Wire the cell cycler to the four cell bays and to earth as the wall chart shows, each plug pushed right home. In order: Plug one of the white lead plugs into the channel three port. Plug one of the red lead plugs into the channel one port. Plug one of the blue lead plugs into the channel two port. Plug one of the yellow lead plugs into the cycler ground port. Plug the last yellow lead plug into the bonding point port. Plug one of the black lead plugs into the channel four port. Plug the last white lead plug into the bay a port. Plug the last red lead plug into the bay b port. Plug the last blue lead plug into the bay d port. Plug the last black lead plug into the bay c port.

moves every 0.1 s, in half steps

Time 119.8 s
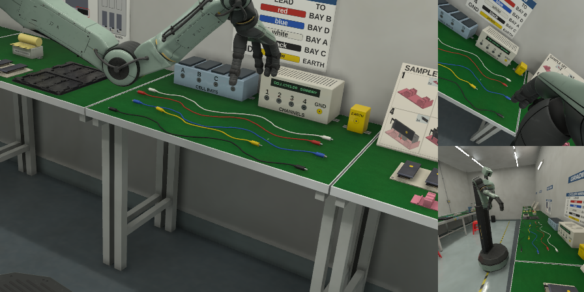C524 R529613620500600500560500580115t519487648i527625649m505626650r484626645e451609612

hold
B500500498
B500500492
B500500483
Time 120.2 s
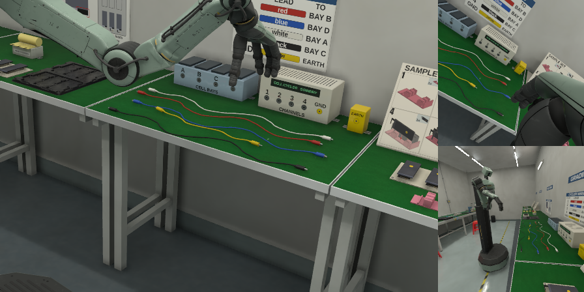C524 R529613618500600500562500579115t519487648i527625649m505626650r484626645e451609611

B500500474
R499500497 B500500467
R499500497 B500500460
R499500497 B500500454
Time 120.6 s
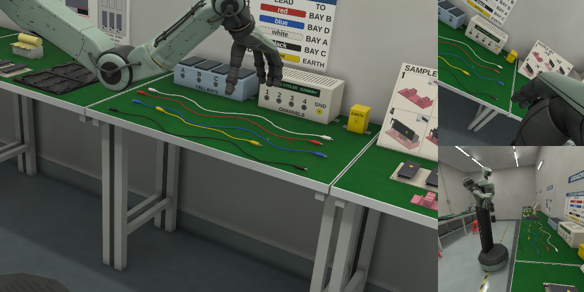C524 R528613598500600500570500572115t519487648i527625649m505626650r484626645e449609601

B500500449
B500500444
B500500440
R498498499 B500500437
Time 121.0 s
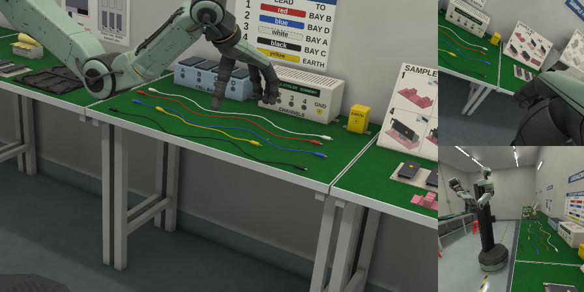C524 R520613567500600500581500558115t519487648i527625649m505626650r484626645e444609585

B500500435
B500500435
R500500500 B500500435
B500500436
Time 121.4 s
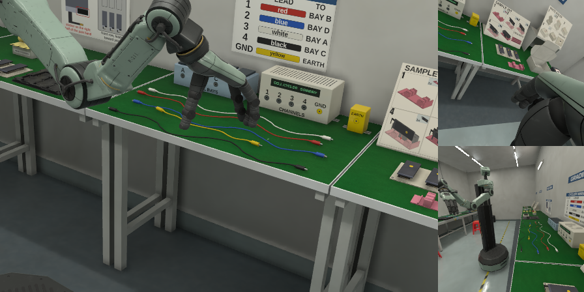C524 R506613534500600500591500541115t519487648i527625649m505626650r484626645e434609567

B500500439
B500500443
B500500447
B500500453
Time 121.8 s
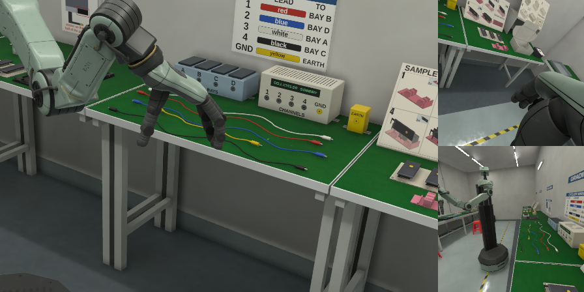C524 R488613508500600500597500524115t519487648i527625649m505626650r484626645e423609553

B500500459
B500500465
R502500502 B500500473
R503500504 B500500481
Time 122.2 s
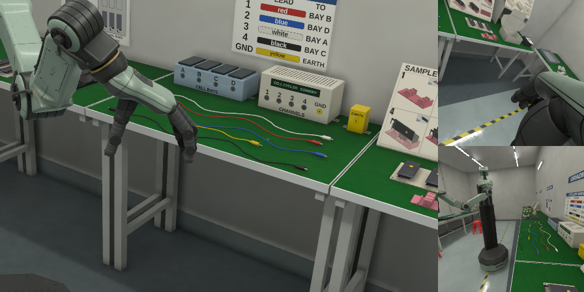C524 R476613496500600500599500515115t519487648i527625649m505626650r484626645e415609545

B500500489
B501500496
B506500500
B515500501
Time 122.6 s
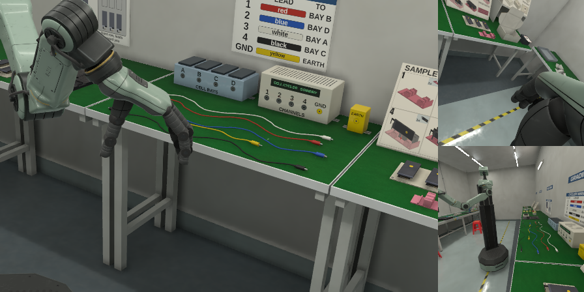C524 R476613494500600500599500513115t519487648i527625649m505626650r484626645e415609544

B524500501
B532500500
B539500499
R502500502 B545500499
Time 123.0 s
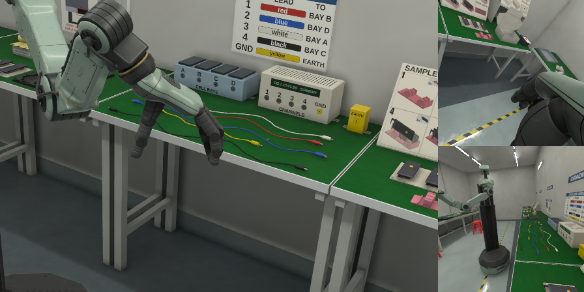C524 R492613496500600500599500513115t519487648i527625649m505626650r484626645e428609546

B550500499
B555500499
B558500499
B560500499
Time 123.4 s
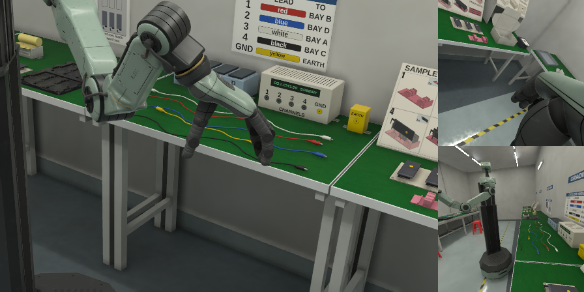C524 R516613499500600500599500513115t519487648i527625649m505626650r484626645e452609549

B561500499
B560500499
B558500499
B555500499
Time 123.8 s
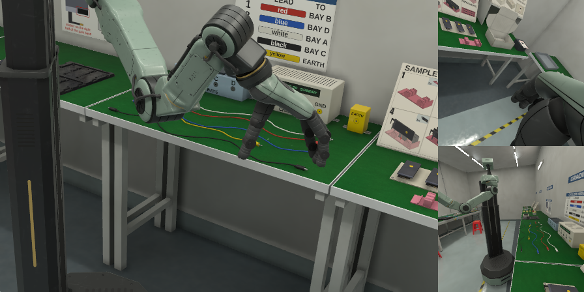C524 R542613502500600500599500513115t519487648i527625649m505626650r484626645e478609552

B550500499
B544500499
B538500499
B531500499
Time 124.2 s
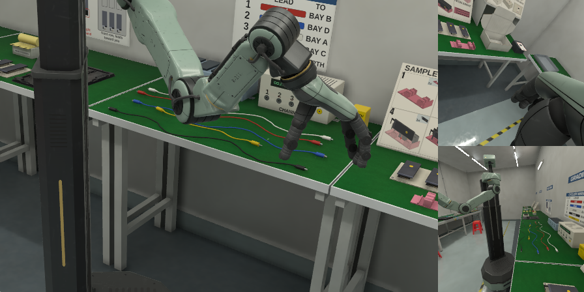C524 R560613504500600500599500513115t519487648i527625649m505626650r484626645e497609555

B522500500
B514500500
hold
B501500505
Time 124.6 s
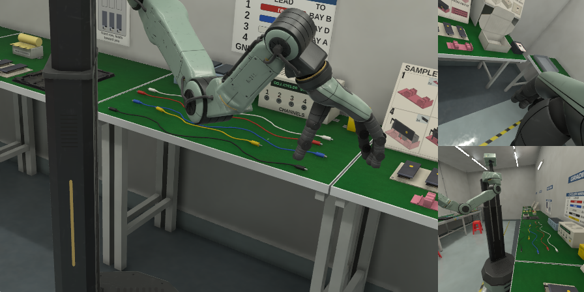C524 R565613505500600500599500513115t519487648i527625649m505626650r484626645e504609555

B499500515
B500500525
R505500503 B500500534
R505500503 B500500542
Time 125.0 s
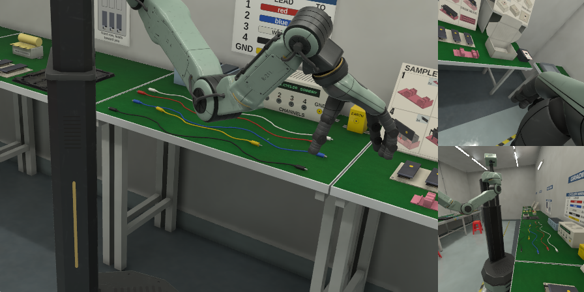C524 R576613516500600500598500521115t519487648i527625649m505626650r484626645e509609560

B500500549
R498498502 B500500555
B500500560
R502500504 B500500562
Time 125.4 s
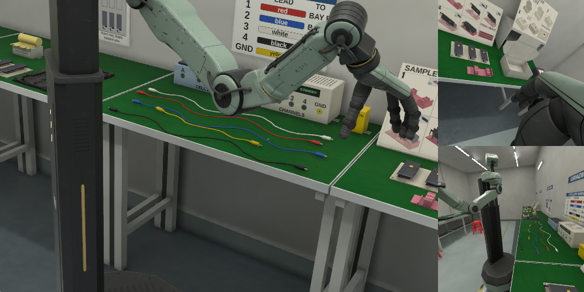C524 R594613541500600500593500538115t519487648i527625649m505626650r484626645e521609572

B500500563
B500500563
B500500561
B500500556
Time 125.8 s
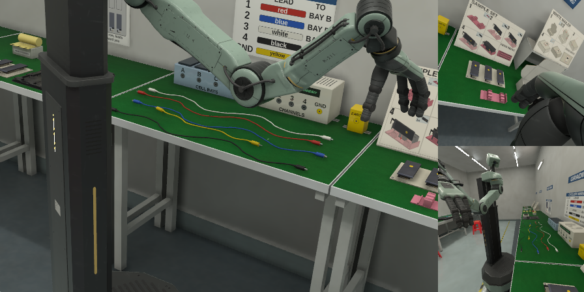C524 R609613572500600500584500554115t519487648i527625649m505626650r484626645e531609589

B500500551
R499500498 B500500545
B500500537
B500500527
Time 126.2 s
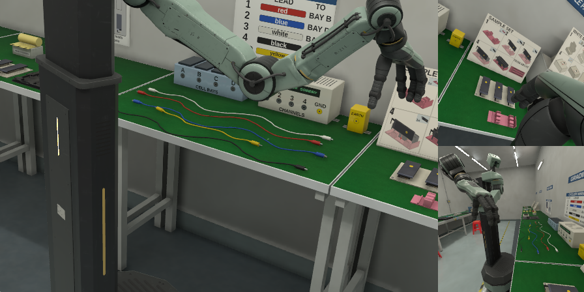C524 R616613594500600500576500565115t519487648i527625649m505626650r484626645e537609602

B500500518
R500500496 B500500508
hold
hold
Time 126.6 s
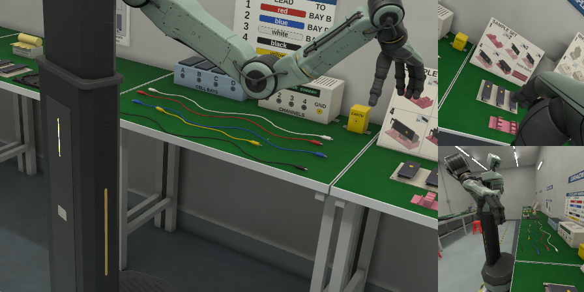C524 R617613597500600500575500567115t519487648i527625649m505626650r484626645e538609605

hold
hold
hold
Ri499500500m500496500
Ri497500500m500472496r500482501
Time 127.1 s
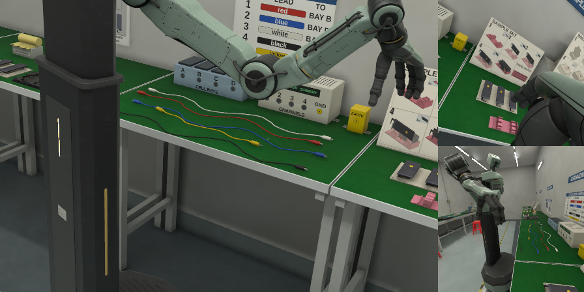C524 R617613597500600500575500566115t519487648i527625649m505625650r484626645e538609605

Ri494500500m501440475r500449490
Ri494500499m502438453r502426457
Rm502459449r503443438
Ri498501499m502484468r503474446
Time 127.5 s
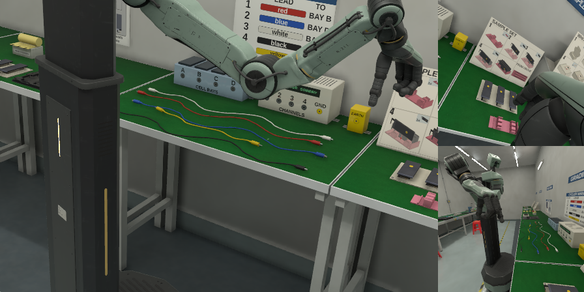C524 R616613597500600500575500566083t519487647i521621650m507557606r485552607e538609605

hold
Rm501498493
R499500502t500501500i499501500
R500510522t500504501i499497500m500500496
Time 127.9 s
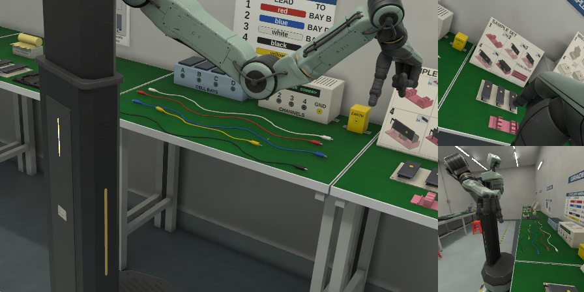C524 R616613597500600500575500566080t520487648i520620650m508552591r487548580e538609605

R501524550500502500500t500507501i500494500r500501500
R500538584500504500500t500510501i500491500
R497550609500508500500t500511501i500490500
R493554618501512503500t500511500i500490500
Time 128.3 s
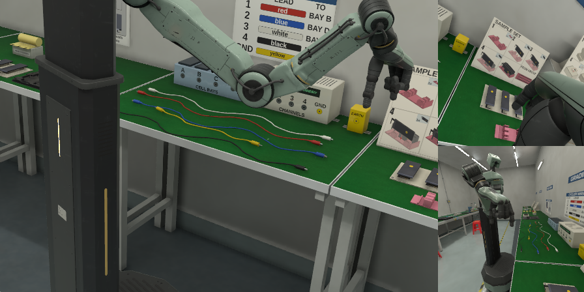C524 R616621614500600500577500564065t520498649i520610650m508553590r487549580e536620615

R489554618504514506500t500511500i500489497
R486552615506516507500t500510499i500490491
R481552615506520507500t500509496i501490486
R477550616506522507500t500510489i502491484
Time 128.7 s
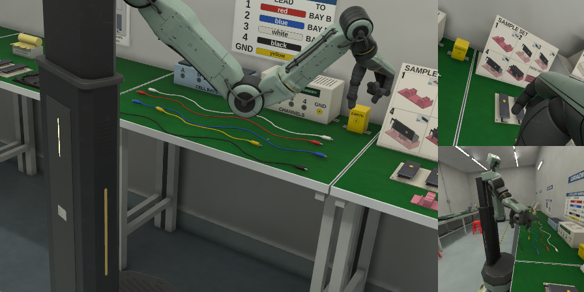C524 R613633640496600504585502553044t520511648i520595642m508553590r487549580e530633631

R474550617506522507500t501511483i502491489
R471548615506524507500t502508484i502491494
R467548614506526507500t502508490i502490499
R465548613509528506500t501508496i501494500
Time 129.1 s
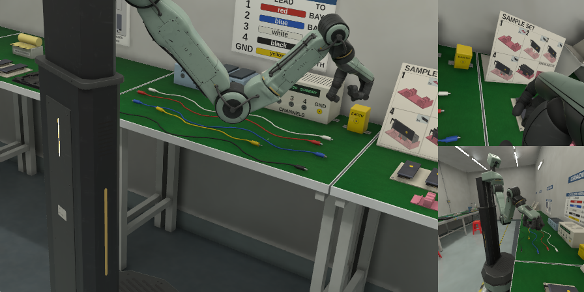C524 R606644666492599509593505536026t522523630i523583631m508553590r487549580e521643647

R461548612509528506500t500510499i500496500
R458546610507528505500
R455546611507528503500t500499499i501495498m500500499r500500499
R453546610508528501500t500496500i500499500m499500500
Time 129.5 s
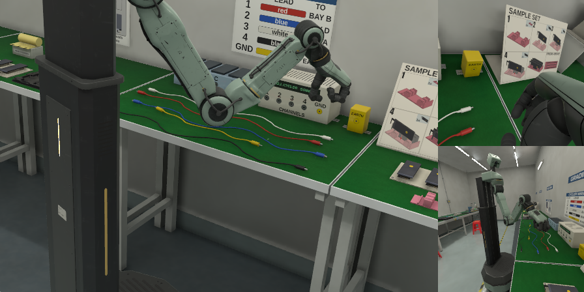C524 R596654691491598517599507515015t522532629i523579630m508552589r487549580e508652659

R451546610508526501500t500499500i500501500m500500501
R449546609508524501500t501501500i500499500m500500501
R447546608507522499500t501508497i501493497m500500497r500500498
R446546607505516498500t500502500i500501500m500500499r500500501
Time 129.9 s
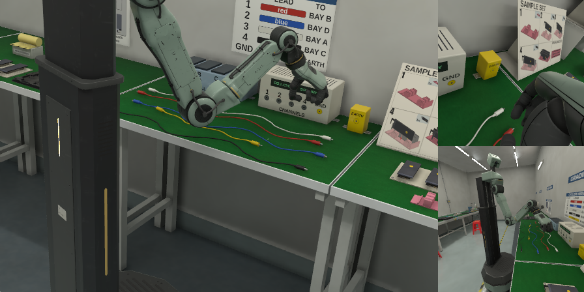C524 R585664716495597524600507496014t523531628i524576630m508552589r487549579e495657667

R446546607503512497500t500502501
R450542596504508495500m500500502
R454536581
R464528561501500498500
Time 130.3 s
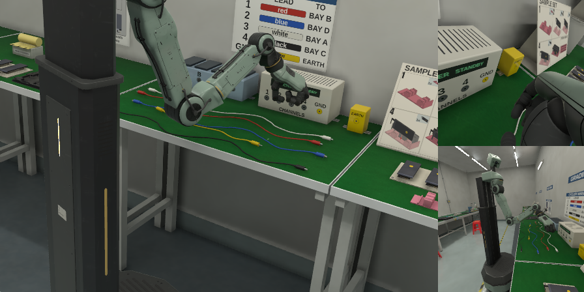C524 R574674737499597526599504489014t523533629i523580630m508552589r487549580e486659672

R476520544501500498500
R486512524
hold
hold
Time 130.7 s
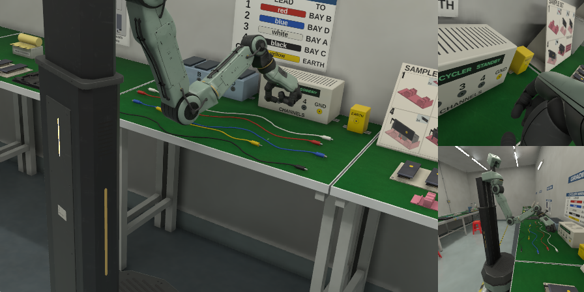C524 R570677743500597526599503489014t523533629i523580630m508552590r487549580e484659674

hold
R512504492501510498500
R522508483503522497500
R529512477503536497500
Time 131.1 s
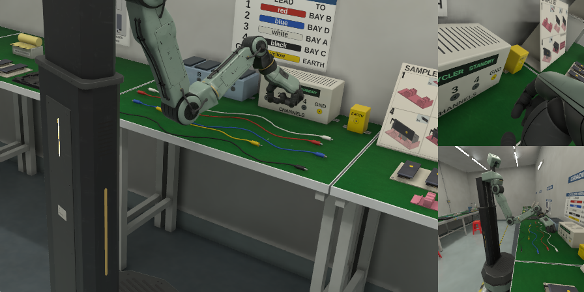C524 R573677741503596527598503481014t523533629i523580630m508552590r487549580e484659674

R533514472504546495500
R535514471504550495500
R538514470504550495500
R541516469502550494500
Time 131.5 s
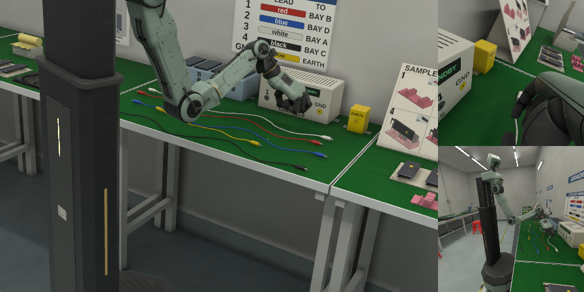C524 R581680735515595527585501447014t523533629i523580630m508552590r487549580e487657676

R543518468502550494500
R543516468502550494500
R541516469502550494500
R537516472504550495500
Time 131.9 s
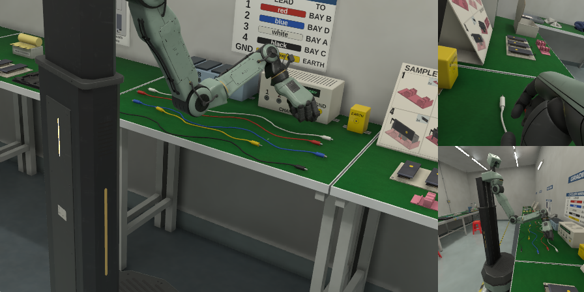C524 R592684728528594521559500419014t522533629i523580630m508552590r487549580e493653681

R537516474505550493500
R533516477502550494500
R530516480504548495500
R523512486504542495500
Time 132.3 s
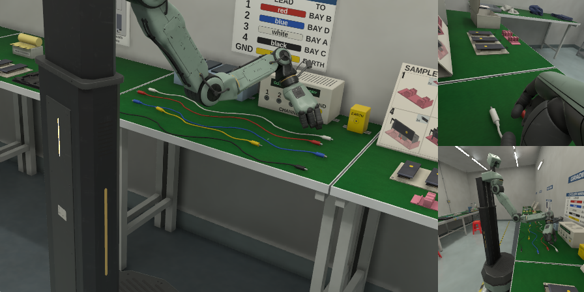C524 R600688722539591512524502403014t523533629i523580630m508552590r487549580e502646688

R515510489503536497500
R509508493503528499500
R507508494501518498500
R505504498500508500500
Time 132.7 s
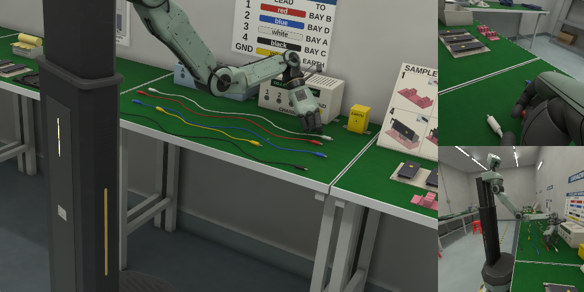C524 R602690720543590504503503400014t523533629i523580630m508552590r487549580e508640692

R501502498500502500500
hold
hold
hold
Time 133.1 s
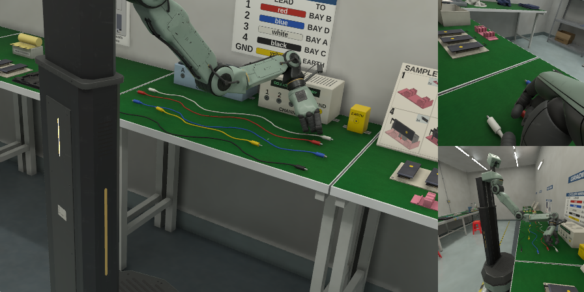C524 R602691719543590504502503400014t522533629i523580630m508552590r487549580e508640692

hold
R523506496500506500500
R542512493500510500500
R537516493499510502500
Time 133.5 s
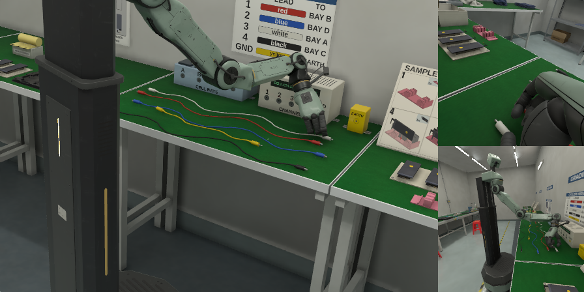C524 R608693718543590501497503400014t523533629i523580630m508552590r487549580e513635694

R520520497501506503500
R507522499502504501500
R499522497t500502499i500499500
R500518500t499506499i500495500
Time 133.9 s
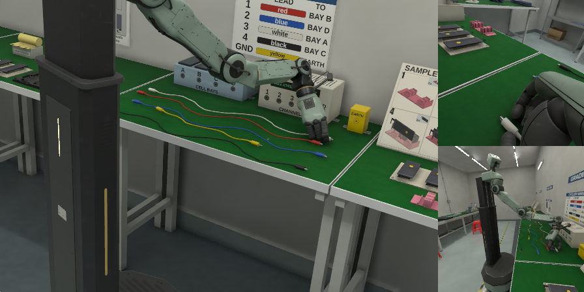C524 R610697718542591501494504400013t523534629i523579630m508552590r487549580e518630696

R502512501
R500506500t500503500i501495500
R500506500i500496500
Ri500496500
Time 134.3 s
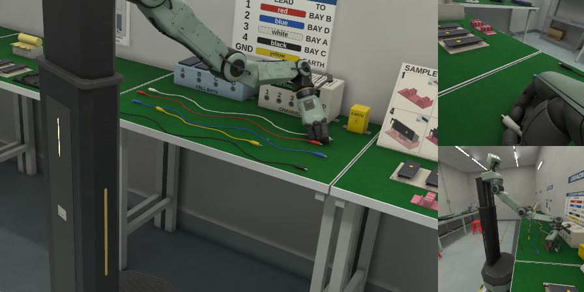C524 R610698718542591501494503400005t522539628i524574630m508552590r487549580e518629697

R499508502t500501500i500496501
Rt500502500i500496501
R499510502t500503501i500496501
R499512502500498500500t500500501i500498500
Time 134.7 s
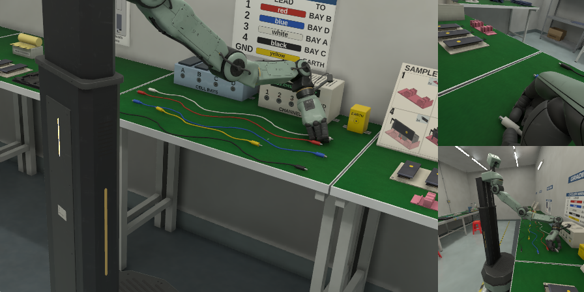C524 R610698718542591501494503400002t522540629i524570630m508552590r487549580e518629697

Rt501506497i501494497m500500498r500500498
R499514502t501512493i502488493m500500496r500500496
Rt502518490i504483490
R498512499t502516492i503485492m500500496r500500496
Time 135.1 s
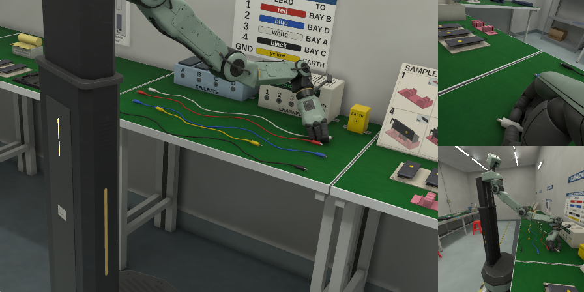C524 R610699718543590501495503400000t522543626i525568628m508552586r487549576e518629697

Rt502516493i503484492m500500496r500500497
Rm500500496r500500497
Rm500500496r500500497
Rt502516492m500500496r500500497
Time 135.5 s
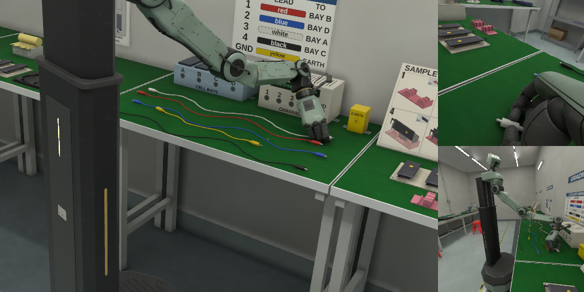C524 R610699719543590501495503400000t523543627i526568629m508553581r487549572e518629697

R501506498r500501497
R501496498m500500497r500501497
R498482499500498500500
R495466502500492500500i502485491m500501498r499501498
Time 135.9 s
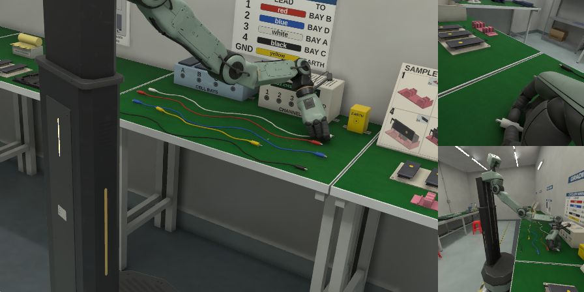C524 R610696719542591502496504400000t522543627i526568630m508553577r487550569e517631696

R486460507500482500500t502512495i501489494m500501498r499501498
R474464515497474501500t502507497i500493496m500501498r500501498
R467468523497468501500t503509496i502492495m500501498r500502498
R456470534497464501500t503511495i502490494m500501499r500501499
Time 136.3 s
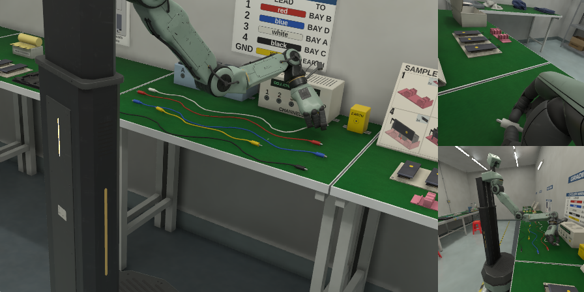C524 R604688723540591510517503402000t522543627i525568630m508554575r486552567e508640692

R440474547497458501500t503513494i503488493
R428480559497454501500t503515493i503486492m500500501
R425488569496452500500t503517491i503484490r500500501
R429496575496452500500
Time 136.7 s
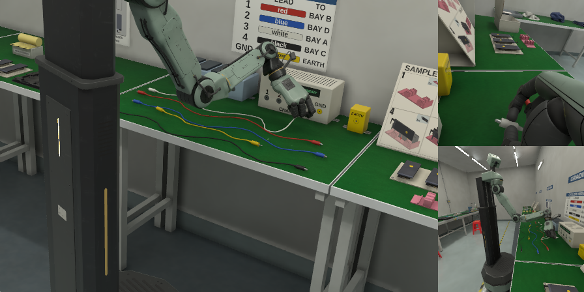C524 R588684737534592520550500413000t522544628i526568630m508554576r486552567e495650688

R436504578497454501500t503519490i500481489
R448508574499456502500i504482490
R465512566499460502500
R482512555499466502500
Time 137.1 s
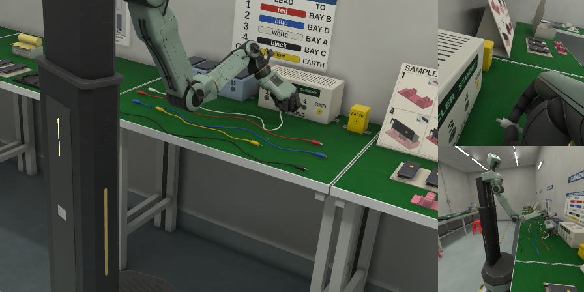C524 R578686752526593528574499433000t522544628i525568630m508554576r486552567e487653687

R495514545499472502500
R504512534500480500500
R507510526502488501500
R506506517
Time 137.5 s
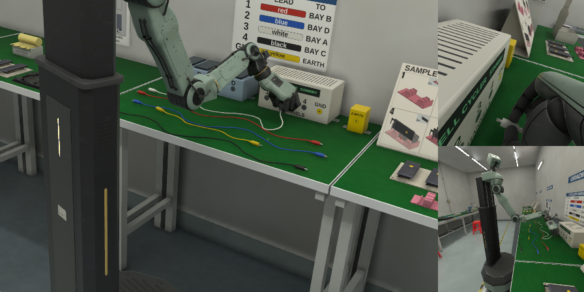C524 R578688760521593531583500444000t522544628i525568630m508554576r486552567e487653688

Rt504517491i504483490
R502500501t503513494i503487493m500500499r500500499
Rt503509496i502491495m500500498
Rt502508496m500500499
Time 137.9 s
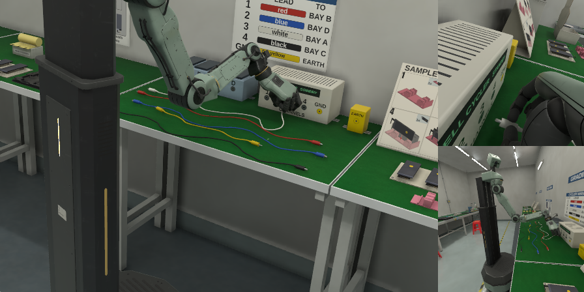C524 R578688760521593531583500444000t523543628i526568631m508554574r486552567e488652689

hold
Rm500500501
hold
R500502504
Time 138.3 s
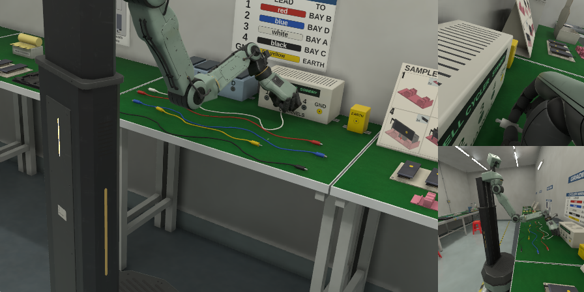C524 R578689760521593531583500444000t523543628i525568631m508554575r486552567e488652689

R504502512497498501500
R506502517
R508500518499498502500
R509498515500498500500
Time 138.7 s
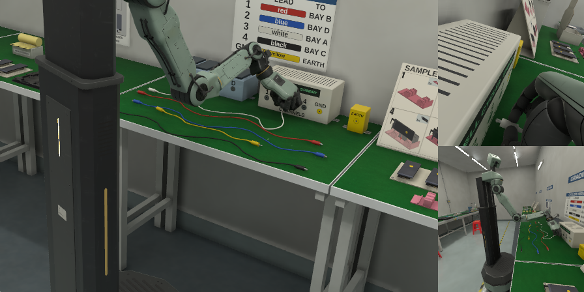C524 R580689764520593530583500445000t523543628i525568631m508554575r486552567e490650692

R508500512
R505500509
R503498508
R504498506
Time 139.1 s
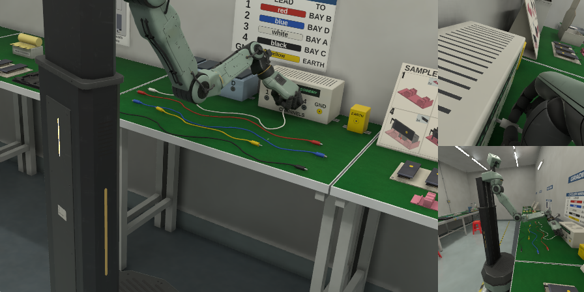C524 R581689766520593530584500445000t523543628i525568631m508554575r486552567e491649694

hold
R503500503t503510496r500500501
R502500505t503512495i502489493
R504498506t503514494i502487492
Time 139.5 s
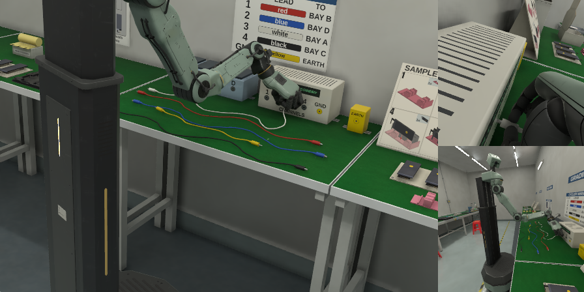C524 R581689766520593530584500445000t522543628i525568630m508554575r486552567e491648694

R504498506t504516493i503485491
R504498510t505517491i504484490
R506496513t505519490i504482488
R508496512
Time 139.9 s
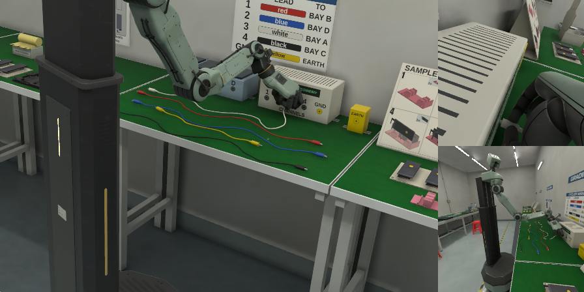C524 R582689767520593530583500445000t522544628i525568631m508554575r486552567e492648695

R507496514
R508498516
R508498516
R507498514
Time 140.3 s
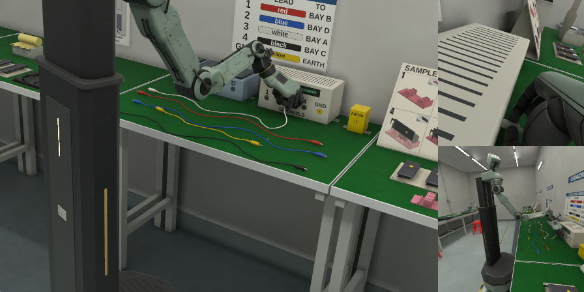C524 R582689768520593530583500445000t521544628i525568631m508554575r486552567e492647696

hold
hold
R503498508t503510496i502490495
R500498504t501500500i500499500
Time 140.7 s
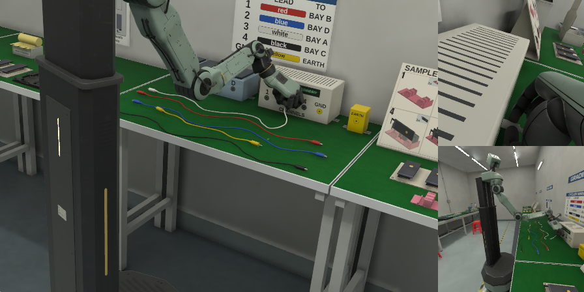C524 R582688768520593530583500445000t521544628i525568631m508554575r486552567e492647696

Rt500499500i500501500
R500500504t500499500
R500502500t500499500
Rt500498500i500501500
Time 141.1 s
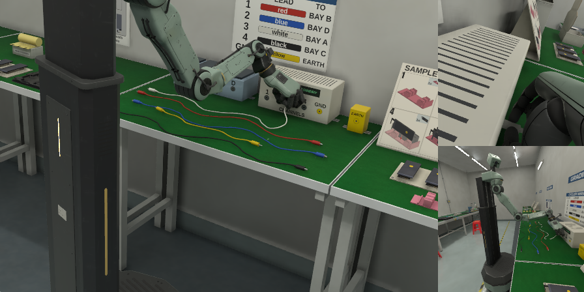C524 R582688768520593530584500445001t521542628i524570631m508554575r486552567e492647696

Rt500494500i499505499m500500501r500500501
Rt501491500i499509499m500499506r500498505
Rt501494500m500499507r500499506
Rt501498500i500504500m500500507r500499506
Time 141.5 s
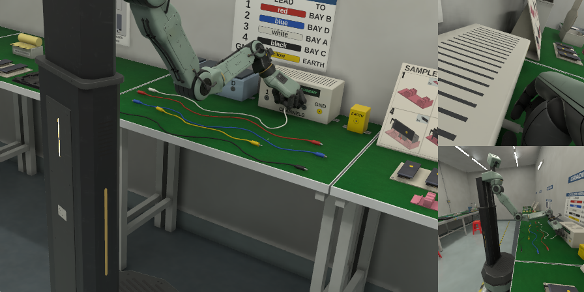C524 R582688768520593530584500445012t522534628i524578630m508553581r486551573e492647696

R497496492i500500501m500500507r500499506
R490492483m500500506r500498505
R483480472m500499505r500498504
R478470463500502500500t500498501i500502500m500499503r500499503
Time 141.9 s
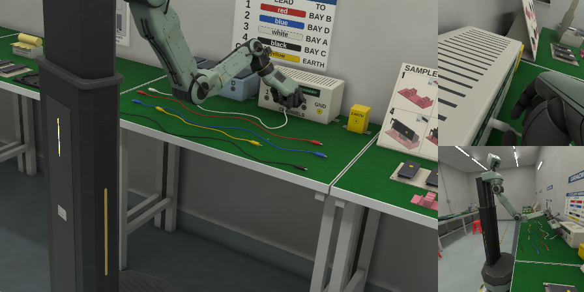C524 R580685764520593530583500445011t522535628i524577631m508553588r486548579e490649693

R480474453500514500500
R486484445500528500500m500500501
R497492434503538499500t500499500
R507498423503546499500
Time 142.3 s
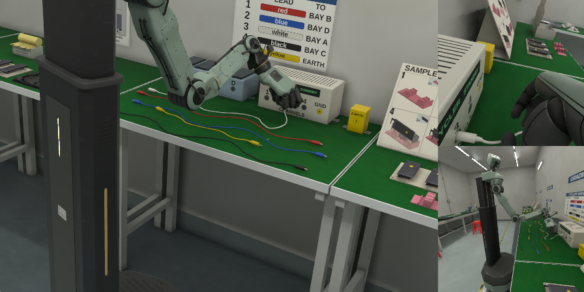C524 R578682750527592527569500428014t522533629i524580631m508552589r486548580e488652689

R516502412501548498500
R525506407501548498500
R530512404503550499500
R532514405503550499500
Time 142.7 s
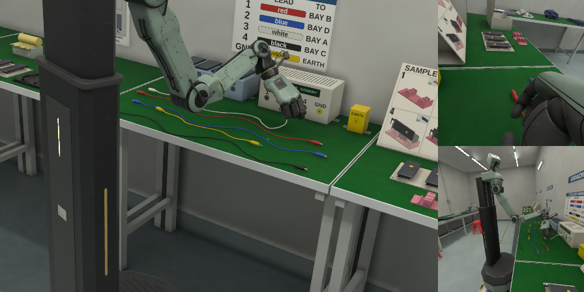C524 R584684729536592517538502408014t522533629i524580631m508552589r486548580e490653685

R532516411501550498500
R530518420501548498500
R526518437501544498500
R519518454501536498500
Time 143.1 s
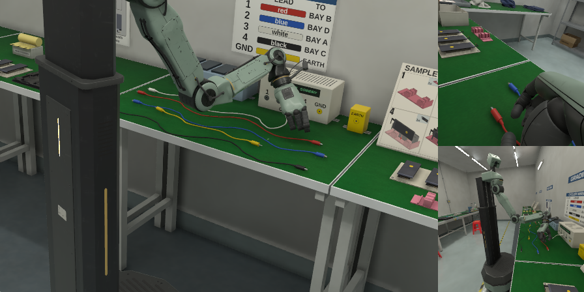C524 R590688713542591505505503400014t522533629i524580631m508552589r486548580e497651684

R512514470501526498500
R506512479500518500500
R505506489500510500500
R502502496
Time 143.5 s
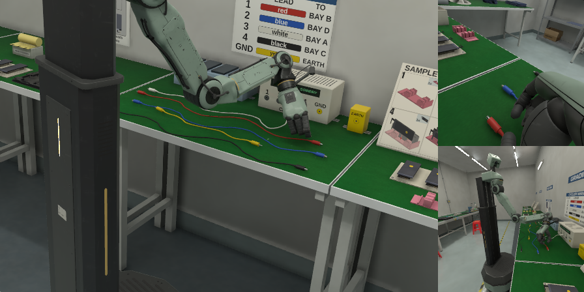C524 R592690709542591501493504400014t522533629i524580631m508552589r486548580e500649685

hold
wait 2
R522508494
R542514487
R537518489
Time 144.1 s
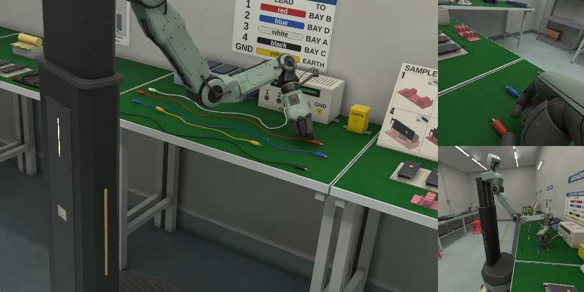C524 R596691707542591500493503400014t522533629i524580631m508552589r486548580e503647685

R520522493
R508524497498500499500
R503522499t500502500i500498500
R500516500t500505500i500495500
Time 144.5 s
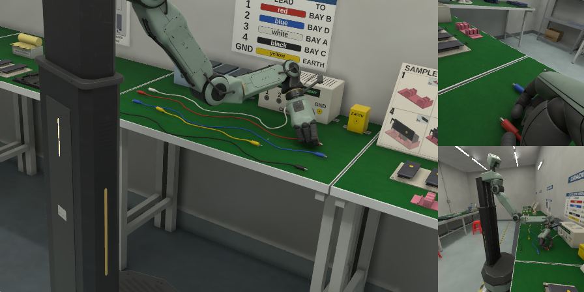C524 R599697706542591499493503400014t522533629i524579631m508552589r486548580e505646685

R500512500i500495500
R500508500i500495500
Ri501495500
R499504502t500501500i501495500
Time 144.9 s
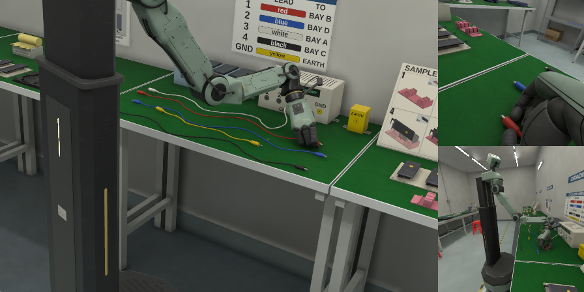C524 R599698706543591500493503400006t522538629i524573631m508552589r486548580e505646685

R499506502t500502500i501495500
Rt500502500i499500500
R500508500t500501499i500497499r500500499
Rt501508496i502491495m500500497r500500497
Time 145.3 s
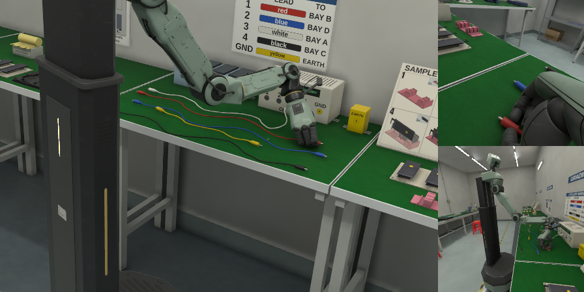C524 R599698706543590500493503400003t522540628i524570630m508552589r486548580e505646685

Rt502515492i503484491m500500496r500500496
R500508500t502517492i503484491
R500508500t502517492i503484491m500500496r500500496
Rm500500496
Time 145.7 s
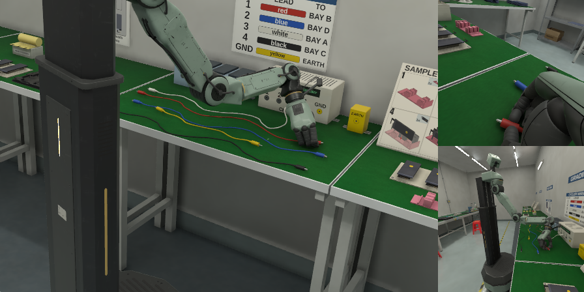C524 R599699706543590500493503400000t522542626i525567629m508553585r486548575e505646685

Rm500500496r500500497
Rm500500496r500501497
hold
R499506502m500500496r500501497
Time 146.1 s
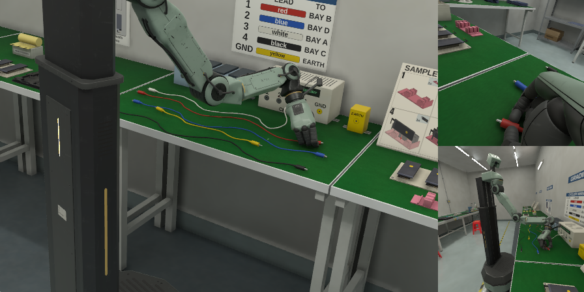C524 R599699706543590500493503400000t522542627i525567629m508553580r486549571e505646685

R499496502
R497482501500498500500t503517492m500501497r500501497
R494468504500492500500t503515493i503485492m500501498
R486460514500484500500t502511495i502489494m500501498r500501498
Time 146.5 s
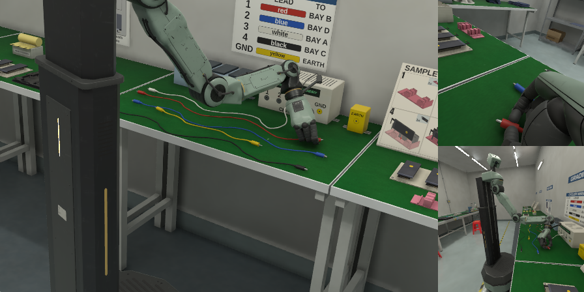C524 R598695707542591501496503400000t522542627i525567630m508553576r486550568e504647685

R464456535497470501500t502507497i502493496m500501498r500501498
R445456555497460501500t502508496i502492495r500502499
R431466574497458501500t502510495i502490494
R428478583497460501500t502512494i502488493m500500501
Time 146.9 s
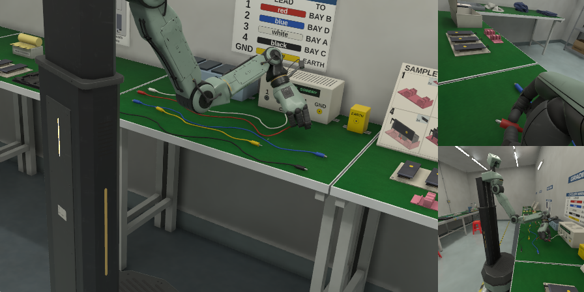C524 R587686719540591511523502403000t522542627i525567630m508554575r486552567e493653683

R426488587497462501500t502514493i502486491
R427492589499464502500t503516492i503484490
R430496593499466502500t503517491i501483489r500499500
R431502595499466502500t503519491i500481489
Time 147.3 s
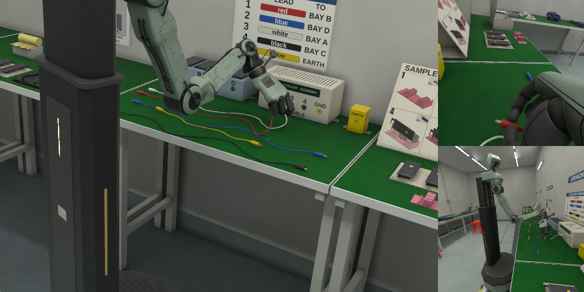C524 R571684739535592519549500413000t522542627i526567630m508554576r486552567e484655685

R435506597499464502500i503481489
R441510597499462502500
R455512590499464502500
R468512580499466502500
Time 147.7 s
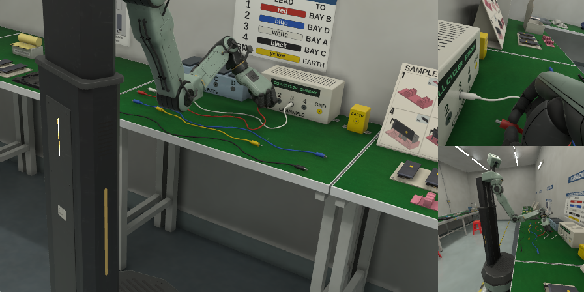C524 R558686760528592526570499429000t521542628i525566631m508554576r486551567e479655689

R483512564499470502500
R495512550499476502500
R505510536502484501500
R508508527502492501500
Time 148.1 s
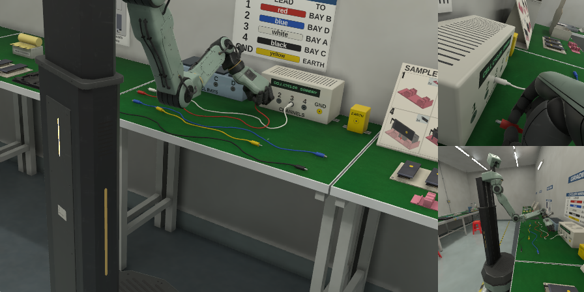C524 R555688772522593530582499443000t521542628i525566631m508554576r486551567e478653693

R507506514
Rt504515492i503485490m500500499r500501500
Rt503511495i502489493m500500498r500501499
Rt503508497i502491495m500500499
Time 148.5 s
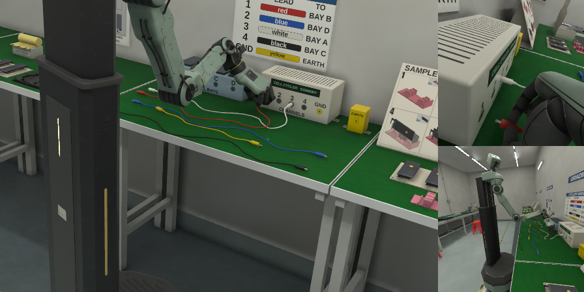C524 R556689774521593530583499444000t522542628i525566631m508554575r486552567e479652694

R500498500
R503498508500498500500m500500501r500500501
R508496516
R510498517
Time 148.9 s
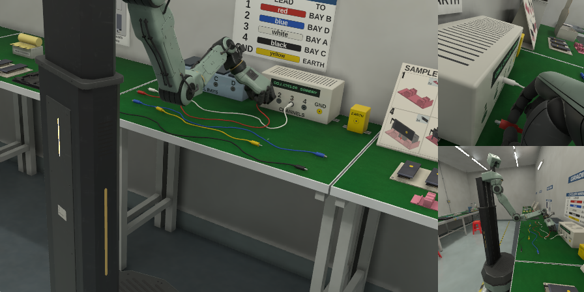C524 R557689775521593531583499445000t522542629i526566631m508554575r486552567e480651695

R509500515499500502500
R508498512
R507498509
R503500508
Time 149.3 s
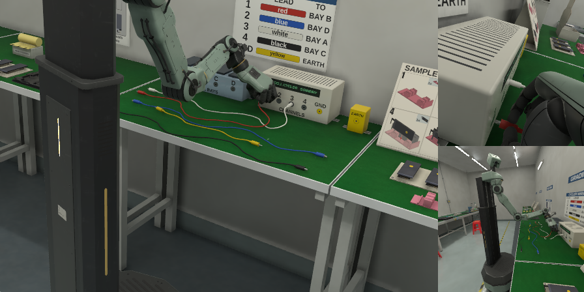C524 R559689778520593530583500445000t522542629i526566631m508554575r486552567e482649698

R503500508
hold
R502498505t503510496i501490494r500499500
R502498505t503512495i501489493
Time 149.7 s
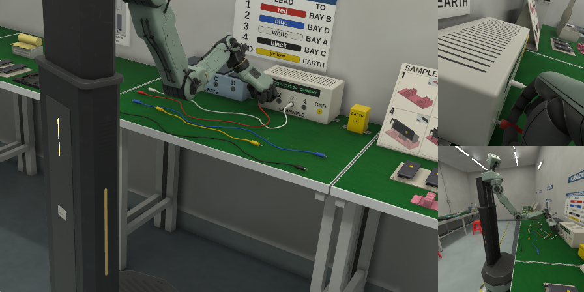C524 R559688779520593530583500445000t522542628i526566631m508554575r486552567e482649699

R501498507t503514493i502487491
R503500508t504516492i503485490
R505498509t504518491i504483489
R504498510t505519490i504482488
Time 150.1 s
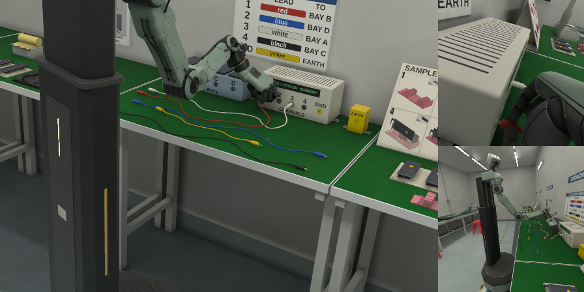C524 R559688780520593530583500445000t522542628i525566631m508554575r486552567e482648700

R506498513
R507498514
R507496516
R508496516
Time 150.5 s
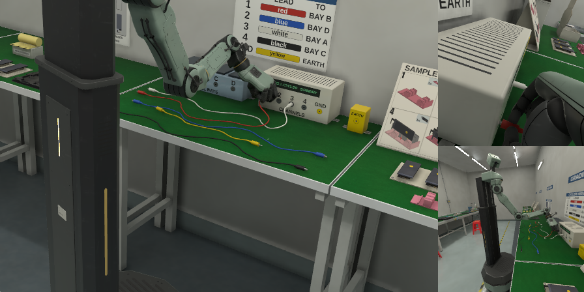C524 R560688780520593530583500444000t521542628i525567631m508554575r486552567e483647701

R510498517
R506498513
Rt504519490
hold
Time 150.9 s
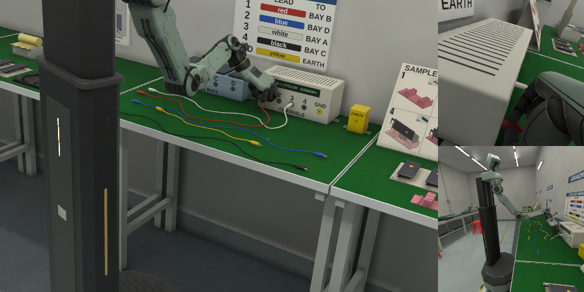C524 R560688781520593530583500444000t521543628i525567631m508554575r486552567e483647702

hold
R501498507t502510495i502490494
R499498502t501500500i500499500
Rt500499500i500501500
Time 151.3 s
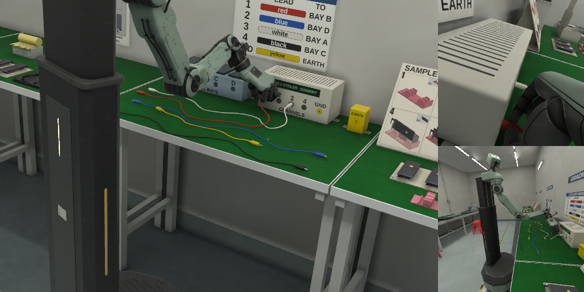C524 R560688781520593530583500445000t521542628i524567631m508554575r486552567e483647701

hold
R501500503t500499500
R500500500t501498500i500500499
Rt501494500i500505499m500500501r500500501
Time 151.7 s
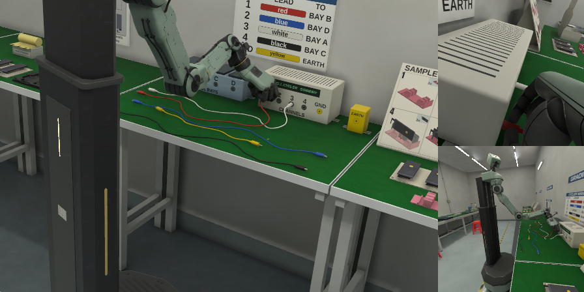C524 R560688781520593530583500445003t521540628i524569631m508554575r486552567e483647701

Rt501492500i499510499m500499506r500498506
Rt501495500m500497509r500497508
R498498495i499505500m500498509r500497508
R493494486t501501500i499500500m500500507r500499506
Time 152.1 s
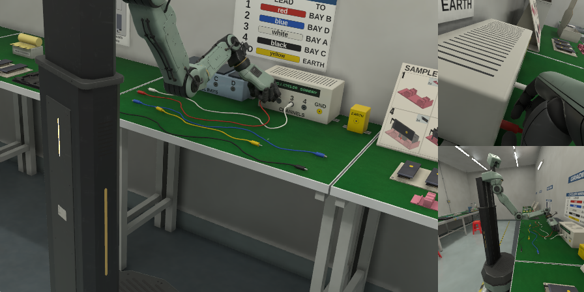C524 R560688781520593530583500445012t522534628i523578630m508552585r486548576e483647701

R485484474i500499500m500501505r500500504
R478472465t500500501i500501500m500500504r500500503
R482472449500508500500t500498500i500502500m500500502
R490478433501522498500m500500501
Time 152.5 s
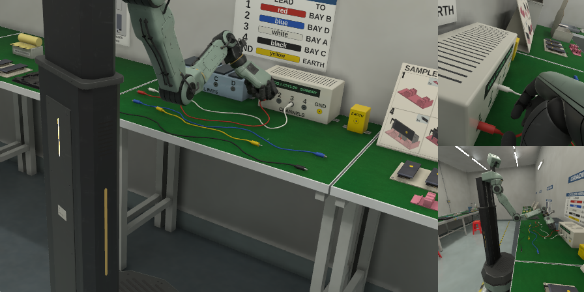C524 R556682771522593530581500441013t522534628i523579630m508552589r486548579e480652695

R506488416501534498500t500499500
R521496401501538498500
R533500392500538500500
R541502389500536500500
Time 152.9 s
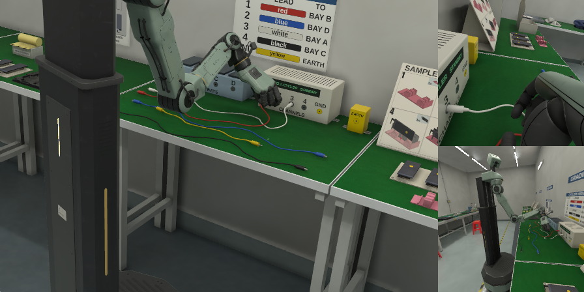C524 R561681749530592524562500421014t522533629i523579630m508552589r486548579e480655688

R542504390501534498500
R544506392501532498500
R547508394501530498500
R549508395501530498500
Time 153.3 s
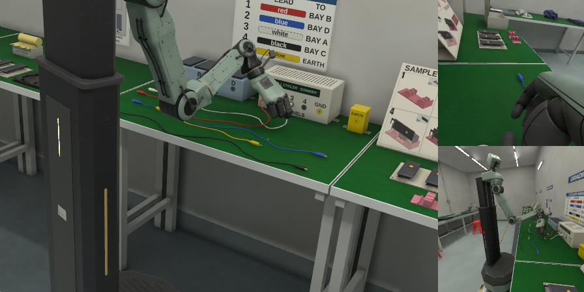C524 R572682725536592518542502409014t522533629i523580630m508552589r486548579e482658679

R549512395498532499500
R549512395499532497500
R550514397501532498500
R550516397501534498500
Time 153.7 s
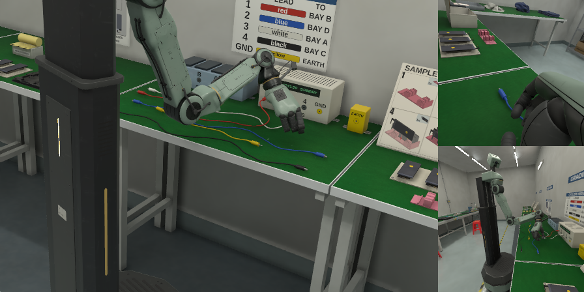C524 R583686702540591510519502402014t522533629i523580630m508552589r486548579e486658674

R546516407501536498500
R538516423501534498500
R528514442499528497500
R518512460499518497500
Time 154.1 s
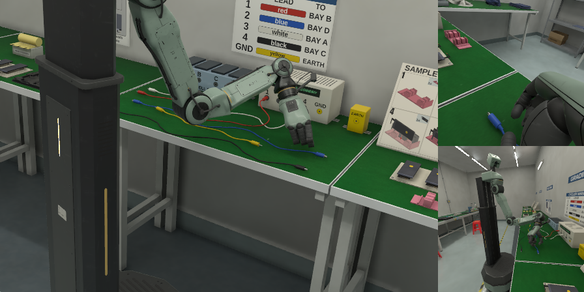C524 R591689686542591501496503400014t522533629i523580630m508552589r486548579e493657671

R511508479500510500500
R503504493500504500500
hold
R500500500
hold
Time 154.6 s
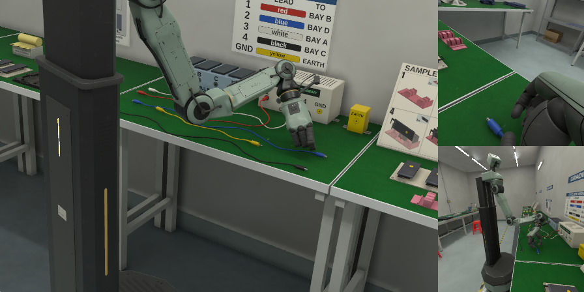C524 R592690684542591500493503400014t522533629i523580630m508552589r486548579e494656671

R512504496
R532512491
R536518491500498500500
R524520495
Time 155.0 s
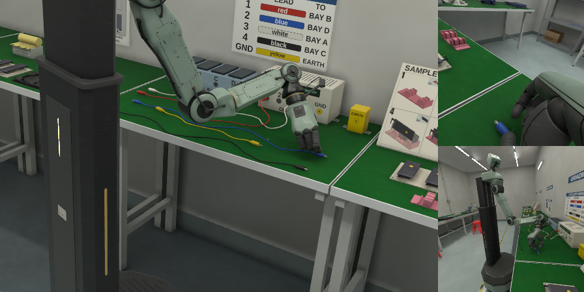C524 R597692683542591500494503400014t522533629i523580630m508552589r486548579e497655671

R510522497
R503522499
R500520500t500504500i500496500
R500516500t500505500i500495500
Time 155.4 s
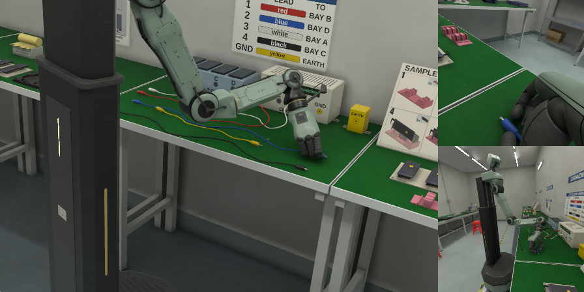C524 R598697682542591500494503400013t522534629i523579630m508552589r486548579e498655671

R500510500
R500504500i501495500
R500504500i501495500
Rt500501500
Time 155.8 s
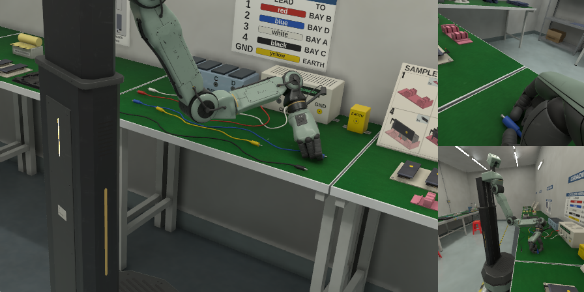C524 R598698682543591500494503400006t522538629i524574630m508552589r486548579e498655671

R499506502t500502500i500496500
Rt500503500i499500500
R500508500t500502499i500497499
Rt501509495i502490495m500500497r500501497
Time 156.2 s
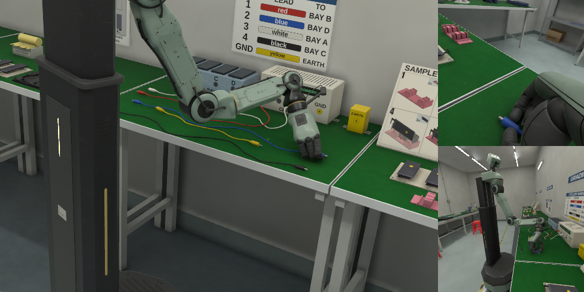C524 R599698682543590500494503400002t523540628i524571630m508552589r486548579e498655671

R500510500t501516492i503484491m500500496r500500496
Rt502516492i503484492
Rt502517493i503484492m500500496r500500497
Rm500500496r500500497
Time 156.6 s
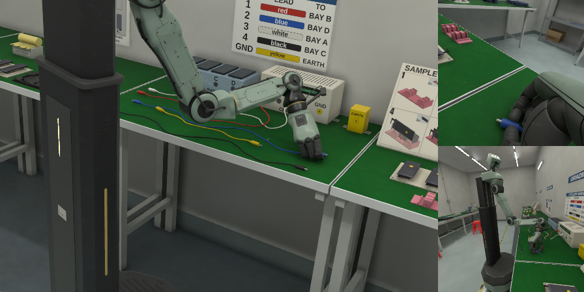C524 R598699682543590500494503400000t522542627i526568629m508552585r486548575e498655671

R500508500m500500496r500501497
Rm500500496r500501497
Ri503483490m500500496r500501497
R500502500
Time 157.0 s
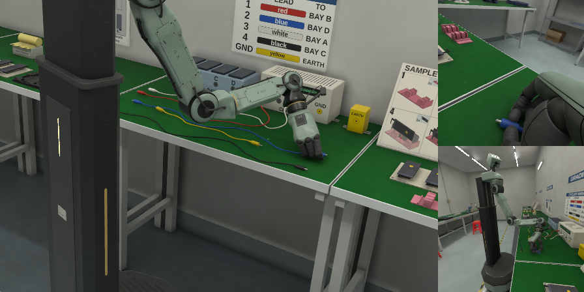C524 R598698682543590500494503400000t522543627i525568629m508553579r486550571e498655671

R500490500m500501497r500501497
R497474503500496500500
R494462510500488500500t503514492i503485491m500501498r500501498
R481458531500476500500t502510495i502489494m500501498r500501498
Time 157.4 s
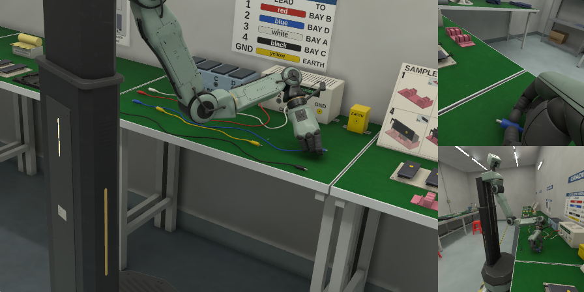C524 R598694683542591502498503400000t522543627i525567630m508554576r486551568e497655671

R468458558499466502500t502506497i501493496m500501498r500501498
R457464580499462502500t502507497r500501499
R452474593499462502500t502509496i502491495
R450482596499466502500t502511495i502489494m500500501
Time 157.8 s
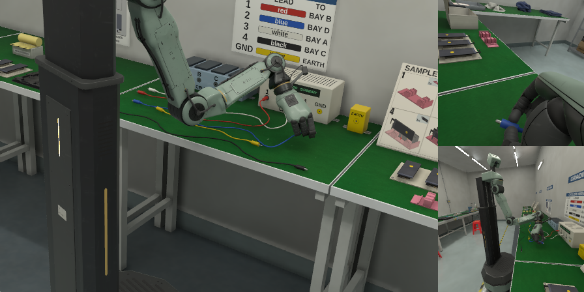C524 R589686700539591513526503403000t522542627i525567630m508555575r486552567e489658672

R452488597501468503500t503513494i503487492
R453494600501470503500t503515493i503485491
R455498600499472502500t503517491i503484489
R457500601501472503500
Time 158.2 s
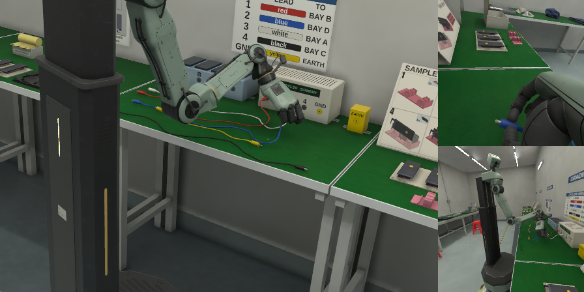C524 R578684722534592520547502412000t522543628i526567630m508555576r486552567e484658676

R459502602501470503500t503519490i502481488
R462504603501468503500t504519491
R465508602501468503500
R474510597501468503500
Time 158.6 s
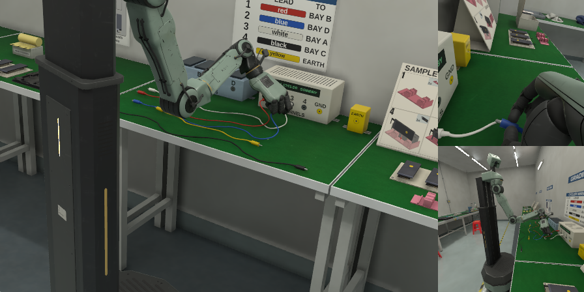C524 R569685745527592527566503425000t522543628i526567631m508555576r486552567e482657683

R482512588501470503500
R490512572501472503500
R500510558501474503500
R506510543502482501500
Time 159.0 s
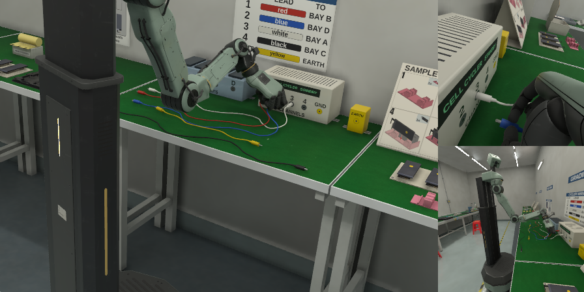C524 R566688762519593532580504441000t522543628i526567631m508555576r486552567e483654688

R509508532502490501500
R506506517
R504502506
Rt504517492i503483489
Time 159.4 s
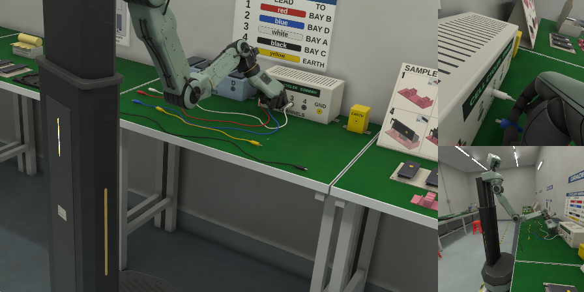C524 R567689767517593533583505444000t522543628i526567631m508555576r486552567e484653691

Rt503512494i502486492m500500499
Rt502508497i501490495r500501499
Ri502491495
R504500506r500500501
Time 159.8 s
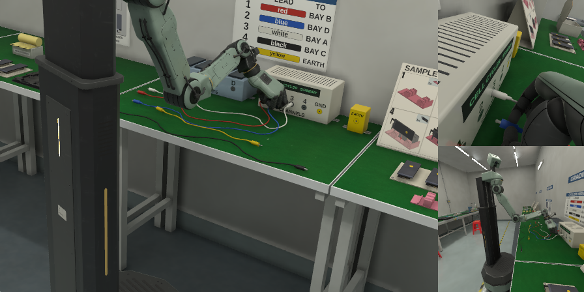C524 R567689767517593533583505444000t522542628i525567631m508555575r486553566e484653690

R507498516t503508496m500500501r500499501
R510496519499498502500
R508500516497498501500
R509500515
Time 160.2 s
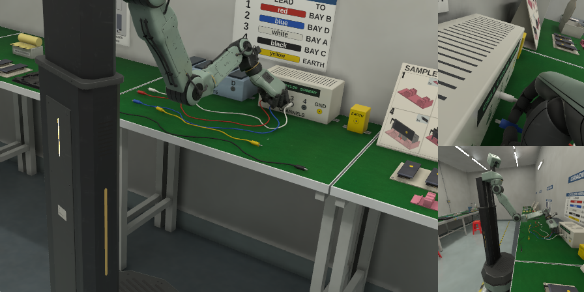C524 R569689770516593532583505445000t523542628i525567631m508555576r486552567e486650694

R506500511
R505498509
R504498506
R504498506
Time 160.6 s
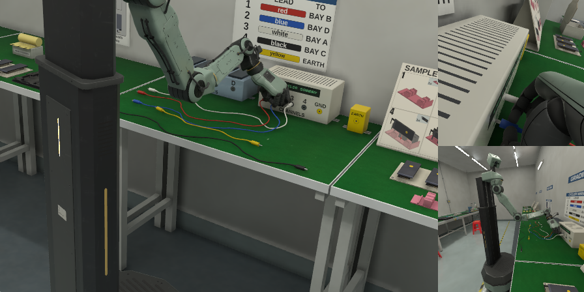C524 R570689772516593532583504445000t523542628i525567631m508555576r486552567e487649696

hold
R504500506t502511496i502489494
R504500506t502513494i502487492
R504498506t503515493i503485491
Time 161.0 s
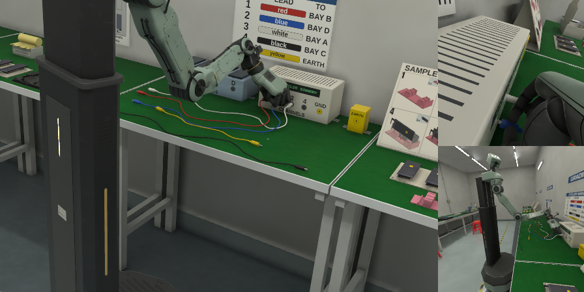C524 R570689773516593532583504445000t522542628i525567631m508555576r486552567e488648696

R503498508t504516492i503484490
R504498510t504518490i504482488
R506498511t504519490i504481487
R508498512
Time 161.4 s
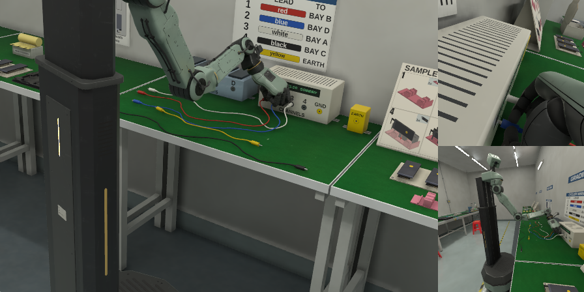C524 R570689773516593532583504445000t522543628i525567631m508555576r486552567e488648697

R507498516
R508498518
R508498518
R506498513
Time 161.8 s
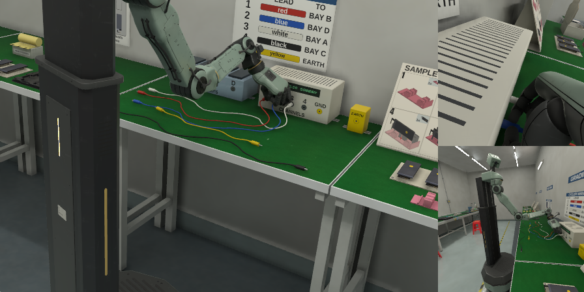C524 R571688775516593532583504445000t521543628i525567631m508555576r486552567e489647698

R506498513t504519490i504481488
hold
hold
R504498510t504518490i504482488
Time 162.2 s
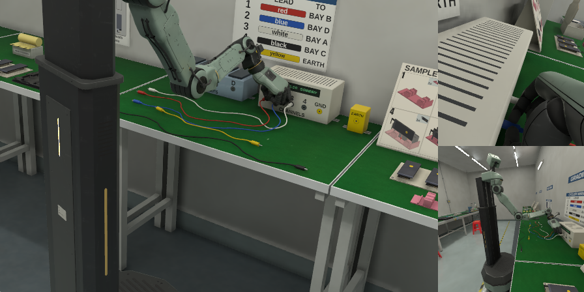C524 R571688775516593532583504445000t520543628i524567631m508555576r486552567e489647698

R501498507t502509496i502491495
R499498502t501500500i500499500
Rt500499500i500501500
R500500500t500499500
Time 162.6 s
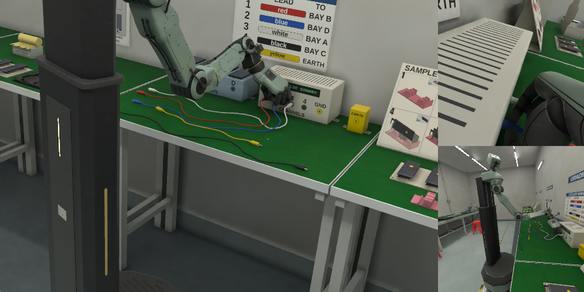C524 R571688775516593533583505445001t520542628i524569631m508555576r486552567e488647698

Rt500499500i500501500
R500502500t500498500
Rt500494500i499506499m500500501r500499501
Rt502490502i499510499m500499506r500498506
Rt502490501m500498509
R497502501t502492501i499504500m500498509r500500508
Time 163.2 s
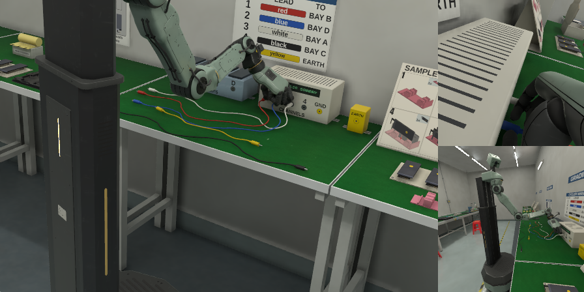C524 R571688775516593533584505445011t522535629i524576630m508553581r486550572e489647698

Rt501494501m500500507r500499506
Ri500501501m500500505r500499506
Rt501497500
hold
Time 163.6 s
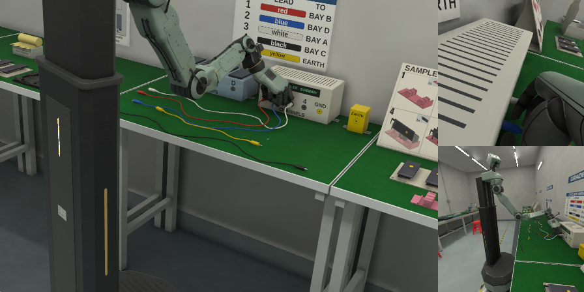C524 R571688775516593533584505445014t523532629i523577630m508552589r486549579e489647698

R497504497t500499500
R492500488
R486490477m500500501
R479474466t498501499
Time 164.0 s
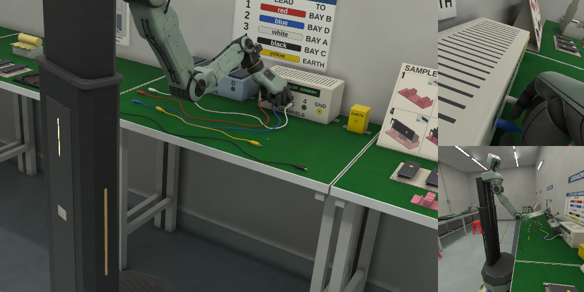C524 R569687772516593532583505445016t523531629i524578631m508552589r486549579e487649696

R469470459500492500500t499500500i499502500
R456478460500476500500t499502500
R437488464502462501500i500501500
R418492467502452501500
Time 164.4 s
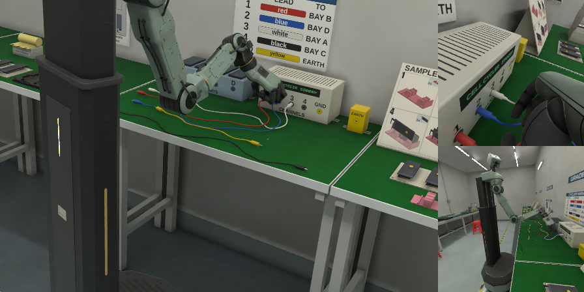C524 R559682764511593535591505460015t522532629i523580631m508552590r486549579e480657684

R400494470502448501500
R386498473502448501500
R378500476504450502500
R375502479504452502500
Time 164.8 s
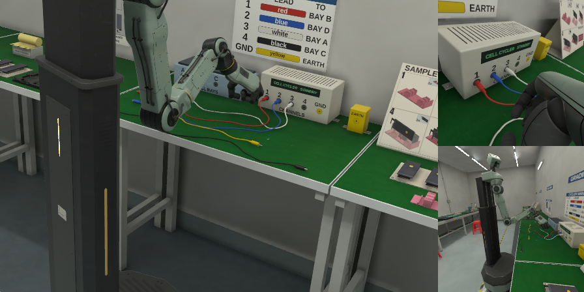C524 R535681758497592538600505497014t522533629i523580631m508552590r486549579e467664665

R373504483504454502500
R372508485502454501500
R374508486501454503500
R374510486503454503500
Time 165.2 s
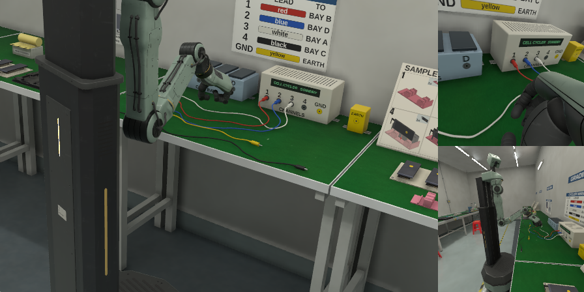C524 R506682754484592536595504531014t522533629i523580631m508552590r486549579e457666648

R375512488503450503500
R377514489503446503500
R391516492503448503500
R414516493504454502500
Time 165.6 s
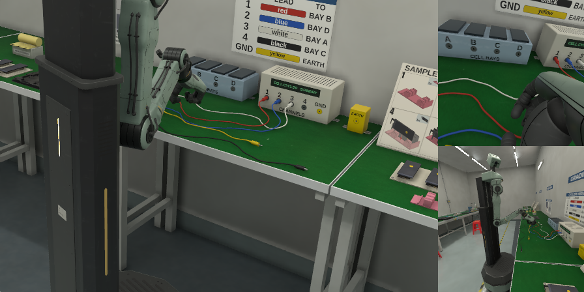C524 R482684751473592530580504560014t522533629i523580631m508552590r486549579e453665635

R439514495503464503500
R458512496501476503500
R473510498501484503500
R487506499
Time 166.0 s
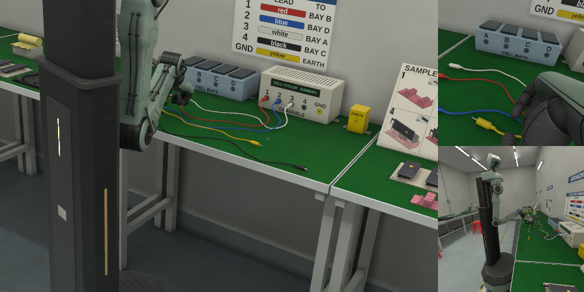C524 R469687749466591523562503578014t522533629i523580631m508552590r486549579e452665631

hold
hold
R500500500
hold
R495502507500502500500
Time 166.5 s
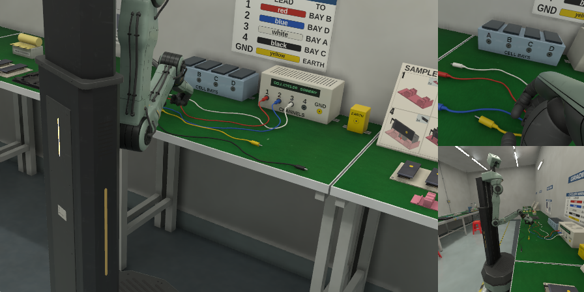C524 R469688749465591523562504578014t522533629i523580631m508552590r486549579e452665631

R486506518500504500500
R479512530500506500500
R473518539500508500500
R474522537502508501500
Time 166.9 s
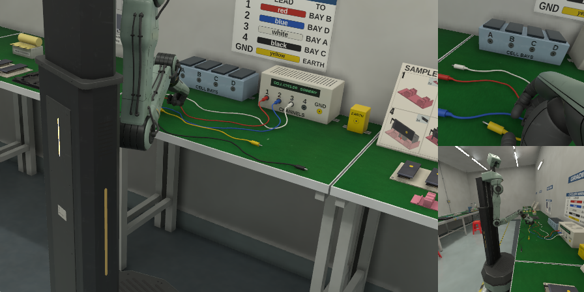C524 R465690755466591525565504576014t522533629i523580631m508552590r486549579e455665635

R481524527503508499500
R488524514
R496524505500502500500
R500522500t500503500i500496500
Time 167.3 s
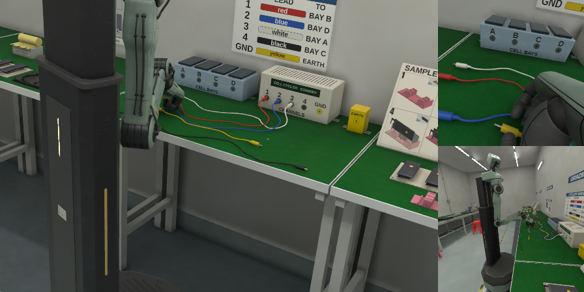C524 R462696759467591526568503573014t522533629i523580631m508552590r486549579e456665636

R501516498t500505500i500495500
R500512500i500495500
Ri501494500
R499506497
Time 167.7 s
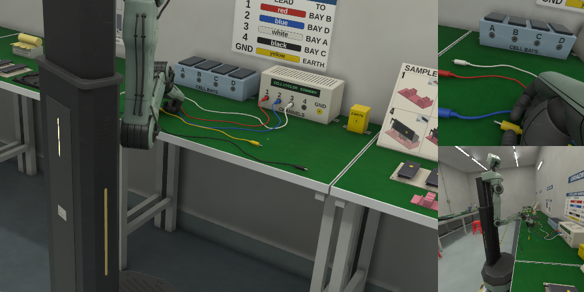C524 R462698760467591527568503573007t522538629i524575631m508552590r486549579e456665636

R498508499t500501500i501495500
Rt500502500i500495500
R496510498i500495500
Rt500503500i500495500
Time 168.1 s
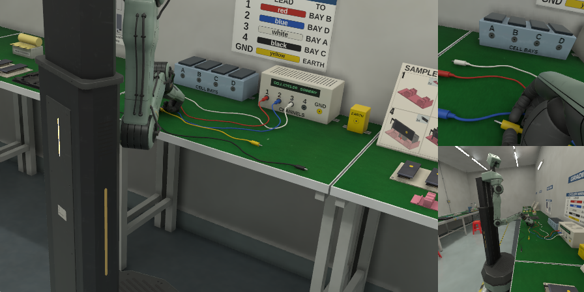C524 R462698760468591527568502573003t522539629i524570631m508552590r486549579e456665636

R497512497t500504500i501495500
Rt500499500i500498500
R497514497t500506498i501493497m500500498r500500499
Rt501514493i502486492m500499496r500500496
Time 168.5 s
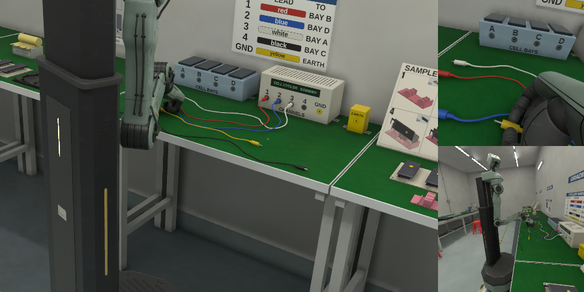C524 R462698760468590528568502573001t522540628i524568630m508552590r486549579e456665636

Rt502520490i504481489
Rm500500496r500500496
Rm500500496r500500497
Rm500500496r500500497
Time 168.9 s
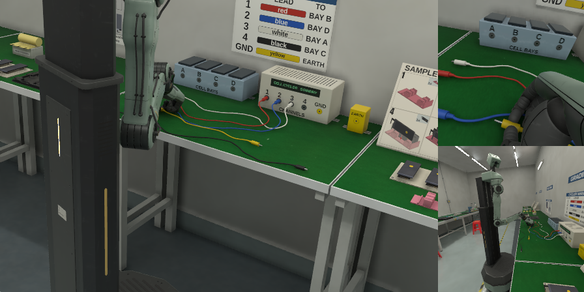C524 R462698760468590528568502573000t523543628i525567630m508552584r486549574e456665636

R497506497t502518490m500500496r500501497
R497496497
R502482494499504502500t503519490i504481489m500500496r500501497
R513468494500510500500t503518491r500501497
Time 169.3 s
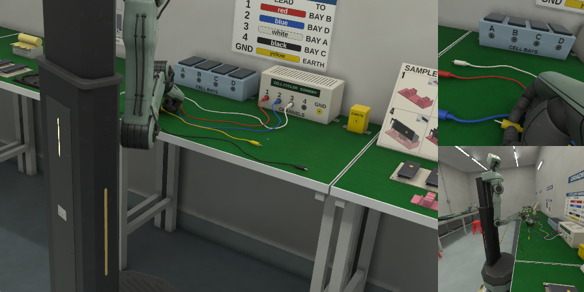C524 R462696759467591527569503572000t522543628i525567630m508552580r486550571e456665636

R534464490498520499500t502514493i503486492m500500496r500501497
R562462484498534499500t501510496i502490495m500501497r500501497
R586466479498540499500t501512494i502488493r500501498
R600474476498538499500t502514493i503486492m500502499
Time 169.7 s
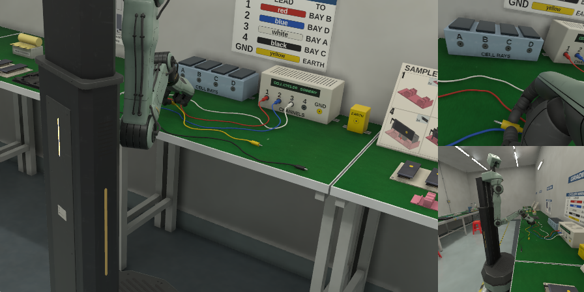C524 R475689756475591533584503555000t522542628i525567631m508553576r486551567e455666637

R607480476498534499500t502516492i503484491
R609484477499530497500t503518490i504483489
R609488477497528497500t503520489i504481488
R611492476497528497500
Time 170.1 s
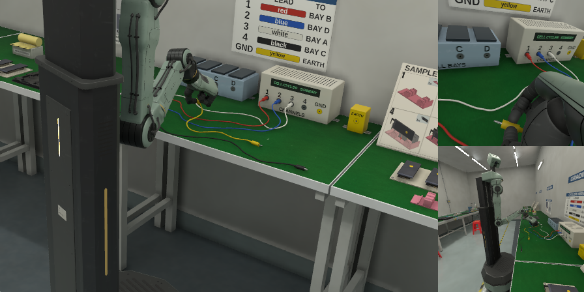C524 R499685751483591537594504534000t522543628i525567631m508554575r486552567e454666641

R610494478499528497500
R610494478499526497500
R612496479497526497500
R612498480497526497500
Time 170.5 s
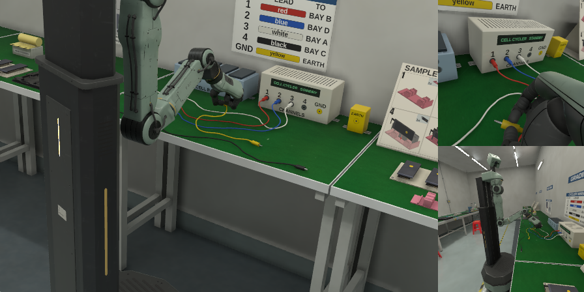C524 R524684747491592539599504515000t522543628i525567631m508554575r486552567e458666649

R612498480497526497500
R611498482499526497500
R611500482499526497500
R612502485497526497500
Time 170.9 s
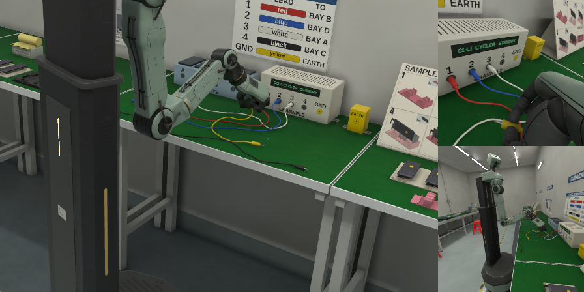C524 R548684743499592539600503496000t522543628i525567631m508554575r486552567e466665658

R611504487497526497500
R611504487499528497500
R612504489499530497500
R613506494497530497500
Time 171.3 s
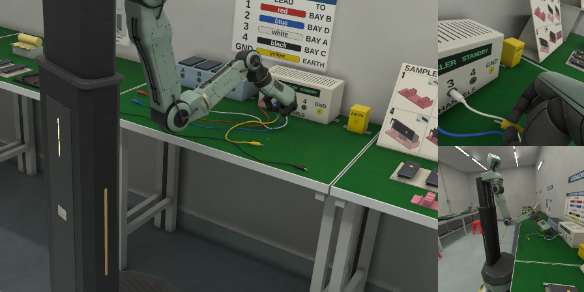C524 R573685741507592538597503475000t522543628i525567631m508554575r486552567e479662668

R607508498497532497500
R594508503499532497500
R576508509500530496500
R558506513498528495500
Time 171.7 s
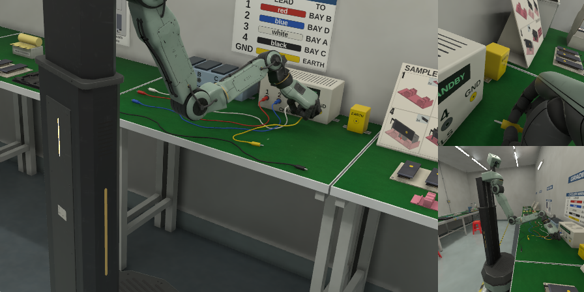C524 R594687741516593534589501454000t522543628i525567631m508554575r486552567e492655678

R540506514497522497500
R528508516498512499500
R518506514500504500500
R508502507501502498500t503518490i504482489
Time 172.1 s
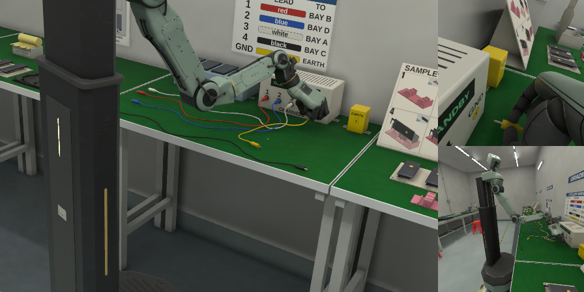C524 R602689744520593531583500445000t522543628i525567631m508554575r486552567e498650684

Rt502516491i503484490
Rt502512494i503488493m500500499r500501499
Rt502509496i502491495
hold
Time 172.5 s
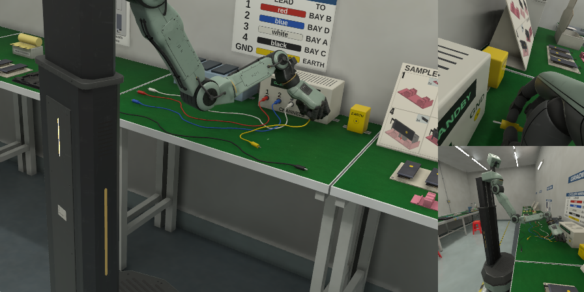C524 R602689744521593531583500444000t522542629i528567631m508554575r486552566e498650684

Rr500500501
hold
hold
R508498512
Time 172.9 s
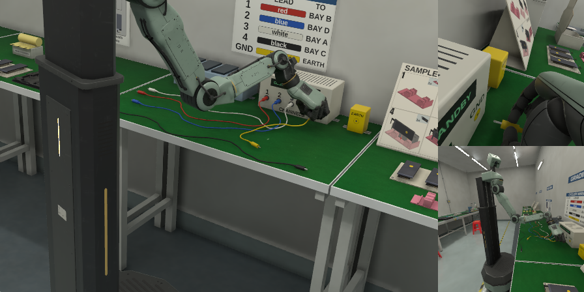C524 R602689744521593531583500444000t522542629i525567631m508554574r486552567e498650684

R514498523
R514498523
R508500516
R506498511
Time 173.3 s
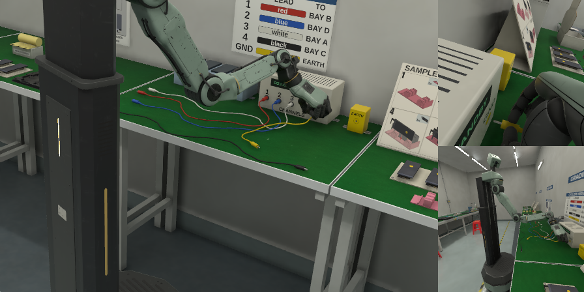C524 R604689749521593531583500444000t522542629i525567631m508554574r486552567e501647688

R505498509
R505500509
R504500506
R502500505
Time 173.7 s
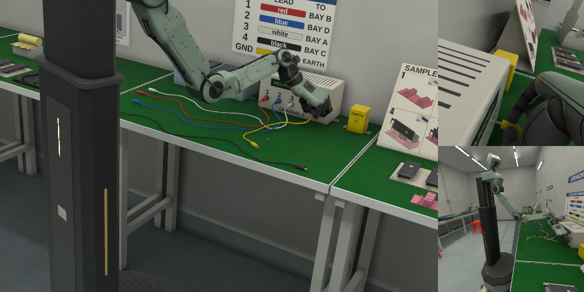C524 R605688751521593531583500444000t522542629i525567631m508554574r486552567e502646689

R503498503
R502498505
hold
R501500507t502510495i501490495m500500501
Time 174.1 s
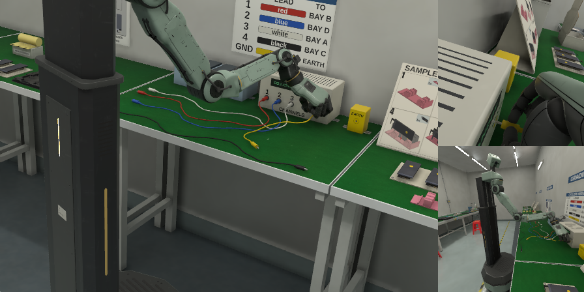C524 R606688751521593531583500444000t522542629i525567631m508554574r486552567e503645690

R500498511t502512493i502488493
R502498512t503514492i503486492
R504498512t503516492i503485491
R503498514t503518490i504483489
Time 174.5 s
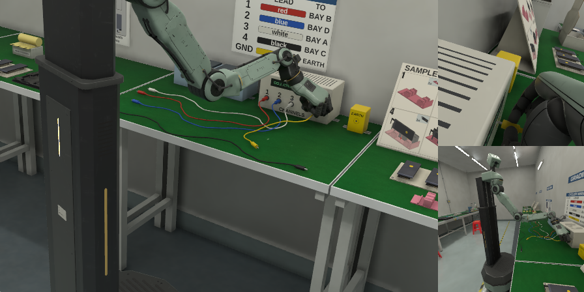C524 R606688752521593531583500444000t522543628i525567631m508554575r486552567e503644691

R503498514t503520489i504481488
R505498515
R506498517
R507498520
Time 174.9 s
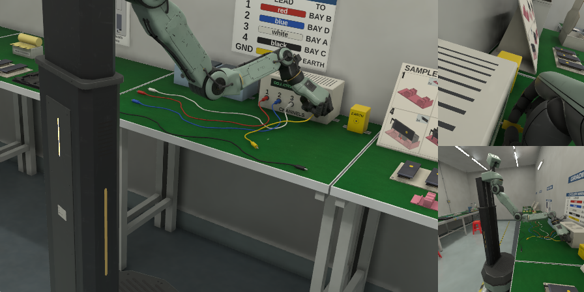C524 R606688753521593531583500444000t521543628i525567631m508554575r486552567e504643691

R507498520
hold
hold
R499498508t504514493i503485491
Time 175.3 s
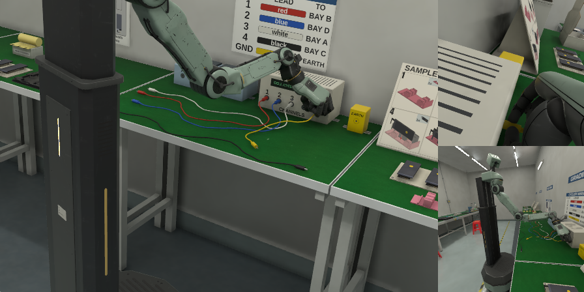C524 R607688754521593531583500444000t520543628i525567631m508554575r486552567e505643692

R495498502t502505498i501494497
Rt500499500i500499500
R497498503i500501500
R497498501t499498500
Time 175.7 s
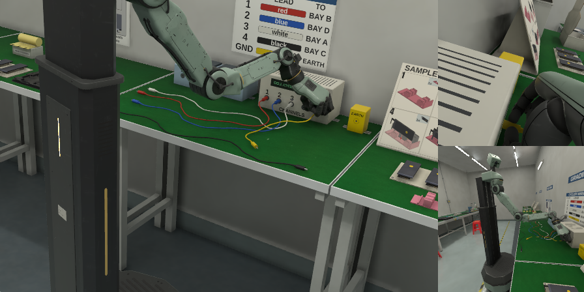C524 R607688754521592531583500444000t521542628i524569632m508554575r486552567e504643692

Ri500500499
Rt500497500i500502499
Rt501494500i500507498m500499504r500498503
Rt501493500i499509498m500498508r500499506
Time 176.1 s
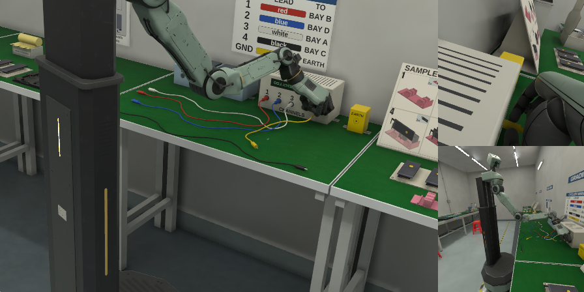C524 R607688754521593531583500444005t521539628i524572631m508554576r486552568e504643692

Rt501496500i499507499m500499510r500499506
R499500497i499502500m500499508r500499507
R496498490m499500506r500499505
R489490480i500498500r500498505
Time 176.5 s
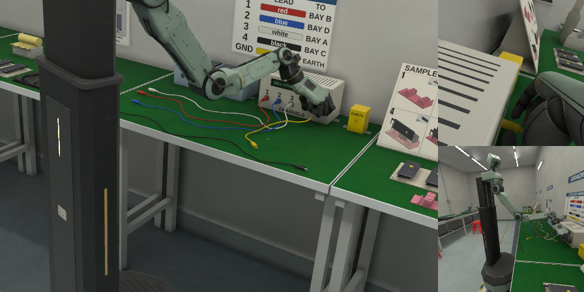C524 R606688753521593531583500444011t522535628i523578630m508552587r486550576e503644691

R482478471t501500500m500500502
R475470462497498501500t501498500i500502500r500499502
R470470458487492501500i500502500m500500501
R464476455473486502500
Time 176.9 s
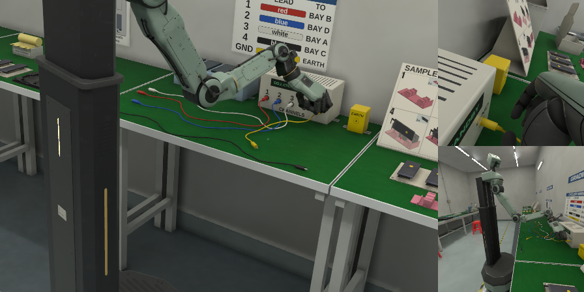C524 R601682745521594528585497447013t522534628i523579630m508552589r486549579e499649686

R451478450464480503500
R442474442457478504500
R429474435455478504500
R423474430455476504500
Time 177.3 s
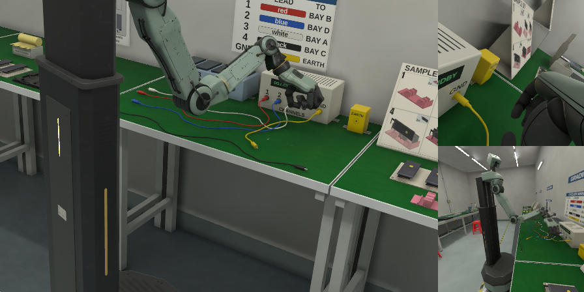C524 R588676731517599503592485463013t523534628i523580630m508552589r486549579e491654681

R418476426457478504500
R417476428459478505500
R415478427459478505500
R413480426459480505500
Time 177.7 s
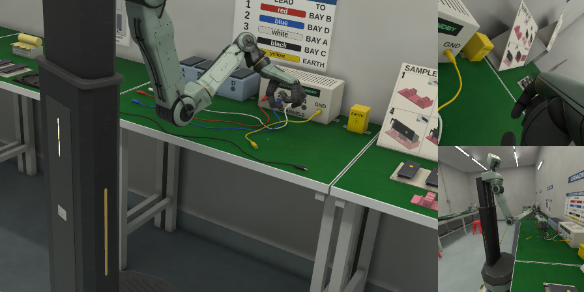C524 R570671714517595476597479486013t523534628i523580630m508552589r486549579e478661672

R413482426457480504500
R413482426457480504500
R413486426457478504500
R416490429455478505500
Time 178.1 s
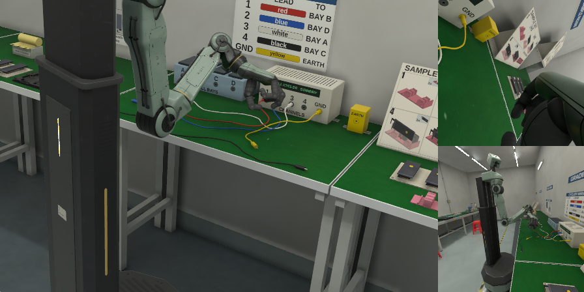C524 R551666696522584451598479508013t523534628i523580630m508552589r486549579e465665658

R423494434455478505500
R431498442455478504500
R444504456460482503500
R461506469466484504500
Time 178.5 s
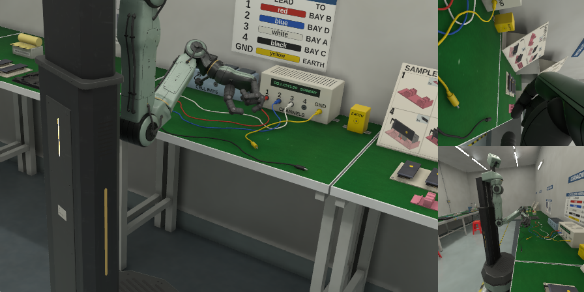C524 R536665683531566431595487530013t523534628i523580630m508552589r486549579e454666643

R472508478477488504500
R481510484486494503500
R491508490493498501500
hold
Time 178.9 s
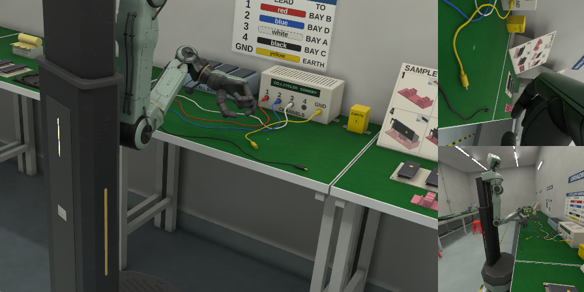C524 R532666679534558426593492537013t523534628i523580630m508552589r486549579e451665636

hold
hold
hold
hold
R500498500
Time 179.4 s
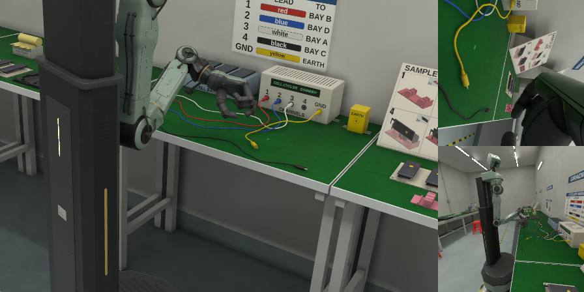C524 R532666679534558426593493537013t523534628i523580630m508552589r486549579e451665636

hold
hold
hold
B505500501
B516500501
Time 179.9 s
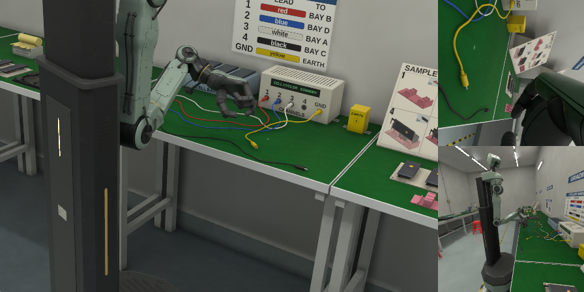C524 R532666679534558426593493537013t523534628i523580630m508552589r486549579e452665637

B528500500
B534500500
B530500500
B518500500
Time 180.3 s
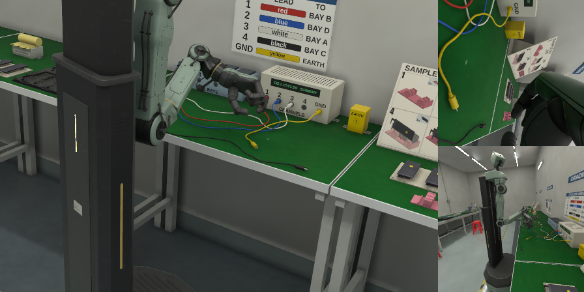C524 R543666689534558426593493537013t523534628i523580630m508552589r486549579e462665646

hold
hold
hold
hold
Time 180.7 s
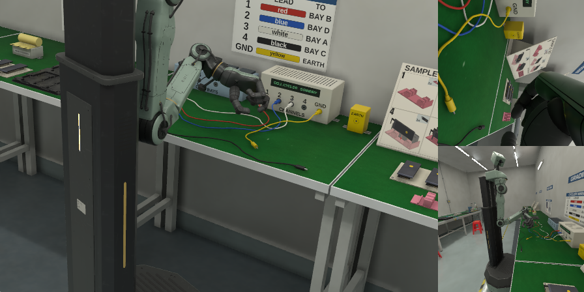C524 R543666688534558426593493537013t523534628i523580630m508552589r486549579e463665647

hold
hold
hold
hold
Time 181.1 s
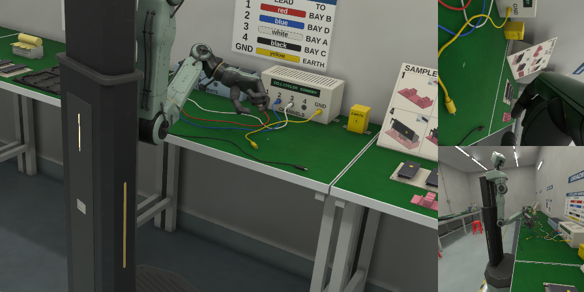C524 R543666689534558426593493537013t523534628i523580630m508552589r486549579e463665647

R502512501e500512500
R502530501e500528500
R500542500e499538497
R498548499e499540497
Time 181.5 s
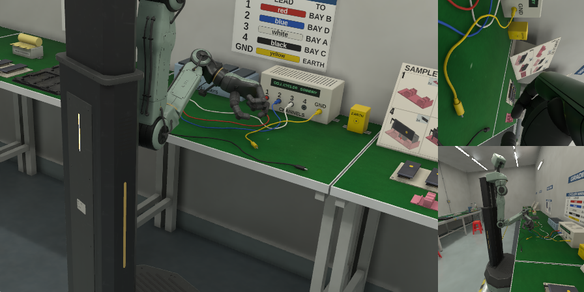C524 R543672689534558426593493537013t523534628i523580630m508552589r486549579e463670646

R500548500e499540497
R500542500e500540500
R500528500e502540505
Re502526505
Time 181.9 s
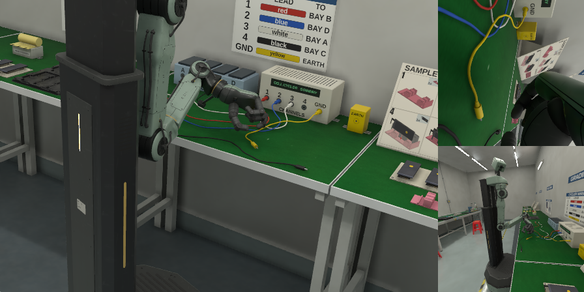C524 R543681689534558426593493537013t523534628i523580630m508552589r486549579e463679646

hold
hold
hold
hold
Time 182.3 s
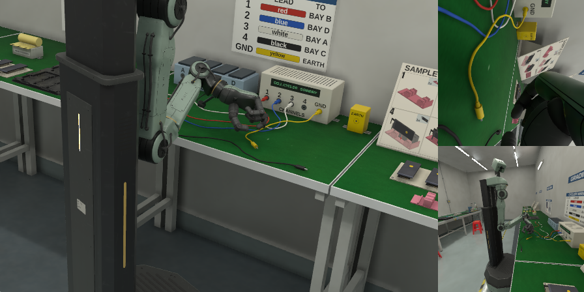C524 R543681689534558426593493537013t523534628i523580630m508552589r486549579e463680647

R509522506
R518542509
R517548507500498500500
R511546505
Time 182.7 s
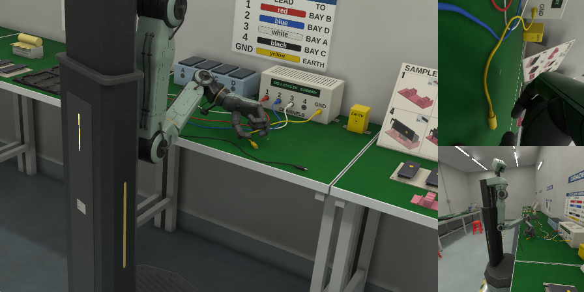C524 R546689690534557426592493537013t523534628i523580630m508552589r486549579e462680646

R505538504500498500500
R502528501t500501500i500499500
R500518500t500504500i500495500
R500512500
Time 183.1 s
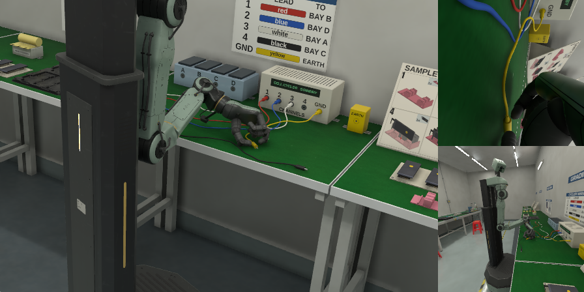C524 R547695691535557426592493538010t523535628i523577630m508552589r486549579e461680645

R500508500t500504500i501495500
R500506500i501495500
Ri501495500
R500504500t500501500i500495500
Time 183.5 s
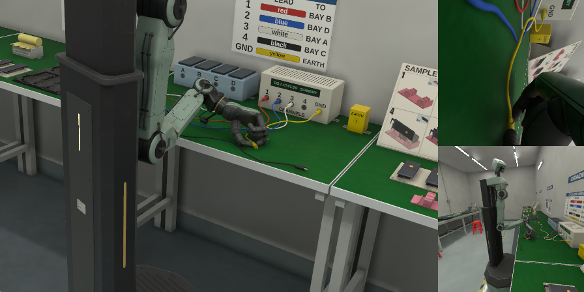C524 R547696691535557426592493538005t522538628i524571631m508552589r486549579e461680645

R500506500t500502500i500495500
Rt501503501
R500508500t501504501i501495500
R499510497t501504501i501494500
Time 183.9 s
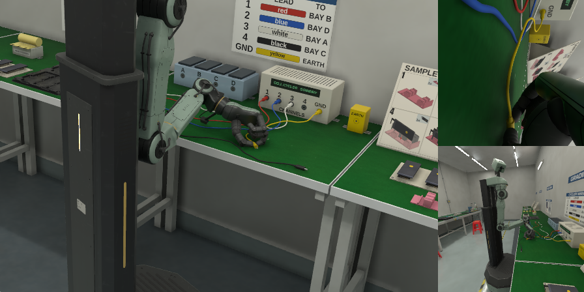C524 R547696691535558426592492538001t521541629i524570631m508552589r486549579e461680645

R499512497t501499500
R499514497t501503498i501495497
Rt502511494i502488493m500500497r500500497
Rt503518490i504482488m500500496
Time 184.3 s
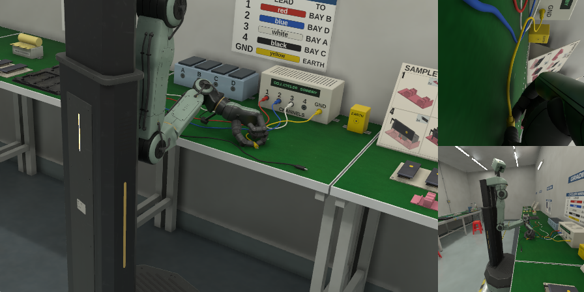C524 R547696691535558426592492538000t521543628i524569631m508552588r486549578e461680645

Rt503518490i504480488r500500496
Rt503518490m500500496r500500497
Rm500500496r500500497
R498502499r500501497
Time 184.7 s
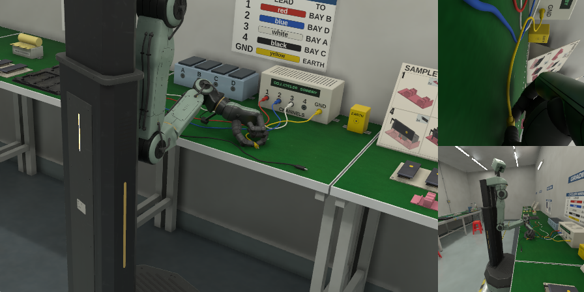C524 R547696691535558426592492538000t521543628i525569631m508552583r486549574e461680645

R499488502m500500496r500501497
R508474512497496501500
R519464523496488500500t503515492i503484491m500500496r500501497
R528462531493474501500t502511494i502487493m500500497r500501497
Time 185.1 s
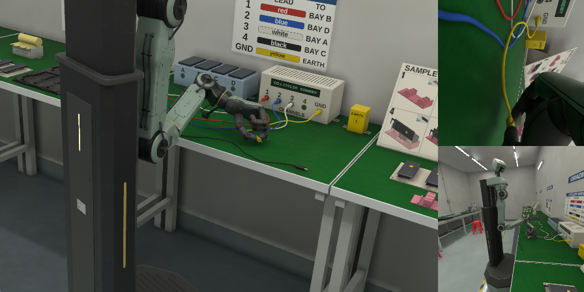C524 R550690695540556427589494544000t522543628i524569631m508552578r486550570e463681647

R537464537491462501500t502509495i502489494m500500497r500501497
R543466537489456500500t502511494i503488493m500501498r500501497
R550468536489454500500t502514493i502486492r500501498
R559472535490454498500t502516492i503484491m500502499
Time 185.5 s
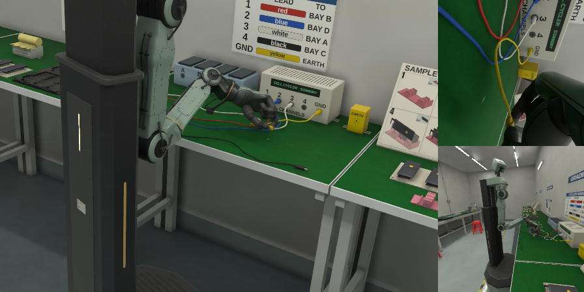C524 R561683703561551440570500571000t522542628i524568631m508553576r486552567e462681648

R564476535490454498500t503518490i504483489
R566480533492454499500t503520489i504481488
R569482532492454499500
R568486530492456499500
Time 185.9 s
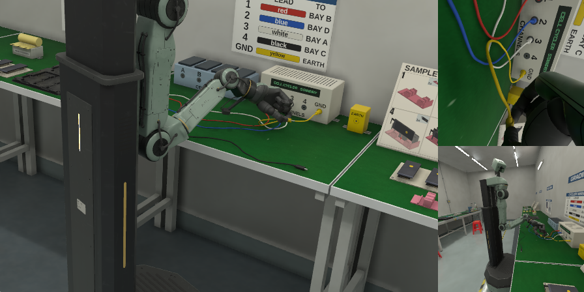C524 R577678712579547460543506590000t522543629i525568631m508554575r486552567e463681653

R569490528492458499500
R569492526492460499500
R570494524491460501500
R572496525491458501500
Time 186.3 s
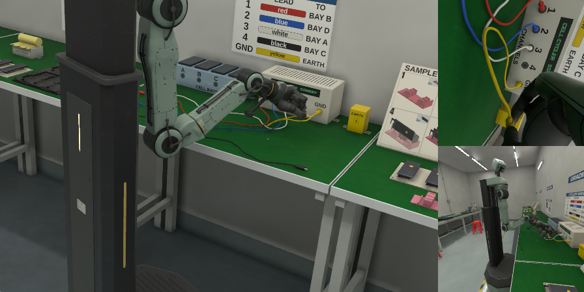C524 R592676719588545482514513598000t522543629i525568631m508554575r486552567e472681660

R575498524493458501500
R575500522491456501500
R575502522491456501500
R576504520491456501500
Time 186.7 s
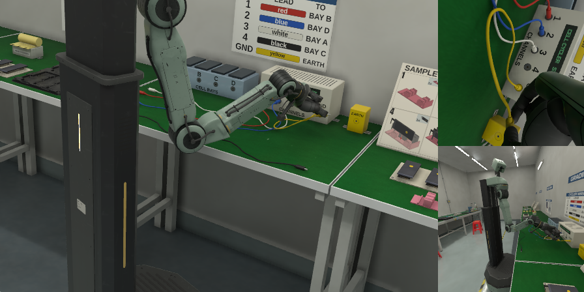C524 R609677725589544508481520596000t522543629i525568631m508554575r486552567e490678666

R573508517488454502500
R569510515488454502500
R564510513491454501500
R558512511491456501500
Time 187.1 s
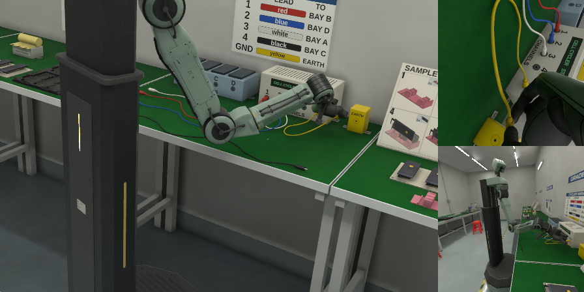C524 R624679730582546535450527582000t522543629i525568631m508554575r486552567e513670669

R551514508488456502500
R543516505488458502500
R534516501491462501500
R524514499491466501500
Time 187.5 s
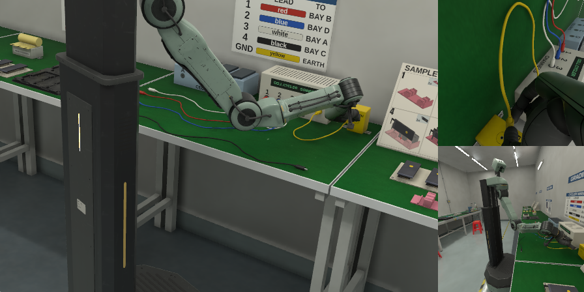C524 R632683732568549555427532561000t522543629i525568631m508554575r486552567e532658669

R516510498493472501500
R512510498495478502500
R506514496496486500500t503518490i503483489
R504516495496492500500t502515491i502485491
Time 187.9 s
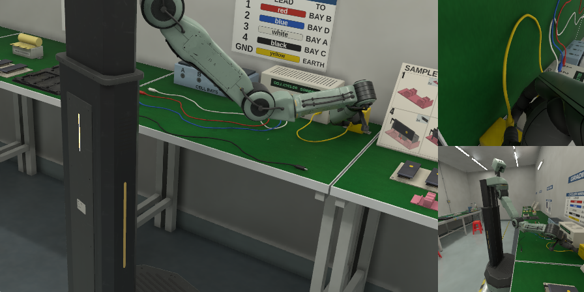C524 R634686731558551563419534548000t522543629i525568631m508554575r486552567e541649670

Rt502511494i502489494m500500499r500501499
R500502500t502509495i499491495
R497500501500500500500
Rm500500501r500499501
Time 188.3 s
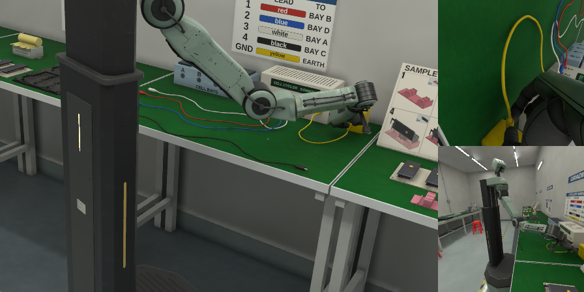C524 R634687731558552563418534547000t522542628i525568631m508554575r486553566e542648670

R500500500
hold
R502500501
R507498509
R511496515
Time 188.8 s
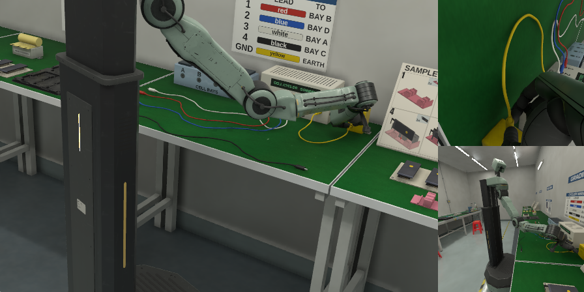C524 R635687732558552563418534547000t522542628i525568631m508554576r486551567e543647670

R511498515
R507500509
R504500506
R504498506
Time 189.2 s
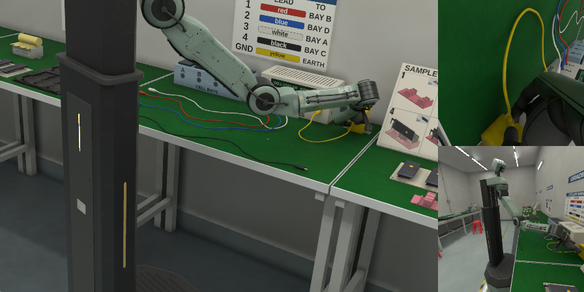C524 R636687735558552563418534547000t522542628i525568631m508554576r486551567e545645672

R504498506
R502500505
R502500505t502510495i501490495
R502500505t503512494i502489494
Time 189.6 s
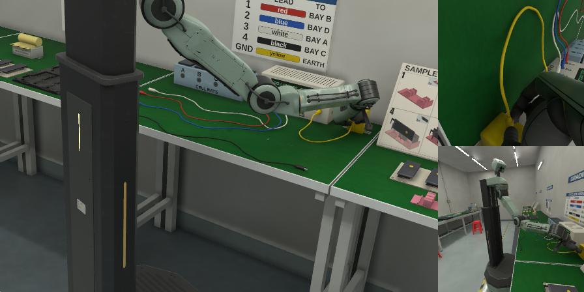C524 R637686736558552563418534547000t522542628i525568631m508554576r486551567e545644672

Rt502509495i501491495
Rt502511494i502490494
Rt502513493i501488493
Rt503516492i503486492
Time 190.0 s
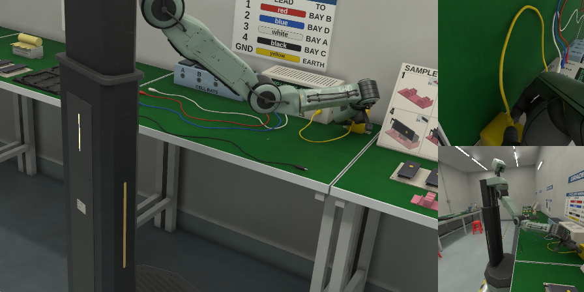C524 R637686736558552563418534547000t522542628i524568631m508554576r486551567e545644672

Rt503518490i504483490
R501500503t503520488i503482488
R501500503t502518490i499483489
R503496503t503520488i504482488
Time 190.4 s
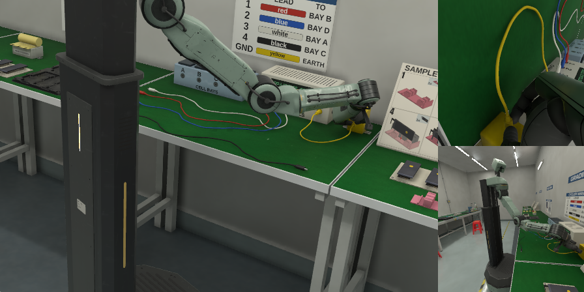C524 R637686736558552563418534547000t523543628i525568631m508554576r486551567e545644673

R504496506
R505498509
R507496509i504482489
R506496511
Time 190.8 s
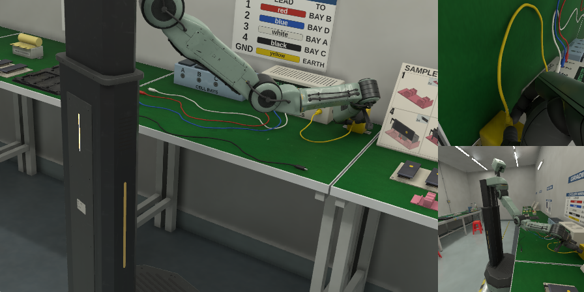C524 R638686737558552563418534547000t523543628i524568631m508554576r486551567e546643673

R507496509
R510496513
R509498515
R511498515
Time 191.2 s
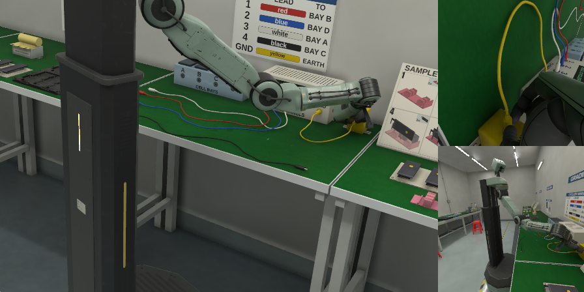C524 R638686738558552563418534547000t524543628i524568631m508554576r486551567e547642674

R511500515
hold
hold
Rt501519490
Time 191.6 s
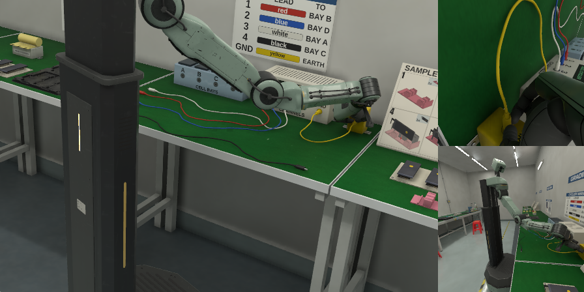C524 R638685739558552563418534546000t524543627i524568631m508554576r486551567e547641674

hold
hold
R511502511
R512502513
Ri504481488
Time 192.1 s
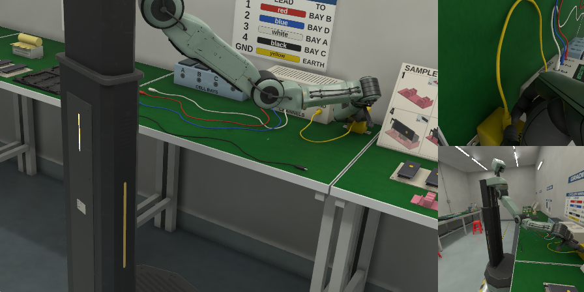C524 R639685739557552563418534546000t523543627i524568631m508554576r486551567e548641674

hold
hold
hold
R504504502t501513494i503486492
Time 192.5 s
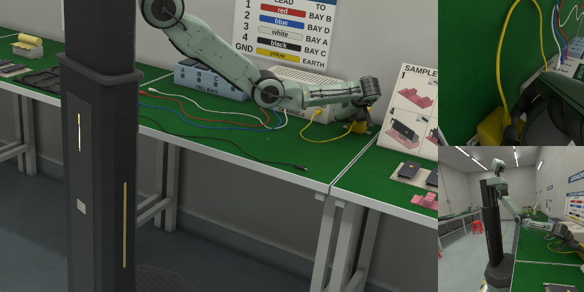C524 R639685739558552563418534546000t524543627i525568631m508554576r486551567e548641675

R501504498t500504498i501496498
R502504496t500499500i499500500
Ri497501499
Rt501498500
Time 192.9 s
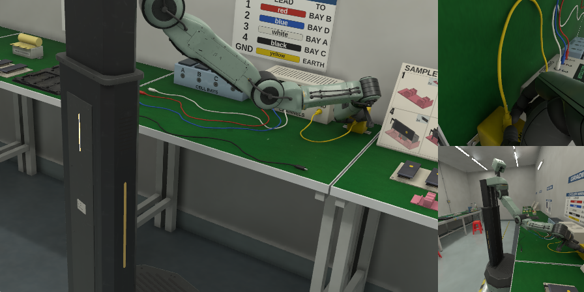C524 R639686739558552563418534547000t523543628i525569631m508554576r486551567e547641674

Ri499502500
R500500500t500496500i499503500
Rt500493501i498509500m500499505r500498504
Ri499508499m500499507r500497507
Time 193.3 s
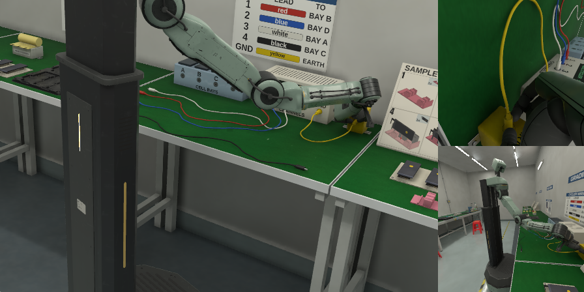C524 R639686739558552563418534547008t523537628i524575631m508554578r486550569e547641674

Rt499497501i499504500m500500507r500498509
R499500497m500500507r500499507
R495496491i500499500m500499506r500500505
R488490482m500499505r500500503
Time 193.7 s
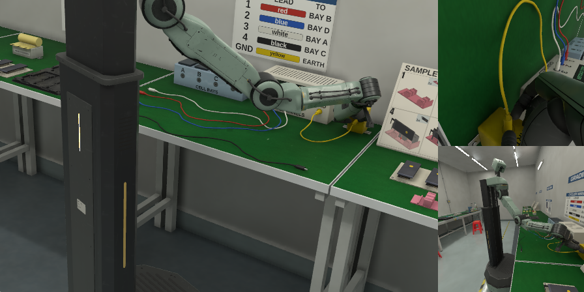C524 R638685738558552563418534547010t522536629i523577631m508553587r486549578e547642674

R481478468
R478468463t500498500i500502500m500500502
R482470471t500497500r500500501
R489478480
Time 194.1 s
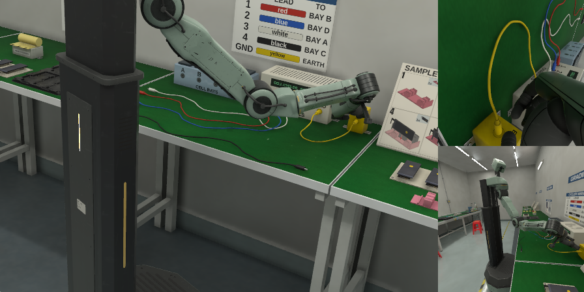C524 R634679731558552563419534547013t522534629i523579631m508552589r486549579e543647670

R495490491
R499496497
hold
hold
B499500500
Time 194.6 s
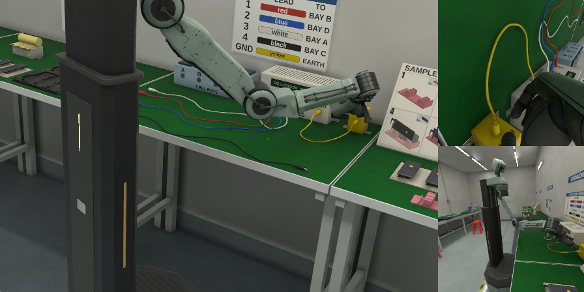C524 R634678730558552563418534547014t522533629i523579631m508552589r486549580e542648669

B490500500
B476500500
B465500500
B461500500
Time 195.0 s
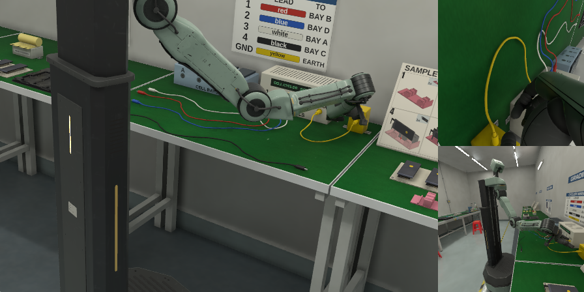C524 R627678724558552563418534546014t522533629i523579631m508552589r486549580e536648663

B465500500
B476500500
hold
hold
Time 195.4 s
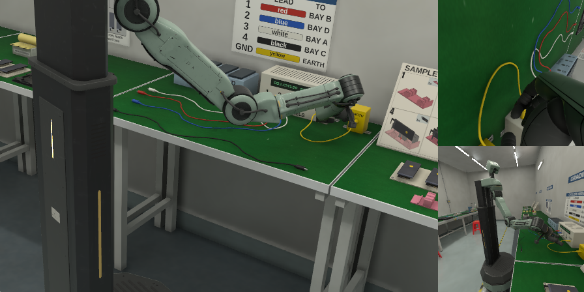C524 R618678716558552563419534547014t522533629i523579631m508552589r486549580e527648656

hold
hold
hold
R489486474498506504500
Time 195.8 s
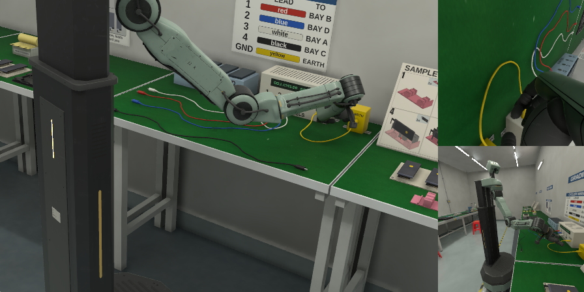C524 R619678717558552563418534547014t522533629i523579631m508552589r486549580e528648656

R484478450496514509500
R476484438492524520500
R468496435486534529500
R467508443485540531500
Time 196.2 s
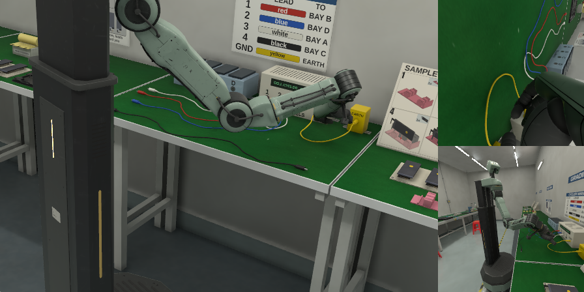C524 R614675703560564549424527559014t522533629i523579631m508552589r486549580e523653652

R471514454485542531500
R471516460483542530500
R472514463484544528500
R471514466488546525500
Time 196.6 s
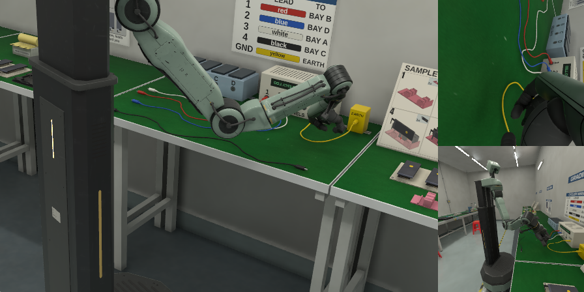C524 R607679693555581521441520579014t522533629i523579631m508552589r486549580e518658651

R472514469488546523500
R473514470488546523500
R475512472490546524500
R473510476491548522500
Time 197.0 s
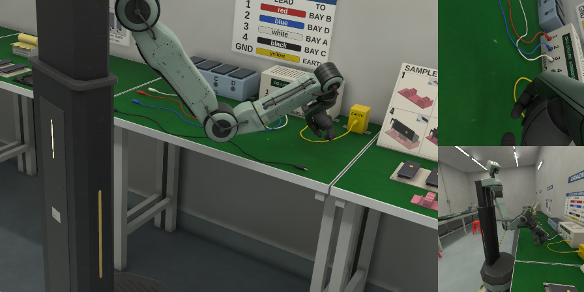C524 R600683685542591496469518593014t522533629i523579631m508552589r486549580e514661652

R473508476491548518500
R472508478493548517500
R473508481493550517500
R474506483494550515500
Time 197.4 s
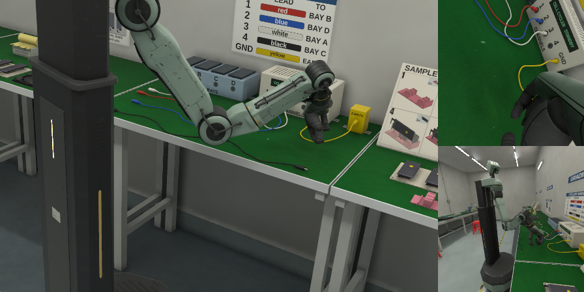C524 R594685679524594478503522597014t522533629i523579631m508552589r486549580e510664652

R476506486495550513500
R476506486495552511500
R476506486495552511500
R477504486496552509500
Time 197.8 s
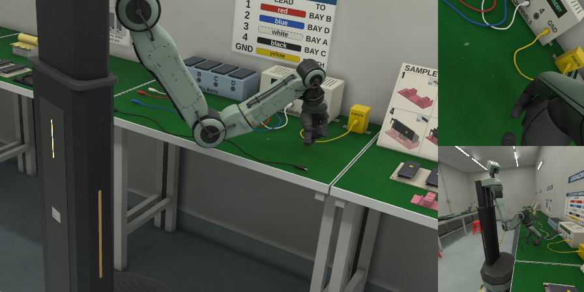C524 R587686675504595469539527588014t522533629i523579631m508552589r486549580e505667653

R480502490497552507500
R480504490500552506500
R480504490500552504500
R482502491499552502500
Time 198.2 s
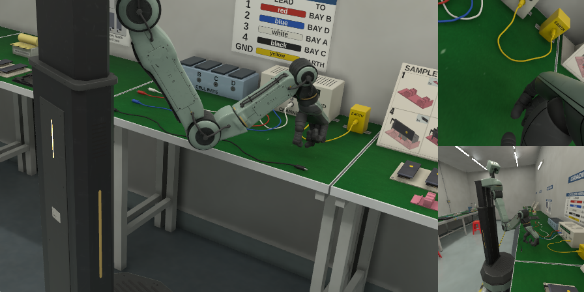C524 R582687673487595470569530566014t522533629i523579631m508552589r486549580e501669653

R482502491500552500500
R484502491500552500500
R486502492501552498500
R489500491502552496500
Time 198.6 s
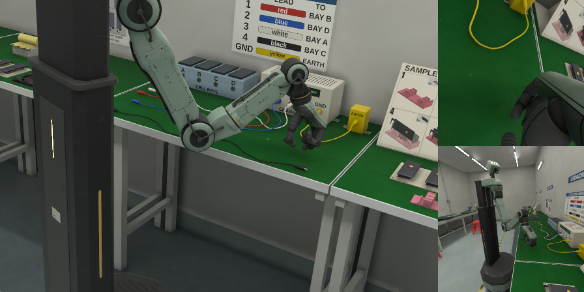C524 R578687671477595479590530533014t522533629i523579631m508552589r486549580e497671654

R489500491502552494500
R489500491502552494500
R491500490503552493500
R492500488504550491500
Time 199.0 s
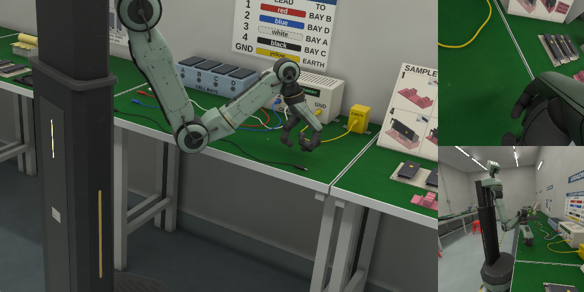C524 R576687669475596491597525495014t522533629i523579631m508552589r486549580e492673654

R492498488504550491500
R492498488505550489500
R492498488503550486500
R493498486503550486500
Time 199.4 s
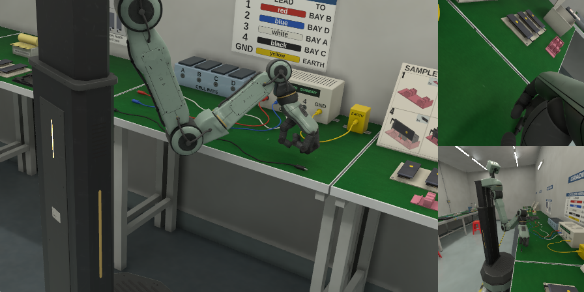C524 R574687667483598504589517459014t522533629i523579631m508552589r486549580e488675654

R495496485504550484500
R493496484505550483500
R493496484505550483500
R494494483506548481500
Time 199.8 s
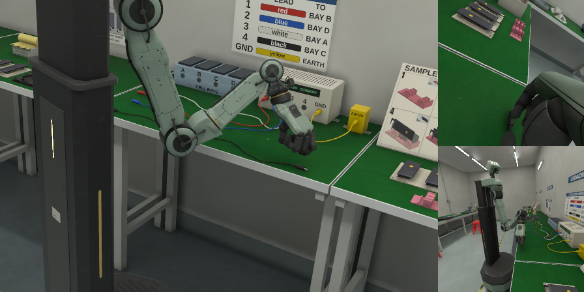C524 R574686664499599512569509428014t522533629i523579631m508552589r486549580e484676654

R492494482504548480500
R490496481505546478500
R490496481505546476500
R490498481505546476500
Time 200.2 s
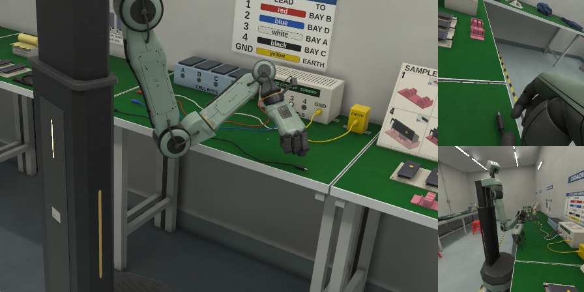C524 R573685659521597513539504408014t522533629i523579631m508552589r486549580e479678654

R490500483505546476500
R488506487504540480500
R488514493502532484500
R489522500501524487500
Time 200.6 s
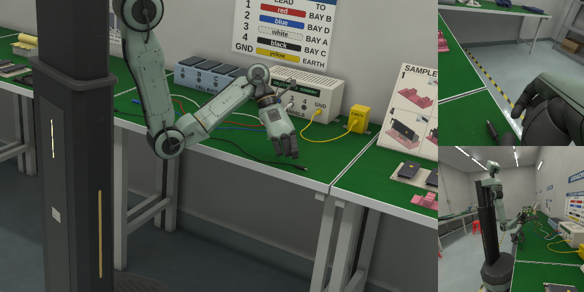C524 R571686656539592507510503401014t522533629i523579631m508552589r486549580e474679654

R491526505500516494500
R494518504501508498500
hold
hold
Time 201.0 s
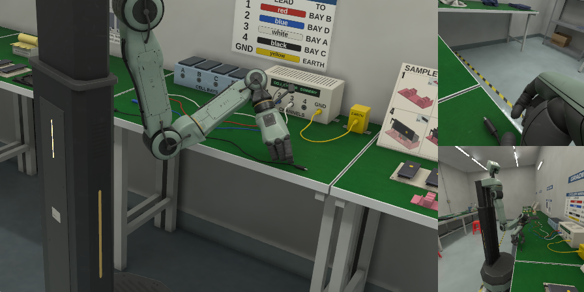C524 R570690657543590504503503400014t522533629i523579631m508552589r486549580e472679653

hold
R522504500500506500500
R541512500500510500500
R541520500501510503500
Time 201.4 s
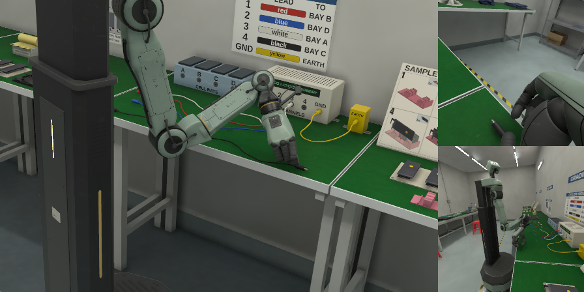C524 R576691657542591502498503400014t522533629i523579631m508552589r486549580e476678655

R530524499502510501500
R515524500
R504524502500502500500t500502500i500498500
R500520500t500505500i501495500
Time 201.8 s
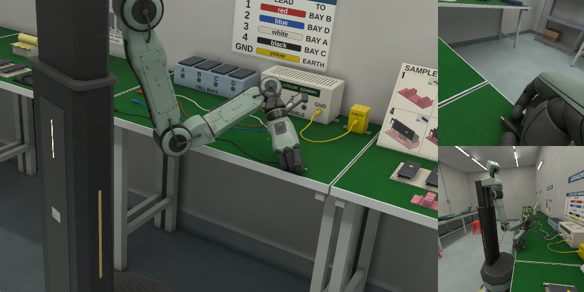C524 R579697657542591501494504400013t522534629i523578631m508552589r486549580e480677656

R500512500
R500506500i501495500
R500504500t500502500i500495500
Ri500495500
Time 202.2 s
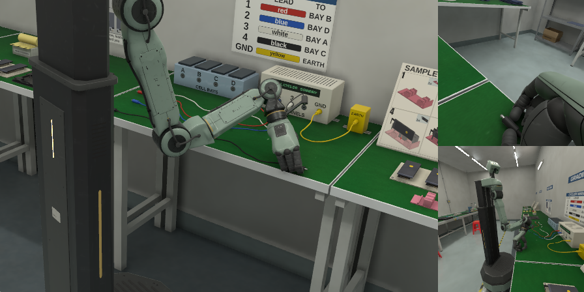C524 R579698657542591501494504400005t522538629i524572631m508552589r486549580e479677656

R499504502t500502500i500495500
R499506502t500503500i501495500
Rt500502499i500497499
R500508500500500500500t501509495i502491495m500500497r500500497
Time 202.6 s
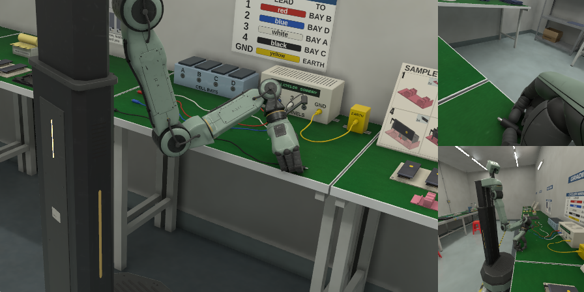C524 R579698657542591501494504400002t523539629i525568630m508552589r486549580e479677656

Rt502516491i503485490m500500496r500500496
R500508500t502517491i503484490
R499508502t502518492i503483491m500500496r500500497
Rm500500496r500500497
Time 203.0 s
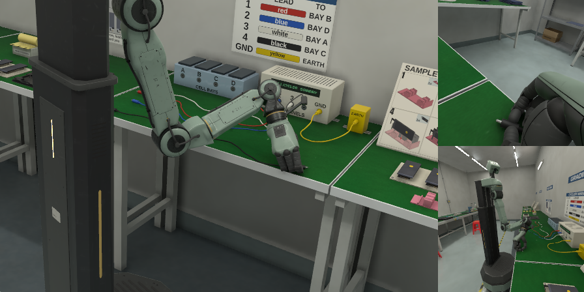C524 R579698657543590500493504400000t522542627i525567629m508553584r486549575e479677656

Rm500500496r500500497
Rm500500496r500501497
Rm500500496r500501497
R500508500
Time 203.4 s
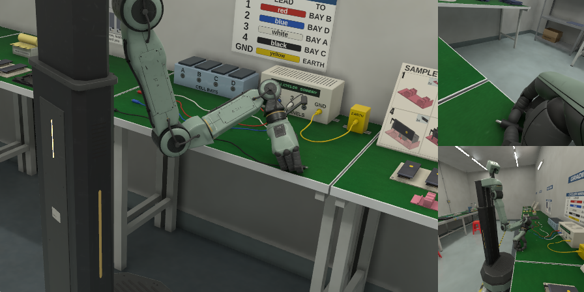C524 R579698657543590500493504400000t522542627i525567630m508553579r486550571e479677656

R500496500t503517491m500500497r500501497
R501484503
R501468509500492500500t503516492i503485490m500501498r500501497
R500458522500482500500t503511495i502489493m500501498
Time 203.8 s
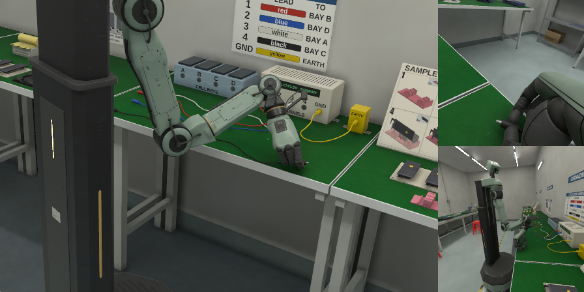C524 R579694658542591502498504400000t522542627i525566630m508553577r486551568e480677656

R502456553501470503500t502507497i501493496m500501498r500501498
R505458582503462503500t502506497r500501499
R506466602501460503500
R507476611501462503500t502509496i502491495
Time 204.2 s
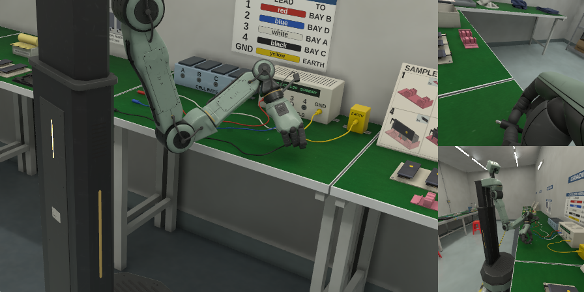C524 R580685678538592514526504403000t522541627i525566630m508554575r486552567e481676660

R507484615503466503500t502511495i502490494
R509490616503468503500t503513494i503488492m500500501
R509494616501470503500t503515493i503486491
R511498617504472502500t503517492i502484490
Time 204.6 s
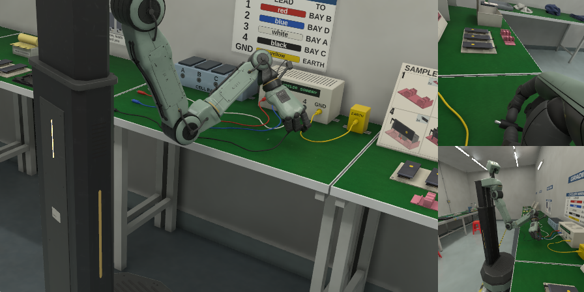C524 R581683704531592523547506412000t522542628i527566630m508554576r486552567e485673669

R511500617504470502500t503518491i499484489
R513502616504470502500t504519490i503482489
R516506614503470503500
R517510613503468503500
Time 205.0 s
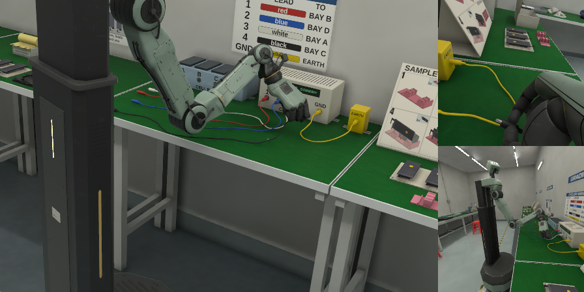C524 R583684730523593530566508425000t522542628i525566630m508554576r486552567e490668679

R519510603504470502500
R518510587504472502500
R519510570504474502500
R519512555502476501500
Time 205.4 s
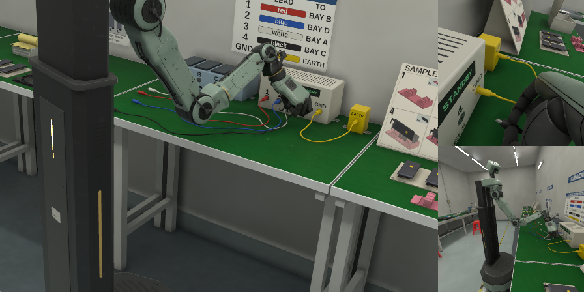C524 R587687748514593535580510441000t522542628i525566630m508554576r486552567e495663686

R516510539502484501500
R515508528
R509506515503498499500
Rt504517492i504483490
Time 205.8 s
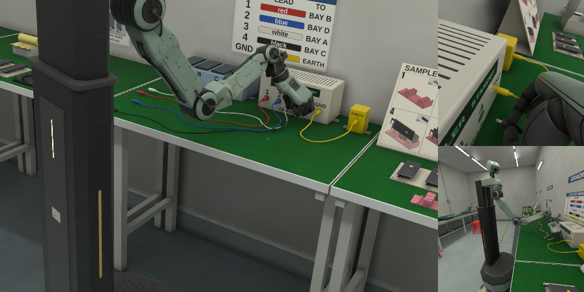C524 R589688754512592536583511445000t522542628i525566630m508554576r486552567e497660689

Rt504515493i503485491m500500499
Rt503511496i502489494m500501498r500501499
Rt503508497i502491496m500501499
Ri502491495
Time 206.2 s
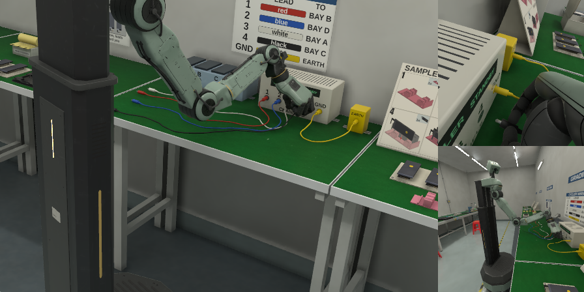C524 R589688754512592536583511445000t523542628i525566631m508555574r486553566e497660688

R502500505t502509496r500499501
R505502515497498501500
R508502518
R508500516497496501500
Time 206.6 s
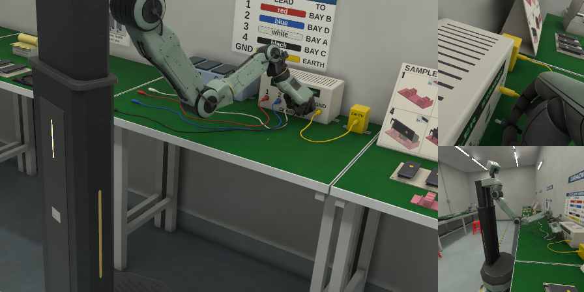C524 R590689757511593535584510446000t523542628i525566631m508555575r486552567e498659690

R509498515
R508498512
R505500509
R504500506
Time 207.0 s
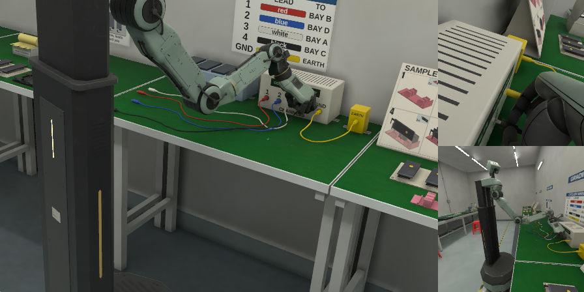C524 R592689759511593535584510447000t523542628i525566631m508555575r486552567e500656692

R504500506
hold
R503498503t502510496i501490494m500499501
R504498506t502512495i502488493
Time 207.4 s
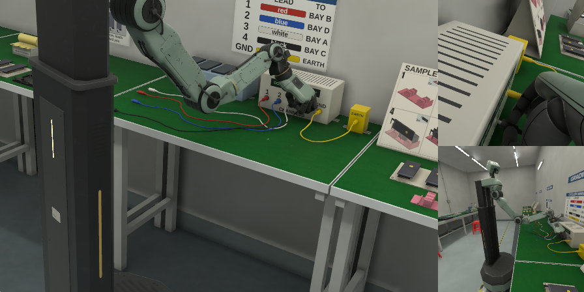C524 R592689759511593535584510447000t522542628i525566631m508554575r486552567e500656693

R504498506t503514494i503487492
R504496506t503516492i503485490
R505496509t504518491i504483489
R506498511t504520490i504481487
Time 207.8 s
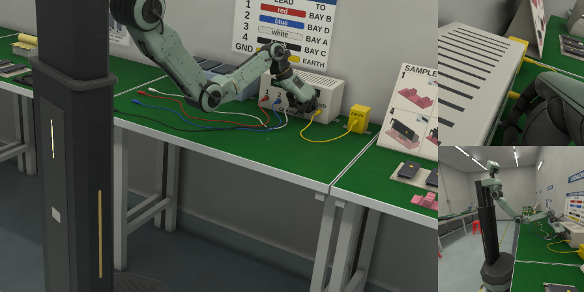C524 R593688760511593535584510447000t521542628i525566631m508554576r486552567e501655694

R505498513
R507496516t505519490
R508496516
R508498518
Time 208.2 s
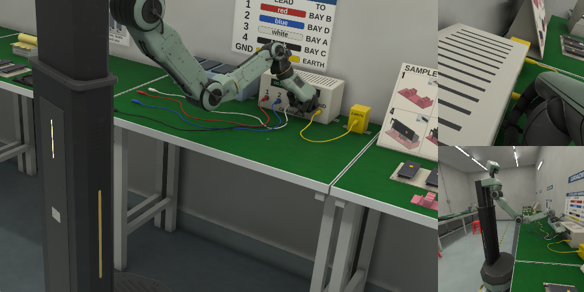C524 R594688761511593535584510447000t521542628i525566631m508554576r486552567e502654695

R505498513
Rt504519489
hold
hold
R501498507t502510495i502490494
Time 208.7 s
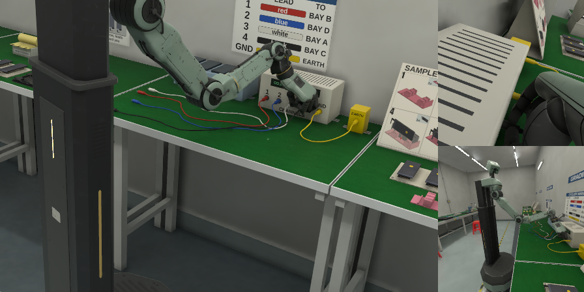C524 R594688762511593535584510447000t520542628i525566631m508554576r486552567e502654695

R499498502t501500500i500499500
Rt500499500i500501500
hold
Rt500499500
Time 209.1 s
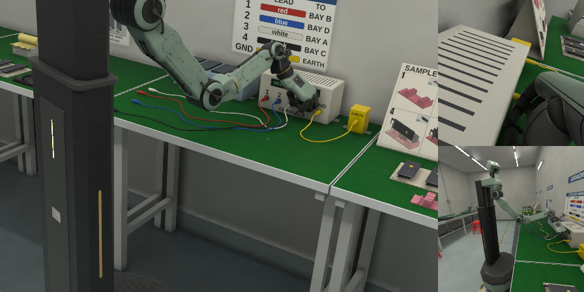C524 R594688762511593535584510447001t520541628i525568632m508554576r486552567e502654695

Rt500498500i500501500
Rt501494500i500505499m500500501r500500501
Rt501492500i498511499m500499506r500498506
Rt501495500m500498509r501497508
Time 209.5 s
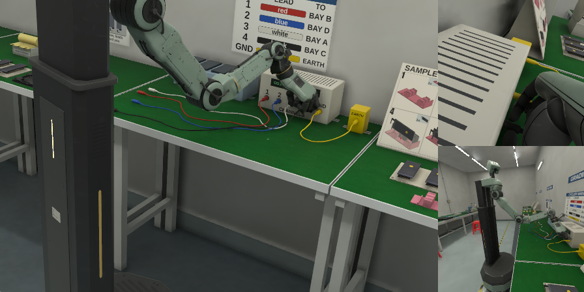C524 R594688762511593535584510447010t521535628i524576631m508553579r486550570e502654695

Rt501499501i499505500m500498509r501497508
R495498491t501500501i500499500m500500507r500499506
R490494483i500498500m500501505r500500505
R485482474t500501500
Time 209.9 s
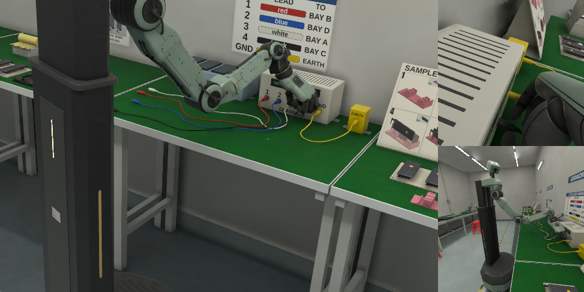C524 R592687759511593535584510447011t522534629i523577631m508552588r487548579e501655693

R478468465t500499500i500501500m500500502
R463472468500488500500i500502500
R447482481502470501500
R425490500503458499500
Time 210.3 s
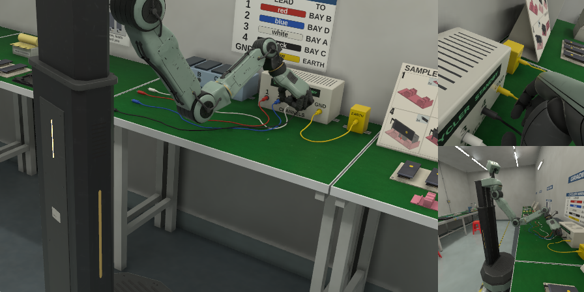C524 R582681754506593537591510460013t522534629i523579631m508552589r487549580e495662687

R403492516503454499500
R387494527503454499500
R384496535503458499500
R384498541502460501500
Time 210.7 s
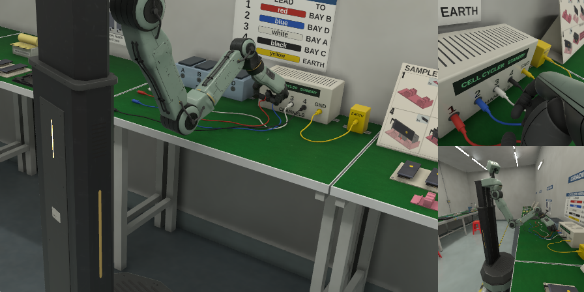C524 R557680760495592539599509492013t522534629i523579631m508552589r487549580e484670680

R385500544502462501500
R385502544502464501500
R384502546502466501500
R385502548504468502500
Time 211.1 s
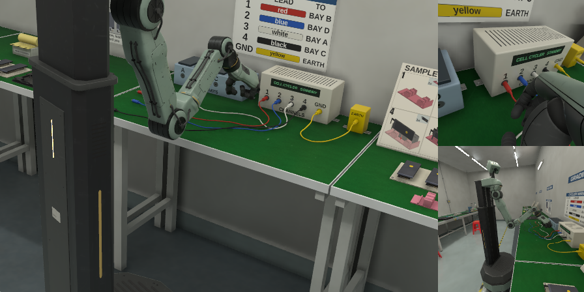C524 R532680769486592537598508518013t522534629i523579631m508552589r487549580e474674677

R385502548504468502500
R385504548502468501500
R386504551502468501500
R386506551502466501500
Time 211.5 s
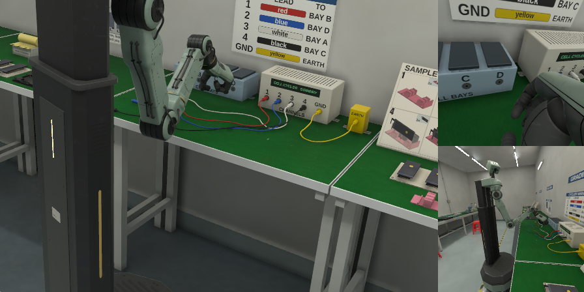C524 R506681780478591534591507541013t522534629i523579631m508552589r487549580e467675677

R387506549504466502500
R387506549504466500500
R386508551503464499500
R386510551502460501500
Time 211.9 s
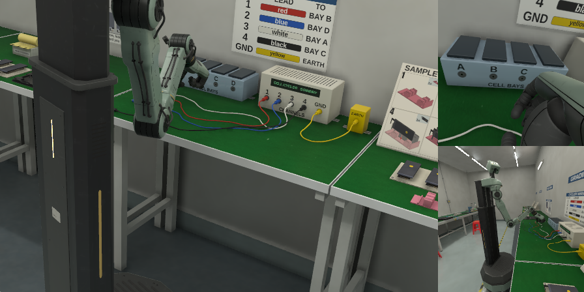C524 R481683790470591528577505563013t522534629i523579631m508552589r487549580e461675679

R388510552504458502500
R404510545504460500500
R423512536504462500500
R442512526504472502500
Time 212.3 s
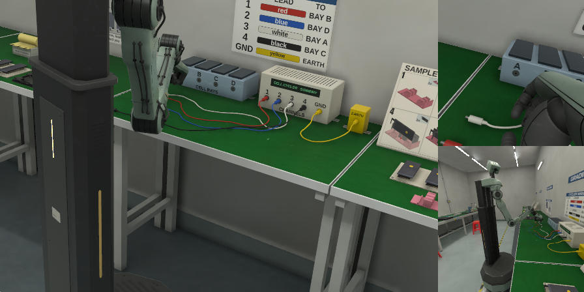C524 R461685798464591520556504583013t522534629i523579631m508552589r487549580e458674683

R460510518502484501500
R478506511502492501500
hold
R500500500
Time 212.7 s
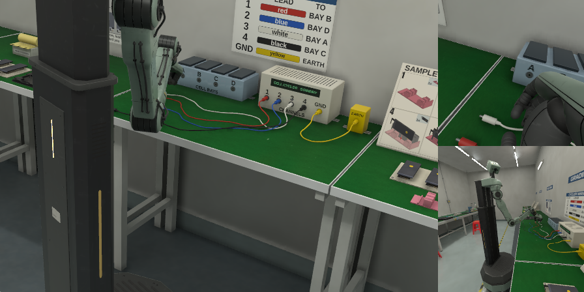C524 R456686800462591519551503586013t522534629i523579631m508552589r487549580e458673684

hold
R499500502
R493504512
R483510526500498500500
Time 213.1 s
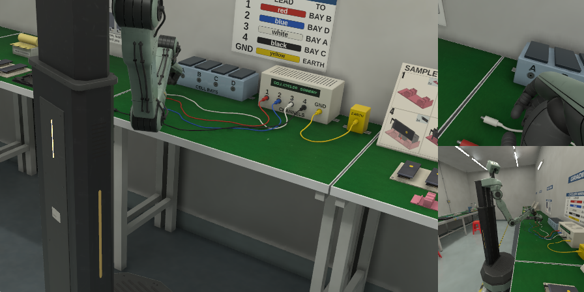C524 R455687802462590519551503586013t522534629i523579631m508552589r487549580e457673685

R477518536
R474524541500498500500
R479526535
R486528523500500500500
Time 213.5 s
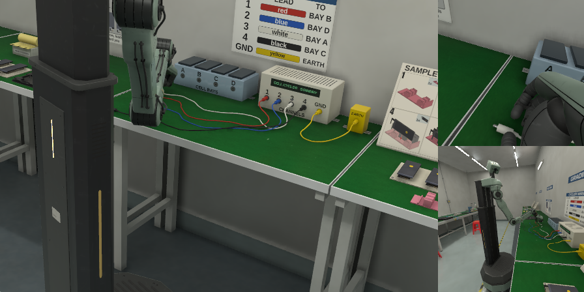C524 R450693810462591518549504587013t522534629i523579631m508552589r487549580e456670690

R493526512
R497524503t500501500i500499500
R501520498t500505500i500495500
R501514498
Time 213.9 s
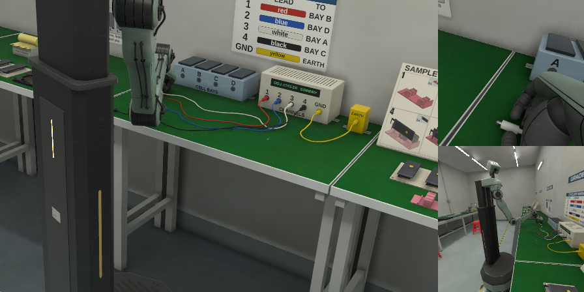C524 R450698811462591518550504587009t522536629i523577631m508552589r487549580e456671690

R500508500i500495500
Ri501495500
R500504500i500495500
R500506500t500501500i500495500
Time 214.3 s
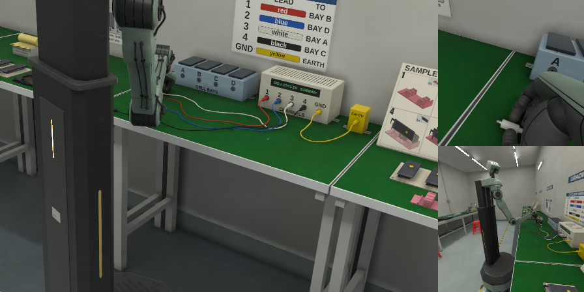C524 R450698811462591519550503587004t522539629i524571631m508552589r487549580e456671690

Rt500502500i500495500
Rt500503500i500495500
R500508500t500501500i500499500
R500510500t501505497i501495497m500500499r500500499
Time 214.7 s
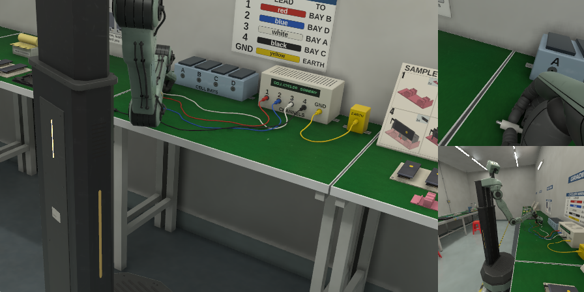C524 R450698811462590519550503587001t522540629i524568631m508552589r487549580e456671689

Rt501513494i502489493m500500496r500500496
R498510499t502519490i504483489
Rm500500496r500500496
Rt502519491i503483490m500500496r500500497
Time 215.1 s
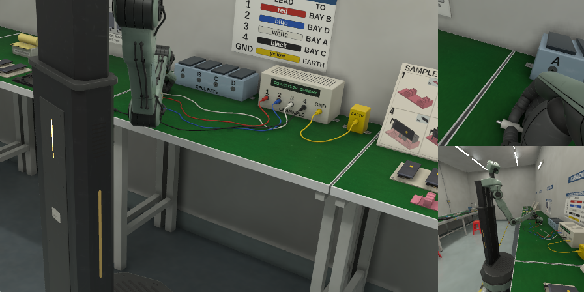C524 R450698811462590519550503587000t523542627i525567629m508552585r487549575e456671689

Rm500500496r500500497
Rm500500496r500500497
R500510500t502518491m500500496r500501497
R500506500
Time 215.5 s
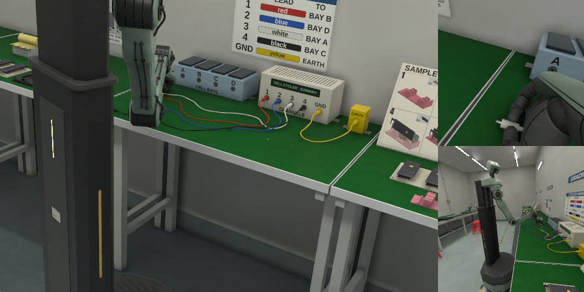C524 R450698811462590519550503587000t523542628i526567630m508552580r487549571e456671689

R500496500m500500497r500501497
R500484500499502502500
R502476501498510504500t502516492i502484491m500501497r500501497
R503478499498520504500t502512494i501488493
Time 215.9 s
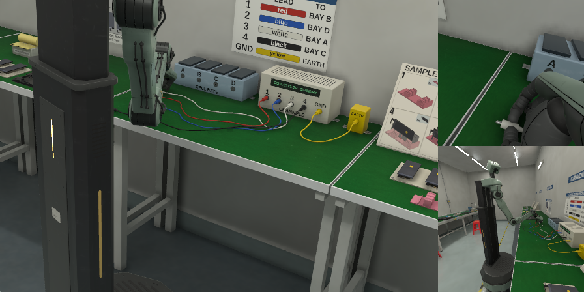C524 R450695811461590520554505584000t522542628i525567630m508553576r487550568e456671690

R506480500498532506500t502507497i501492496m500501498r499501498
R510482502494542509500t502509496i502491495m500501499r499502499
R514482503494546509500t502512494i501489493
R516486504494546509500t502514493i501487492r500501500
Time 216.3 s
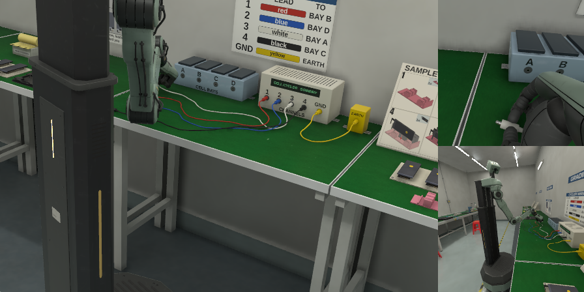C524 R453691812464588529577512562000t522542628i526567630m508554575r486552567e453670692

R519486506494546509500t502516492i502485491
R520488508494548509500t503518490i503483489
R522490509494548509500m500500501
R522492509494546509500t503520489i503481488
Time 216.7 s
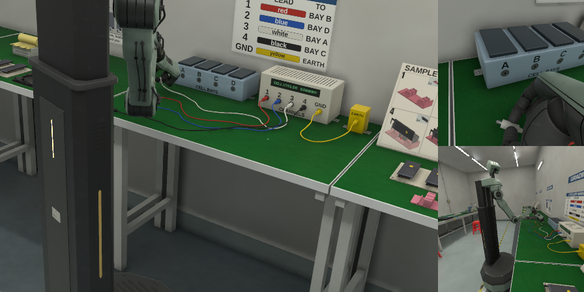C524 R458689814469587538593520530000t522542628i525566630m508554575r486552567e451666698

R524492510494546509500i504481489
R525494512494546509500
R524496514494546509500
R524498514494546509500
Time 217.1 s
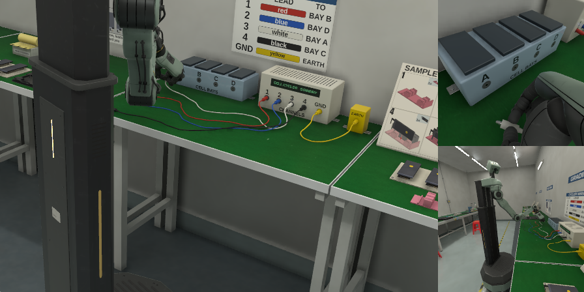C524 R463688817478587544596527495000t522542628i525566631m508554576r486552567e450660707

R524498516494546509500
R522498515496546509500
R518500514497542507500
R514502512496536505500
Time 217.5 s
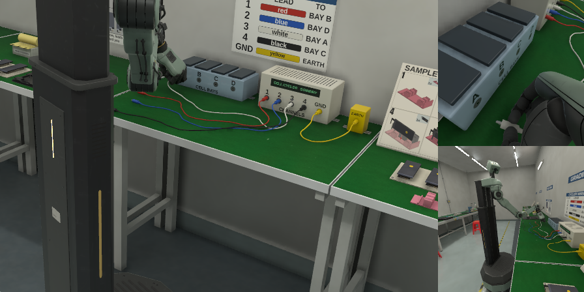C524 R468688820488587548587532463000t522542629i525566631m508554576r486552567e450651717

R511502511496528505500
R509500510496522505500
R509502510498516504500
R507502509499510502500t503518490i503483489
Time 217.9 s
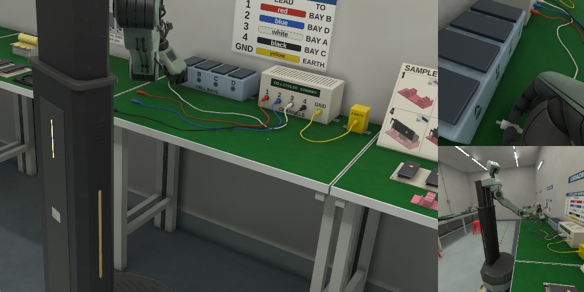C524 R471689823493588547579534449000t522542629i525566631m508554576r486552567e450644723

R502502505499506502500t503514493i503487493m500500499
Rt502510495i501491495r500500499
hold
Rr500499500
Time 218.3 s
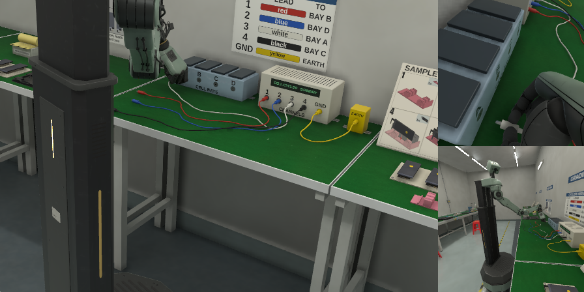C524 R471689823493588547578534447000t522542629i525566631m508554575r486552566e451643725

R502500501r500500501
R509500510
R516498519500498500500
R515498521
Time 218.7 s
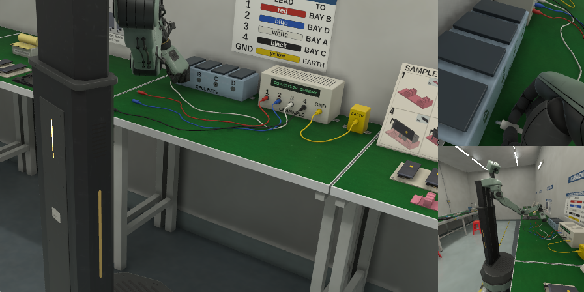C524 R473689826493588547578534448000t522542629i525566631m508554575r486552567e451640726

R511500515
R508500512
R507500509
R505498509500500500500
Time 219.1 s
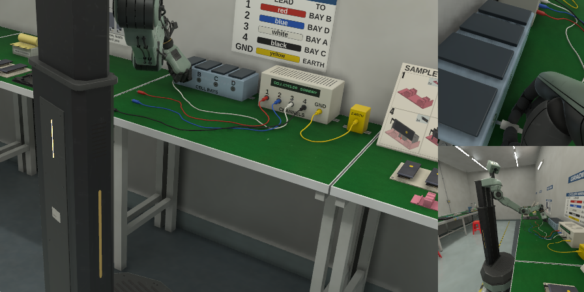C524 R474689829493588547578534448000t522542629i525566631m508554575r486552567e452637729

R504498506
R503498503
R502500505m500500501
R502500505t502513494i502488493
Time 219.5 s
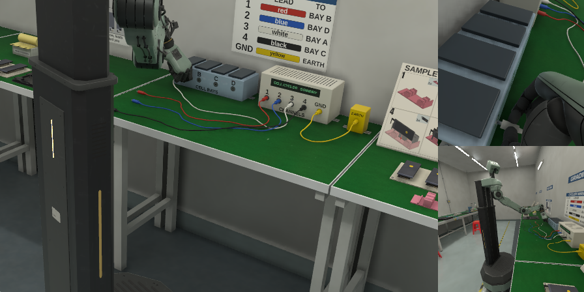C524 R475689830493588547578534448000t522542628i525566631m508554575r486552567e453635730

R502498505t503515493i503486492
R503498508t503517492i503485491
R504498510t504518490i504483489
R504496510t504520489i504481487
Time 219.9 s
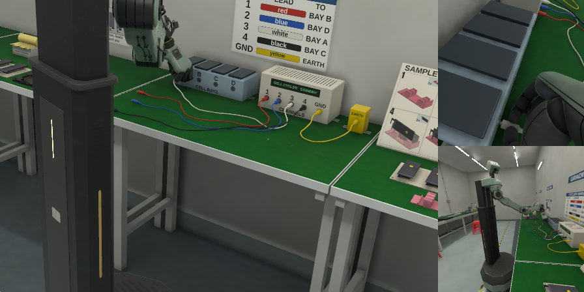C524 R475688830493588547578534448000t522542628i525566631m508554576r486552567e453634731

R505498513
R507498514
R507496514
R508496516
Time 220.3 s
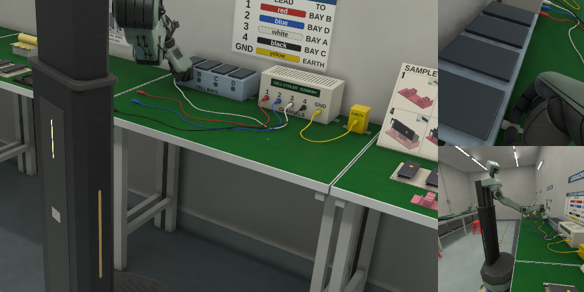C524 R476688831493588547578534448000t521542628i525566631m508554576r486552567e453633732

R507498516
hold
hold
R502498505t504514493i503486492
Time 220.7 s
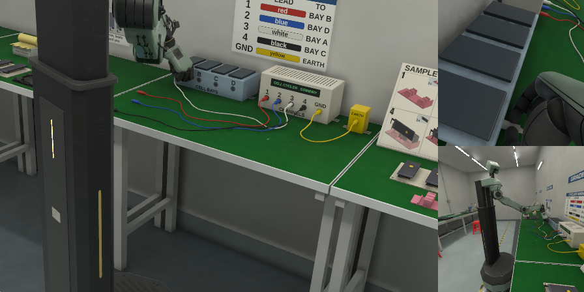C524 R476688831493588547578534448000t521543628i525566631m508554576r486552567e453631732

R498498499t501504498i501495498
Rt500499500i501500500
R498498499i500501500
Rt500499500i500501500
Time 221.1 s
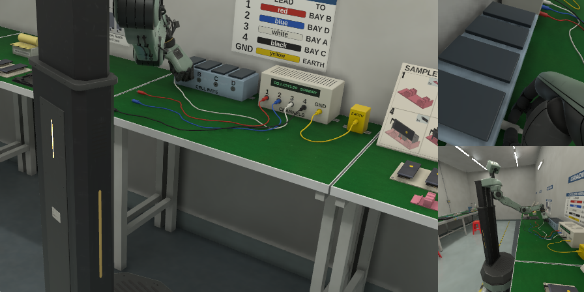C524 R476688831493588547578534448001t521541629i525568631m508554576r486552567e453633731

Ri500501500
Rt500497499i500503499
Rt500492501i499509499m500499504r500498504
Ri498511499m500498508r500499506
R499498497t501496501i499506500m500498509r500499506
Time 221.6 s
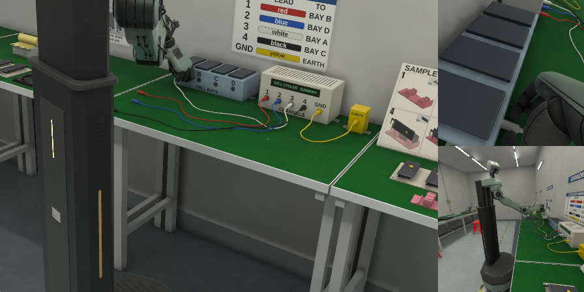C524 R476688831493588547578534448011t521534629i524576630m508553580r486551570e453633731

R495496491t501501500m500499508r500499507
R490490483m500500506
R482480469i500499500r500498505
R476470462500496500500t500498500i499502500
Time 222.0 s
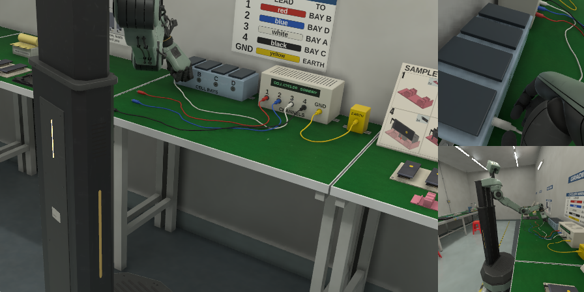C524 R473685827493588547578534448011t522535629i524578631m508552588r486549578e452638728

R478478465502484496500
R482488469502470494500i500502500r500500501
R481496468503460493500m500500501
R479496466504454491500
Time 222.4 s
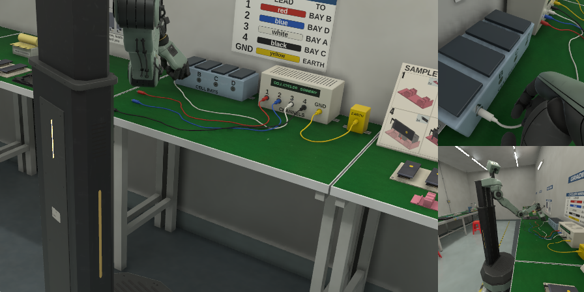C524 R468682820486587547588532466014t522533629i523580631m508552589r486549579e450650718

R476498464505454489500
R474500463506454490500
R473502461506452491500
R471502460504452491500
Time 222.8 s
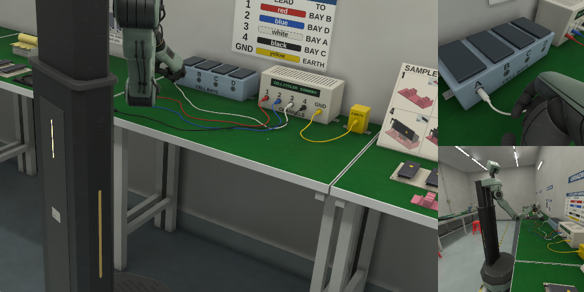C524 R462682811477587543597525501014t522533629i523580631m508552590r486549580e450662704

R468504461504454491500
R468506461506454491500
R470506462506452491500
R471506465504452491500
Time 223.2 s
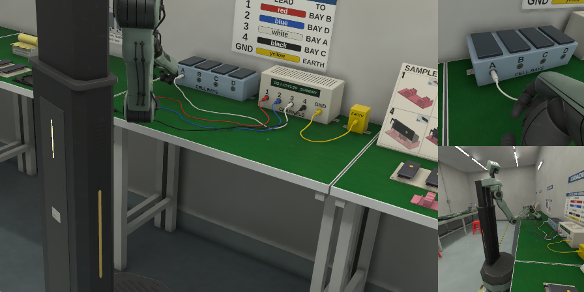C524 R455682802469588536591517537014t522533629i523580631m508552590r486549580e451670691

R472508467506454491500
R474508468505454493500
R477508471503454493500
R481508477506454491500
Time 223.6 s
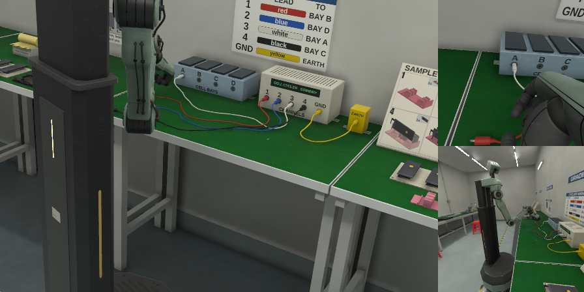C524 R449684795464589527573510567014t522533629i523580631m508552590r486549580e452674681

R486510481505460493500
R490508487502468494500
R490508492502476496500
R494508493503484499500
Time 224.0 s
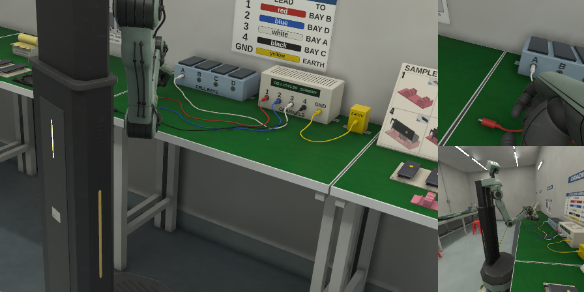C524 R446686791462590520554504584014t522533629i523580631m508552590r486549580e454676677

R498504495503492499500
R501500498500498500500
R500500500
hold
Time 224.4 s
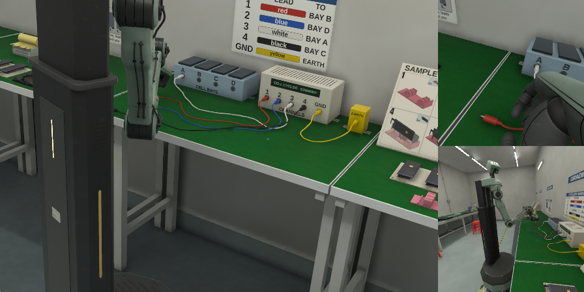C524 R446687791462590519551504586014t522533629i523580631m508552590r486549580e454676676

R498502504
R491506516
R482512529
R478520538
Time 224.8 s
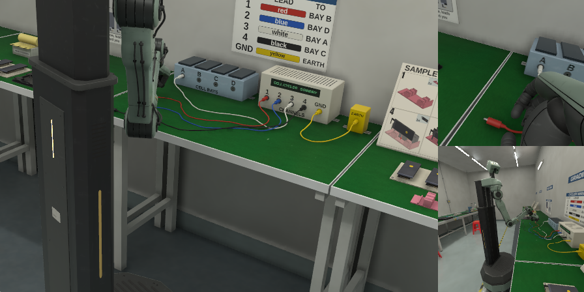C524 R444688794462590518551504586014t522533629i523580631m508552590r486549580e453675678

R477524540
R482526529501498498500
R489526517
R495526507
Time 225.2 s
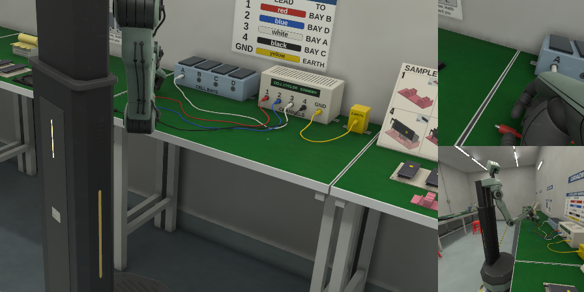C524 R440694801462591518550504586014t522533629i523580631m508552590r486549580e452674682

R499524502t500502500i500498500
R500518500t500505500i500495500
R500512500
R500506500i500495500
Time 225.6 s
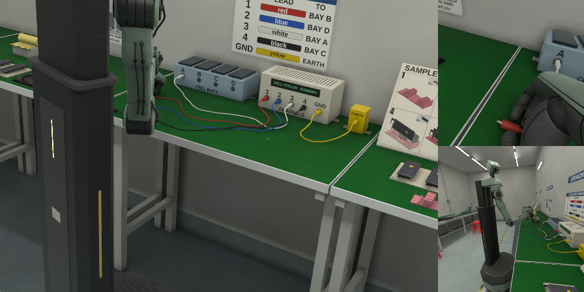C524 R440698801462591518550503586008t522537629i523576631m508552590r486549580e452674681

R501504498i500495500
R501506498t500501500
Rt500502500i501495500
R498508499i501495500
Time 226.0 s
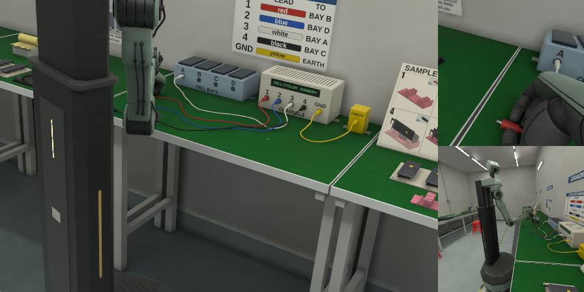C524 R440698801462591519550503586004t522539629i524571630m508552590r486549580e452675681

Rt500503500
R500510500t500503500i500496500
Rt500503498i500497498m500500499
R500512500t501510495i502490494m500500497r500500497
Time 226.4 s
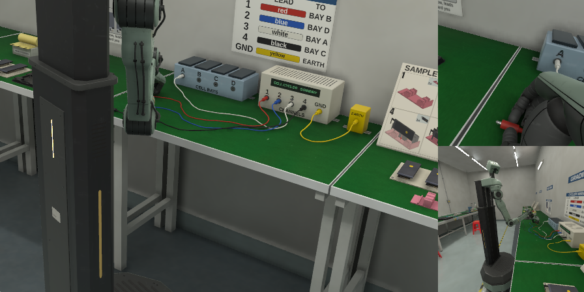C524 R440698801462591519550503586000t523540628i525568630m508552590r486549580e452675681

Rt502517491i504484490m500499496
R499510497t502518491i503484491m500500496r500500496
Rt502518491i504484491m500500496r500500497
Rt502518491m500500496r500500497
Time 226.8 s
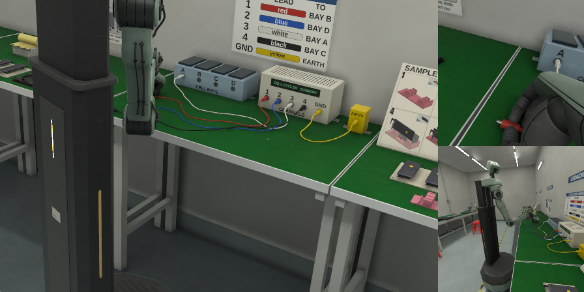C524 R440698801462591519550503586000t523542627i525567629m508552585r486549576e452675681

Rm500500496r500500497
R499508497m500500496r500501497
R499496497
R501484498497502501500i504483490m500500496r500501497
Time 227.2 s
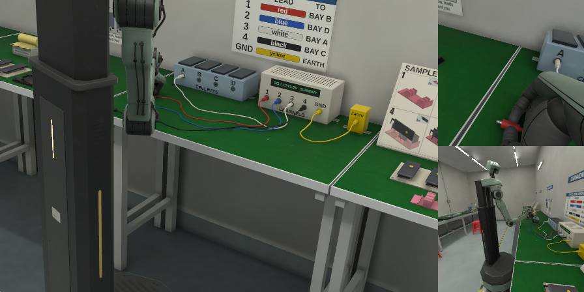C524 R440698801462591519550503586000t523542627i525567630m508552580r486550572e452675681

R502472501499510502500t501516492i503485491r500501497
R507466499498520504500t501512495i503488494m500501497r500501497
R516466498498532506500t500507497i501492496m500501498r500501497
R525468497498542506500t501509496i500491495r500501498
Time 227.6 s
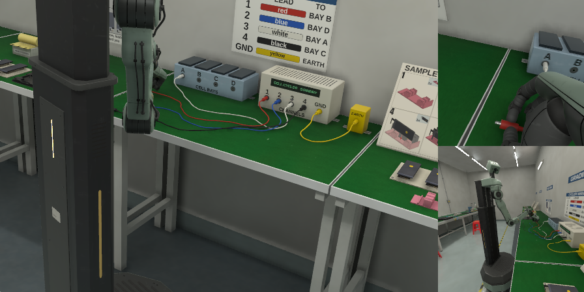C524 R442691801463590523563506578000t522541628i528566630m508553576r486551568e451674682

R533472498496546505500t502512494i499489494m500502499
R539476499495548507500t503514493i502488493
R546480499495548507500t503516491i503486491m500501500
R552486500495548507500t503518490i503484490
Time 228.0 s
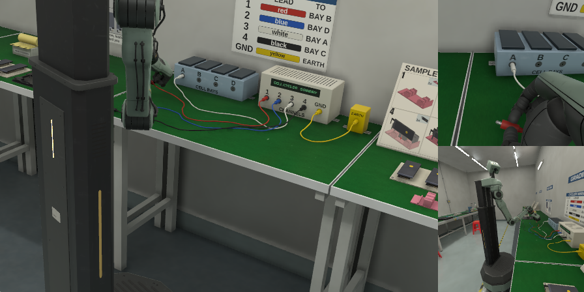C524 R450686801468589533586512550000t522542628i525566630m508555575r486551567e450672686

R558490502495548507500t503519490
R559492504496546505500t503520490i504482489
R560496507496546505500
R560500507495548507500
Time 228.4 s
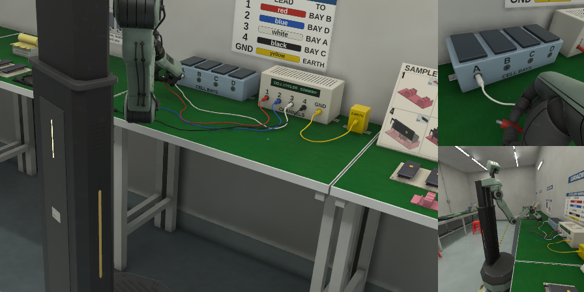C524 R462684802476588540596517521000t522542628i525566630m508554575r486551567e451669693

R560502512495548507500
R559504513496548505500
R556506516496546505500
R551508519495546507500
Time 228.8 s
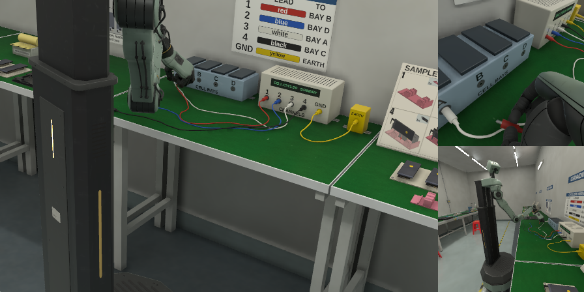C524 R476685805487589544596522484000t522542628i525566630m508554575r486551567e453663703

R541508521496542505500
R533508520496536505500
R526508517497530503500
R519506516497524503500
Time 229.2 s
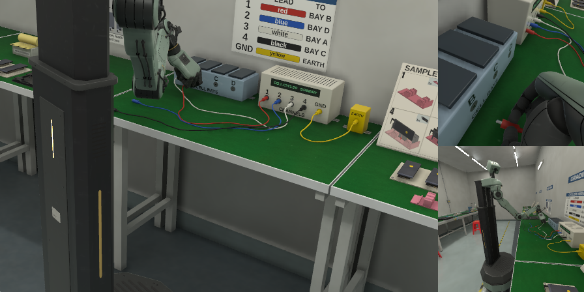C524 R485688810498590544585525453000t522542628i525566630m508554575r486551567e455655713

R515506517499514502500
R513506516499508502500t503517491i504483490
R507504509t502516491i503484490
Rt502512494i503488493m500500499r500501499
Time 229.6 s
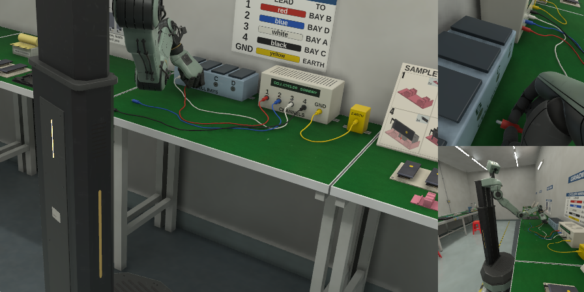C524 R488689813500590543580526446000t522542628i525566630m508554575r486551567e457650718

Rt502509496i502491495
hold
hold
Rm500500501r500500501
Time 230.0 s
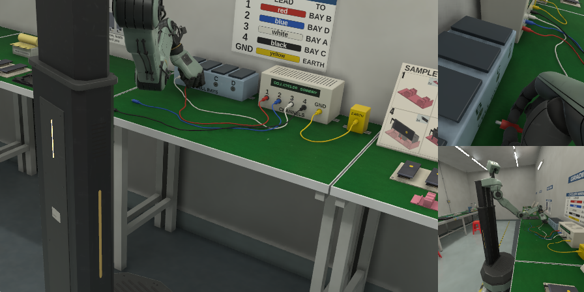C524 R488689813500590543580526446000t522542629i526566630m508554575r486552566e457650718

hold
R504498502
R511498511
R516498519
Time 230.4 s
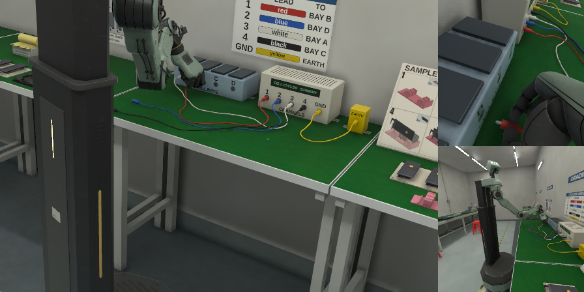C524 R489689813500590543580526446000t523542629i525566630m508554576r486552567e457649719

R514498519
R511498515
R508498512
R505500509
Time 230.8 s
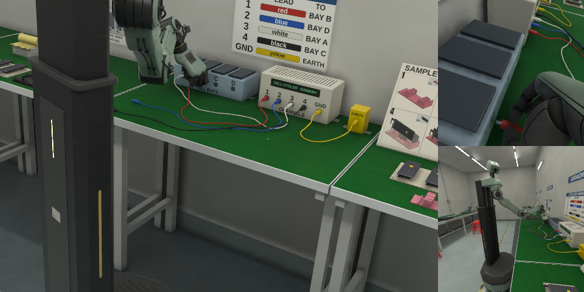C524 R492689818500590543580526446000t523542629i525566630m508554576r486552567e459645722

R503498508
R503500508
R502500505
R503498503t502510495i501490495
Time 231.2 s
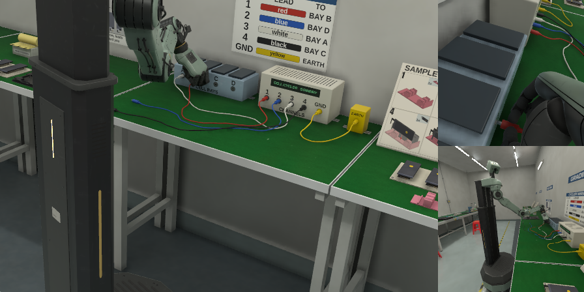C524 R492689819500590543580526446000t522542629i525567631m508554576r486552567e459644723

R502498505t502512494i502488494
R504500506t503514492i503486492
R503500508t503516492i503485491
R504498510t503518490i503483489
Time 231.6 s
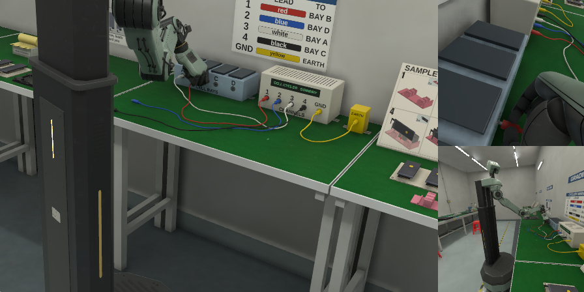C524 R492688820500590543580526446000t522542628i525566631m508554576r486552567e459643724

R504498510t504520489i504481488
R506496511
R507496514
R508498516
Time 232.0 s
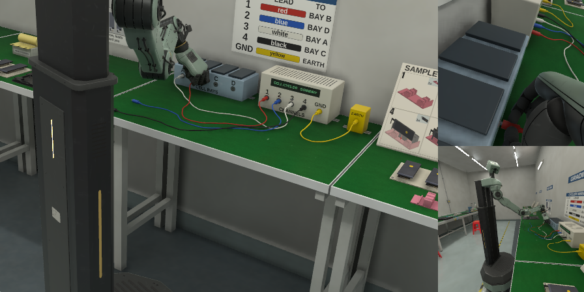C524 R493688820500590543580526446000t521543628i525567631m508554576r486552567e459642725

R508498516
R507498514
R506498511
hold
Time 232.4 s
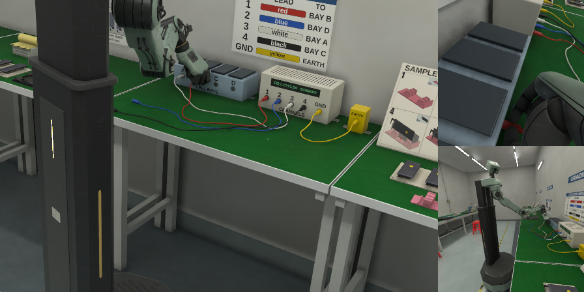C524 R493688821500590543580526446000t521543628i525567631m508554576r486552567e460641726

hold
R502498505t504514493i503486491
R498498499t502504498i501495498
Rt500499500i501500500
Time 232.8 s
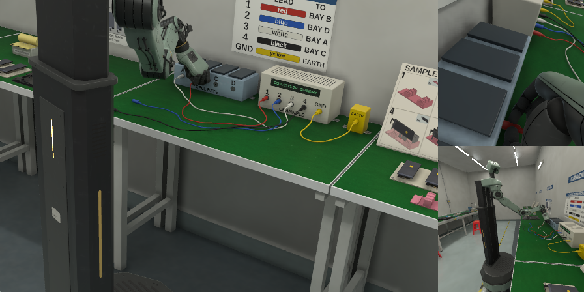C524 R493688821500590543580526446000t521542628i525567631m508554576r486552567e459642725

R500498500500500500500i500501500
Rt500499500i500501500
Ri500501500
Rt500497500i500503500
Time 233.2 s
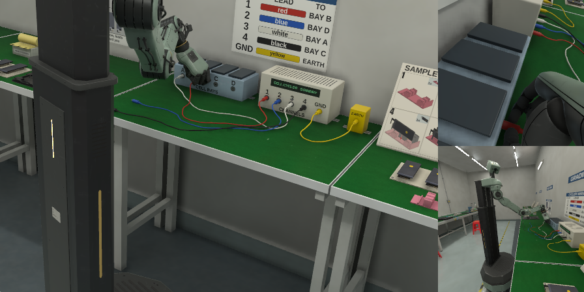C524 R493688821500590543580526446002t521541628i525569631m508554576r486552567e459642725

Rt501492500i499509499m500499505r500498504
Rt501492500i498510499m500499507r500497507
Rt501496500i499506499m500500507r501497508
R497500497t501501500m500500507r500498508
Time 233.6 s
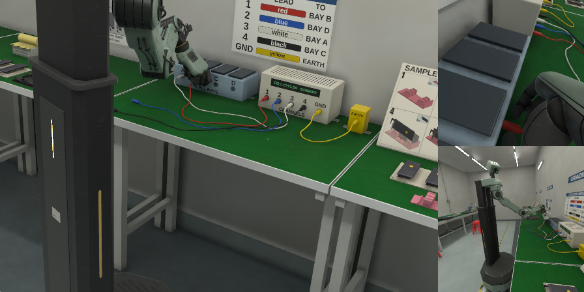C524 R493688821500590543580526446013t522534628i523578630m508554583r487549575e459642725

R493496491i500499500m500500506
R489490480m500499505r500500504
R481476468m500499503
R475470460501496498500t500498500i500502500
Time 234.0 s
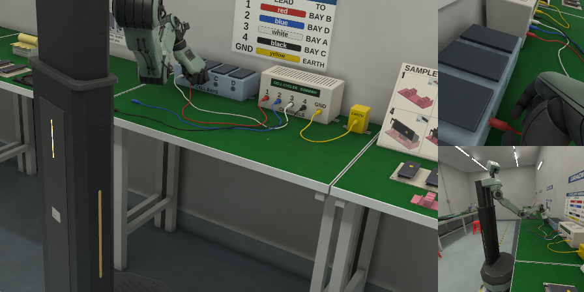C524 R490684816500590544581526447010t522535628i523577630m508552589r487549580e458646722

R474476459502480496500
R472486458502466496500
R469492455502456494500
R465494453503450493500
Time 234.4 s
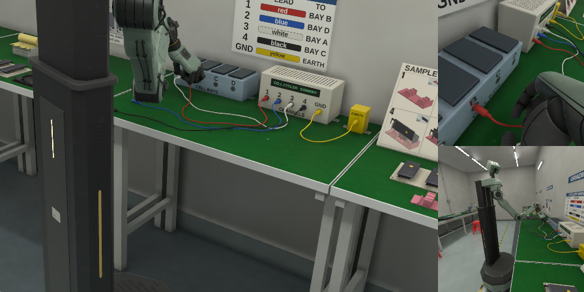C524 R483681806491589544593523471013t522534628i523579630m508552589r487549580e455658710

R460496449505448493500
R455498445505448493500
R452500444502448494500
R452502444502448494500
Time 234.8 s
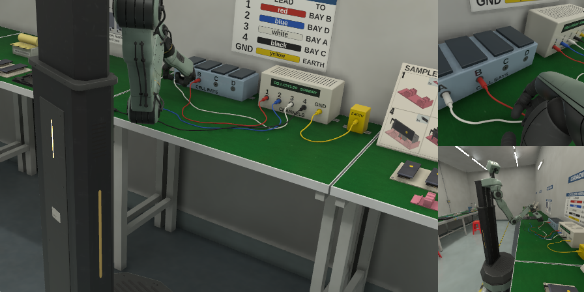C524 R472680794479589541598519511013t522534628i523579630m508552589r487549580e454669692

R450504443505448493500
R450506443505448493500
R449506445504448495500
R450508447504448495500
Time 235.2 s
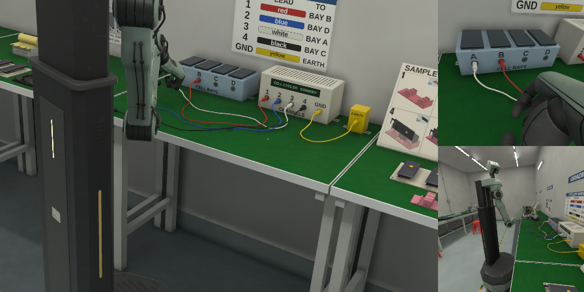C524 R461681781469589533587512549013t522534628i523579630m508552589r487549580e454677675

R453510451504448495500
R456512454504448495500
R461514458504448495500
R465514464504450495500
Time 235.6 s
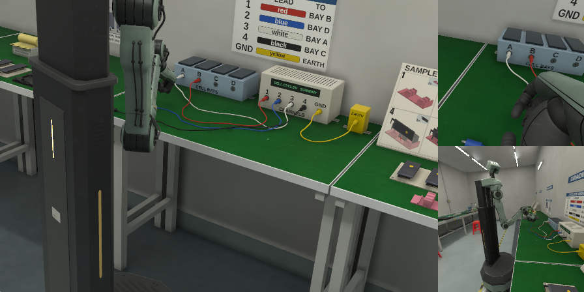C524 R451684770462590522561506579013t522534628i523579630m508552589r487549580e454680661

R472512473503458497500
R480512481502466496500
R484512485501474498500
R489510489500484500500
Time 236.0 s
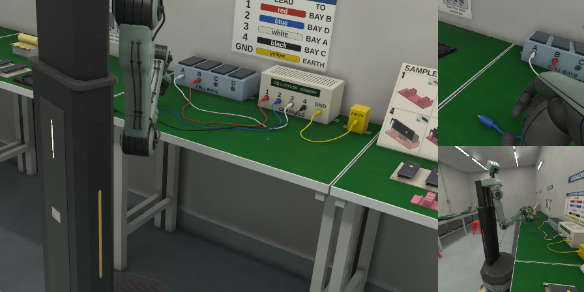C524 R447687766460591514541504591013t522534628i523579630m508552589r487549580e454681656

R496504494500492500500
hold
hold
R488506514500508500500
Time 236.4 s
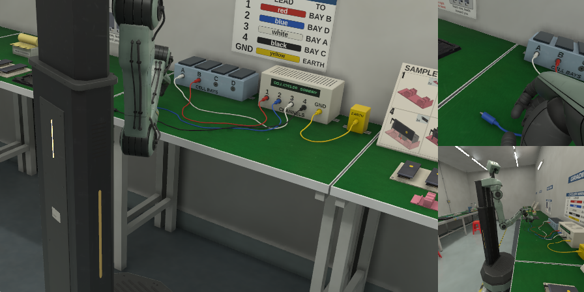C524 R446687765460591514540504592013t522534628i523579630m508552589r487549580e454681655

R473512528500516500500
R465520538500522500500
R466524540502524501500
R473526528502522501500
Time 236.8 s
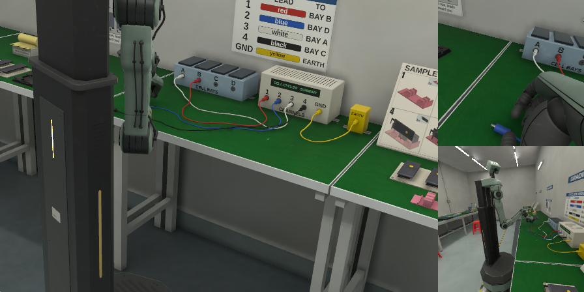C524 R439692774462591520554504584013t522534628i523579630m508552589r487549580e453680658

R486524514502516501500
R494522504500508500500
R499522502500504500500t500501500i500498500
R500520500t500505500i500495500
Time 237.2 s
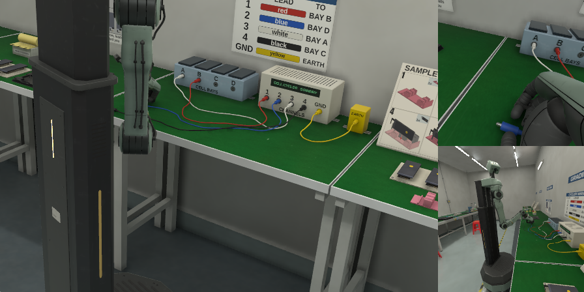C524 R438697775464591522559504581013t522534628i523579630m508552589r487549580e452680657

R500514500
R500508500i501495500
Ri501495500
R501506498
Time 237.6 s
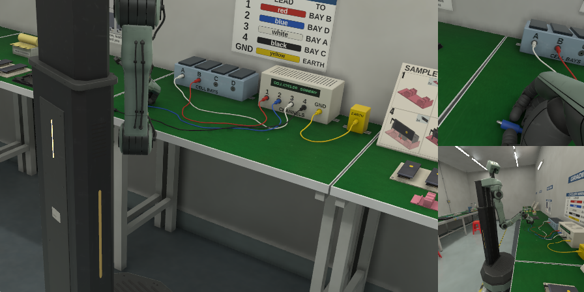C524 R438698775464590523559503581005t522539628i524572630m508552589r487549580e452680657

Rt500501500i500496500
R498506499t500502501i500496501
R498508499i500496501
Rt500503501i500496501
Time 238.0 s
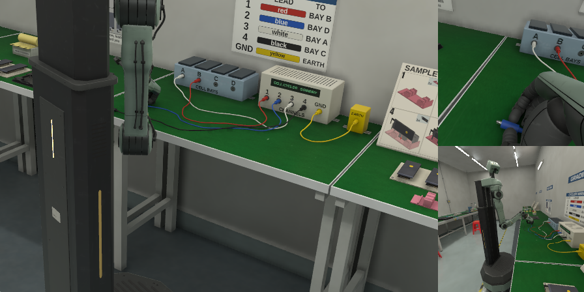C524 R438698775464590523559503581002t523540629i525568631m508552589r487549580e452680656

R500510500t500503499i500497499
R500512500t501510495i502491494m500500497r500500497
Rt502517491i504485490m500500496r500500496
R498512499t502518490i504484490
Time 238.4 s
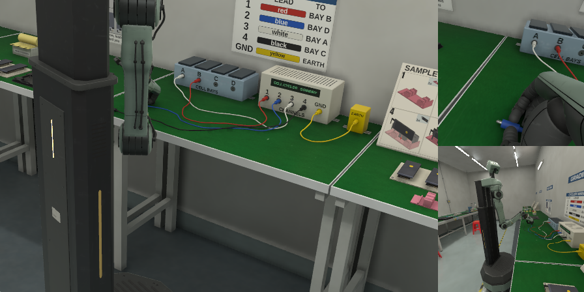C524 R438698775464590523559503581000t523542627i525567629m508552586r487549577e452680656

Rt502519491i504483491m500500496r500500497
Rm500500496r500500497
Rm500500496r500500497
R498508499m500500496r500500497
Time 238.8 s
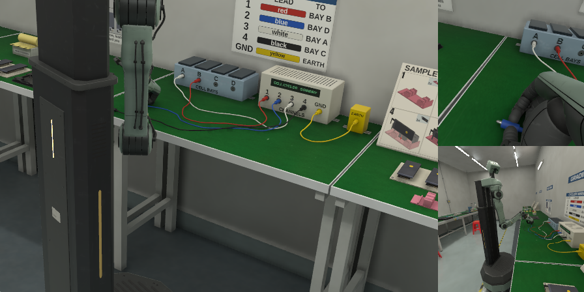C524 R438698775464590523559503581000t523542628i525567630m508552581r487549573e452680656

R498498499m500500496r500501497
R500486500
R504472500500506500500i504483489m500501497r500501497
R513464499500516500500t501514492i503486491r500501497
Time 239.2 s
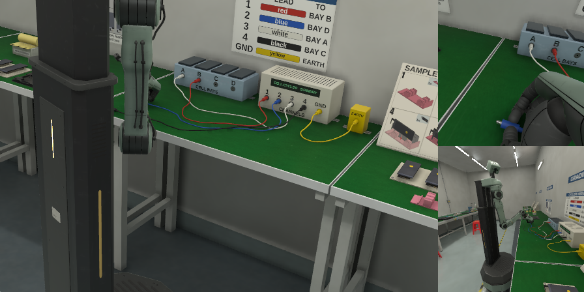C524 R439694775465590524562503578000t523543628i525567630m508553577r487550570e452680657

R529462499498530499500t501510495i502490494m500501497r500501497
R543464500498540499500t501508496i502492495m500501498r500501498
R559470503499544497500t501510495i502490494r500502499
R575476502497546497500t501512494i502488493
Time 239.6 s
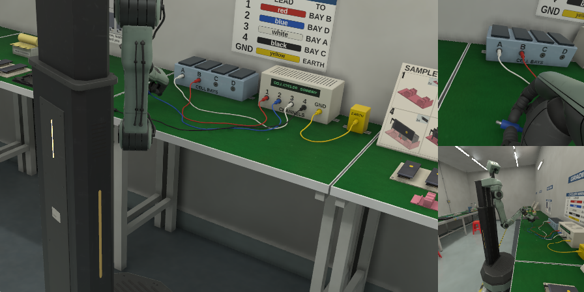C524 R450687775474591533583503556000t523542628i525567630m509554575r487552567e451680662

R587478503496546498500t501515492i502486491m500500501r500501500
R597484505498546499500t502516491i503484490
R605490508499546497500t503518490i504483489
R608494510497546497500
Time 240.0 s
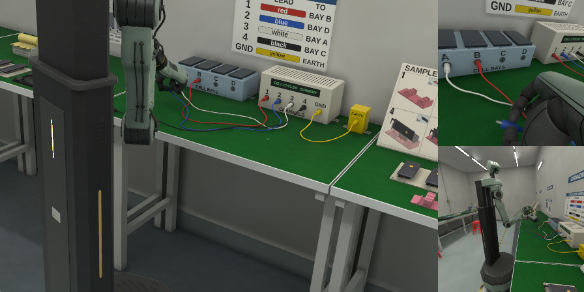C524 R469684777485591538596504529000t522542628i526567630m508554576r487552567e452678670

R609496512497546497500t503520489i503481488
R611498515497546497500t503520490i504481489
R610502517497546497500
R608504520497546497500
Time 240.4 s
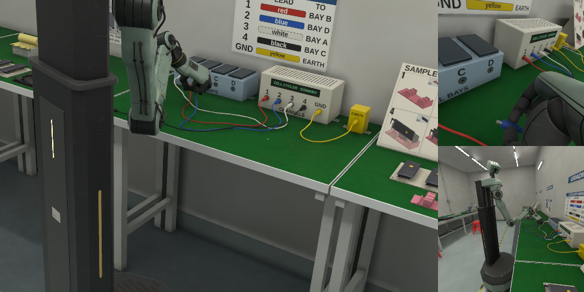C524 R497684781501592538599503490000t522543629i525567631m508554576r487552567e457674681

R602508524497546497500
R593510527499546497500
R576510526499542497500
R559510526499536497500
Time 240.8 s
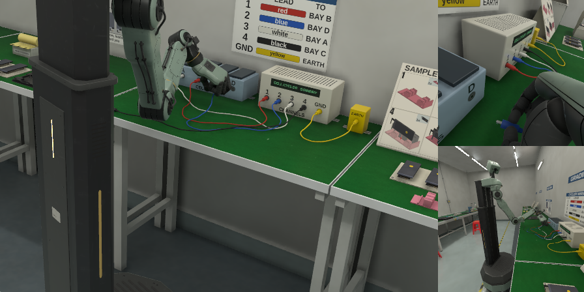C524 R516686787514593535591502459000t522543629i525567631m508554576r487552567e463667696

R542508524499530497500
R530506521499524497500
R523506518499516497500
R517508518
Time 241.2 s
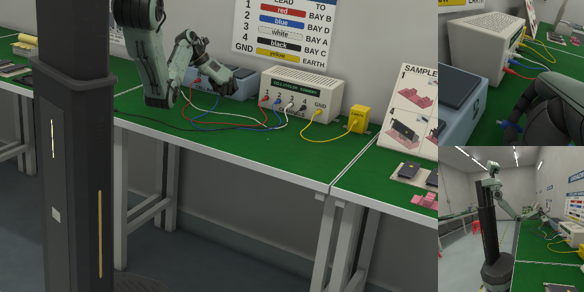C524 R522688791521593531583500445000t522543629i525567631m508554576r487552567e466660705

R509504510500502500500t503518490i504482489
Rt503516491i504484490
R500500500t502514492i503486491m500500499
Rt502510495i502490494r500500499
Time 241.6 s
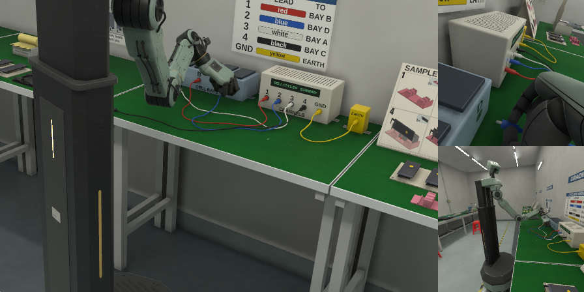C524 R523689792521593531583500444000t522542629i525567631m508554575r487552567e466659707

Rt502509496i502491495
R501500503
R506498511r500500501
R512496522
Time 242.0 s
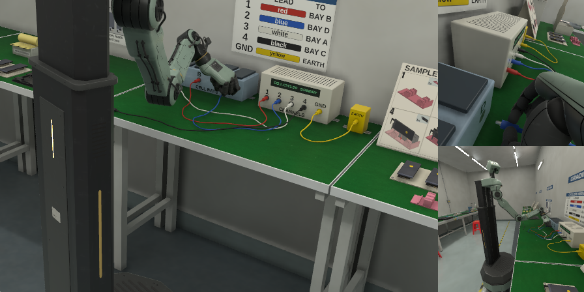C524 R524689794521593531583500444000t523542629i525567631m509554575r487552567e467658708

R512496522
R510500517500498500500
R507500514m500500501
R505500509
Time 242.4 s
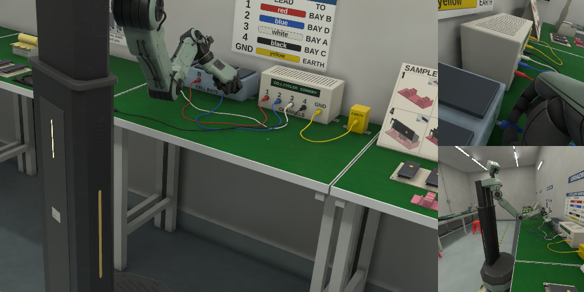C524 R526689798520593531584500445000t523542629i525567631m508554575r487552567e468655711

R504498506
R504498506
R504500506
R504500506t501510495i501490494
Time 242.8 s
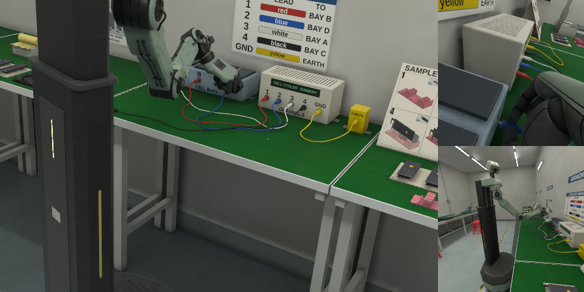C524 R527689799520593531584500445000t523542629i525567631m508554576r487552567e469654712

R502498505t502513494i502488493r500499500
R502498505t502515493i503486492
R503498508t503516492i504484490
R505498509t503518490i504482488
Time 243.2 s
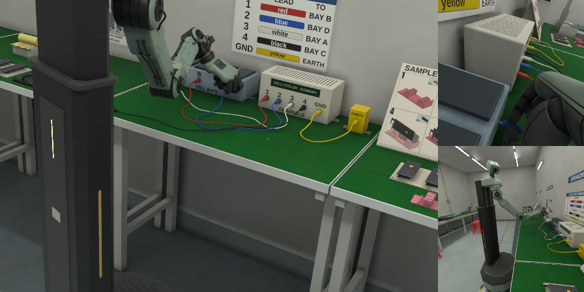C524 R527688799520593531584500445000t522543629i524567631m508554576r487552567e469654713

R506498511t503520489i504481487
R505498513t504520489
R507498514
R507498514
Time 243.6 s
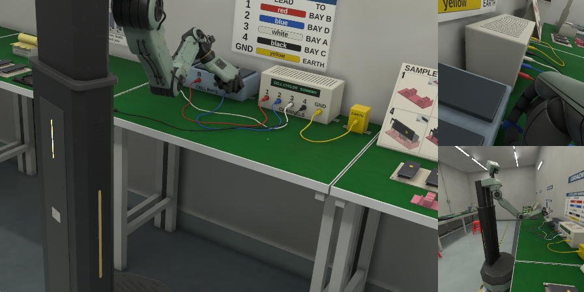C524 R528688800520593531584500445000t521543628i525567631m508554576r487551567e469653714

R508498516
R508498516
hold
hold
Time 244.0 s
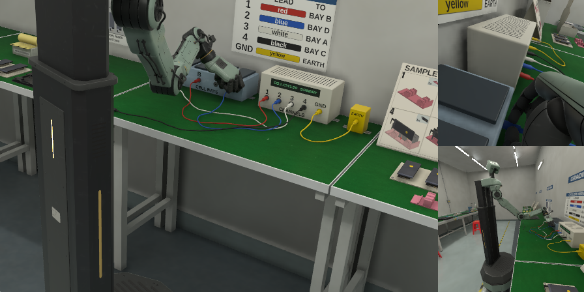C524 R528688801520593531583500445000t520543628i525567631m508554576r487551567e470652715

R502498505t504515493i503485491
R498498499t501505498i501494497
Rt500499500i501500500
R498500499i501501500
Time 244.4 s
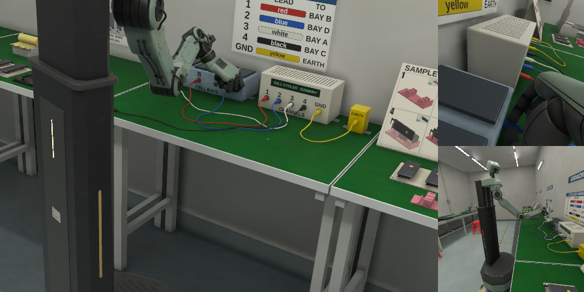C524 R528688801520593531584500445000t520542629i525568632m508554576r487551567e469652714

Rt500499500i500501500
Rt500499500i500501500
Rt500497500i499503500
Rt501492502i499509499m500499504r500499503
Rt501492500i498510498m500499507r500499506
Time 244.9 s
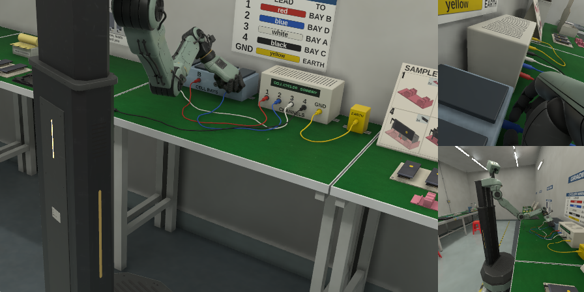C524 R528688801520593531584500445008t521537629i524574631m508553578r487551569e469652714

R499498497t501496500i499506499m500500507r500499506
R496496490t501500499i499501500m499500507r500499507
R489490480i500499500m499500506r500499506
R482480471i500499500m500499506r500498505
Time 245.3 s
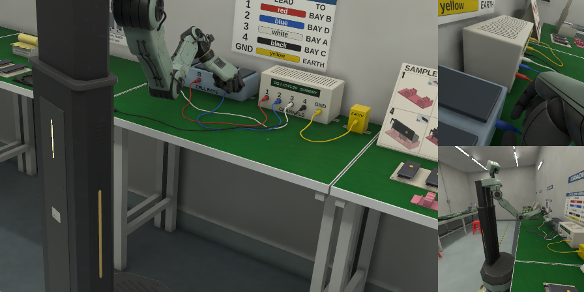C524 R526686798520593531584500445011t522535629i523578631m508553587r487549577e468654712

R475472462500498500500t501498500i500502500r500499503
R465476458500484500500
R456484454500470500500t500498500
R444490451501462503500
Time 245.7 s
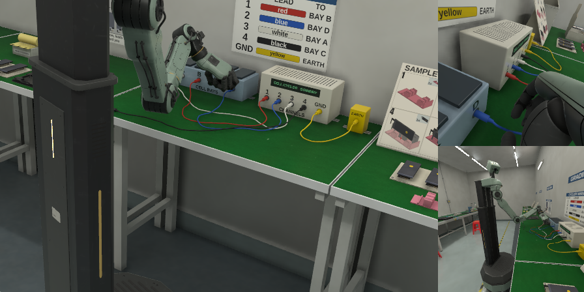C524 R517681788515592535591501459014t522533629i523580631m508552589r487548579e465663702

R433494451501458503500
R420496448500454500500
R405498442500452500500
R395500440501452503500
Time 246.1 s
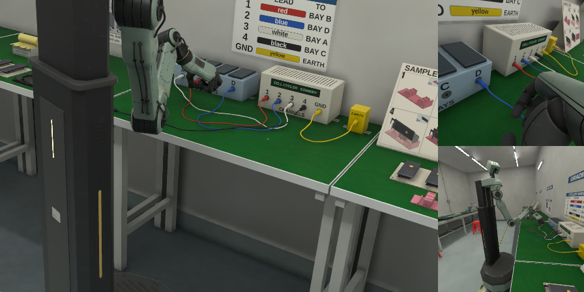C524 R498680776502592539600501493014t522533628i523580631m508552589r487548579e458674683

R392502441501454503500
R392504443501456503500
R390504442500456504500
R389506444500456504500
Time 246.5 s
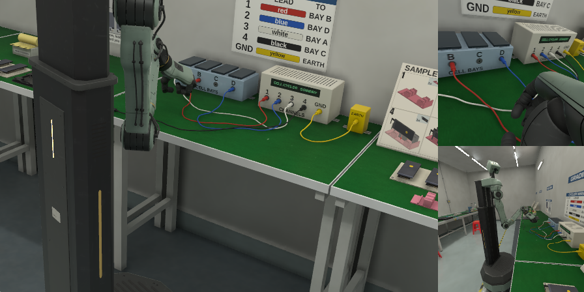C524 R473681763488592538597502526014t522533628i523580631m508552589r487548579e453680662

R389508444501456503500
R388508446501454503500
R387510448500452504500
R391512449500450504500
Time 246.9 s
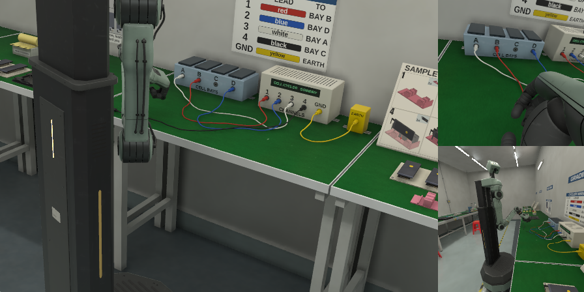C524 R448682750475591532582502557014t522533628i523580631m508552589r487548579e453681645

R397514451500448504500
R412516457500450504500
R431514468500456504500
R451512478500466504500
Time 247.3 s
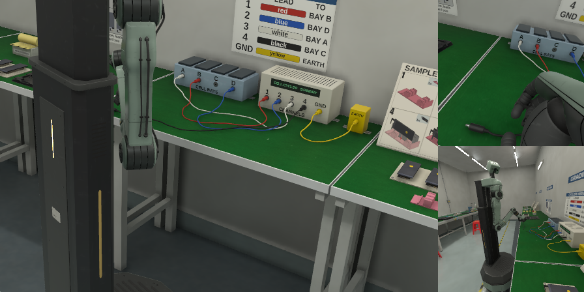C524 R431685741465591522558503581014t522533628i523580631m508552589r487548579e457680633

R465512486501478503500
R478510491501488503500
R491506496
R498502499499498502500
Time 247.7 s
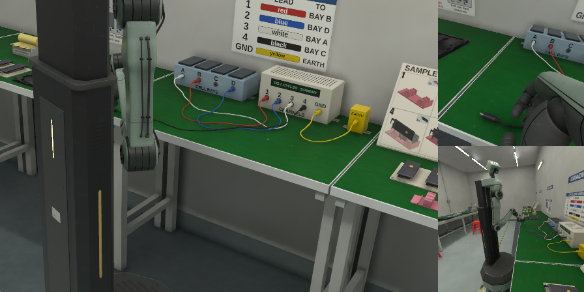C524 R427687739462590519551503586014t522533628i523580631m508552589r487548579e458680630

hold
hold
R495502511
R488508525
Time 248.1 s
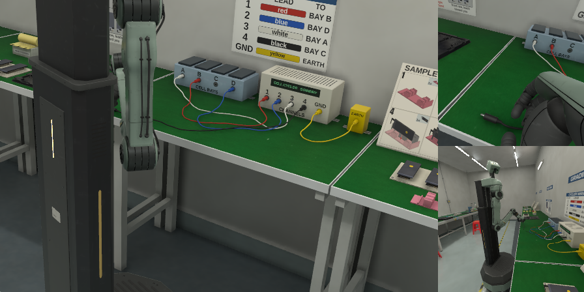C524 R426687741462590519551504586014t522533628i523580631m508552589r487548579e458680631

R479514537
R475520546
R479524541
R484526528
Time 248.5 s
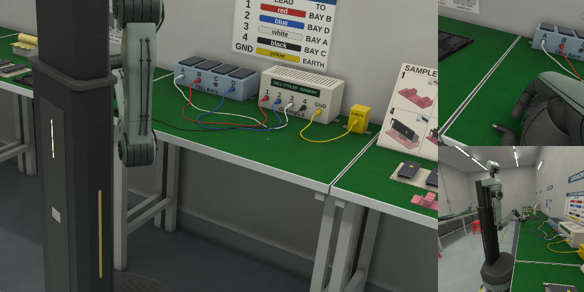C524 R421692750462590519551504586014t522533628i523580631m508552589r487548579e455681638

R492526514
R497526503500500500500i500499500
R500520500t500504500i500496500
R500516500t500505500i500495500
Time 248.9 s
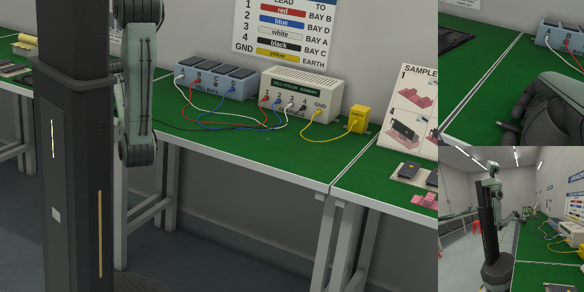C524 R420697751462591518551504586011t522535629i523578631m508552589r487548579e456681638

R500510500i500495500
Ri501495500
R500504500i501495500
R500506500t500501500i501495500
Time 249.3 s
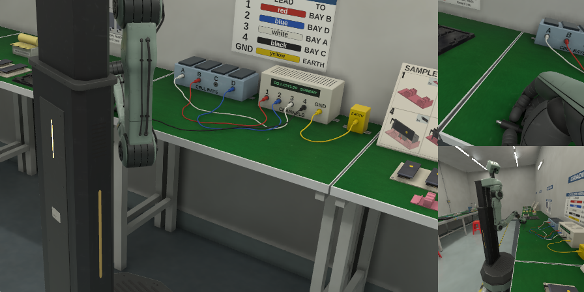C524 R420698751462590519551504586005t522538628i524572630m508552589r487548579e456681637

Rt500502500i500495500
R499506497t500503500
R498508499t500503500i500496500
R500508500t500499500i500500501
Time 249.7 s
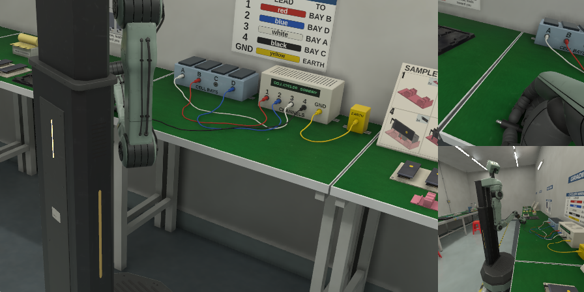C524 R420698751462590519551503586001t523540628i525568630m508552589r487548579e456681637

R500510500t500507497i501493497m500500498r500500498
Rt502514493i503487492m500499496r500500496
Rt502519491i504483490
Ri503485491m500500496r500500496
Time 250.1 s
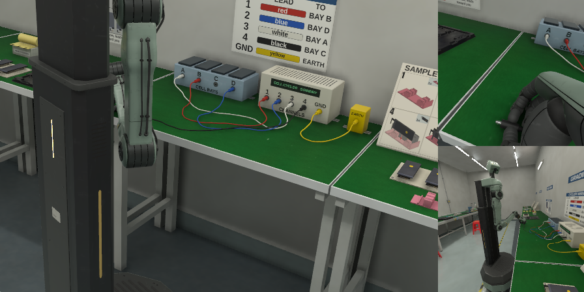C524 R420698751462590519551503586000t523541627i525566629m508552586r487549576e456681637

R500508500t502519491i502483490m500500496r500500497
Rm500500496r500500497
Rm500500496r500501497
R500502500
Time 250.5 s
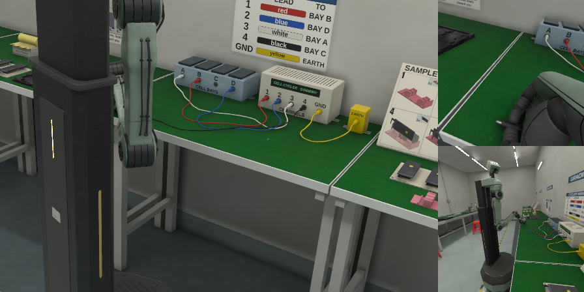C524 R420698751462590519551503586000t523542627i525566629m508552581r487549572e456681637

R500490500m500500496r500501497
R502476501500504500500
R507466503500512500500t502516492i503484491m500501497r500501497
R520464508498524499500t501512494i502488493m500501497r500501497
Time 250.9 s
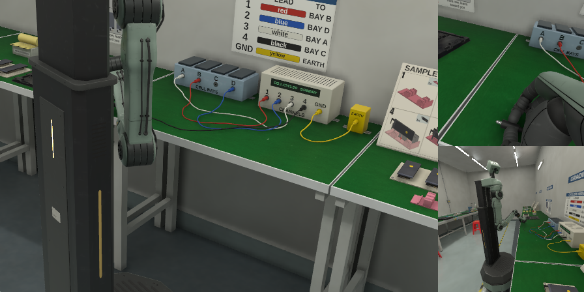C524 R422693752463591521557504582000t522542628i525567630m508553577r487550569e455681639

R533466515499534497500t501508496i501491495
R547470523499542497500t502510495i502490494m500502498r500502499
R560474529498546499500t502513494i503488493m500501500
R574478535498546499500t502515493i503486492
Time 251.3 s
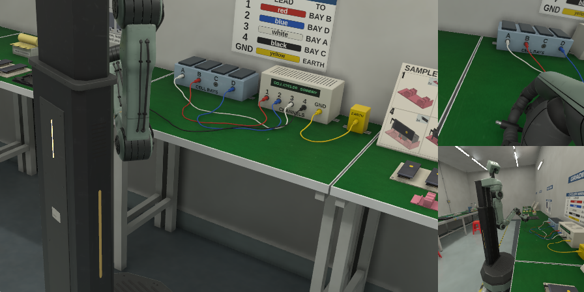C524 R433687757472591531580504560000t522542628i527566630m508554575r487552567e452681648

R585482541497544497500t502517491i502484490
R590486545497544497500t503519490i501483489
R594488549499544497500
R596492550499544497500t504520489i503481488r500499500
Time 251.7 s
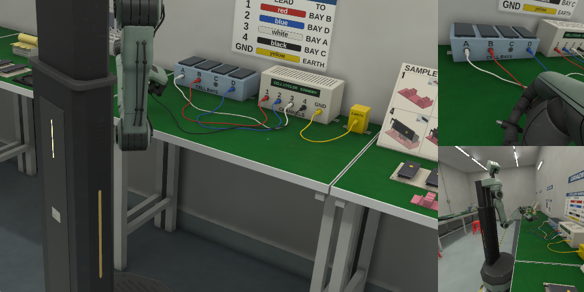C524 R454684768484592537595504531000t522542628i525566630m508554575r487552567e449680662

R596496550497542497500
R595498552498542495500
R595500554500542496500
R594502556499542497500
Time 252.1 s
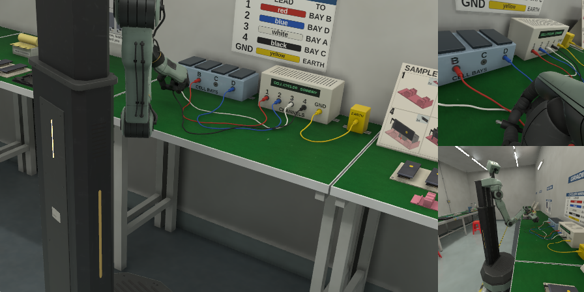C524 R475684780497592538600503500000t522542628i525566630m508554575r487551567e451676678

R594504556499542497500
R590506556500544496500
R583508556500544496500
R572510551499540497500
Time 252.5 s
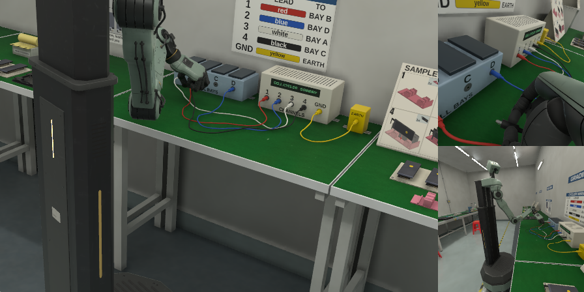C524 R494686792511593536595501468000t522542628i525566630m508554575r487551567e454667696

R559510546499536497500
R545508538499532497500
R534506529501528498500
R523506524501520498500
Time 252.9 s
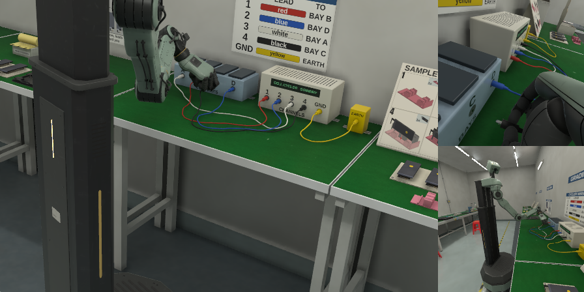C524 R504688800520593532585500447000t522542628i525566630m508554575r487551567e458657710

R517506522500510500500
R513506516500504500500
Rt504518490i504482489
R502500501t503514493i503486492m500501499r499501499
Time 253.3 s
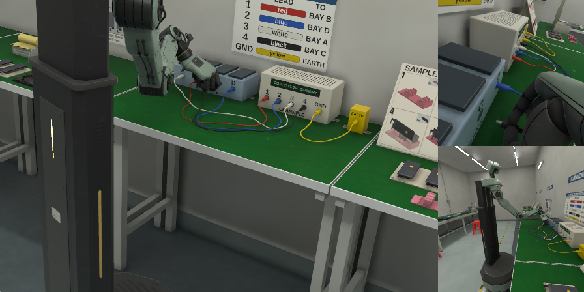C524 R506689802521593531583500444000t522542628i525566630m508554575r487551567e459653715

Rt502510496i502490495
Rt502509496i502491495m500500499
R504500506
R511500515m500499501r500500501
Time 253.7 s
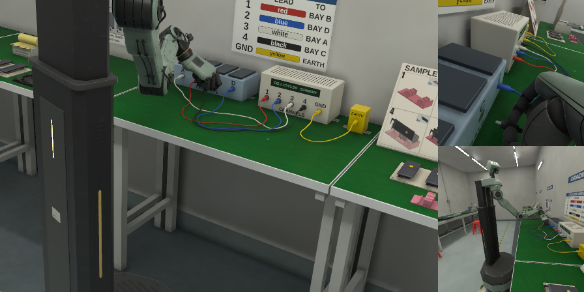C524 R507689803521593531583500445000t522542629i525566631m508554574r486552566e459653715

R513500521499498502500
R510498519
R507498514
R506498511500500500500
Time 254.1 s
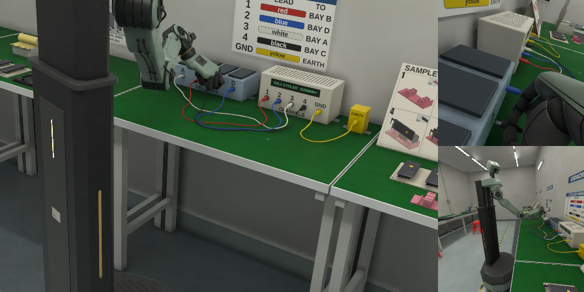C524 R509689807520593531584500445000t522542629i525566631m508554575r486552567e461649718

R505500509
R506500507
R504500506
R502498505
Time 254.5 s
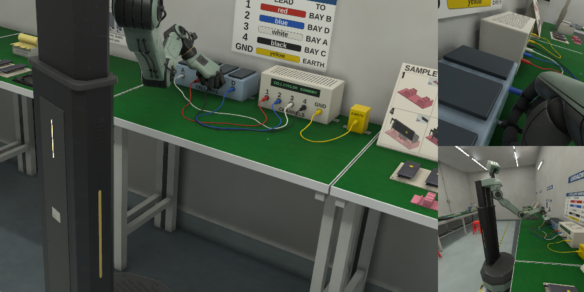C524 R510689808520593530584500445000t523542628i525566631m508554575r486552567e461648720

R502498505t502512495i502489494
R504498506t502514493i502487492
R503498508t503516493i502485491
R503498510t503517491i502483489
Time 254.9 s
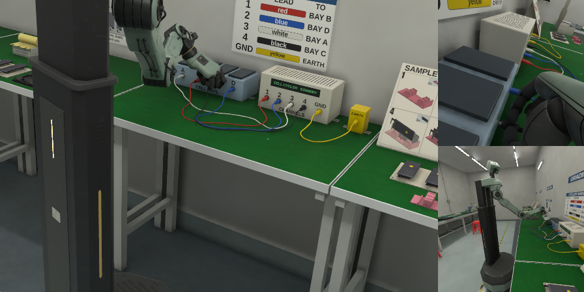C524 R510689809520593530583500445000t522542629i527567631m508554575r486552567e461647720

R504496512t504519490i502481487
R504496512t505520489i503480486
R505498513i504481487
R507498514
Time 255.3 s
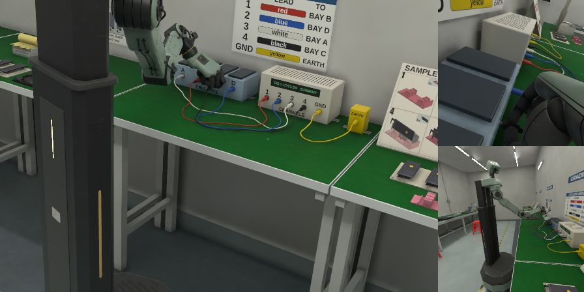C524 R510688810520593530583500445000t521543628i525567631m508554575r486552567e462646721

R508498516
R508498516
hold
R505498513t503520489
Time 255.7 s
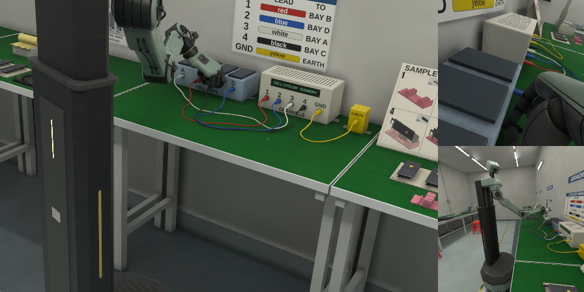C524 R511688811520593530583500445000t521543628i525567631m508554575r486552567e462645722

hold
hold
hold
R502498505t503510495i502489494
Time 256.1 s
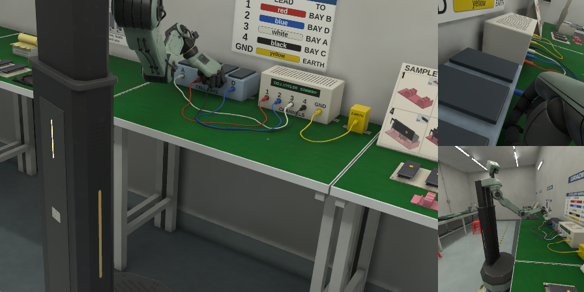C524 R511688811520593530583500445000t520543628i525567631m508554575r486552567e462645723

R500498500t501500500i500499500
R498498499t500499500i500501500
Rt500499500
Rt500499500i500501500
Rt500499500
Rt500495500i499505499m500500501r500500501
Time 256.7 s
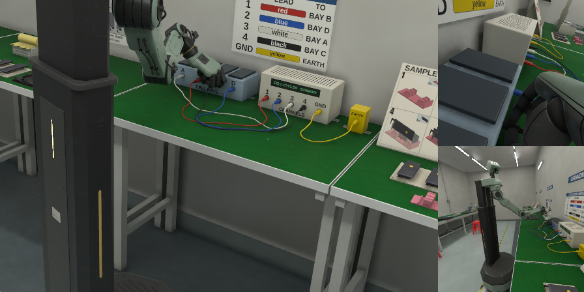C524 R511688811520593531584500445002t520541628i524569632m508554575r486552567e462645722

Rt501492501i499510499m500499506r500498505
Rt502494500i499510499m500498509r501497508
Rt502498500i500505500m500498509r501497508
R499500497t501501500i500499500m499500507r501498507
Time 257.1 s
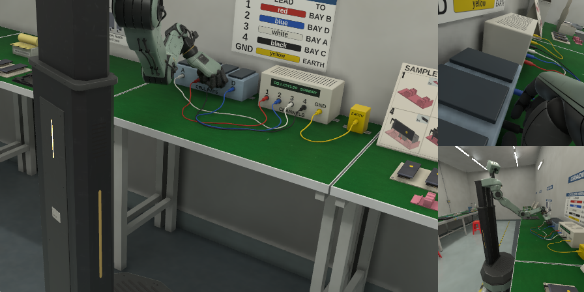C524 R511688811520593531584500445012t522534629i523579631m508552584r486549575e462645722

R496496490i500498500m499501505r500499505
R489490480
R481476468m500500502
R479470457498498499500t500497500i499503500
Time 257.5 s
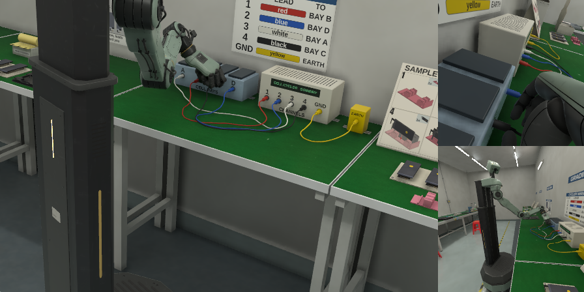C524 R508685807520593531584500445011t522535629i523577631m508552589r487548579e460649718

R481474445498494499500t500494500i499506500
R488480435500488500500t500491501i499508500
R490484429500484500500
R490484425498482499500t501497500
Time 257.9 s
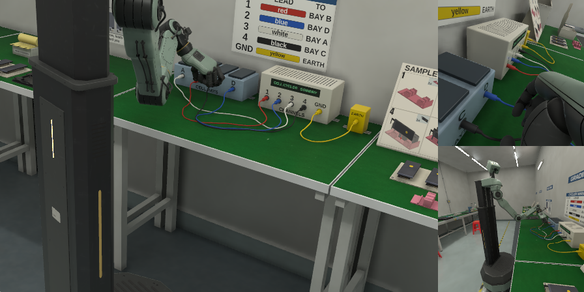C524 R505680793517593532588500453022t522527630i522585631m508552589r487548579e459660706

R489482422498480499500
R488480417500480500500t500500499
R490480418500480500500
R490482425497480501500
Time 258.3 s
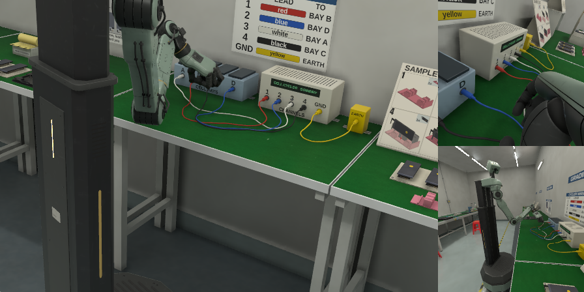C524 R502676775512593535594500467023t522527629i522586631m508552589r487548579e458671690

R491486438497482501500
R493490454498488499500
R496494468498494499500
hold
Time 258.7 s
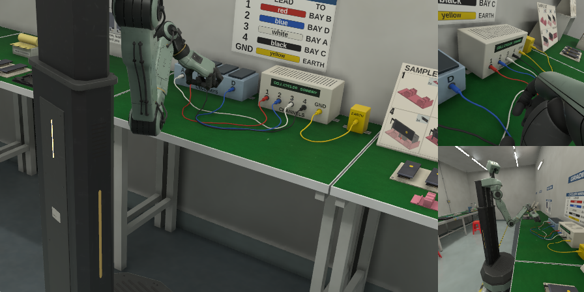C524 R501673764509593535597500477023t522527629i522586631m508552589r487548579e457675680

R501500498500498500500
hold
hold
hold
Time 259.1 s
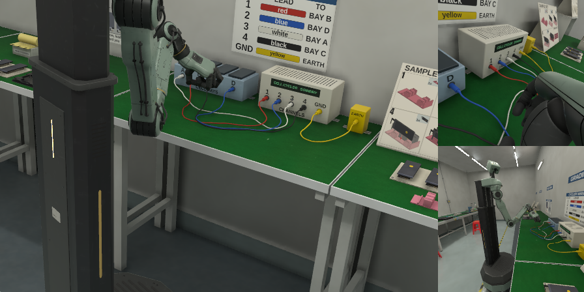C524 R501673764508593535597500478023t522527629i522586631m508552589r487548579e457675680

hold
hold
hold
hold
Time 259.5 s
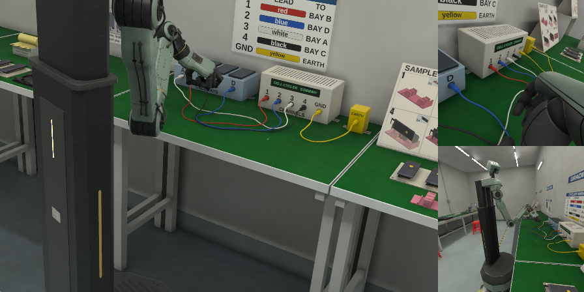C524 R501673764508593535597500477023t522527629i522586631m508552589r487548579e457675680

hold
hold
hold
hold
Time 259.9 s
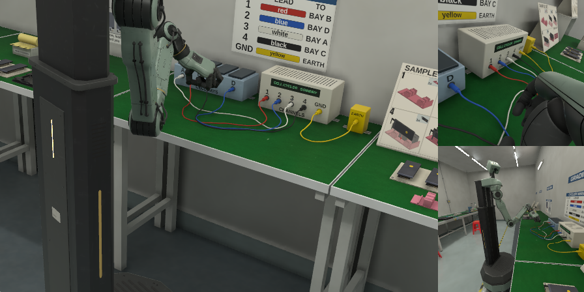C524 R501673764508593535597500477023t522527629i522586631m508552589r487548579e457675680

done
